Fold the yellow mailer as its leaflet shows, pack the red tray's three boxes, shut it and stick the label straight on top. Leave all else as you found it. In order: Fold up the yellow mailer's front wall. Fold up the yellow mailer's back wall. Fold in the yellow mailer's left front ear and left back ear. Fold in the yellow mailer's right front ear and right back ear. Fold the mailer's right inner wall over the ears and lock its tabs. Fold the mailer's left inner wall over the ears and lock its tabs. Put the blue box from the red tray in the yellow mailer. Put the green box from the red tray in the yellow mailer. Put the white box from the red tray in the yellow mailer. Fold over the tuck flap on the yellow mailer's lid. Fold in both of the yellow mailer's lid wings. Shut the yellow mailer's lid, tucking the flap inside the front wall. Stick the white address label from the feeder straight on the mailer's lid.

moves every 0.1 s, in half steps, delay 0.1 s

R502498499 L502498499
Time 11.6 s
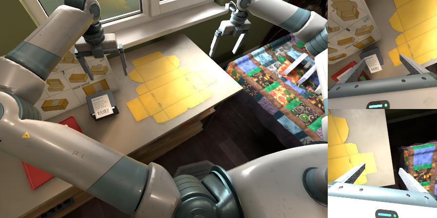C559 R582640418500600500598500522128e652584372 L442626360500600500598500522128e418571279

R502496499 L502494499
R502486499e496492501 L502486499e502488506
R502474499e496478501 L503472498e502476506
R503460498e496464501 L503458498e502462506
R503448498e496456501 L503448498e502454506
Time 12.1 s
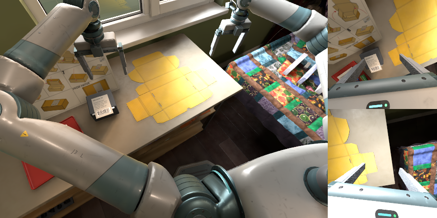C559 R582638419500600500598500522128e652582372 L442624360500600500598500522128e418569279

R503436498e496448501 L502436499e503446508
R502436499e494444502 L502436499e503444508
R502440499e494444502 L503438498e503444508
R502442499e494446502 L503440498e502444506
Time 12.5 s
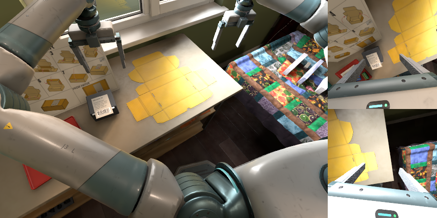C559 R582628418500600500598500522128e652573372 L442614360500600500598500522128e419560279

R502444499e496448501 L502442499e502444506
R503444498e496448501 L502444499e502446506
R503446498e496450501 L502446499e502448506
R503446498e496450501 L503446498e502448506
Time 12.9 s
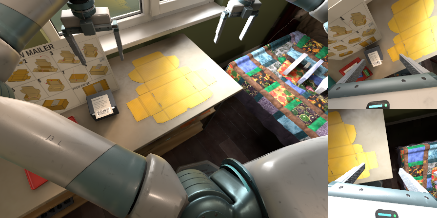C559 R582618418500600500598500522128e652563372 L442604360500600500598500522128e419550279

R502446499e496450501 L503444498e502448506
R502444499e496448501 L503444498e502446506
R503444498e496448501 L502442499e502446506
R503444498e496450501 L502444499e502446506
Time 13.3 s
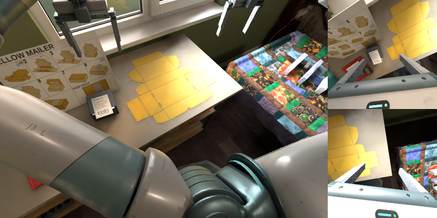C559 R582609418500600500598500522128e652554372 L442594360500600500598500522128e419541279

R503446498e496450501 L503444498e502448506
R502448499e494452502 L503446498e502450506
R502450499e494452502 L503450498e502450506
R500458497e497456502 L502458499e502452506
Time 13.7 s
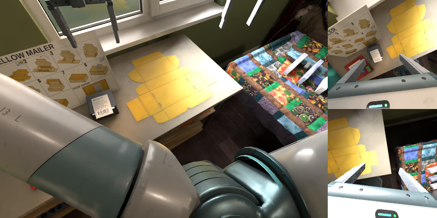C559 R582598418500600500598500522128e652542372 L442584360500600500598500522128e419529279

R502468496e497466502 L502468499e501462507
hold
hold
hold
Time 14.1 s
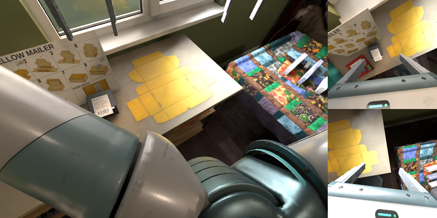C559 R582593418500600500598500522128e652538372 L442579360500600500598500522128e418524279

hold
R502496499
hold
hold
B497495508
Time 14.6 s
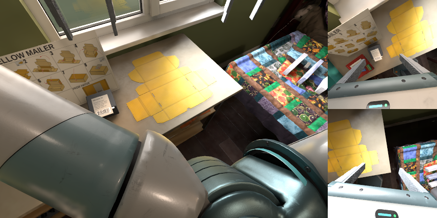C559 R582593418500600500598500522128e652538372 L442579360500600500598500522128e418524279

B492487524
B486476542
B482468554
B480463562
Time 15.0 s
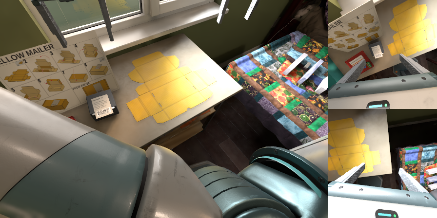C559 R575594417500600500596500528128e649538375 L439580350500600499596500528128e422524267

B479462565
B480464562
B483470553
B488478539
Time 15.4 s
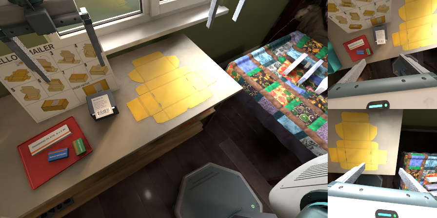C559 R560593409500600500589500546128e640538381 L440579317500600500589500546128e437524233

B493488522
hold
hold
hold
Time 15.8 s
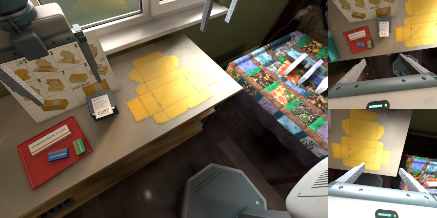C559 R554593405500600500585500552128e635538384 L441579305500600500585500553128e444524220

hold
hold
hold
hold
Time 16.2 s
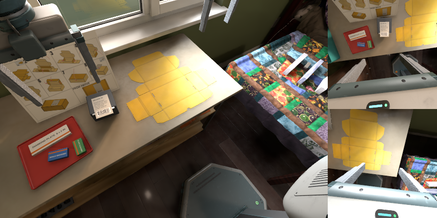C559 R553593405500600500585500552128e635538384 L440579305500600500585500552128e444524220

hold
hold
hold
hold
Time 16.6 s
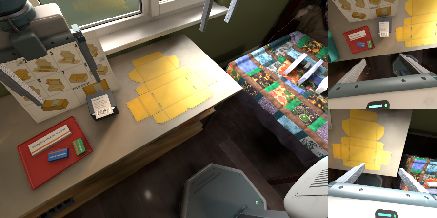C559 R553594405500600500585500552128e635538384 L440579305500600500585500552128e444524220

hold
R502500499
R497504502501498502500
R491512505504496502500
R483520508507494505500
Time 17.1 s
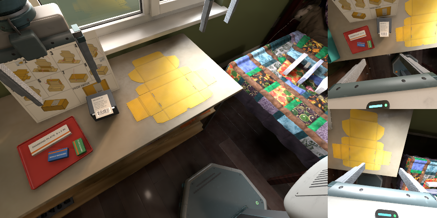C559 R553594405500600500585500553128e635538384 L440579305500600500585500552128e444524220

R476528509509492505500
R469536512512490508500
R460542511515486509500
R453548514516484510500e476542501
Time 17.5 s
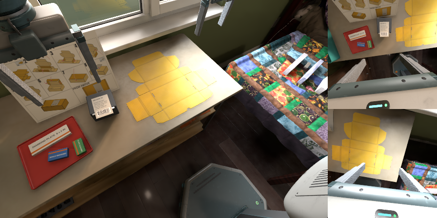C559 R548600407496600506582500557128e634540384 L440579305500600500585500552128e444524220

R444552513520480512500e476550501
R435560511521476514500
R427562507524474517500
R418562503525470519500
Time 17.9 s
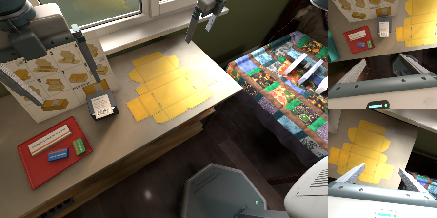C559 R537609410488598516574498567128e630548384 L440579305500600500585500552128e444524220

R411562497527466522500e476566496 Le501502507
R403562487529462523500e477578493
R399560478531460526500
R393556468531456529500
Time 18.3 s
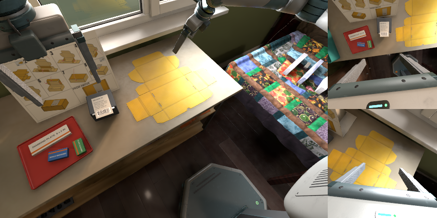C559 R521621409472592528559494580128e626558384 L440579305500600500585500552128e444524220

R393554455531456529500e479582486
R396548442530456532500e482588484
R404544431529458533500e489596480
R415538422527462534500
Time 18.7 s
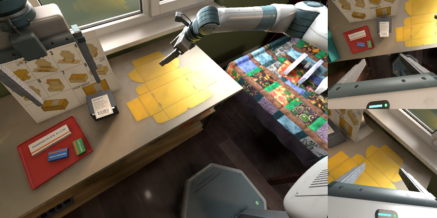C559 R502631401449579533538486592128e622572381 L440579305500600500585500552128e444524220

R430536415526464536500
R440528408524464537500
R444516404525462539500
R444494407534456540500
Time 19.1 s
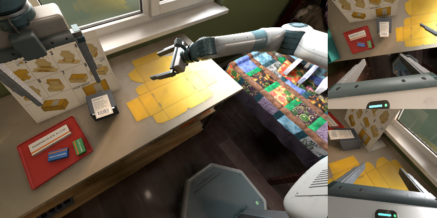C559 R489637386427561530520478595128e622588378 L440579305500600500585500552128e444524220

R441468422553448537500
R438440444577440533500
R439424464599438529500e488510492
R445420479611438524500e482498496
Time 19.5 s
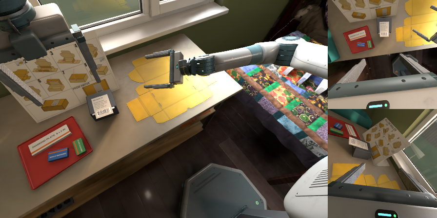C559 R478631374408535519498447585128e624599374 L440579305500600500585500552128e444524221

R455426485616442521500e480492498
R465436485617446519500e479488499
R473450478618448516500e476486499
R483468472618450514500
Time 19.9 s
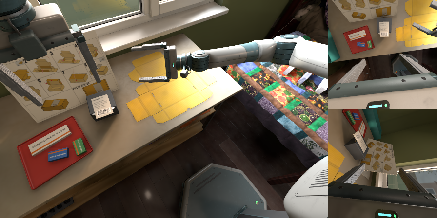C559 R469619371401515502486404526128e621597374 L440579305500600500585500552128e444524221

R492484471618450514500
R499502470617448512500
R509518473614448509500
R516532475610446507500
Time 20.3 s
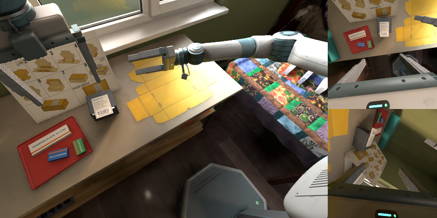C559 R467617366403514480497412452128e617594374 L440579305500600500585500552128e444524221

R524546476609444506500
R531558475608438504500
R539572475605432501500
R545582477602430496500e458476492
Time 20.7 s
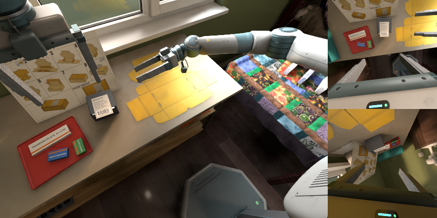C559 R471626361413531462525461411128e614590374 L440579305500600500585500552128e444524221

R552584482595428491500e459474489
R557582491588430486500e456474489
R561578506582432484500e454474488
R562570517573436480500e456474486
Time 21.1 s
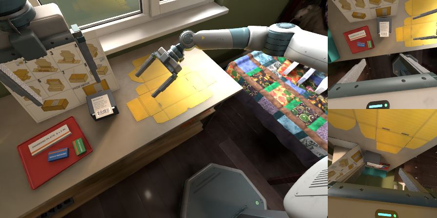C559 R481643359437563455566513426128e606585373 L440579305500600500585500552128e444524221

R565562530567440478500e456476486
R564552542561444477500e458478485
R563542550555448477500e460478485
R561532554551452475500e462480484
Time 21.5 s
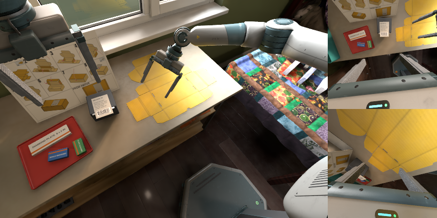C559 R490652365459584464587525458128e601581372 L440579305500600500585500552128e444524221

R559522555546458474500e466482486
R556512558540462473500e465482485
R551506554534466475500e468486485
R545500551531470478500e472488487
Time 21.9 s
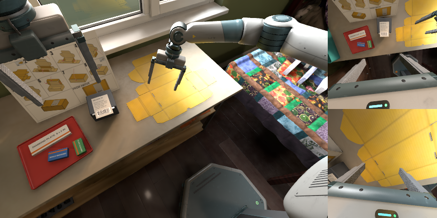C559 R500657375480596480598518489128e597578370 L440579305500600500585500552128e444524221

R540496547527476479500e476490486
R535492541524480481500e477492487
R529492533519484485500
R524492527514488489500
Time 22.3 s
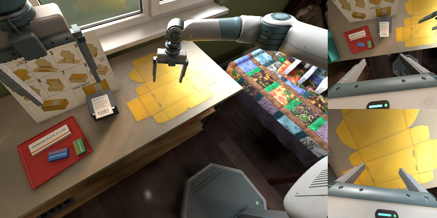C559 R507656383494600494600506506128e593576369 L440579305500600500585500552128e444524221

R518494519511490491500
R513494513
hold
R504496502502500499500
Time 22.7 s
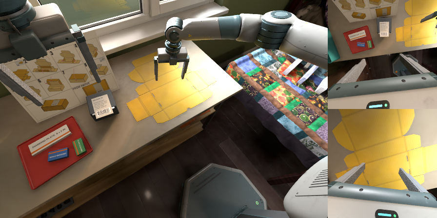C559 R509655386500600500599501512128e592574368 L440579305500600500585500552128e444524221

hold
R503498498
hold
R503500498500500500460 L506500501500500500460
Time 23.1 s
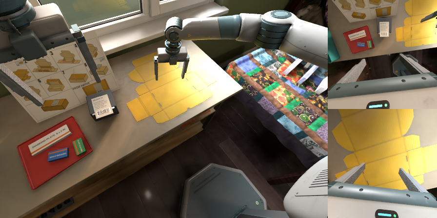C559 R509655386500600500599500511128e592574368 L440579305500600500585500552128e444524221

R503518498500500500460 L519510505502508503460
R505542496498500501470 L539526510508516507460
R505566496 L561544518513528510500
R506574498 L578558525516534513500
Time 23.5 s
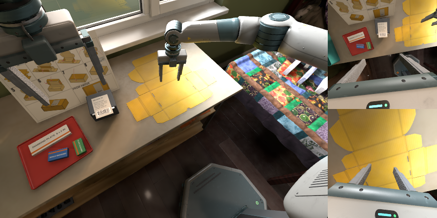C559 R510660386500600500599500511080e592575367 L444582306498600502588501547128e444525220

R503570498 L586566529517538515460
R504560499 L590570530518540514460
R502544499 L590570530518542514464e495522509
R503530498 L592568529518542514500
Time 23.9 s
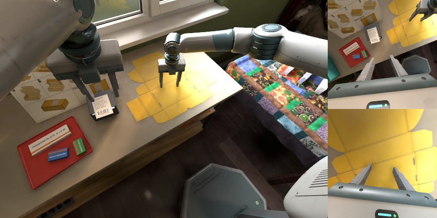C559 R510672386500600499599500511080e590583364 L458594311491599514596506526050e443529220

R507526489 L592570529518540514500
R515526478 L589572532518540514500
R528526458 L587572533518540514500
R540528438 L589570532518542514500
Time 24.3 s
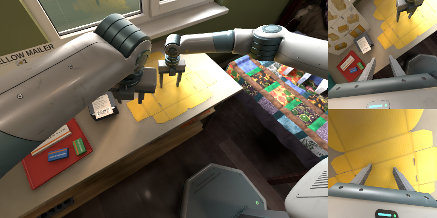C559 R510672385500600501599500511080e590583364 L474607316487595527599513502050e442533224

R548528426 L590568530518542514500e500532548
R549528423 L592568529518542514500
R501498502500500500500 L489488496499494498500
hold
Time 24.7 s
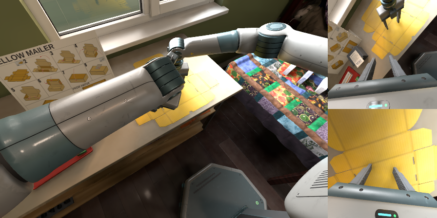C559 R513672380500600501599500512080e595583368 L489619321487591540595522480050e442539232

L453458486491478492500
hold
hold
R503504500 L519510505502508503500
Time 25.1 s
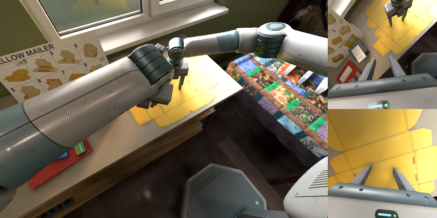C559 R513672381500600501599500512080e595583368 L482614319487593534598518490050e442537229

R504510499498500501500 L537526511508516507500
R505512496 L561546518513526510500
R507514492 L574556526516532513500
R515514480 L584564528517536515500
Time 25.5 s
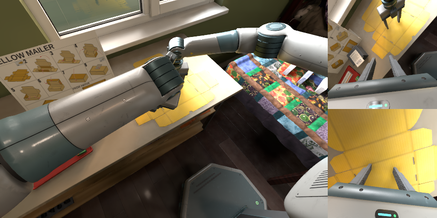C559 R513672381500600501599500512080e595583367 L488619322487590540595523481050e442539232

R524514466497500500500 L586564529517538515500
R532516454 L586564529517540515500
R536516449 L586564529518540514500
R538516445 L586566529518540514500
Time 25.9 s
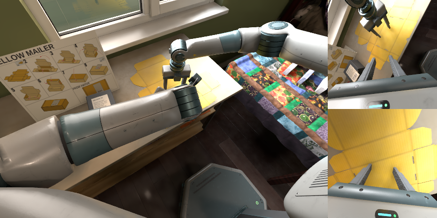C559 R516672376500600501599500512080e598583369 L503631327489585552586534462050e443549244

R536516449 L585566527518538514500e520570561
R529516456 L586564529518538514500e526570561
R524516469 L585564527517538515500
L578568515517538515500
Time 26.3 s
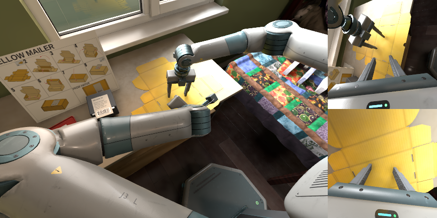C559 R521672369500600501599500512080e603583372 L518643332496578563572546448050e447562255

R510516487 L568572499517540515500
L554580475518540514500
L543580458517538512500e503578465
L534574453514532512500
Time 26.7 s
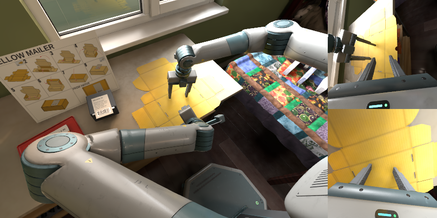C559 R521672368500600500599500512080e604583372 L529656331505571570553557438050e451576260

L525558460512526508500
L516536475508516507500
hold
hold
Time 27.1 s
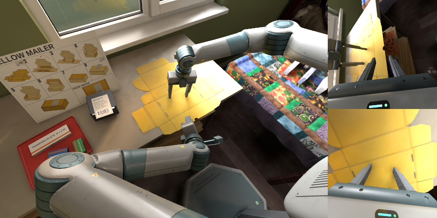C559 R521672368500600501599500512080e604583372 L533666325512567574541564435050e451587253

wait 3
L501498502
L502496503
hold
L501498502
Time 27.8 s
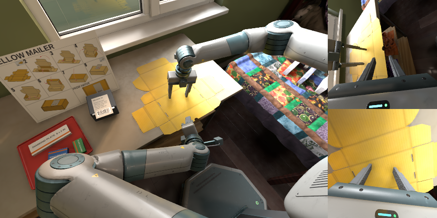C559 R521672368500600501599500512080e604583372 L533666325512567574541564435050e451587253

hold
hold
Le497506490
Le496524470
Le498540453
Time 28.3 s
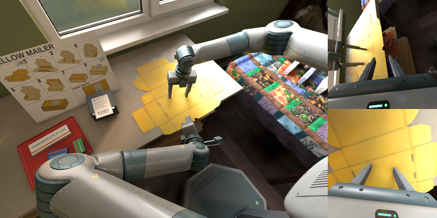C559 R521672368500600501599500512080e604583372 L533666325512567573541564435050e451588253

Le501552443
Le502552442
Le505552442
Le508550445
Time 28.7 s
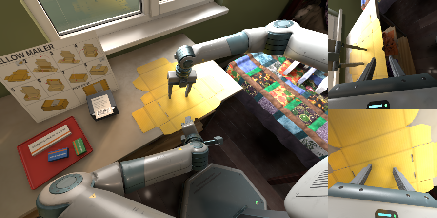C559 R521672368500600501599500512080e604583372 L533666325512567573541564435050e451596244

Le511552446
Le515552448
Le516550449
Le517546454
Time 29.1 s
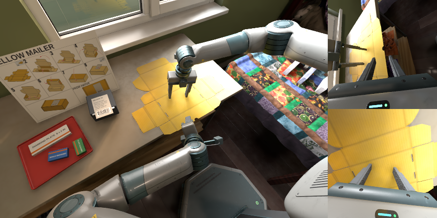C559 R521672368500600501599500512080e604583372 L533666325512567573541564435050e453605234

hold
hold
hold
hold
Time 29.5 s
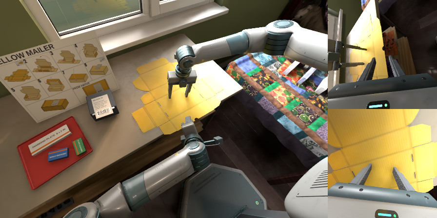C559 R521672368500600501599500512080e604583372 L533666325512567573541564435050e455610229

L494512505
L487526513
L482536522
L478532530
L478514533
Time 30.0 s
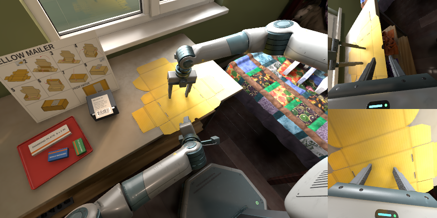C559 R521672368500600501599500512080e604583372 L531670327512567573541564435050e456611228

L479492532
L487468523
L494450515
L491438517496500498500
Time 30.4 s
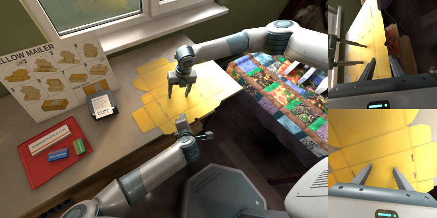C559 R521672368500600501599500512080e604583372 L528670332513567573541564435051e455609230

L486436527493500495500
L479438537493500495500
L472446548493500495500
L465458559
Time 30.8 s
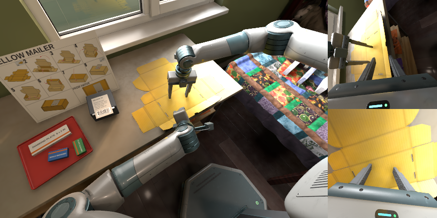C559 R521672368500600501599500512080e604583372 L526660335515569571542560432051e451601235

L461472567
L458492569
L460506565
L470512552
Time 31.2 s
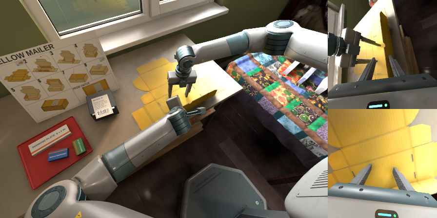C559 R521672368500600501599500512080e604583372 L519656347516571569543558430051e450593241

L477512536
L488508520
hold
hold
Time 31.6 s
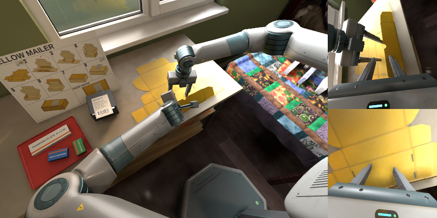C559 R521672368500600501599500512080e604583372 L515658352516571569543558431051e450593243

L498500501
L504494489501498502500
L512488473500498500500
L516494452495500497500e492492481
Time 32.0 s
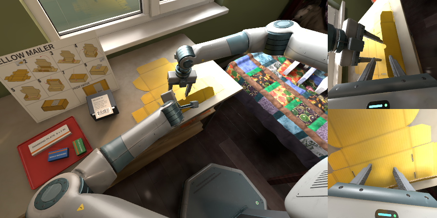C559 R521672368500600501599500512080e604583372 L516657352516571569543558431050e450593243

L516506439489500496500e489488476
L512524437487500493500e490492475
L511536443485500491500
L510542451487500493500
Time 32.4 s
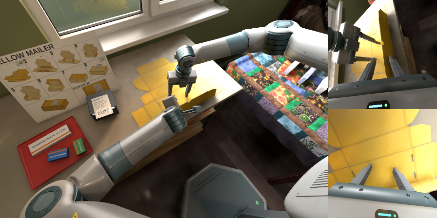C559 R521672368500600501599500512080e604583372 L518657343518573566545554428050e448592239

L515536460491500495476
L513524474
L510516484497500500500
hold
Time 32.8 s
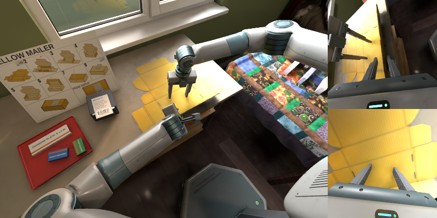C559 R521672368500600501599500512080e604583372 L520664336521576561547547425026e448594235

hold
hold
L502500499500500500474
hold
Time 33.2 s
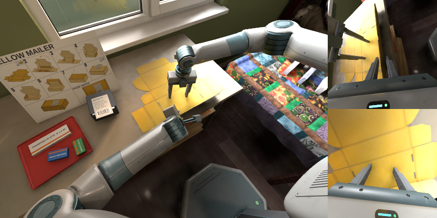C559 R521672368500600501599500512080e604583372 L520665335520577561547547425026e448595235

hold
hold
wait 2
R507488492
R508458494498500501480
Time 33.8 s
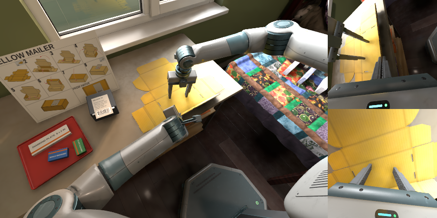C559 R521672368500600501599500512080e604583372 L520665334521577560547546425003e448594235

R512424498496502501500 L503496500
R515404506493508498500 L508496494
R528416513483518495500 L514494486501500502500
R541440523477526493500 L518494478504500502500
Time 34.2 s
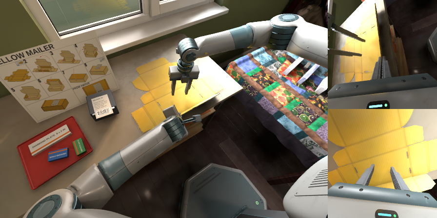C559 R523660368501600498600500509060e607576376 L520665334520577561547547425003e448595235

R552456530471532492500 L523492474
R556464532470534491500 L525494470504500502500
R555464531470536491500 L526494469
R555464531470536491500 L527498466
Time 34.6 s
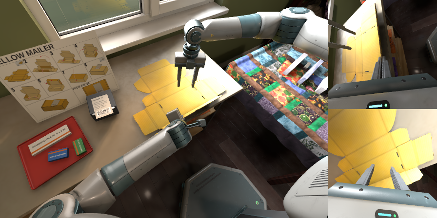C559 R531653373503598483600496493060e613575378 L523664331519576562547549426003e449597233

R555464531470534491500 L527502463499502498500
R555464531471534492500 L527506463
R555464531473534491500 L526510462498502497500
R555462531471534490500 L524510466498500497500
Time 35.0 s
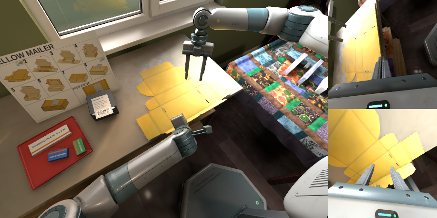C559 R540647378502593464595487473060e620575380 L528665324520576562546549426003e450600230

R555462531470534491500 L519514472
R554464529470534491500 L514520479
R555466531470534491500 L514526482
R555466528470534491500 L510530484
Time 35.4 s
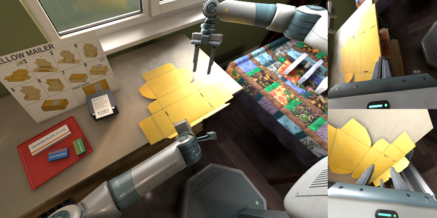C559 R549640384498585448587476457060e627575382 L531666320520576562546548426003e451602227

R558468528470534491500 L507528489
R558468525470534491500 L505528491
R560470527473536491500 L505526493500500500500
R558470525473534491500 L503526495503500500500e508510497
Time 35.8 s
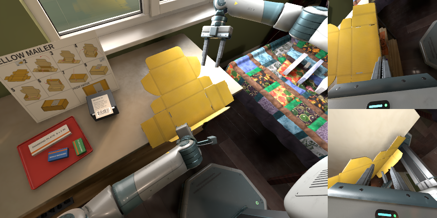C559 R559634389490575434575462445060e634576383 L532671317520576561546548425003e452605225

R560468527470534491500 L503524498504500502500
R557470527470534491500 L502522499
R545480528470534491500 L502516499
R530494532470534491500
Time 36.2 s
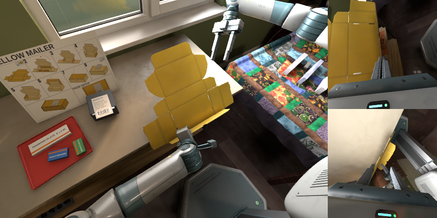C559 R569629394478563425560448439060e643577384 L533675317519575563546550426003e453608224

R506512536470534491500 L500504500500500500500
R485530532473532491500
R467544500479524493500
R460550463486516496500
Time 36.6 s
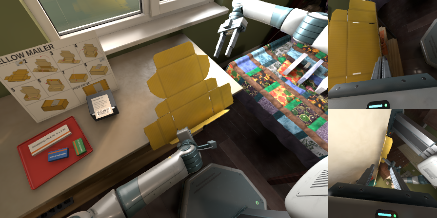C559 R572630401465550421543434439060e639581382 L533676317519575563546550426003e454608224

R462546439
R469538435
R480524455
R490510477
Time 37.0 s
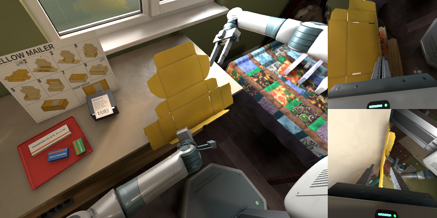C559 R565639393461546420538429441060e642588381 L533676317519575563546550426003e453608224

R497502492
hold
hold
hold
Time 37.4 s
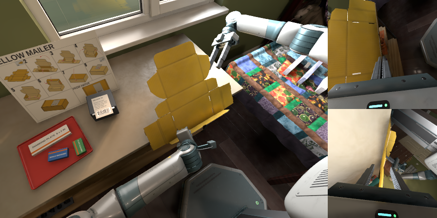C559 R564641391461546420538429440060e643590380 L533676317519575563546550426003e454608224

hold
hold
R502496496
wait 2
R502498499
hold
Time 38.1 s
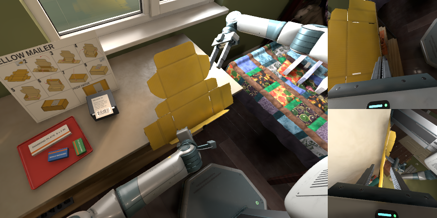C559 R564640391460546420538429440060e644590380 L533676317519575563546550426003e453608224

hold
R491508476503500500484
R481518451504500502500
R468532421507500505500
R460538404507502505484e541528491
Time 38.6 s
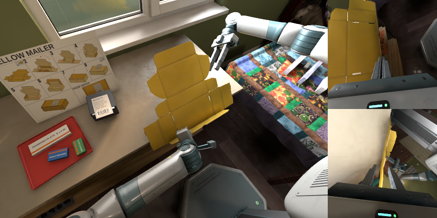C559 R562642386460547421538430439044e648592380 L533676317519575563546550426003e453608224

R460540404505502503500
R463540415
R469534432
R476528447
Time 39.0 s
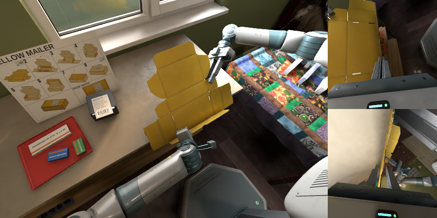C559 R555649372459549423539433437028e652596378 L533676317519575563546550426003e453608224

R485516468
R493508485
hold
R500500497
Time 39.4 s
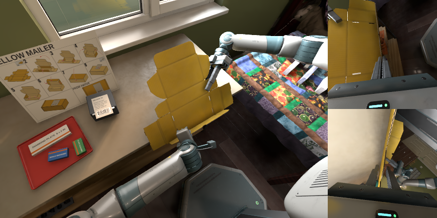C559 R552653365459549423539433437028e652599377 L533676317519575563546550426003e453608224

hold
R500498497500500500472
hold
hold
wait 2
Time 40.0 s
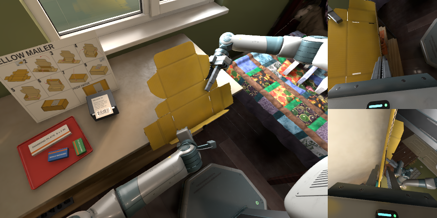C559 R552653365459549423539433437027e652599377 L533676317519575563546550426003e453608224

hold
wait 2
R500496500 L500498500
R496494508501500502500 L497490505495500497500
R491488517504500502500 L491482515489500493500
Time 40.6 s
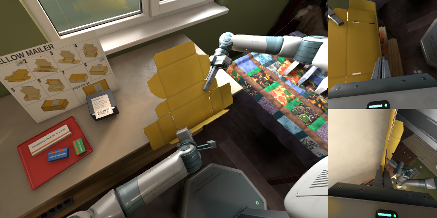C559 R552653365459549423539433437002e652599377 L533676317519575563546550426003e453608224

R486484527507500505500 L486472524483500488500
R480480533511500507500 L481466531479500486500
R477480539512500508500 L478464533478500485500
R475482540516500510500 L477464536479500486500
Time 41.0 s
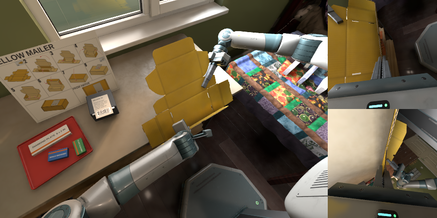C559 R549650369458550424541436435002e649597378 L530671320525581553549537421003e450601230

R475488540521500514500 L476468537480500485500
R475492540526502517500 L476472537482500486500
R477496541529502518500 L475474540483498488500
R477500541531502519500 L475478540484498490500
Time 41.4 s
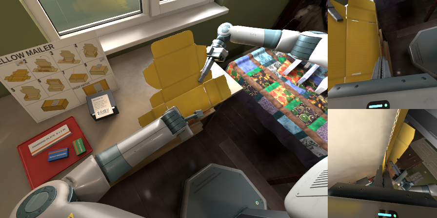C559 R545649376454555430545446429002e646595379 L527665326532585541551521417003e447589239

R477512541531500519500 L475486540486498488500
R475524540532500518500 L479488535486498488500
R475532540532500518500 L480488533488498489500
R475538540532500518500 L479490535490498490500
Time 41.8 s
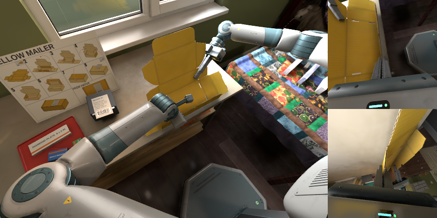C559 R540652385447561442550468420002e647595379 L522663334538587531552508415003e447581247

R477542536531500516500 L480496533494498492500
R479544532528500516500 L480500533495496494500
R483546526527500514500 L482502529498496494500
R485544522524500514500 L484500528499496496500
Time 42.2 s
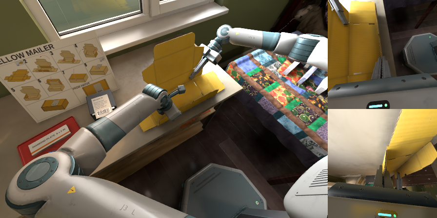C559 R536659390441564451552484416002e646597378 L519663339541587527552502415003e448581250

R488540520521500514500 L486500524500496497500e508500519
R491532515516500510500 L489502519500496497500
R496518508511500507500 L493500513
R498508501
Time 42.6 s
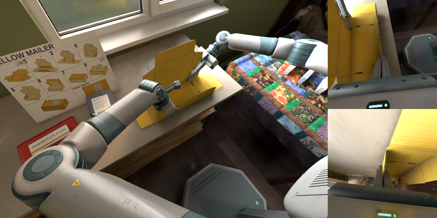C559 R534666394436565459553498415002e646602376 L516664343542587526552500415003e449580253

hold
hold
hold
L500498500500498500540
R502500496 L500498500500498500540
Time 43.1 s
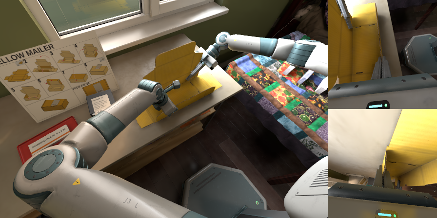C559 R534666395436566460553500415002e646602375 L516664343542587526553500415003e449581254

R500502497 L499500498500498500540
R500502497 L492500493501498502540
L464500483504498505540
R502500499 L432502472503496508540
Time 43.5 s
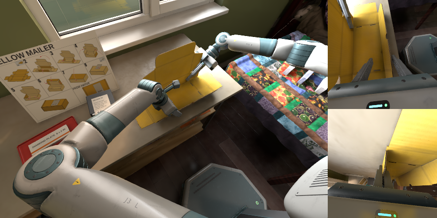C559 R534667394436565460553499415002e646602375 L515664343542587526553500415083e449580253

L404502469504486512531
L390502474504476515500
L393500490504466515500e483480452
L403498506503460513500
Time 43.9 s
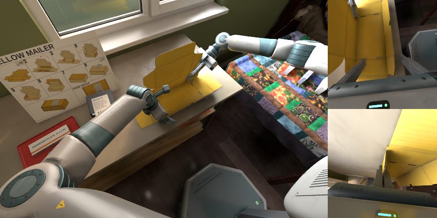C559 R534667394436565460553499415002e646602375 L501665339534589531559506419128e445579243

L419498523501460514500
L433498535500460513500
L453498547499468511500
L468498553499480508500
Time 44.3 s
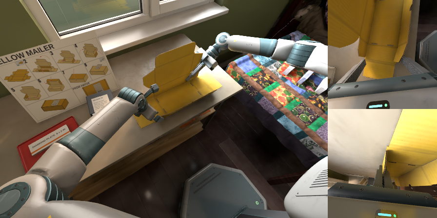C559 R534667394436565460552499415002e646603375 L485665342519590538576512436128e444576240

L493500549496502508500
L515500539496520508500
L533500522495532509500
L537500509495536509500
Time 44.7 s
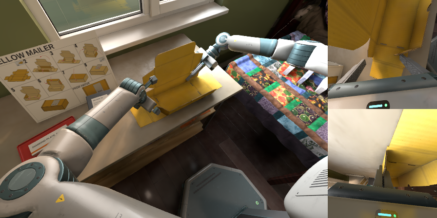C559 R534667395436565460552499415002e646602375 L482665350513592537577514438128e447577249

L534498498495532507500
L525496490497524502460
L518496488498516501460
L517496486498512501460e501490507
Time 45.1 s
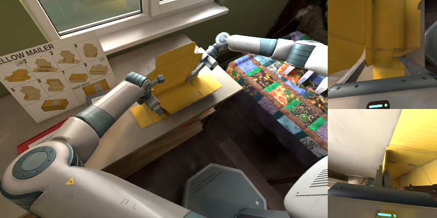C559 R534667394436565460553499415002e646602375 L488665351516594531563515423120e448576254

L521496491498512504460e504492515
L529496498495510507460e510492528
L542496508492506512488e521494552
L555496521490502516500e535490580
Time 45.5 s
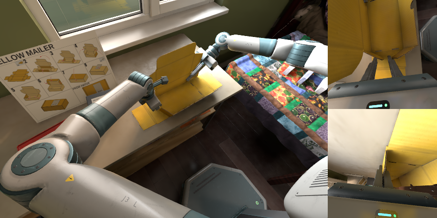C559 R534667394437566459554499416002e646603375 L492665350516595528556515418039e449574258

L562498530486502518500
L559502532486502518532
L548510526488500514500
L536514520493500511540
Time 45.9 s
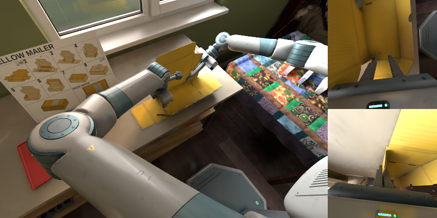C559 R534667395436565460553499415002e646602375 L501665354507597521554514417059e455572270

L526516513495500507536
L517514509
hold
L506504501498500501500
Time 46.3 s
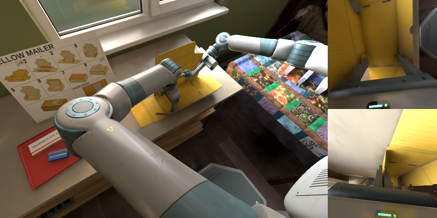C559 R534667395436565460552499415002e646603375 L506667357502598517553514417106e461573278

hold
hold
hold
L499496498500502500460
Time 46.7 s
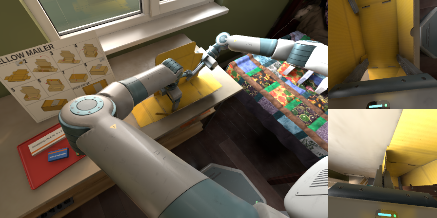C559 R534667395436565460552499415002e646603375 L507668357501599517553514417106e462574279

L496484495
L491464489494500499500
L483432475489500499500
L476410460483500498500
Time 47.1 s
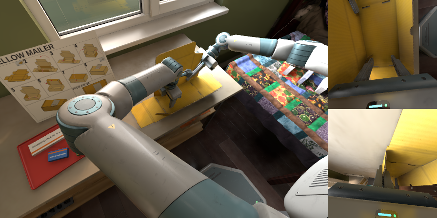C559 R534667395436565460552499415002e646603375 L506666357501599516553513416066e461572278

L477410449482502496500
L483428447481502495500e484454482
L490456462e490472487
Le498488497
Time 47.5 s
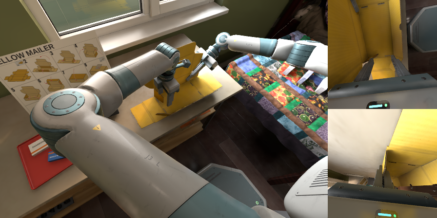C559 R534667395436565460553499415002e646603375 L502652349503600506552503415066e457563275

L501494492
hold
hold
hold
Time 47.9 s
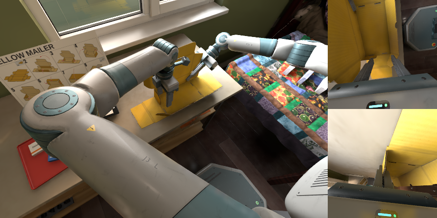C559 R534667394436565460553499415002e646602375 L502649347504600503552500415066e457561274

hold
hold
L500500497
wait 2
L484498480506500495460
L466498460512500493460
L446502435521498488460
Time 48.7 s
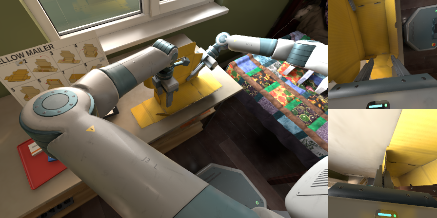C559 R534667394436565460553499415002e646602375 L501649346504600503552501415052e456562273

L439508420527498486474e434516349
L448528411532496485500e442530337
L469548415532496485500e458538347
L501570440528496488500
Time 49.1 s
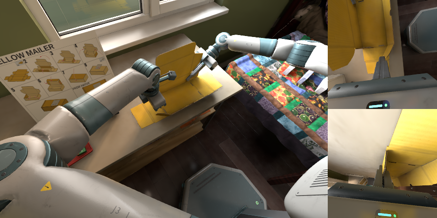C559 R534667394436565460553499415002e646602375 L491651334512598519554510416000e445564248

L524580476525496493500
L536570523517496499500
L533550561507496505500
L526526584499498508500
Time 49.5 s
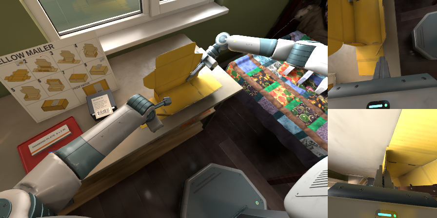C559 R534667394436565460553499415002e646603375 L493664328516593534557519420000e443574235

L523514587493500511500
L531506580487502510500
L546504568479504506500
L564502549472506500500
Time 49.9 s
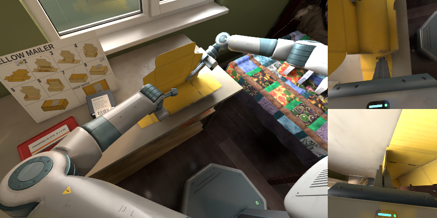C559 R534667394436565460552499415002e646603375 L497668342511594531556520419000e448577252

L575500527467508493500e556494609
L577496503466506489500e548494587
L572496484470506488500e538500561
L551496480481504492500e524504537
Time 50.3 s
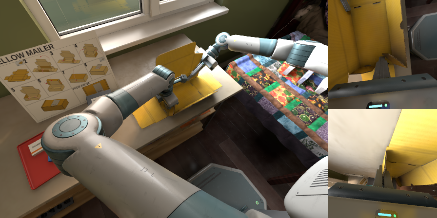C559 R534667394436565459553499415002e646602375 L509669349514598512553503415000e457576271

R499500498 L527496486
L509498493
L502498496499500498500
L500496497
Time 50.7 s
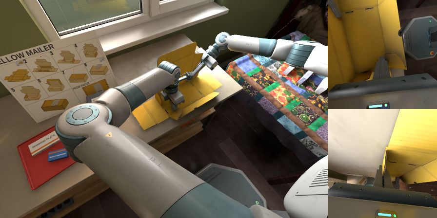C559 R534667394436565458554499416002e646603375 L515669346517598503551494414000e460577276

L497490500500500500500
L485464510503498508500
L470436516505498516500
L458410515502498519500
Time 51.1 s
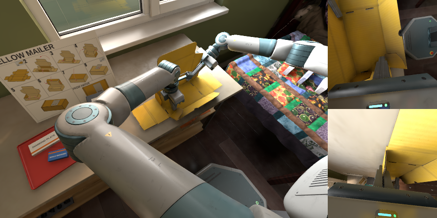C559 R534667394436565458554499416002e646603375 L514667347517599503551494414000e460576276

L452402507498500517540
L445420492496500514540e489438496
Re494498499 L448446480496500508540
L463474479497500505527
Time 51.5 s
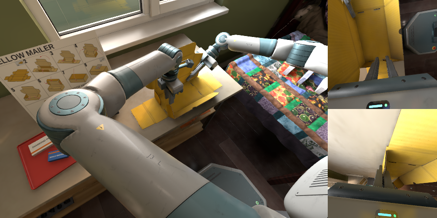C559 R534667394436565459553499415002e646603375 L507652349506600504552500415039e458564276

hold
hold
hold
hold
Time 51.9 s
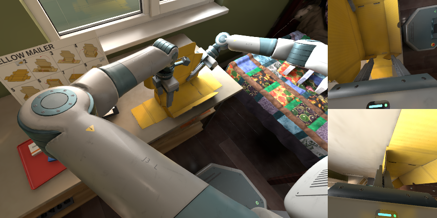C559 R534667394436565459553499415002e646602375 L502649346504600502552500415066e456561274

hold
hold
L504504489
L508510478500498500500
L512518470
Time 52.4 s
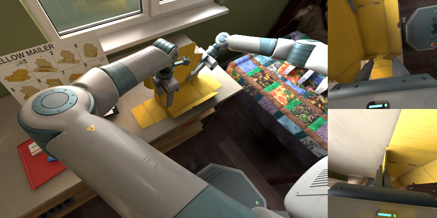C559 R534667394436565459553499415002e646602375 L502649346504600502552500415066e456561274

L512520470
L506522482
L502518496
L495512509500498500500
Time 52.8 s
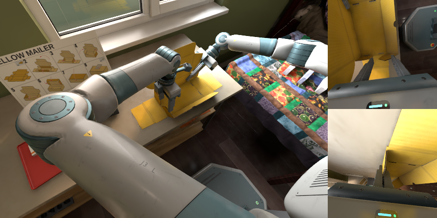C559 R534667394436566460553499415002e646602375 L504653342504600502553500415066e455563272

L491504520
L487504526
L487506528
L487508528
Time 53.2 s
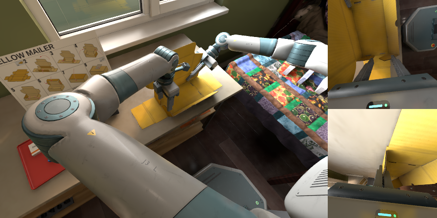C559 R534667394436565460553499415002e646602375 L502654344504600502554499416066e456564273

L486510527
L486514524
L489516522
L493520513
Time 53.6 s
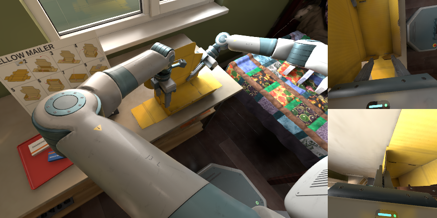C559 R534667394436565460553499415002e646602375 L500655350504600502554499416066e458565276

L496524508
L500524500
L502524496
hold
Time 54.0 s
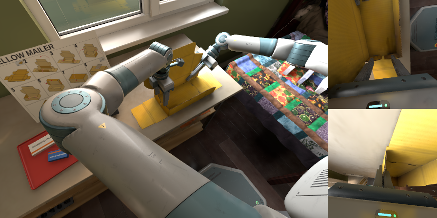C559 R534667394436565460553499415002e646602375 L498656352504600502554499416065e459566277

hold
R499500498501500502540
R499500498501500502540
R499498498501500502540
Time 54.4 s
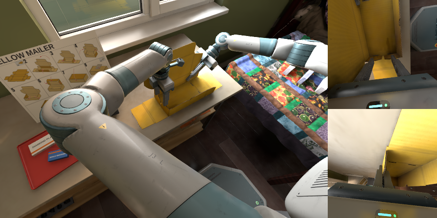C559 R534667394436566459553499415014e645602375 L498656352504600502554500416065e459566277

R500496500501500502540
R500498500500500500540
R500498500500500500540
R500498500500500500534
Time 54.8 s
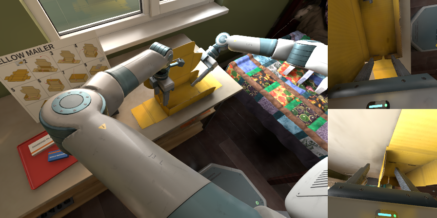C559 R534667394436565460553500415094e646602375 L498656352503600503554501416065e459566277

hold
L504522492499500498495
R503498500
R521496507505502496500
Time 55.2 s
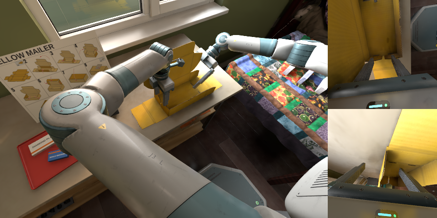C559 R534667394436565460553500415128e646602375 L498656352503600503554501416065e459566277

R549490517511506491500
R579486522518502488500
R596486518523494484500
R597490507526484482500
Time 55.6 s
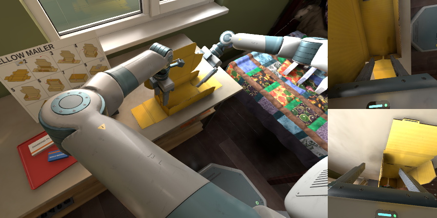C559 R541666397438570465551503414128e653599377 L498656352504600503554501416060e459566277

R592492494528476480500
R581496479528472480500
R568498469525470483500
R555500459520472484500
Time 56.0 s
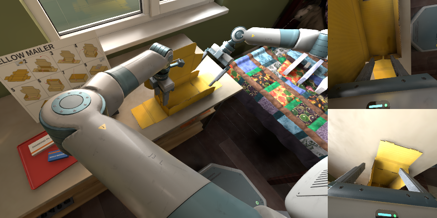C559 R557665397450582471562511422128e665591379 L498656352503600503554501416060e459566277

R543498448517476486500
R528500445514488486500
R506498449511504488500
R485498461510520490500e492486506
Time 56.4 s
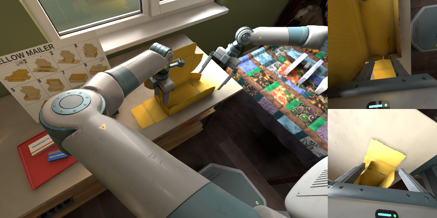C559 R566665389461589475573513433128e671587379 L498656352503600503554501416060e459566277

R470498475508532491500
R463498486508536491500
R466498499505530493500
R474500505503522495460
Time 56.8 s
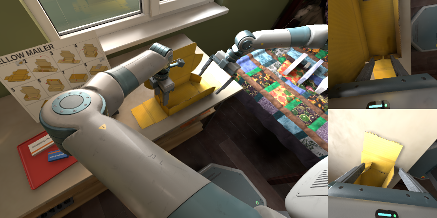C559 R562665384464592487562513423128e669585380 L498656352503600503554501416060e459566277

R479500512501516494460
R482500512501514494460
R480498513501512494460
R474498505504508492467
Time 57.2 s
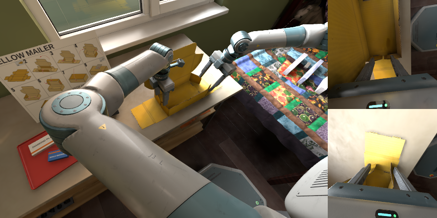C559 R558665385466594492553512416072e664585381 L498656352503600503554501416060e459566277

R463498491506504488500
R449496474506502482500
R441496465505500481500
R443496463504498479540
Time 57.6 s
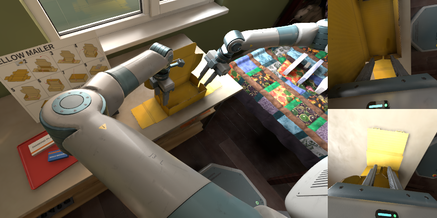C559 R552665385472596496550511414039e654584382 L498656352503600503554501416060e459566277

R450494469504498482540
R459496474502498486540
R469498481503500490521
R479498486501500494500
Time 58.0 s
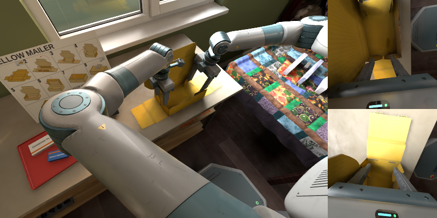C559 R543664380484599498552507415087e638583382 L498656352504600503554501416060e459566277

R487500490
hold
hold
R495498494
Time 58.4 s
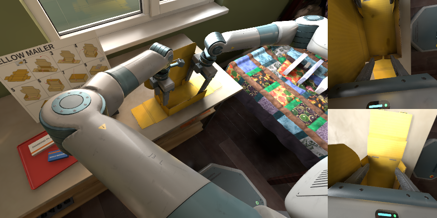C559 R541664379487599498552505415098e634583381 L498656352504600503554501416060e459566277

R496498495
R502486496501492504490
R510466500505484509490
R527448509507474515490
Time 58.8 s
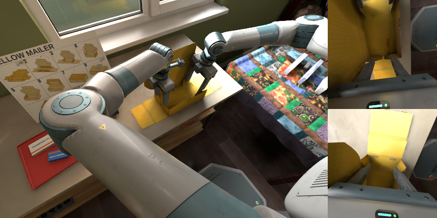C559 R541663378486599498554506416087e634583382 L498656352504600503554501416060e459566277

R545440518508466517460
R553446522507464515490e586466511
R551458519506468511460
R538472513503476508460
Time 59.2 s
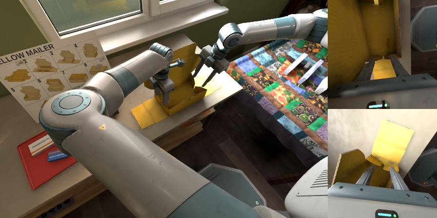C559 R548653381477597499568516429061e646578384 L498656352504600503554501416060e459566277

R521486507501486504460
R508494504501494502481
hold
hold
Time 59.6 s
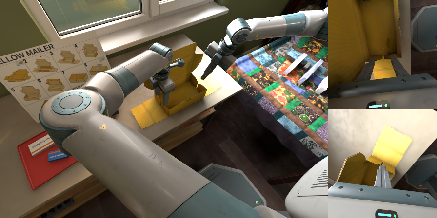C559 R552651383474597499573519435000e654575384 L498656352504600503554501416060e459566277

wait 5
R499500498
R497502500
hold
hold
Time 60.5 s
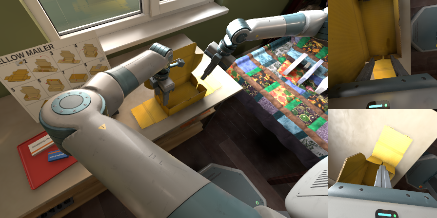C559 R552651383474597499573519435000e654575384 L498656352504600503554501416060e459566277

hold
R511500504501490502500
R523502510502480503500 L501520492
R539504517502466506500
R549504523503456508500
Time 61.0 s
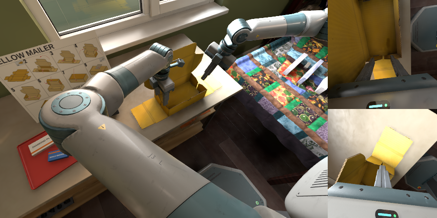C559 R554651383474596498577520439000e656575384 L498656352504600503554501416060e459566277

R554506526506452508500
R555510528506450508500
R559518530506450508500
R563526534506450508500
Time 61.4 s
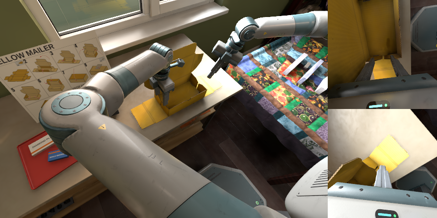C559 R563653388470595493589525463000e666575383 L498656352504600503554501416060e459566277

R567530536506450508500
R568532538508448507500
R564534536509448508500
R560536534507450509500
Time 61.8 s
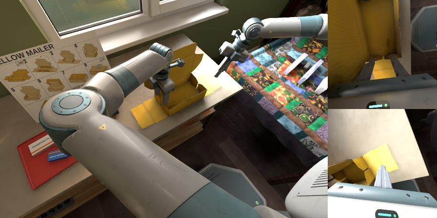C559 R574658394469594487595530492000e675577380 L498656352504600503554501416060e459566277

R556538532509450511500 L498520491
R550536531509450511500 L496520488
R540532525510452510500 L492520486
R524526514512456508500 L486520483
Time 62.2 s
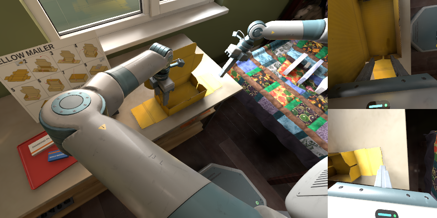C559 R585664400468593482590536523000e681580378 L498656352504600503554501416060e459566276

R499516498512464506500 L486520483
R478506485509472505500 L490520485
R459494474507484502500e472498510
R451482470504492502500 L501520492
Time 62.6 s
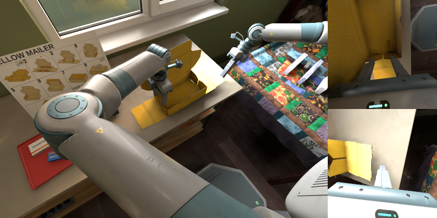C559 R586668401468592480580538546000e681582378 L496656351504600504554501416060e457567275

R455468472 L506518495
R462458474 L512518498
R458458472498500504500 L514518502
R458464472496502508500 L510518500
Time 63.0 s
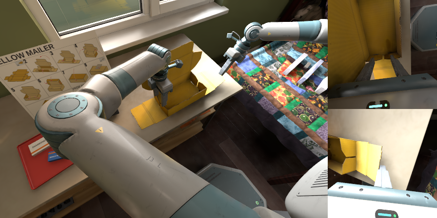C559 R579664397468593480578538549000e677580379 L497656351504600503554501416060e458567275

R460476475495504519500
R463484476494508531500 L505516496499500498508
R467492478493510539500 L503514495
R466488476494510543540 L505516493
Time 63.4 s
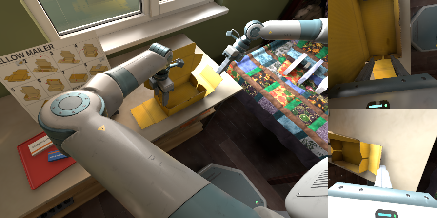C559 R572659393459589479575546547000e678581379 L498656352503600503554501416067e459566276

R458484470494512543540
R445478459495512539540
R438478454497514535535e516526485
R436478451501516530500
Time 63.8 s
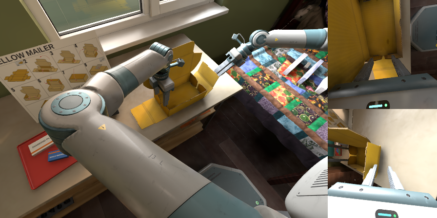C559 R564656387434573480563567539055e687588374 L498656352503600503554501416067e459566276

R440484453506516521500
R444488455509514511500
R451494460515508496500
R460500468518506484495
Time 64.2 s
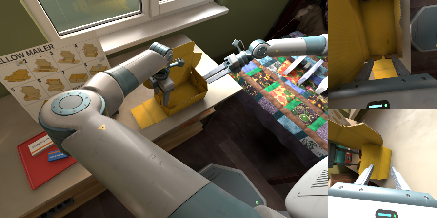C559 R555654380425565488558573536065e686590373 L498656352504600503554501416067e459566276

R470508478522504473500
R478516489525504467497
R489522499527502463500
R497526505529502462484
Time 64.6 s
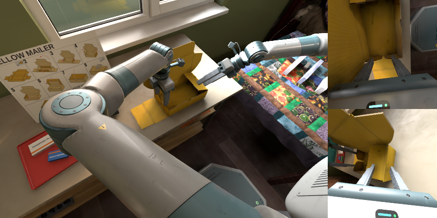C559 R549655376434575498568561542057e677590376 L499656352504600503554501416067e459566277

R502526509525502465500
R502522509520502471500
R501514507
R501508504505500491500
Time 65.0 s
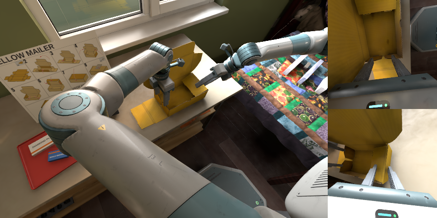C559 R549658377450586511578539549041e666589379 L499656352504600503554501416067e459567277

R502504503
hold
hold
R502510503507502492500
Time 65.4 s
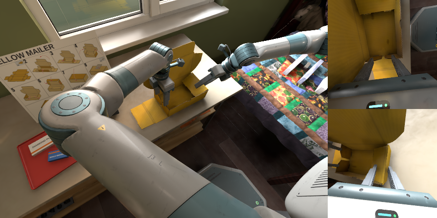C559 R549659377453587513579535550041e663589380 L499656352504600503554501416067e459567276

R501520504513502484500
R498530504521502475500
R497536505526502469497
R497538505528502468497
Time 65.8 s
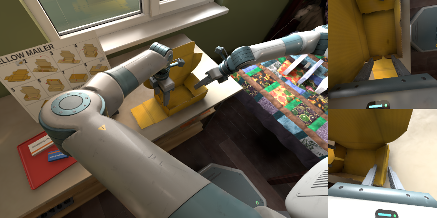C559 R548662378461590520582524551041e658589380 L499656352504600503554501416067e459567276

R499534508528502470500
R503524508522500480500
R509512508513500487496
R513504507
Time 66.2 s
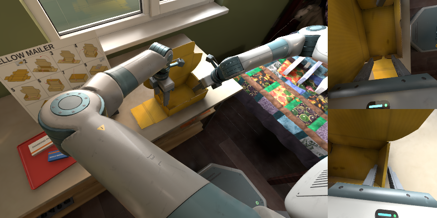C559 R548668379476591534585503553034e645591380 L499656352504600503554501416067e459566277

R513498507503500498500
hold
R512498506502502499494
R508500504500502497500
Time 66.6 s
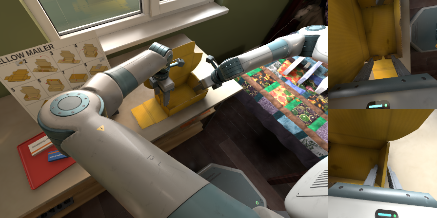C559 R549668380476590536585501553030e645591380 L499656352504600503554501416068e459567276

R508500504500500497494
R507500502500500497500
R508500504500500497494
hold
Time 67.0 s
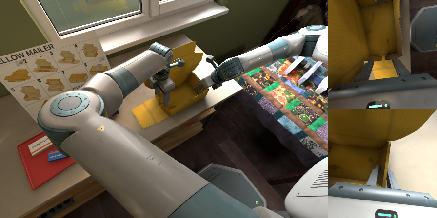C559 R549667380476590535585502553023e645591380 L499656352504600504554501416067e459567276

R506502501502500496494
hold
R503502500500500497494
hold
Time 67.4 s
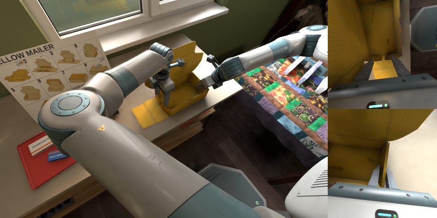C559 R550667380477591536585501553018e646591380 L499656352504600504554501416067e459567276

R502508499502500499494
R502516499
R500526497
R500536497500500497495
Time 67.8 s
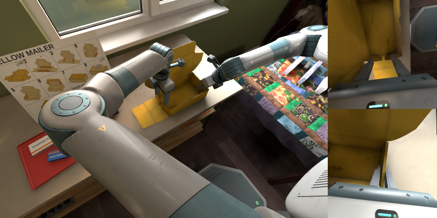C559 R550667380476590536585501552015e646591380 L499656352504600504554501416067e459567276

R500542497
R498542497498498497496
R498532497
R496526495
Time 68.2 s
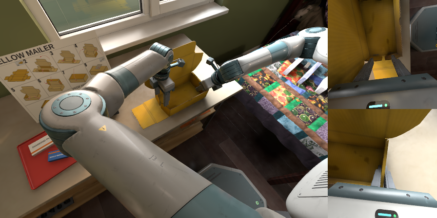C559 R551671381477590537585500553010e645592379 L499656352504600503554501416067e459567277

hold
R496526495497500500497
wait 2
R498522497 L504492486
R499516498 L508472478499498498500
R502508499 L503460472500486497500e481472476
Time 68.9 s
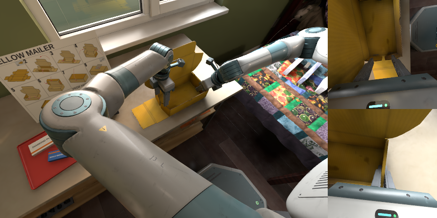C559 R551671381478590537585500553009e645592379 L499656352504600503554500416068e459567276

R502502499e502494503 L490458472505474493460
R502500499e500492503 L481476469505462491460
R502500499 L471492470506456488460
L469500471507452487473
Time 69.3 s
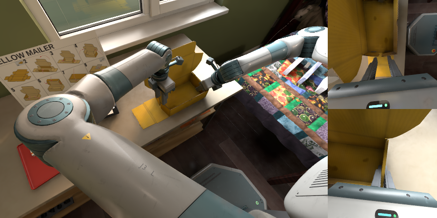C559 R551671381477590537585500553009e645592380 L498650347506600506564500423027e454563270

L466504470507450487500
L468504472507450487500
L465508472504450486500
L462514471502452483500
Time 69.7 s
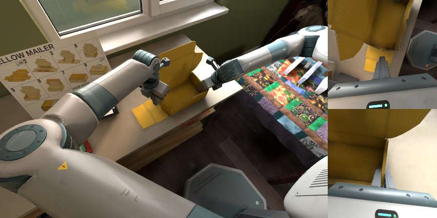C559 R551671381477590536585500553009e646591380 L492650342512599513584497446000e448565258

L456518471499452483500
L452524469497454480500
L451526470495454478500e487520449
L450528469495454478500e489516450
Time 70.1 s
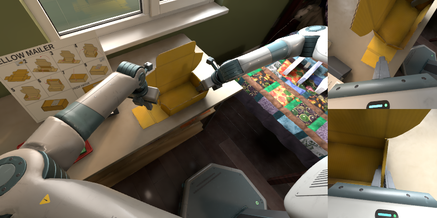C559 R551671381477590536585500553009e646591380 L483654336519597517596486476000e444569245

L450528469494454479500
L450530469492454481500
L450532469489454480500
R502500499498500501500 L448534467488454482500
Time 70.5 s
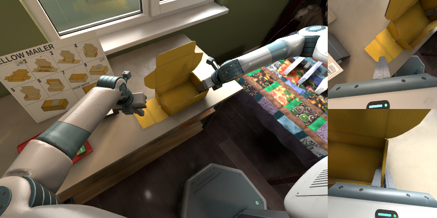C559 R551671381477590536585500553009e646591380 L475659332525595519597474501000e443571238

R502500499497500505500 L451534467486454483500
R503498500492500512500 L462530474486456486500
R503498500488500517500 L476526483486458486500
R506498501488500517500 L498516497487464490500
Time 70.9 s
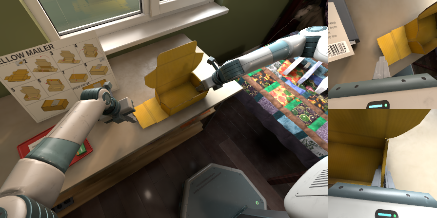C559 R551671381475590535585504553009e648592380 L466665326530593520589465530000e442575232

R503498500492500512500 L517508509489470493500
L539496523495482497500e505498532
R502498499500500500500 L551484529
R502500499505500491500 L550470527500498500500
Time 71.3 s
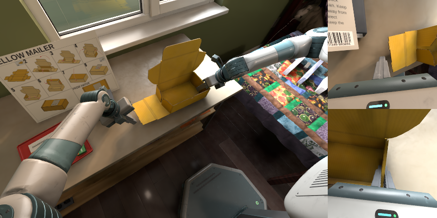C559 R551670381468590530584513552009e654592379 L468667327532593520579463549000e443576233

R502500499509500485500 L541458523
R496500495510500484500 L541458523503500498500
R495500494507500487500 L545464525506500495500
L543476525516498488500
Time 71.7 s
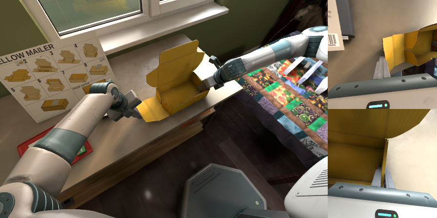C559 R552671381474590535585504553009e649591380 L475661331531593520578463550000e443573237

L541482523525494480500
L538490519533492474500
L539488520536490474540
L548484526535490477540e502534460
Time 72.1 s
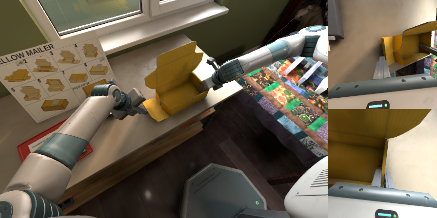C559 R551671381477590536585500553009e646591380 L481658336539586532573450547000e443576233

L558478531534488478540e502528468
L566476535532486482540
L570478537528484488540
L569484532522486495535
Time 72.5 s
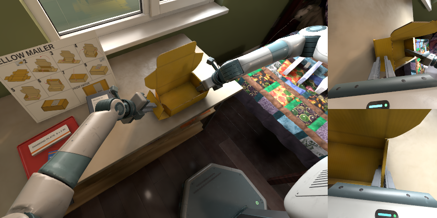C559 R551671381477590536584500553009e646591380 L490655341546572552562432539031e443581226

L566490529514488504500
L560496524503492513500
L549500520495494522494
L531506516486496531500
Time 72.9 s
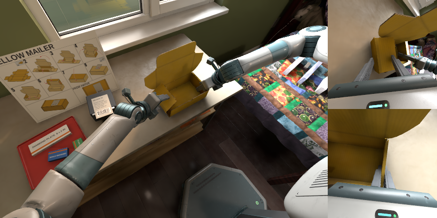C559 R551671381477590536585500553009e646591380 L501653346541567562559429537066e444583229

L516512513481496538497e514496576
L503520508478496540500e516490582
L495524504478498540484e519488582
L492524503481498538500e517492570
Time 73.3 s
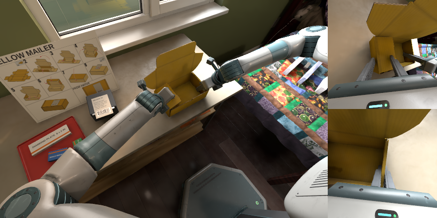C559 R551671381477590536585500553009e646591380 L505655349525579555571446545057e446582241

L494522502485498530500e518496562
L496514501492498519500
L499506498495500509500
hold
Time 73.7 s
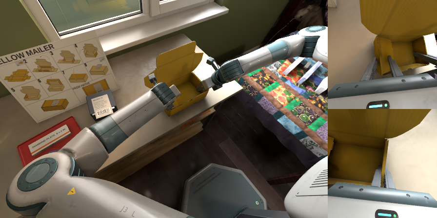C559 R551671381477590536585500553009e646591380 L504659349509587548579465550041e448581251

hold
L502502499500500500500
hold
hold
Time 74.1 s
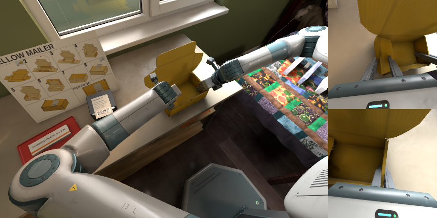C559 R551671381477590536585500553009e646591380 L504659349508588547580466550041e449581252

hold
hold
R502500499
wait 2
L500508500496500508500
L498516501491500517500
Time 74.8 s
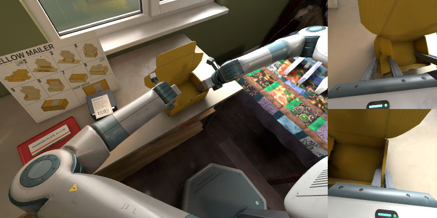C559 R551671381477590536585500553009e646591380 L504659349508588547580466550041e449581252

L500526503487500528500
L498534504485498535497
L498538504485498540497
L494534502487498538500
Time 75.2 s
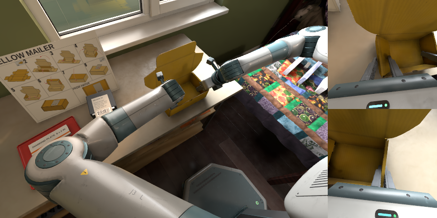C559 R551671381477590536585500553009e646591380 L504663350495591542583480552038e452581260

L492524496490498529500
L489512493494500518496
L488504492e503496508
L488498492e497492500
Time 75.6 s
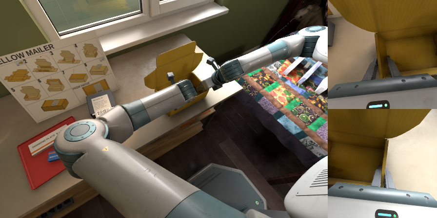C559 R551671381477590536585500553009e646591380 L503667350478591536585499553034e458583270

hold
hold
hold
R506500501 L496498495498498501494
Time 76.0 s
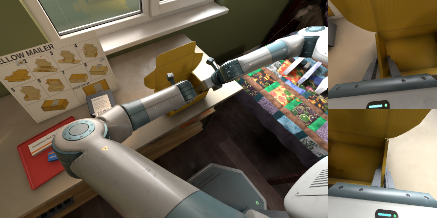C559 R551671380477590536585500553009e646592380 L502667350478591536585500553035e457582269

hold
L493500495498498501494
hold
L491500495500500503494
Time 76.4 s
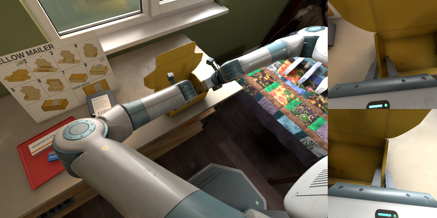C559 R550671380477590536585501553009e646592380 L502667350478591536585499553026e457582269

hold
L493502495498500504494
hold
L495502497497498502494
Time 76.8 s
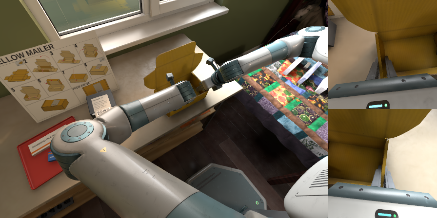C559 R551671380477590536585501553009e646592380 L502667349479590537585499553020e457582269

hold
L496504498497500502494
L498512497498500504500
L498520497498500504495
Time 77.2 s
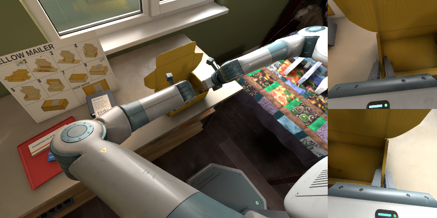C559 R551671380477590536585500553009e646592380 L501667349479591536585499553014e457582269

L498530497
L502536499498500501497
L502534499
L500538497
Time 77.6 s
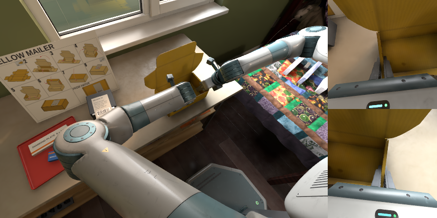C559 R551671380477590536585500553009e646592380 L501669349477590536585501553009e458583269

hold
L500538497
hold
hold
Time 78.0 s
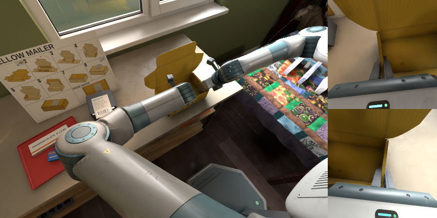C559 R551671380477590536585500553009e646592380 L501669349477590537585501553009e458584269

hold
hold
L500522497
R503500500499500498517 L500510497498500497517
R504498499 L500502497
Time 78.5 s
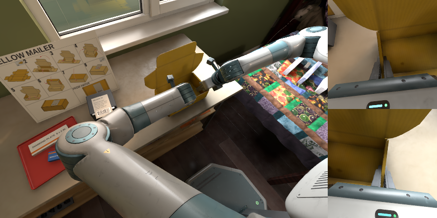C559 R551671380477590536585500553009e646592380 L501670349476590537585501553009e458584269

L500488503
L501486502e501484507
R502494496 L503484498e501484507
R502470496 L503466498
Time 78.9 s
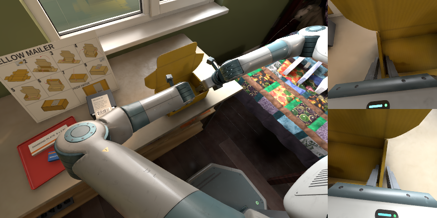C559 R552671381478591536585500552026e646591380 L501670350477591535585500553026e458584269

R502440499 L503440498
R500406500 L500406500
R500386500 L496388495
R503382500497504502500 L476388486e475432479
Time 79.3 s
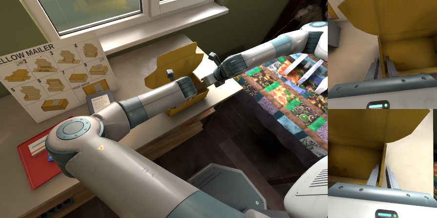C559 R552662380478591536585500553026e646587381 L501661349478591536585500553026e456578269

R505394503492512503500 L452406469497502500500e464430455
R507416509488524504500 L426436452496504498500
R507438512482532506500 L406462439496506498540
R510450515479538506500 L393482432496508498540
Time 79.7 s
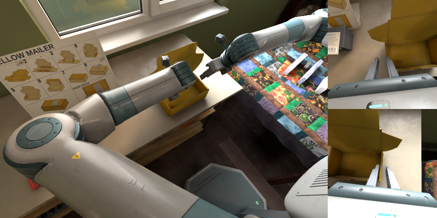C559 R552643381478592534588504547026e648577384 L494644345478591535585500552026e450566262

R511454517478540507500 L389492430496508498540e461480383
R512454516478540507500 L389498430496508498525e467482381
R514454517478540507494 L385498433496506498500e476486389
R512456516478540507500 L385498435496506498500e481486392
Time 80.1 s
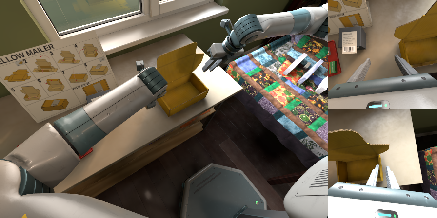C559 R554635384481595526596512524026e650573385 L475642333481592534588500548091e442562240

R514456517478540507494 L383498437494506499500
R512454516478540507500 L385498438496506501500
R514454517479540509495 L385498438497506500500
R512454516479540509500 L385498438496506498500
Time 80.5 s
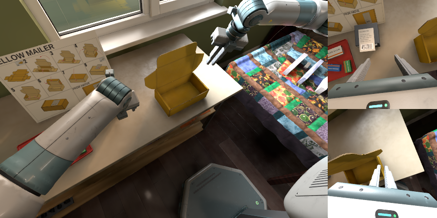C559 R556627387482597518598518497015e652571385 L454642322484593532590501544091e440560221

R514456517479540509497 L383498437496508498500e501488430
R514458517478540507500 L385498438494508499500
R521462519476540509497 L385496438496506501500
R527468522476540509500 L386496440497506500500
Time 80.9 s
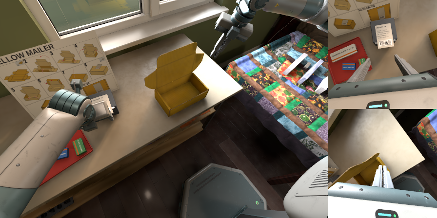C559 R558619390481598509593521471004e655569385 L433642311486594530592500540091e440559208

R536476523479540509500 L386496437497506500500
R539482523478540507500 L386496437496506498500
R541484523478540507500 L388502439494506499500e503500488
R541486523478538507500 L394520441494506499500e500502503
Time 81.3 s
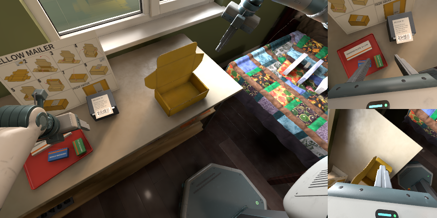C559 R563615394477597501582520446000e661568385 L412641301489595529593500536091e441559200

R543486525479538509500 L404542446496508501500
R544486524479540509500 L422560452496506501500
R541484523478540507500 L438562460497506500500
R536484520481534508500 L462544474
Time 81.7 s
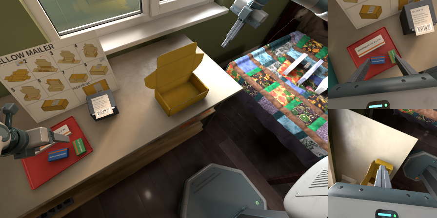C559 R570612399471596494565515426000e670569383 L395648291491596527595500532091e441560201

R530488515484528505500 L483522488
R520492509 L498506497500500503500
R511496504496508501500
R506498501
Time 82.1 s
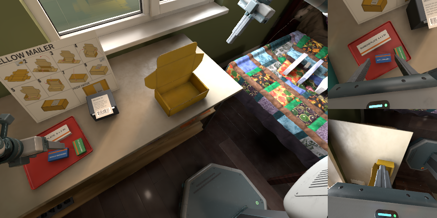C559 R575610402467594490550508414000e676569382 L389654288492596526595500530091e440563202

L502496499
hold
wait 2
L504496499
L506496501
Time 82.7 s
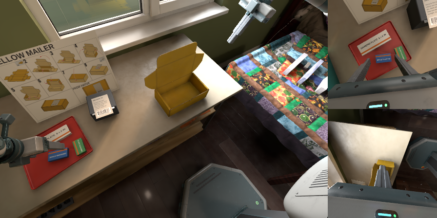C559 R576610402466594490549508413000e676569382 L389654288491596526595500530091e440563202

R503498498
hold
hold
hold
L503522500500502500500
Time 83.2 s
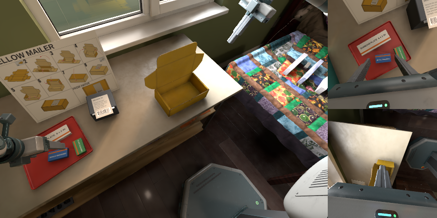C559 R576610402466594490550508414000e676569382 L390654288491596526595500531091e440563202

L504548499
L504572499500504500500
L503576498
L503562498
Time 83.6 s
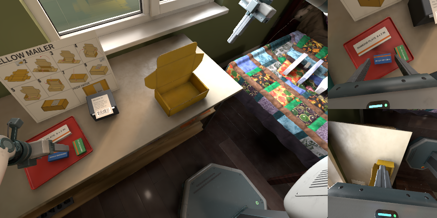C559 R576610402466594490550508414000e676569382 L390663288492596526596500529091e440566204

L502540499
L502518499
L502504499500500500500
hold
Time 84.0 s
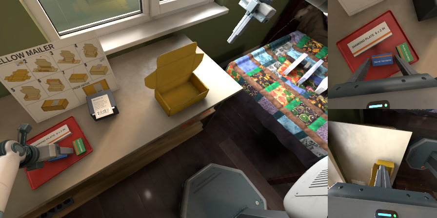C559 R576610402466594490550508414000e676569382 L390670288492596526596500529091e441570206

L503496500500500500497
hold
L503496500500500500497
hold
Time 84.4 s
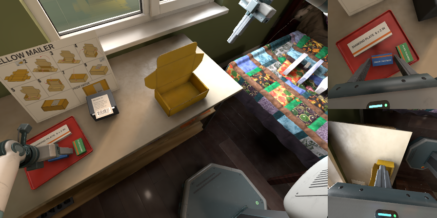C559 R576610402466594490550508414000e676569382 L390670288492596526596500529085e441570206

L502496499500500500497
hold
L503498500500500500497
hold
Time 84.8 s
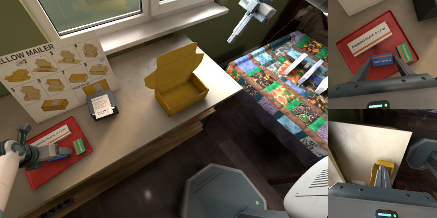C559 R576610402466594490550508414000e676569382 L390670288492596526596500529079e441570207

L503498500500500500497
hold
L502496499501500502497
hold
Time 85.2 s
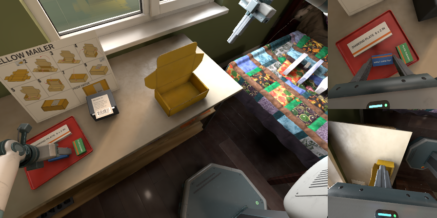C559 R576610402466594490550508414000e676569382 L390670288492596526596500529075e441570207

L503496498500500500497
hold
hold
hold
hold
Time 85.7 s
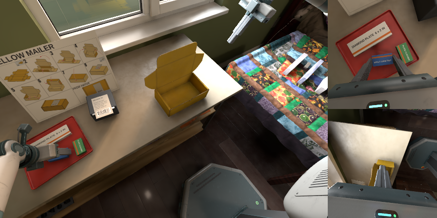C559 R576610402466594490550508414000e676569382 L390670288492596526596500529074e441570206

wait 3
L502470499e498482501
L504440502
L515406509
L531392516500498500500
L548386526500496500500
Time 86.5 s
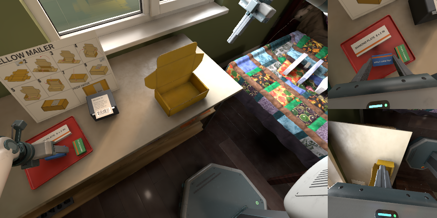C559 R576610402467594489550508414000e676568382 L391662288492596526596500529074e440566204

L561396536500496500500
L578422548500496500500
L593452559500496500500e496482521
L605478568500494500500e494486538
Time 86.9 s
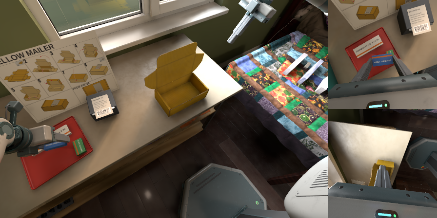C559 R576610402466594490550508414000e676569382 L400644294491596526595500531074e440560201

Re498494501 L608492572
R503498500 L612496574500494500500
L612496574
L613498571500496497500
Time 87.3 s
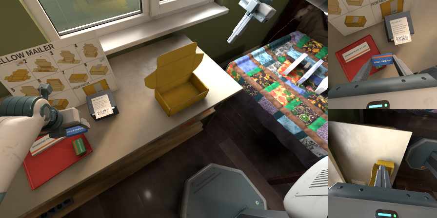C559 R576610402467594489550508414000e676568382 L419642307490596526594501534074e440557207

L611498573500496497500
L611498573502494499500
L612498574
L612498574502496499500e509500598
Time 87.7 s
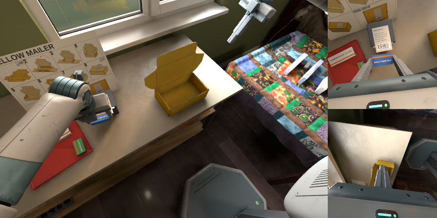C559 R576610402467594489550508414000e677568382 L438642320490596525593500537074e439558220

L612498574502496499500
L611496573500494500500
L611496570
L611498570500496500500
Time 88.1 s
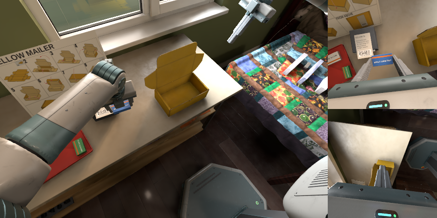C559 R576610402466594489550508414000e676568382 L458642333489596525592500540074e441558236

L611498570502496499500e535504612
L613498571502494499500
L611496570502494499500
L611496570500494500500
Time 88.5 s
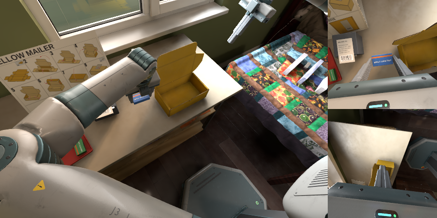C559 R576610402466594490550508414000e676568382 L477642346488596525590500543074e447559255

L613496569500496500500
L613498569500496500500e569506609
L613498569502496499500e573508605
L613498569502494499500e579506603
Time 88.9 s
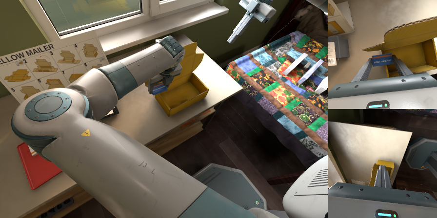C559 R576610402466594489550508414000e676568382 L497642359487596524589500546074e457561274

L610500568e583510598
L607502571500496500500
L601508573502496499500
L588528566503494500500
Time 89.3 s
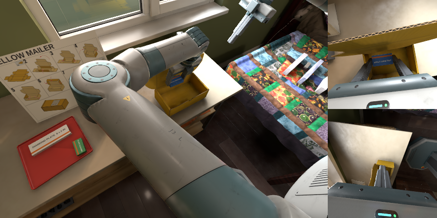C559 R576610402466594489550508414000e677568382 L517642372487596523587500548074e471561292

L566552555503494500500
L539580533e557552537
L515598516e541562519
L501600504e525560506
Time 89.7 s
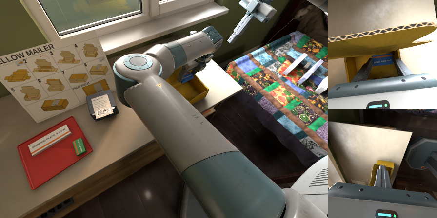C559 R576610402466594489550508414000e676568382 L530651382486596523586500552074e485568303

L496590498
L498568497
L498546497
L500524497
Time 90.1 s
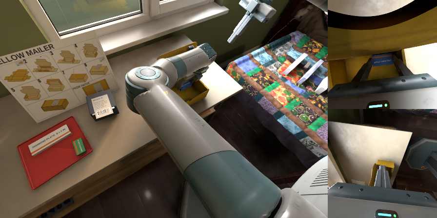C559 R576610402466594489550508414000e677567382 L530667383486596524586500551074e488577303

hold
hold
hold
hold
hold
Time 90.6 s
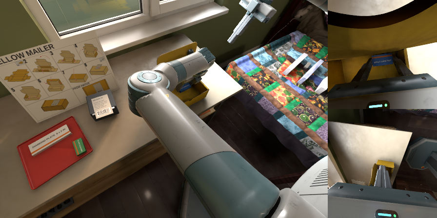C559 R576610402466594489550508413000e677567382 L530670383486596524586500551074e489580303

L496498495
hold
hold
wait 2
L500500497500498500509
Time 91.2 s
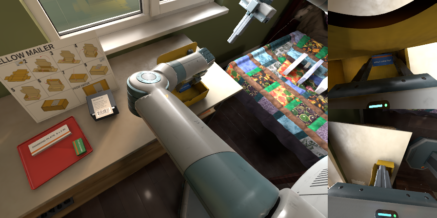C559 R576610402466594489550508414000e677567382 L530670383486596524586500551074e488580303

hold
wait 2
L500496497
L500494497
L499474496
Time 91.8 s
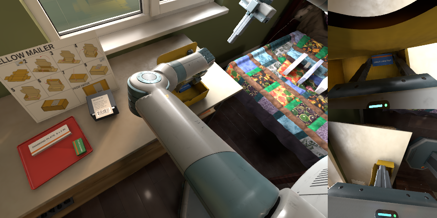C559 R576610402466594489550508414000e677567382 L530671383486596524585500552083e489580303

L501442494
L499410493e484444502
L501386492
L487392480500494500500
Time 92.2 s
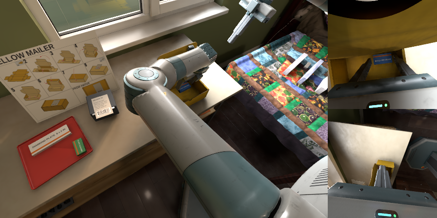C559 R576610402466594489550508414000e677567382 L530663382486596524585500552083e487575303

L463414463498486501500
L431444445497476500500
L411466433499468498500e437480450
L399480424499462498497e432486439
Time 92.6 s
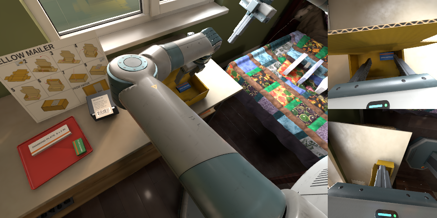C559 R576610402466594489550508414000e677568382 L524647377484596523582500558083e480565299

L395484422500462500500e431484435
L394486421500462500500
L394486421498462501500
L397486418498460501500
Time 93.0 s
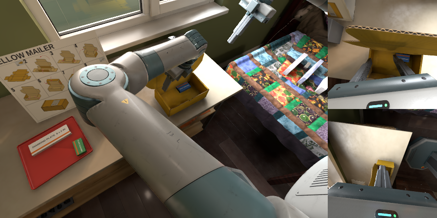C559 R576610402466594489550508414000e677568382 L506644364480596519566500575080e467562287

L399492414498460501500e445494424
L402496412500462500500e447494420
L402498409500462500500
L404498411500462500500
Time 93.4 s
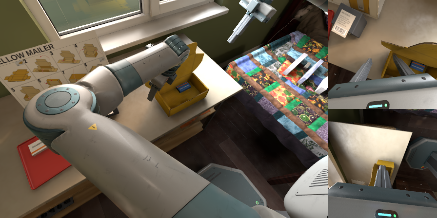C559 R576610402466594489550508413000e677567382 L488642350476596513546500589080e456561273

L400498413498460501500
L399498417498460501500e463496417
L394500421498462501500e468496421
L392498428500462500500e472496423
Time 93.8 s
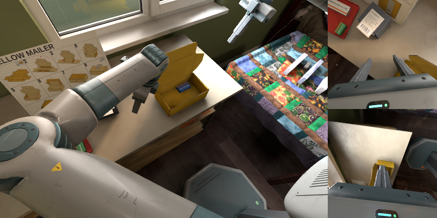C559 R576610402466594489550508414000e677568382 L471642335473596507524500597080e448561257

L390498429500462500500e477496429
L389498430500462500500
L389498430500462500500
L390496432500460500500
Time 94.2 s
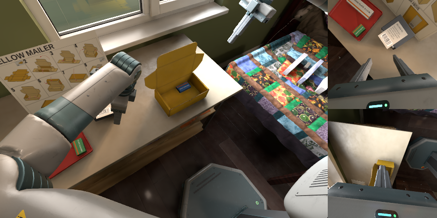C559 R576610402466594489550508414000e677568382 L451642322473596500501500600080e443560243

L390496432498460501500
L391498430498462501500e492498448
L391502430498462501500e494496454
L397516434501462502500e496504462
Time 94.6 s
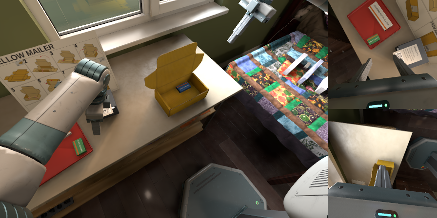C559 R576610402466594489550508414000e677568382 L431642310474596493477500597080e441560231

L404542441501462502500e498516478
L422560450500464503500
L438562460498470501500
L459546474500478500500
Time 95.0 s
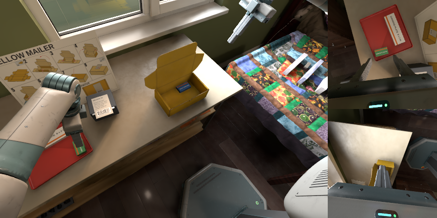C559 R576610402466594490550508414000e677568382 L414648300476596487455500589080e440562226

L479526486
L493508495501496502500
hold
hold
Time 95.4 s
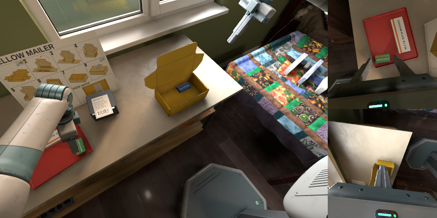C559 R576610402466594489550508414000e677568382 L409655296477596485446501584080e440565226

L502496499
hold
hold
L504496499
hold
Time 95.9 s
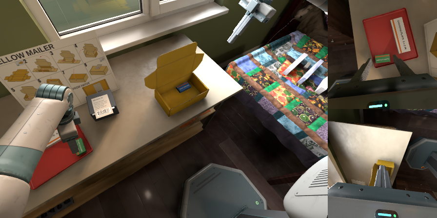C559 R576610402466594489550508414000e677568382 L409655296477596485447500585080e440565226

hold
hold
L500522497
L500548497500502500500
L500566497
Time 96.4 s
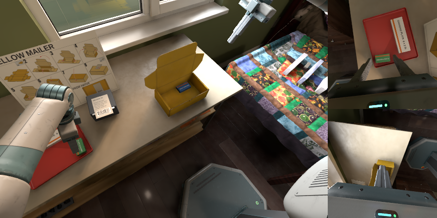C559 R576610402466594489550508414000e677568382 L409655296477596485447500585080e440565226

L500566497
L500546500
L498526501
L497508505
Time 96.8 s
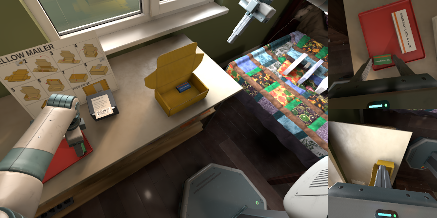C559 R576610402466594489550508414000e676568382 L409667296477596485447501585080e441571228

L498502507
L498502507
L497506505
L498510504
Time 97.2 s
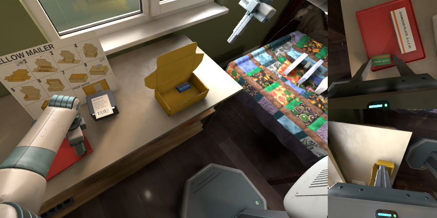C559 R576610402466594490550508414000e677568382 L408668297477596485447500585080e441572230

L500508503
L500504500
L502500499
hold
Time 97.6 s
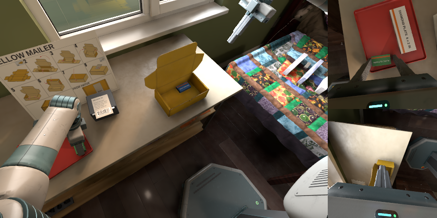C559 R576610402466594489550508414000e677568382 L407670298477596485447501585080e442573231

L502498499500502500497
hold
L502498499500500500497
hold
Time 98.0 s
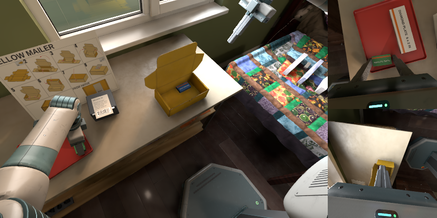C559 R576610402466594489550508414000e677568382 L407670298477596485448501585077e442573231

L502498499501500502497
hold
L502498499500500500497
hold
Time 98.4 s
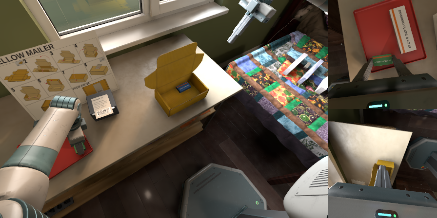C559 R576610402466594489550508414000e677568382 L407670298476596486448500585071e442573230

L502498499500500500497
hold
hold
hold
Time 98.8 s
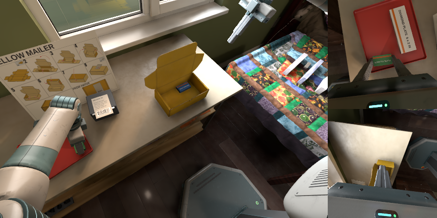C559 R576610402466594489550508414000e677568382 L407670298476596485448500585069e442573231

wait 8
L502472499e498484504
L503442500500502500500e496472498
L515408509500510500500e494458492
L532392515500520500500e493452488
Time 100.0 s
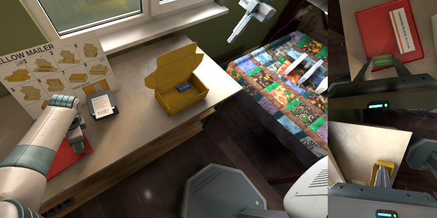C559 R576610402466594489550508414000e677568382 L407666298476596486448500585069e441571230

L548386526500530500500
L561394536500536500500
R502498499 L578422550499540498500
L591454560499542498500
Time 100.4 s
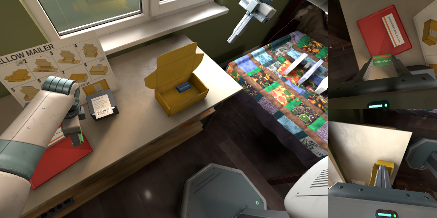C559 R576610402466594489550508414000e677568382 L414648302474596490462500593069e440562226

L603480569499544498500e507492553
L608492575500544500500e509494559
L609496577500544500500e512496570
L611498575500542500500
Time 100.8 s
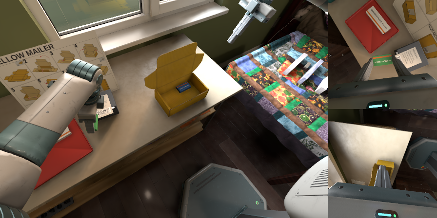C559 R576610402466594489550508414000e677567382 L431642314473596496488500599069e441560233

L611498575500542500500
L611498575500542500500
L611498575500544500500e525506580
L611498575500544497500e528502580
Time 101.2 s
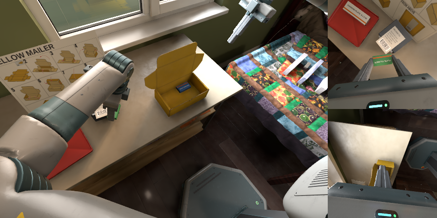C559 R576610402466594489550508414000e676568382 L450642328472596503514501599069e444560246

L610498574502544499500e532502582
L611500573500542500500e535500582
L611498573500542500500
L611498573500542500500
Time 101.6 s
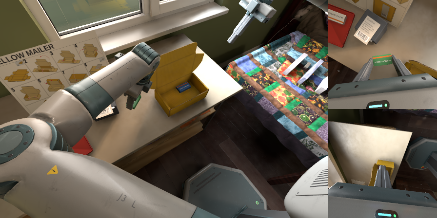C559 R576610402466594489550508414000e677568382 L470642341474596510540501592069e449561260

L611498573502544499500
L611498573502544499500e549506578
L607502574502544499500e556502583
L602510575500542500500
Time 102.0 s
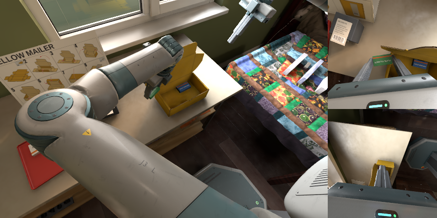C559 R576610402466594489550508414000e677567382 L489642355478596517563501578069e457561274

L586530570500542500500
L567548562502540499500
L538578539502532499500
L516598518502520499500e522564511
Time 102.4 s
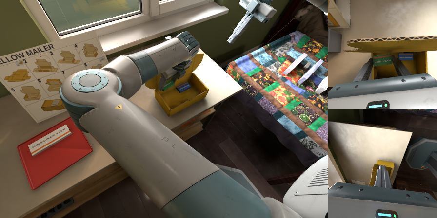C559 R576610402466594489550508413000e677568382 L506647368483596521580501559069e466564287

L500602503e517560505
L497592500
L499570498
L499548496
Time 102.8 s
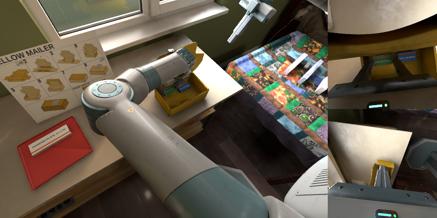C559 R576610402466594489550508414000e677568382 L507664370486596523585500552069e470574289

L498524497
hold
hold
hold
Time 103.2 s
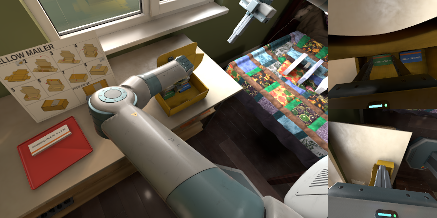C559 R576610402466594489550508414000e677568382 L507670370486596523585500552069e471578288

hold
hold
L500498497500500500509
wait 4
L499494498
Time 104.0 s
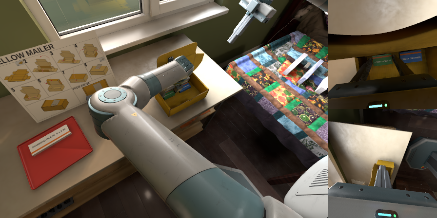C559 R576610402466594489550508414000e677568382 L507671370486596523585500552078e471578288

L500476497
L501444494
L502410493e486448498
L501388489500502500500e482430496
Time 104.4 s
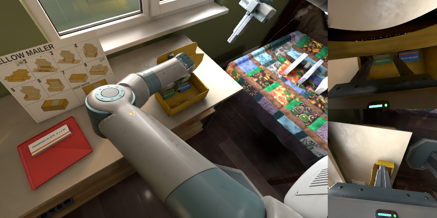C559 R576610402466594489550508414000e677568382 L508665370486596523585500552078e470576288

L490388477497506500500
L469406461493514501500
L442432439487520503500
L422456424482528504500
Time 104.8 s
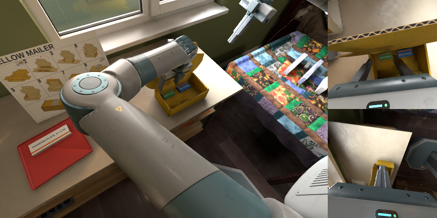C559 R576610402466594489550508414000e677568382 L505647366486597522588502548078e465564285

L408472420480532503497
L399484421480532503500e453474430
L393494426480532503497e457482430
Re496500501 L390498429480532503500e463484435
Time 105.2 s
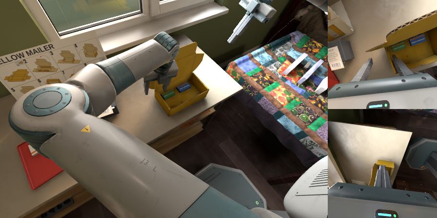C559 R576610402466594489550508414000e677568382 L488642352488598513595508530072e456558273

L388498433480534503500e468486441
L387498434481534505500
L383498439481534505500
L381498446481532505500
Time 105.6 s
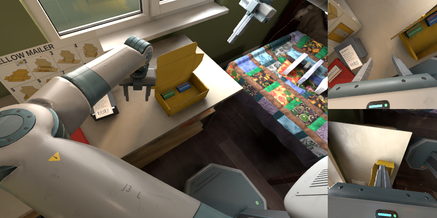C559 R576610402466594489550508414000e677568382 L469642341488599504599512508072e449556261

L379498453480532503500
L378498456480534503500e491496479
L378498456481534505500e495496484
L377498454481534505500e497494490
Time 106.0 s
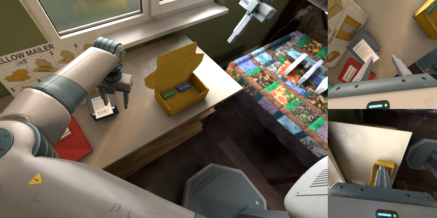C559 R576610402466594489550508413000e677567382 L447642333486599495598513486072e446555254

L379498453481534505500e498498494
L378496456481534505500
L378496456481534505500
L378498456481534505500
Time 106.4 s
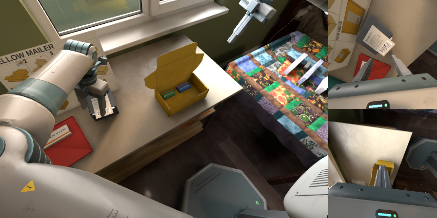C559 R576610402466594489550508414000e677568382 L425642325482598487593512465072e445554251

L378498456481534505500
L378498456482534506500e505506519
L380498455482534506500
L380500455482534506500
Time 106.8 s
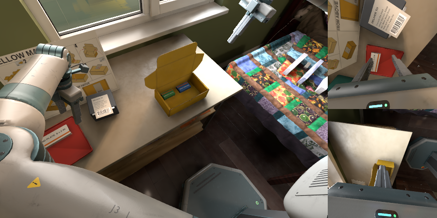C559 R576610402466594490550508414000e677568382 L403642317477595480583509445072e446556252

L387516454481534505500
L397538454481534505500
L416556459482532506500
L436560464485528507500
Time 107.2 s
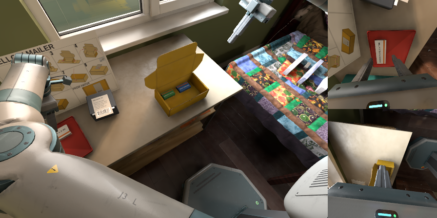C559 R576610402466594490550508414000e677568382 L384646310471592475570503429072e447560256

L459548474489520506500
L480526485
L495508494498504501500
L502500499
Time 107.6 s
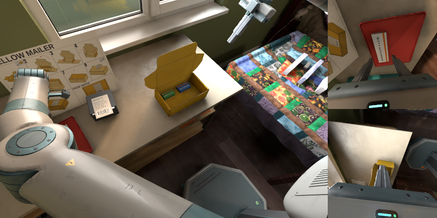C559 R576610402466594489550508414000e677568382 L376654305466590472562500422072e449567259

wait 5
L503496498
hold
hold
hold
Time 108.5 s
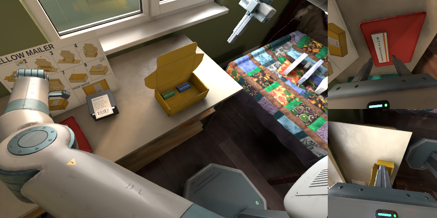C559 R576610402466594489550508414000e677568382 L376654306466590473562500421072e449567259

L503520498
L506546498
L506570498
L506574498500498500500
L503558498
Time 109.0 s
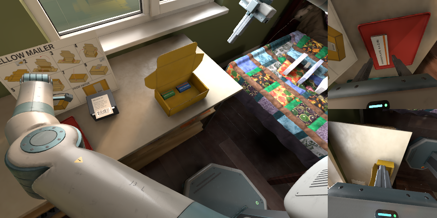C559 R576610402466594490550508414000e677568382 L377661306466590472562499421072e451572261

L503538498
hold
hold
hold
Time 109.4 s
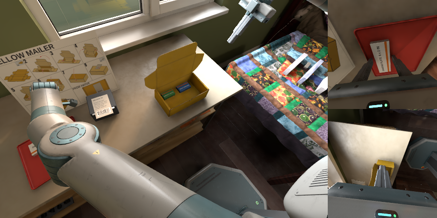C559 R576610402466594489550508414000e677568382 L377670306466590472563499422072e454579266

L505496496501500502497
hold
L503496498500500500497
hold
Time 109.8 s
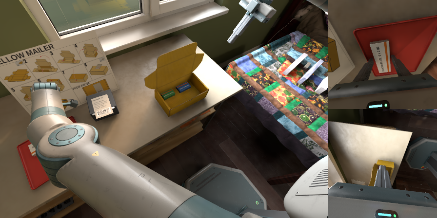C559 R576610402466594489550508414000e677568382 L377670306466590472563500422069e454579265

L504498499500500500497
hold
L503496495500500500497
hold
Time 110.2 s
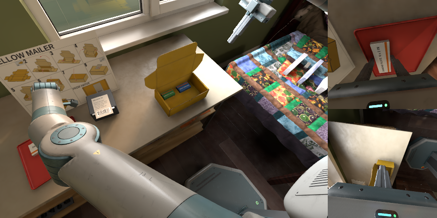C559 R576610402466594489550508414000e677568382 L377670306466590472563500422063e454579265

L505496496500500500497
hold
L503498498500500500497
hold
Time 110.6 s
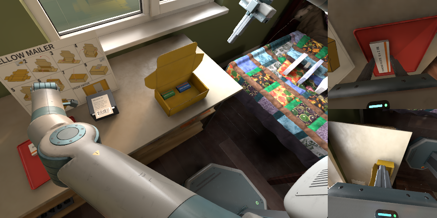C559 R576610402466594489550508414000e677568382 L377670306466590472563500422057e454579265

hold
hold
hold
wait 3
L503472498e495476497
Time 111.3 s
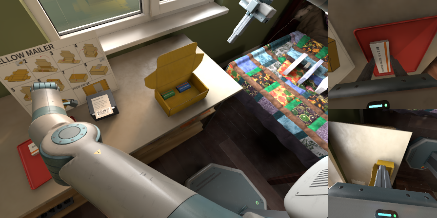C559 R576610402466594489550508414000e677568382 L377670306466590472563499422056e455579266

L506444498e484454482
L515408503501502502500e468428469
L530390512
L547384524
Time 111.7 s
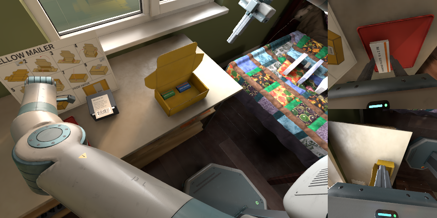C559 R576610402466594489550508414000e677567382 L378660306466590473562500422056e451572262

L562394530500502500500
L582420532
L600448530499502498500e494456492
L615474526499502498500e499470498
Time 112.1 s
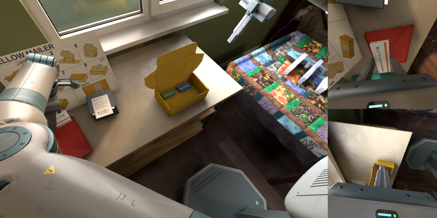C559 R576610402466594489550508413000e677567382 L389644312465590473561500421056e447559255

L624488524e502478506
L628496523500504500500e503486510
L630496525e506490518
L630498525e510494525
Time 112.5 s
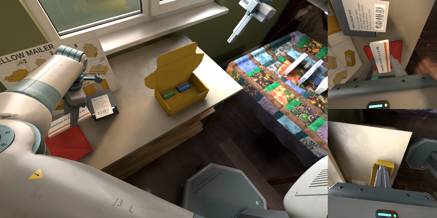C559 R576610402466594489550508414000e677568382 L410642316464590474560500420056e446553253

L630498525499502498500e513500533
L630498525e517500540
L630498525499502498500e519500544
L630498525499502498500e524500553
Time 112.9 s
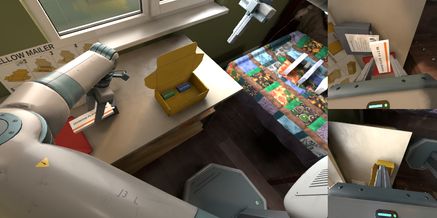C559 R576610402466594489550508414000e677568382 L432642320464590474559500419056e447552257

L630498525500504500500e526502556
L630498525e530506560
L628498523e533502561
L626498527499502498500
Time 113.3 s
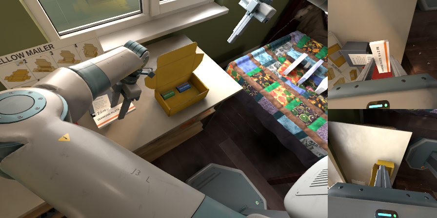C559 R576610402466594489550508414000e677567382 L455642325463590475557501418056e451551265

L621498534
L618496546499504498500
L615498555
L611498563e571512589
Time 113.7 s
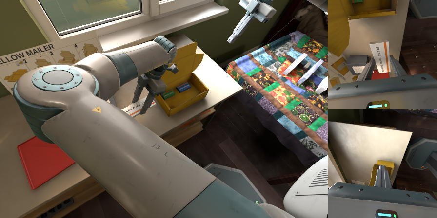C559 R576610402466594489550508414000e677568382 L476642332463590475556500417056e459552277

L609498564500502500500e577508587
L609496564e580510585
L610498561500504500500e585514581
L609496564e589512577
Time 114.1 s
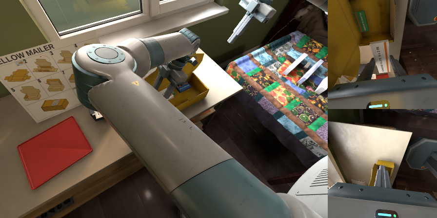C559 R576610402466594489550508414000e677567382 L495642344463590475555499417056e471554293

L609498564502504499500
L608502565
L602510562503504500500
L588530553
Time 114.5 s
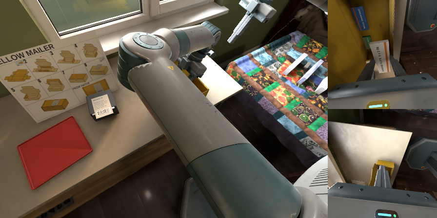C559 R576610402466594489550508414000e677568382 L515643356463590476554499416056e487557306

L567554539501504502500
L539580520e561556526
L517596505e540562512
L503594498e525560503
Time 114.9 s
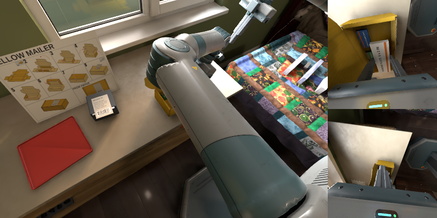C559 R576610402466594489550508413000e677567382 L526653363462590477552500415056e502564313

L499582496e520558499
L500560497e517544499
L500542497e514532499
L500520497e510518500
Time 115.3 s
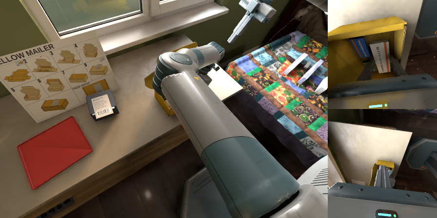C559 R576610402466594489550508414000e676568382 L526668362462590477552500414056e505574313

Le508508501
hold
hold
hold
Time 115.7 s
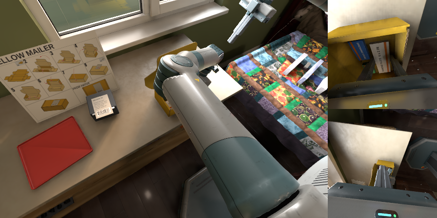C559 R576610402466594489550508414000e677567382 L526670362462590477552500414056e506576313

hold
hold
L498496497
L495496497
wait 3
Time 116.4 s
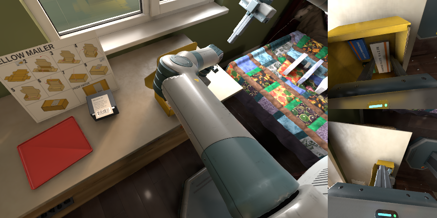C559 R576610402466594489550508414000e677567382 L526670362462590477552500414056e506576313

L500498497500500500507
hold
hold
hold
hold
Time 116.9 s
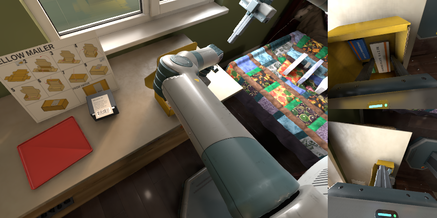C559 R576610402466594489550508413000e677567382 L526670362462590477552500414063e506576313

hold
L500492497
R496498495 L500466497
R487498493 L499436498
R459496481 L498406497
R431496471 L496390495500500497500e476432499
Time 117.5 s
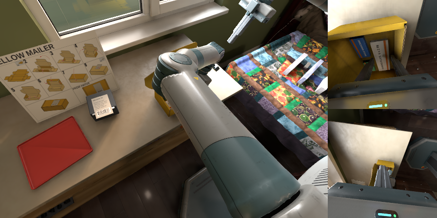C559 R575610402466594489550508414000e676567382 L526665362462590477552500414063e505573313

R408496461 L484392487505500491500e449426484
R402498460 L468404479511500481497
R423498467 L452420469516498472500
R451498477501502502500 L443428463518498465497
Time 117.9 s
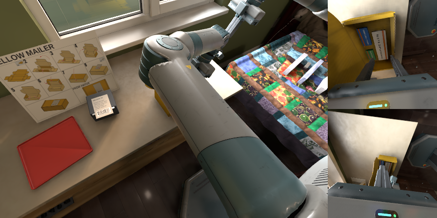C559 R562610397467594489550508414000e664568384 L523647361466592480551500414060e495560310

R478498489 L439434459520498464500
L439436459521500463497
L437436466521500463500
L432436472521500463497
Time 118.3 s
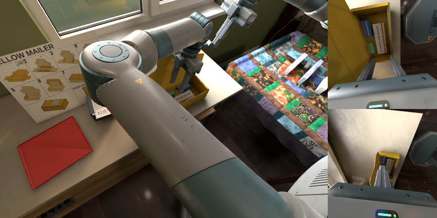C559 R555610394466593490549508413000e659568385 L513635355487599492552500414054e472554293

L429438485520500461500
L428440496520500461497e432508398
L427442507521498463500e445512411
L428446516521498463497e459514425
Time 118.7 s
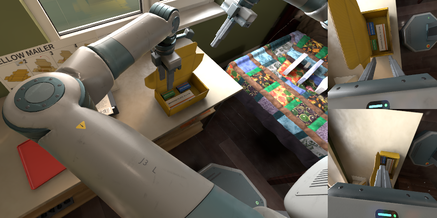C559 R555610394466593490549509413000e659568385 L501625352510599505552499414048e455554272

L434462532523498461500
L442478546521500463497
L453494553521500468500
R502498499 L467502549516500475500
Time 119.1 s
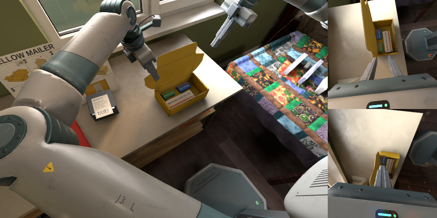C559 R555610394466593490549509413000e659568385 L488617358536591519552498414042e449560261

L482502532
L494500515505498493500
hold
hold
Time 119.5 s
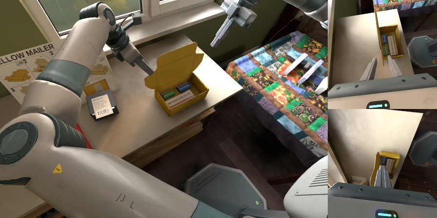C559 R555610394466593490549508413000e659568385 L484618364544587524552498414042e450563262

hold
hold
hold
R500498497 L503498498
R499498498 L504498499
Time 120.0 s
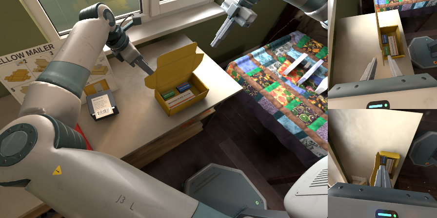C559 R555610394466593490549509413000e659568385 L484618364544587525552498415042e450563262

hold
hold
hold
hold
R485494517 L512520503501502502484
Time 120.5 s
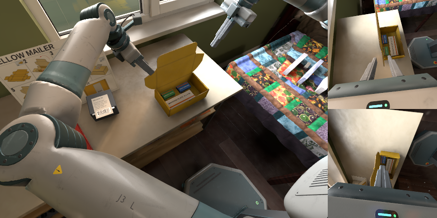C559 R555610394466593490549509413000e659568385 L484618364543587525552498415042e450563262

R467492539 L527544509
R444490562 L541572516e517538525
R427492566 L545582521503500500500e518540526
R412492534 L538570519
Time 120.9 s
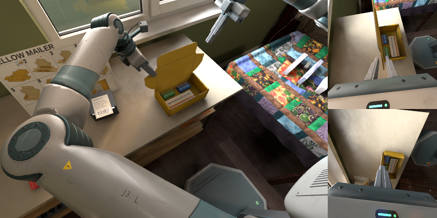C559 R549609402466593489549508413000e653567385 L489626366543587524551499414026e451567264

R403494490 L526548510503500500474
R399494453 L514520504
R400494431 L507508499
R414500420502500499500
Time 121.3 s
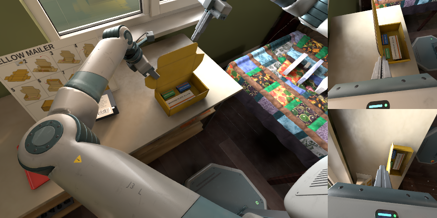C559 R531608400466593489549508413000e636565385 L493633368543587526552500414002e453571266

R437506414500500497500 L506508501500500500500
R476516415501498492500
R509524421500498487500
R528542429503498485500
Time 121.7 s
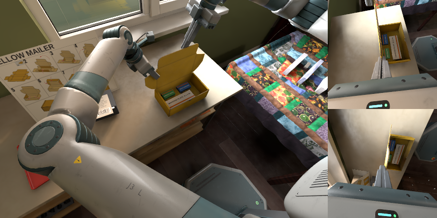C559 R522610386469595491550507413000e625565383 L493633368543587526551500414002e453571266

R532560437503500485500
R526580452506500485500
R516588472506500485500
R503580495506500485500
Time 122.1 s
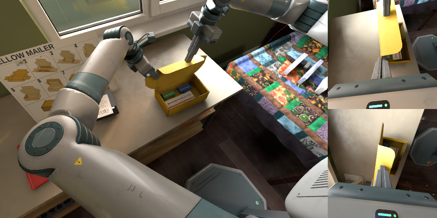C559 R526619377478597495550507414000e625568383 L493633368543587526551501414002e453571266

R495566509504500486500
R496548514
R504522515 L504508502497498500518
R526482517
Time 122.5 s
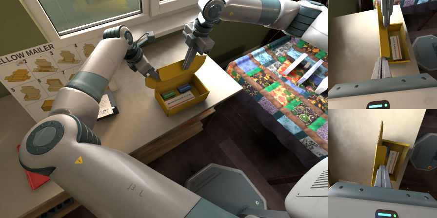C559 R525629378485599498551505414000e620571381 L493634368543587526551500414010e453571267

R550450521500500500540
R569428529498500504500
R581424538495500507500 L502494496
R583444557488498514500 L498496494
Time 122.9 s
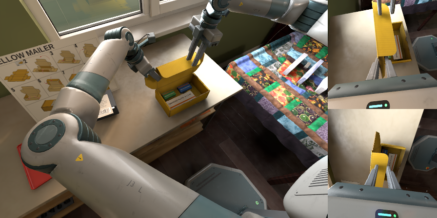C559 R533621382484599497551506414040e626568383 L493635368543587525551500414020e453572267

R581466573482498519500 L491498492
R579490583479498525500 L475500484498500504500
R575502586477498526500 L463500476497500505500
R560522575480498526500 L455498472497500505500
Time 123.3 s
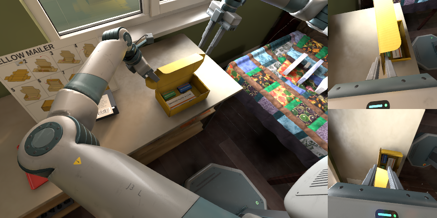C559 R547615395472595487551503414040e645568385 L491635367542587525551500414020e453572265

R541538562482500522486 L456500471497500505500
R513552533488500514500 L470500478
R492558509 L486500488500500503480
R477566487
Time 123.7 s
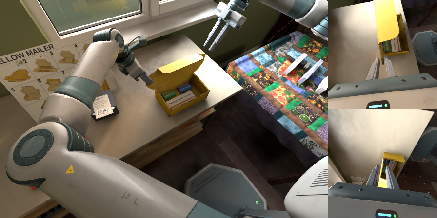C559 R553622404461589477552500414026e656575384 L484635362539589523551500414020e451571262

R472568481
R475556481 L499498498
R482538486
hold
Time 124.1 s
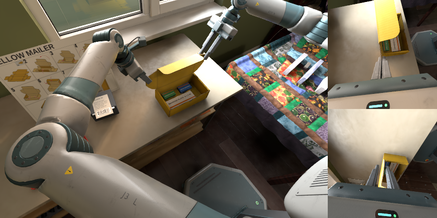C559 R549633402461589477552500414026e653581383 L484635362539589523551500414002e451571261

R498506497
R500500497
R500498497500500500474
hold
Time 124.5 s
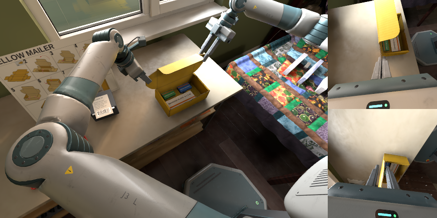C559 R548635401461589477551500414021e652582383 L484635362539589523551500414002e451571261

hold
R502498499
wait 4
R502498496501508502500 L503498495500492500500
R504498492501518502500 L507498492500482500500e493494488
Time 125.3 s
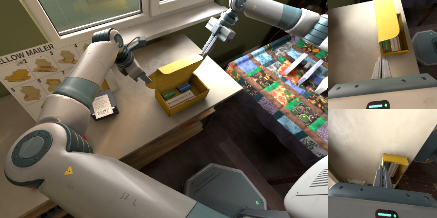C559 R548635401461589477551500414002e652582383 L484635362539589523552500414002e451571261

R506498485501530502500 L508498488500470500500
R506496482498538501500 L512498486500464500500
R508496481498542501500 L514496486500460500500
R505496481498544501500 L514496486499458498500
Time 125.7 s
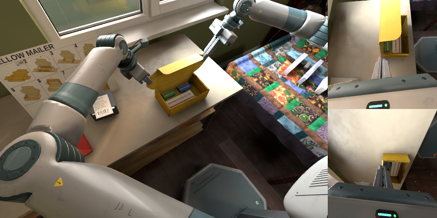C559 R549635399457589485535500406002e657583382 L485635361534589531566501425002e448569257

R505496481498546501500 L516496488499456498500
R504498482498546501500 L516498488499456498500
R501498482498544501500 L515498490499456498500
R501498482498544501500 L515498490499456498500e499492498
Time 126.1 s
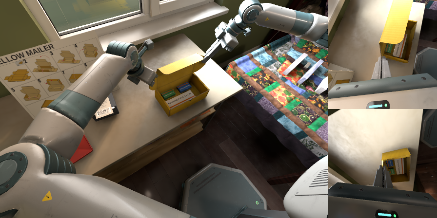C559 R550635397454589497507501400002e663584381 L487635359525589539584501446002e446568251

R499498483498544501500 L517498492499456498500e501492504
R499498483498544501500 L517498492499456498500e503492510
R496498482500544500500 L518498494499456498500
R496498482500544500500 L518498494499456498500
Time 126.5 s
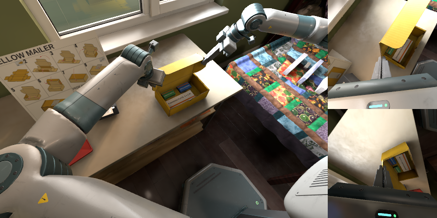C559 R550635394455589509480500402002e664585381 L490635357513589544595500470002e446567250

R496498482498544501500 L519498495499456498500
R496498482498544501500 L519498495500456500500
R495498484501544502500 L520498497500456500500
R495498484502542503500 L520500497503456500500
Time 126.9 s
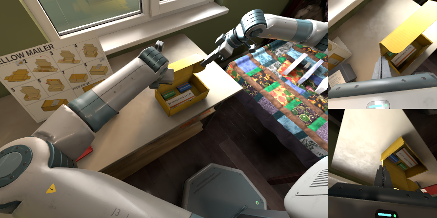C559 R549635391459589521454500411002e661587381 L493635357501589546600501498002e447568253

R495500481504542505500 L522502495504458502500
R495500481505542506500e462518497 L522502495506458501500
R495500481506542508500 L522502495507458502500
R494502479507542509500 L521504494510458503500e522518541
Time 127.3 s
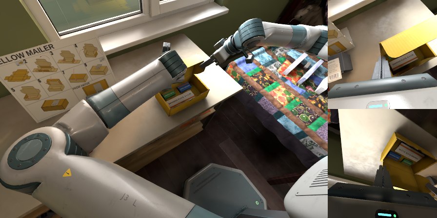C559 R548635388465587536430501429002e653591380 L496636357485587548596501528002e450572261

R494504479510540510500 L521506494512460503500
R497506480513538513500 L522508493517462505500
R500510477518532516500 L521512488522468508500
R504514476523524520500 L520516487527476512500
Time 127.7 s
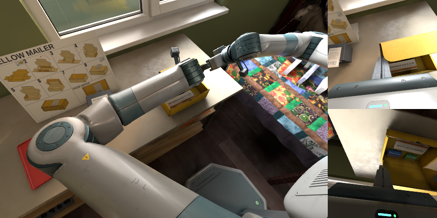C559 R547637385469581550415500447002e647597378 L500637356470581551587501550002e455577267

R507514477525514519500 L518518484528486513500
R507514479524506517500e502510493 L513518484526494513500
R504512482522502515500e495448522 L510516484523498513500
R501512482518500514500e474386544 L510514487519500511500
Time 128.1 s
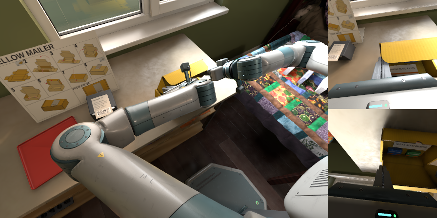C559 R548639382465569563412498453002e647603375 L502639353461569561583499555002e457584268

R503510485516500510500e447348549 L507512489515500509500
R503508485512498508500e420326541 L508510491513502507500
R507506492509498505500e423350525 L508508494509502505500
R506502498e447400511 L506504495
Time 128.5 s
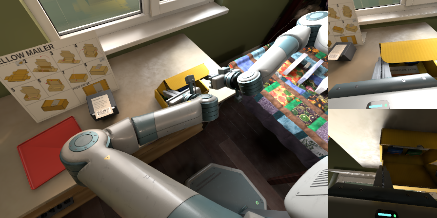C559 R548641380461559571412497453002e635574384 L503642351456559568583497556002e459591266

hold
hold
L504500499500502500500
hold
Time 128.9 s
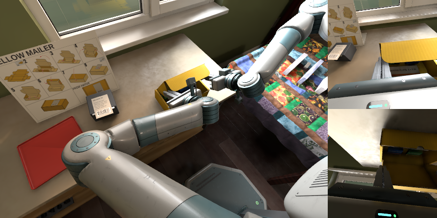C559 R549642380460559571412497453002e633568384 L503642351456559568583498556002e459591266

hold
R502498499500500500518
hold
hold
hold
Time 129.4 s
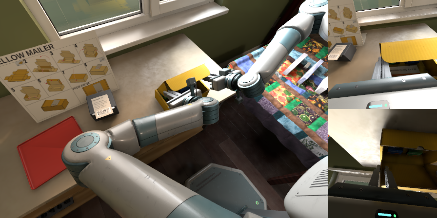C559 R549642380460559571412498453020e633568384 L503642351456559568583498555002e459591266

R500498497
hold
R506498488e494498499
R516498469e483492498
R528496452499498498500e482484499
R539490446498492494500e497478502 L502502499501502502500
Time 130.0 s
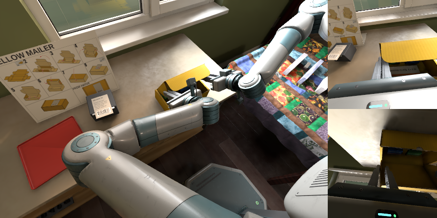C559 R550642378460559571412497453020e632567384 L503642351456559568583498555002e459591266

R544482455494482489500e525462506 L502506496507502505500
R543476474490474485500 L504514492516502510500
R541470493488468479500 L505518491521502514500
R538466500487464477500e609430508 L505514491517502512500e509528493
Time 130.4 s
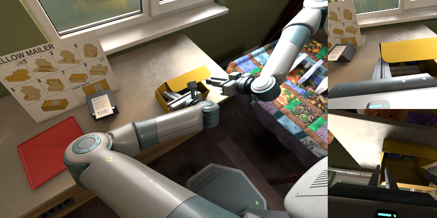C559 R557639370457563565416500445020e635561385 L503643351455554571584498554002e459593265

R537464501487462477500e622440503 L505510493511500507500
R537464501487462480500e623454494
R530462502487462480500e607446490
R516462500487462480500
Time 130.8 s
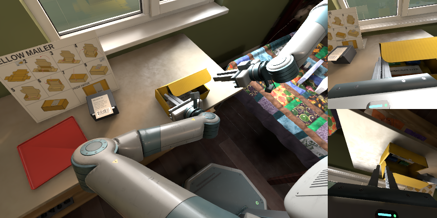C559 R564633371454575548433506426020e659548385 L504645350453545576584498554002e460598264

R500460500487462477500 L500500497
R486460498487462477500
R476458499487462477500
R470458498487464480500
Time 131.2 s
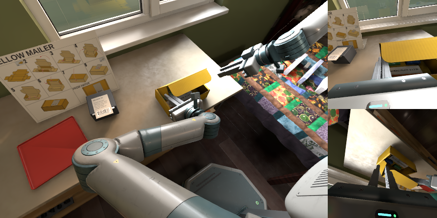C559 R564626371455584531454508412020e664533383 L504645350453545576584498554002e461598264

R472458500488464479500e473432486
R472458500488464479500e471450490
R470458498487462477500
R469462496485462478500
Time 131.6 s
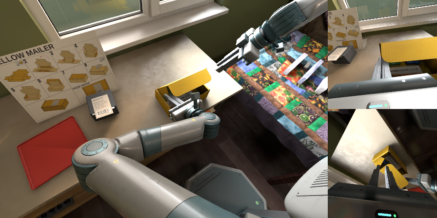C559 R559620371461590517472506404020e661524381 L504645350453545576584498554002e461598264

R466470496485462478500
R464486493488462479500
R458498492488462479500
R455508492488462479500
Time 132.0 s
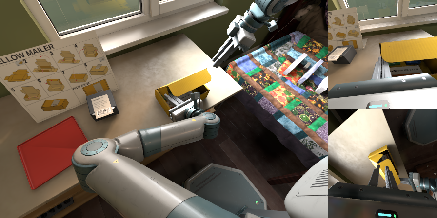C559 R553615372471596501495500400020e652520380 L504645350453545576584498554002e461598264

R454512493487462477540
R455514492487462477540
R455514492488462479540
R454512493487462480534
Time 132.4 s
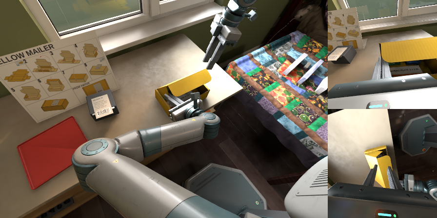C559 R545617371486598488518491402053e636525381 L504645350453545576584498554002e461598264

R454512493488462479500
R454512493488464479500
R455512492489466480500
R464510493490470485500
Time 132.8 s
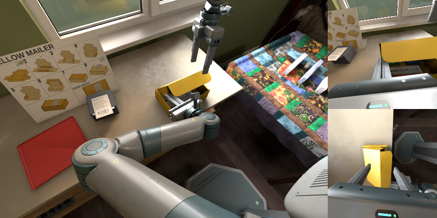C559 R537619370503598479538479410087e617531379 L504645350453545576584498554002e461598264

R475506494494478489500
R488502497498488494500
hold
hold
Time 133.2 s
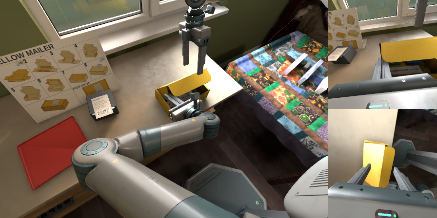C559 R531621369514596475549472417087e605536375 L504645350453545576585498553002e461598264

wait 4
R503498500
hold
hold
hold
R505510496500500500490
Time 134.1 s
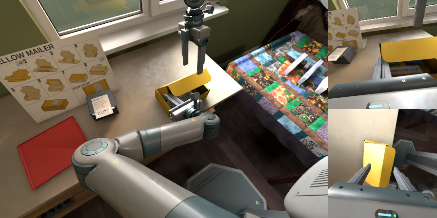C559 R531621369514596476549472417087e604536375 L504645350453545576585498553002e461598264

R507524492e494510499
R510540487
R510548484499500498500 L502500499499500498520
R510548484
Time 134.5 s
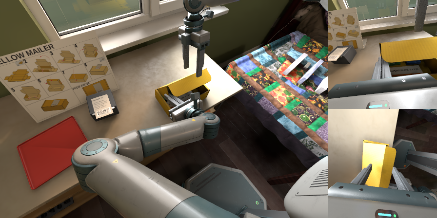C559 R532626368515596476549472418077e604537375 L504645350453545576585498553002e461598264

R509542485497502500500
R507528489 L502496499500500500500
hold
R505506496500500500500 L507490489
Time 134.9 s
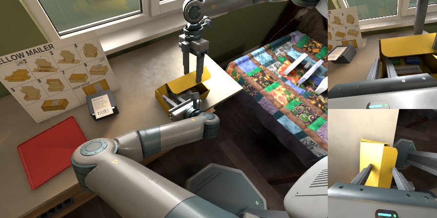C559 R533632366515596475548471417077e604541375 L504645350453546576585498553022e460598264

L514484476
L526470452497500500500e499500498
L531458432493502498500e493492495
R505504496504500502500 L514456428483502491500e476470483
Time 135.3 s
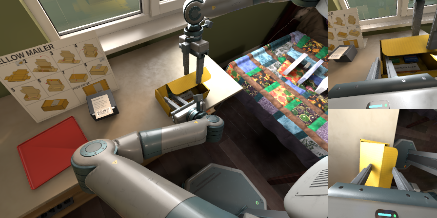C559 R533633366515596475548471417077e605541376 L507642344454546575585498553022e460598264

R505508493509500505491 L489462432473502486500e460448465
R507514492520500512500 L467468439467500480500e447428450
R505518491529500518500 L457470445463502479500
R507522489537500521500 L452474456460502478500
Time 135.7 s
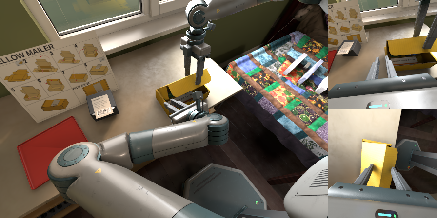C559 R534634366510598483549480415068e606540376 L505636333460562567585499552022e455591259

R508524488539500523496 L448478470460502478500
R508522491539500523500 L443484492459502477500
R507522492539500523496 L436488510459502477500
R505522493537500521500 L435490521460502475500
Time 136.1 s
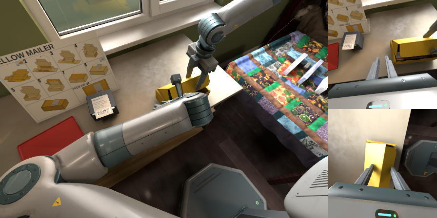C559 R535639364496600507550508414060e610531376 L495633329470581550586500551022e446576248

R505524493537500521494 L437490524463500479500
R506524495537500521500e487520500 L451492519471500482500
R505524496539498523494e488546507 L472494512481500489500e497476505
R505528496539500523500 L488498504
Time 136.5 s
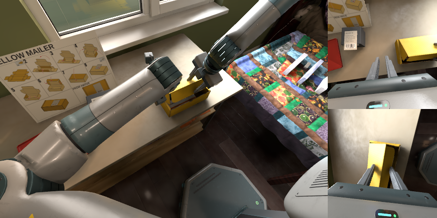C559 R535643363483594531547535419049e608528374 L484631333481593532586500551022e444567245

R505528493536500523497
R507526489522500515500 L502498499500500500500
R509520485505500503500 L502498499
R510514484485500491500
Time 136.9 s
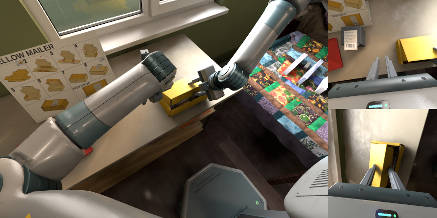C559 R536647362472584547542555428047e604538375 L483631333483594530586500551022e444565245

R513508484471500482500
R512506486463500479500
R511506488460500475500e519480505
R508508488459500477500e508490501
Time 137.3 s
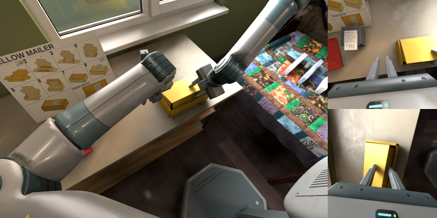C559 R537649359481592533546538420047e606537376 L483631333483594530586500551022e444565245

R507510489459500477500e509508505
R507516489461500477500e506526508
R507522489464500480500e501540507
R507528489473500486500e497542505
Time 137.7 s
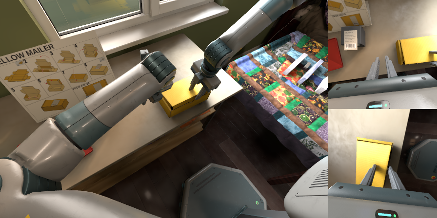C559 R538651358494599510550511414046e608536376 L483631333483594530586500551022e444565245

R507528492485500491500e495538504
R505520493493500495500e493524501
Re496518501
hold
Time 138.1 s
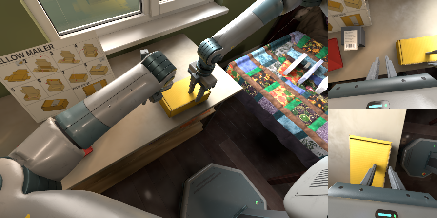C559 R539655357500600501550501413046e608542377 L483631333483594530586500551022e444565245

hold
hold
R503476498 L495500497501506507510
R504452499500496500500 L487504493500512516500
R506436508500488500500 L477506487500520523500
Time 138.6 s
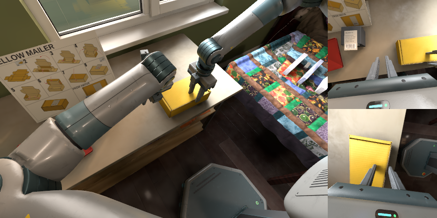C559 R539655356500600500550500413046e608542377 L482632333482594530587501550027e444565245

R511440517500478500500 L472508484502526529500
R515458526499468498500 L468510482502530532500
R516472533500460500500 L465512482502530534500
R517480535500456500500 L465512482502530534500
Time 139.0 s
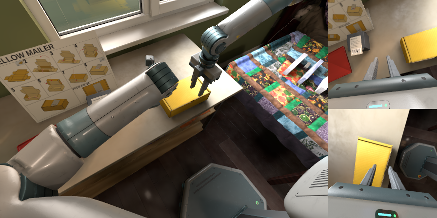C559 R540645359500600501560500420046e612536378 L477633330472590534592514537032e443565242

R519482536500456500500e527500509 L466512483502530534500
R517482535500456500500e523498507 L466510483502530534500
R517482535500456500500e523500507 L465510482505528535500
R517484535500454500500e523502507 L465510482505528535500
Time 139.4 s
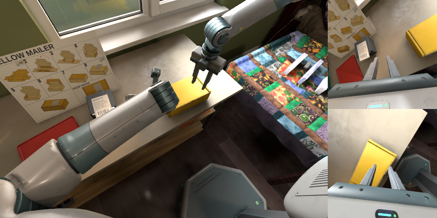C559 R543642365500600500579500439046e618536380 L471636328461582541592533520032e442567237

R517484535500454500500 L465512482503528533500
R517482535500456500500 L466510483502530534500
R517482535500456500500 L465510485502530534500e496508457
R517482535500456500500 L465510482502530534500e497504454
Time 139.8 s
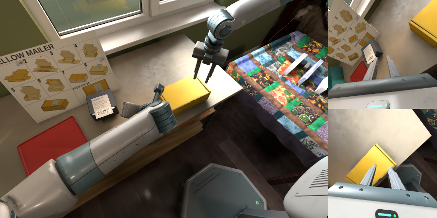C559 R545639371500600500593500463046e622535381 L464638325453573550586552505032e441569229

R519484536500454500500 L465512482503530533500
R517484535500454500500 L465512482503530533500
R517484535501456502500 L465512482503530533500
R517482535501456502500 L466514483502528534500
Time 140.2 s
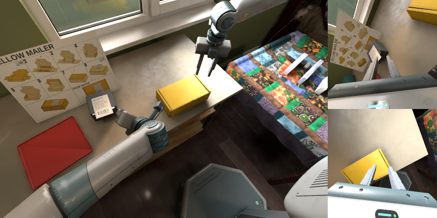C559 R548636378500600500599500490046e627536382 L458640322450562561573568491032e440570220

R517482535502456499500 L468514485503528536500
R517482535502456499500 L469518486503530536500
R517484535500456500500 L468518485503530533500
R517484535500454500500 L468518485503530533500
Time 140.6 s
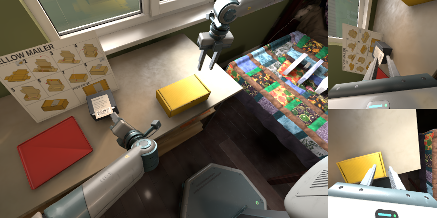C559 R551633384500600500599500517046e631536383 L451643319449550570554582481032e441572210

R519484534500456500500 L468518485503530533500
R516484530500460500500e508500501 L468518485502530534500
R514488524500468500500 L469518486502530534500e504500469
R508490517501480502500 L469520494502526529500
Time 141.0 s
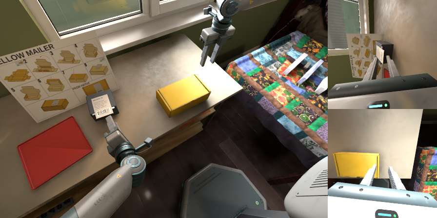C559 R553631390500600500591500543046e635537384 L445647317454539580532591474032e442573201

L472520504503522523500
L477520516501512514500
L485516522
L492508519500502503500
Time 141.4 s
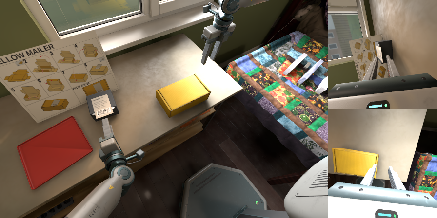C559 R554630392499600500586501550046e636536384 L440651317461531586514595472032e442574199

hold
L501498502
R503498498
hold
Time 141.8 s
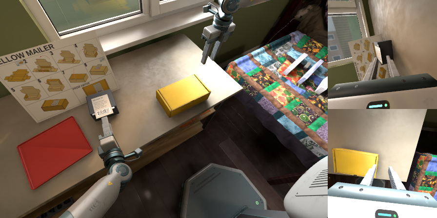C559 R554630392499600500586500550046e636536384 L438653319461531587512595472032e442575201

hold
hold
L503496500
hold
L503496500
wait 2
L497498515
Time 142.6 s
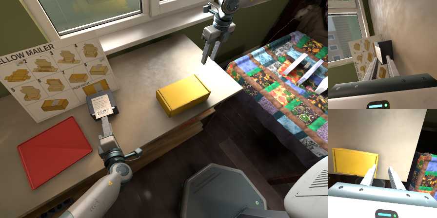C559 R554630392499600500586500550046e636536384 L438653320461531587513595472032e442575202

L490500529
L484500544
L480502546
L485500540
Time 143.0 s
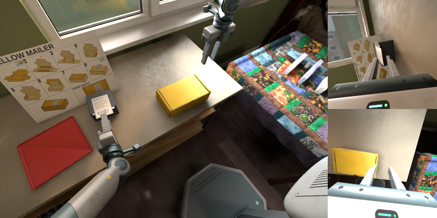C559 R554630392499600500586500550046e636536384 L436653325461531587513595472032e442576205

L490498526e498500532
L496498514
hold
hold
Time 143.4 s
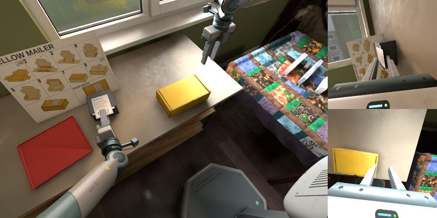C559 R554630392499600500586500550046e636536384 L434653330461531587512595472032e441576210

L502498499500500500468
hold
hold
L503502498
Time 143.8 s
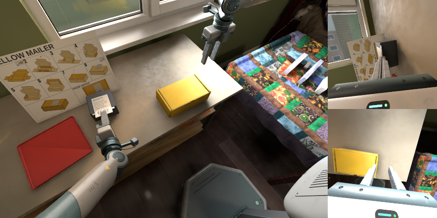C559 R554630392499600500586500550046e636536384 L434652330461530587512595473000e441576210

hold
hold
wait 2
L505502491
L509494485
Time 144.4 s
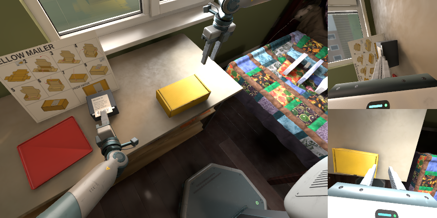C559 R554630392499600500586501550046e636536384 L434652330461529587512596473000e441576210

L511480478
L513460474
L509440480
L513434490
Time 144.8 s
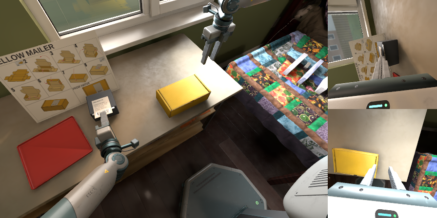C559 R554630392499600500586500550046e636536384 L435648327461531587513595472000e441574206

L528442503
L548454513500498500500e496486518
L575472524e496500549
L593484531500498500500e496510569
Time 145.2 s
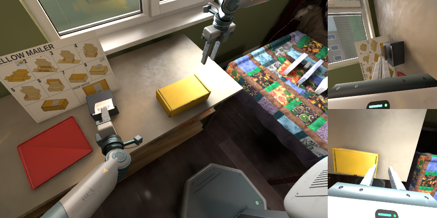C559 R554630392499600500586500550046e636536383 L440639327460531586513595472000e441570203

L604492535500498500500e499522582
L607494535e504528592
L609494534500496500500e507532599
L607492535e514536604
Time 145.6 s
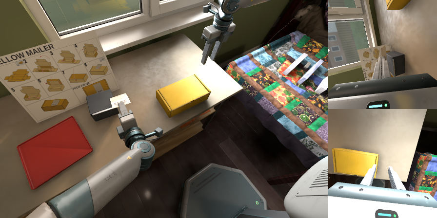C559 R554630392499600500586500550046e636536384 L458638333459531586513595472000e441572216

R499500498 L608494537e519538608
R492508496500500500486 L607494535500498500500e526540610
R471526490 L607494535e535544612
R452546482500502500500 L607496535500496500500e540548611
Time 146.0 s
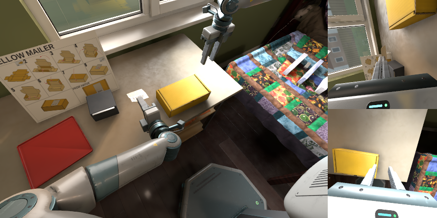C559 R553631392499600500586500550032e635537383 L477637340458531585514595472000e443579234

R449552477 L607500535e548550612
R455546479 L605504536e556552609
R467538480500502500500 L607506535501498502500e562552607
R472532481 L607506535e569550603
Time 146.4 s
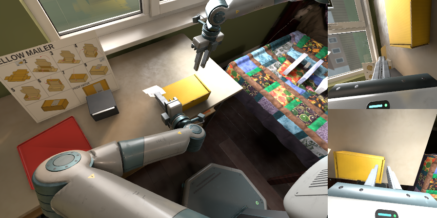C559 R544640389500600500587500549032e626542383 L495637346457531584514595472000e451587253

R477530480 L607508535500496500500e577550600
R479528483 L607506535e580546595
R484518487 L607508535e585546588
R491512492 L606506534500498500500e589542583
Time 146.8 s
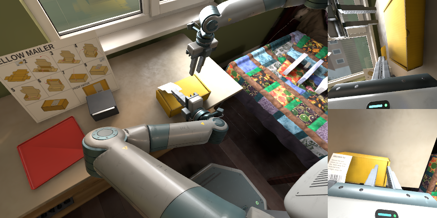C559 R540645386500600500587500549032e620545382 L514639353455531584515595472000e464596271

L603506533e590540574
L598510530501498502500e588536566
L573520521
L547530508500498500500
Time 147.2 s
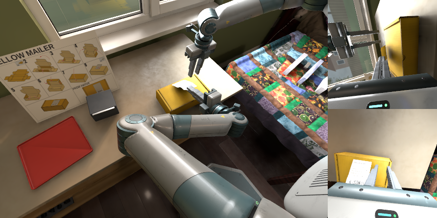C559 R539646385500600500587500549032e618546381 L532641359454531583515595473000e480603285

L523540497
L513544490
L507540489
L504532489
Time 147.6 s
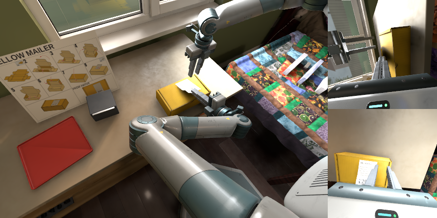C559 R539646385500600500587500549032e618546381 L536648359453531583515595473000e487609287

L502518493
hold
hold
hold
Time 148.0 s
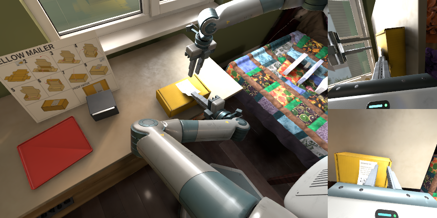C559 R539646385500600500587500549032e618546381 L537651358453531583515595473000e488612286

hold
hold
R499498496 L500498497
L499500496
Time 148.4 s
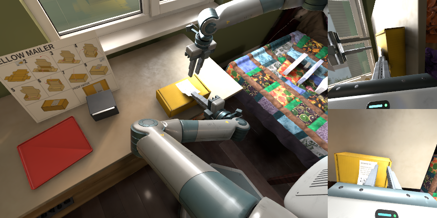C559 R539646385500600500587500549032e618546381 L537651358453531583515595473000e488612286

R499496496
hold
hold
R500498497
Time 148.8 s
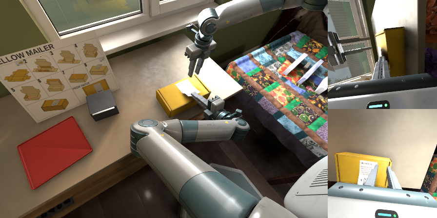C559 R539646385500600500587500549032e618546381 L537652358453531583515595473000e487612286

hold
R488502492
R467508478
R444518465
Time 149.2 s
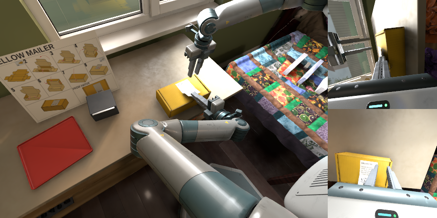C559 R538646385500600500587500549032e618546381 L537652358453531583515595473000e487612286

R427526456
R435532460
R459534474
R483530488
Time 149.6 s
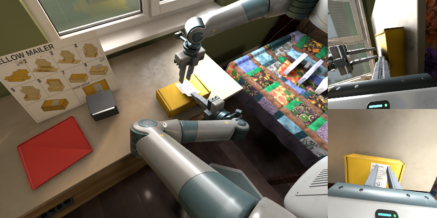C559 R527651378500600500587500549032e607551377 L536652358453531583515595473000e487612286

R498522497
R500512497 L500498497500500500512
hold
L500498497
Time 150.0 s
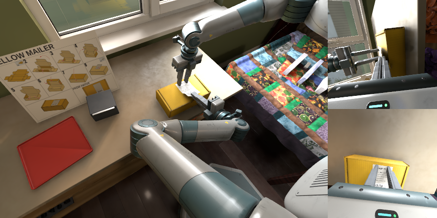C559 R526655377500600500587500549032e604554376 L536651358453531583515595473012e487612286

hold
hold
hold
hold
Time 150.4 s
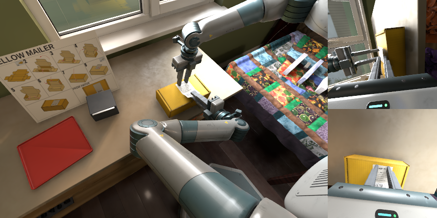C559 R526655377500600500587500549032e604554376 L536652358454531583515595473012e487612285

L503498495
L511496481
L522492460
L534494440e518538484
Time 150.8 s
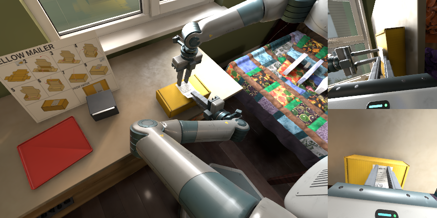C559 R525655377500600500587500549032e604554376 L537651357453531583515595473012e487612285

L538506432e522558467
R502506503 L529524449e521566455
L513544477e515562448
R504506499 L500546503e507552448
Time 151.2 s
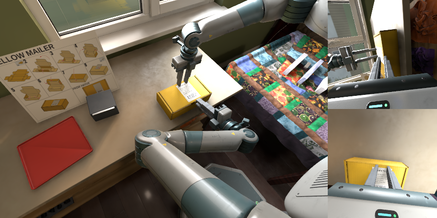C559 R525655377500600500587500549032e604554376 L542653347454532583515595472012e490620281

R506506495 L489534519e501540453
R513506484 L487516523e499528463
R522508467 Le498520471
R530508454
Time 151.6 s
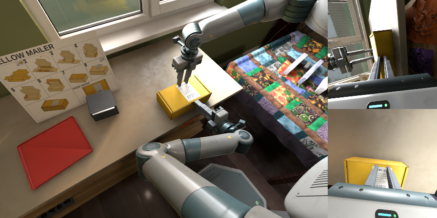C559 R526655376500600501587500549032e604554376 L541659349453531583515595473012e492628273

R532508447 L495504507500500500500
R533508445
R534510443e511492504 L495502507
R534510440
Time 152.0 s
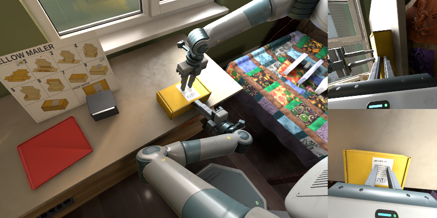C559 R530655369499600502587500549032e607551378 L541659349453530583515595474012e492630270

R534510440
R532510444
R528508452
R521508463
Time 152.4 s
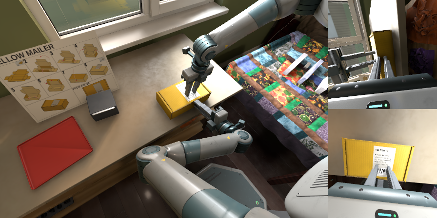C559 R535655360499600502587500549032e609549378 L541659349453530583515595473012e492630270

hold
R509506485
hold
hold
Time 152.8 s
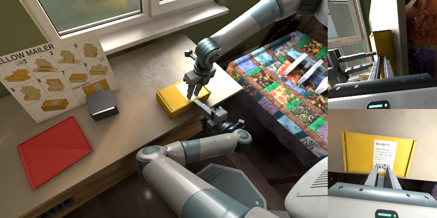C559 R537655357499600501587500549032e609548378 L541659350453530583515595473012e492630270

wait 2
R505486496 L504496486e502516480
R508464497499500498538 L510488467499500498540e507532461
R514434504 L510472441499500498540e506544437
R526414510 L503456423500500500540e503546423
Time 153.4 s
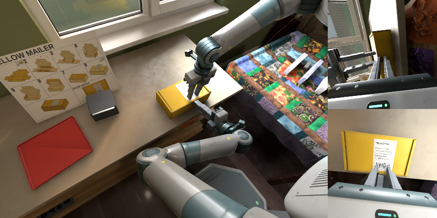C559 R537654357500600500587500549037e610547378 L541659348453531583515595473017e492632268

R541408519 L493446417501500502512e499546412
R551412526 L485446420e498542410
R548426526 L486456440e498530427
R539444520 L489468460e501520450
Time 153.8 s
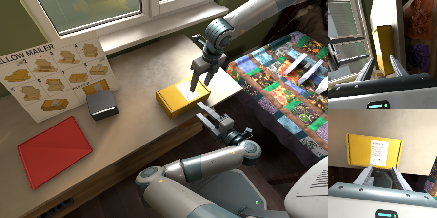C559 R543639360500600501587500549070e618537380 L541651335454532583515595472060e492640253

R523466510 Le502510473
L498492491
R503496500
R500500500500500500500
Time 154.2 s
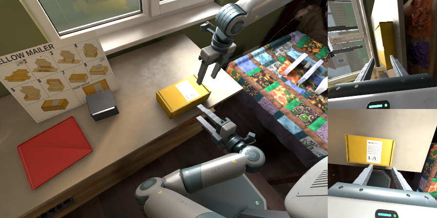C559 R548631363500600500587500549070e625532381 L539647330454531583515595473060e493643246

hold
hold
hold
hold
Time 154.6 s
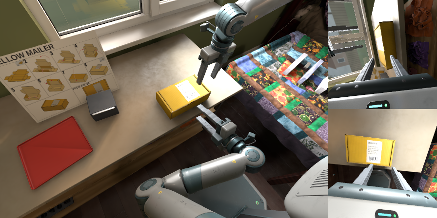C559 R548631363500600500587500549070e625532381 L539647330453531583515595473060e493643246

L502500499
hold
hold
hold
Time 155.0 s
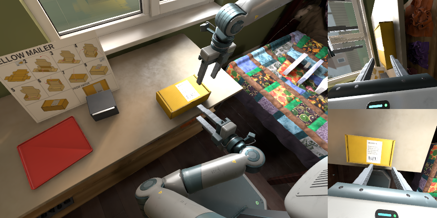C559 R548631363500600500587500549070e625532381 L539647330453531583515595473060e493643246

done
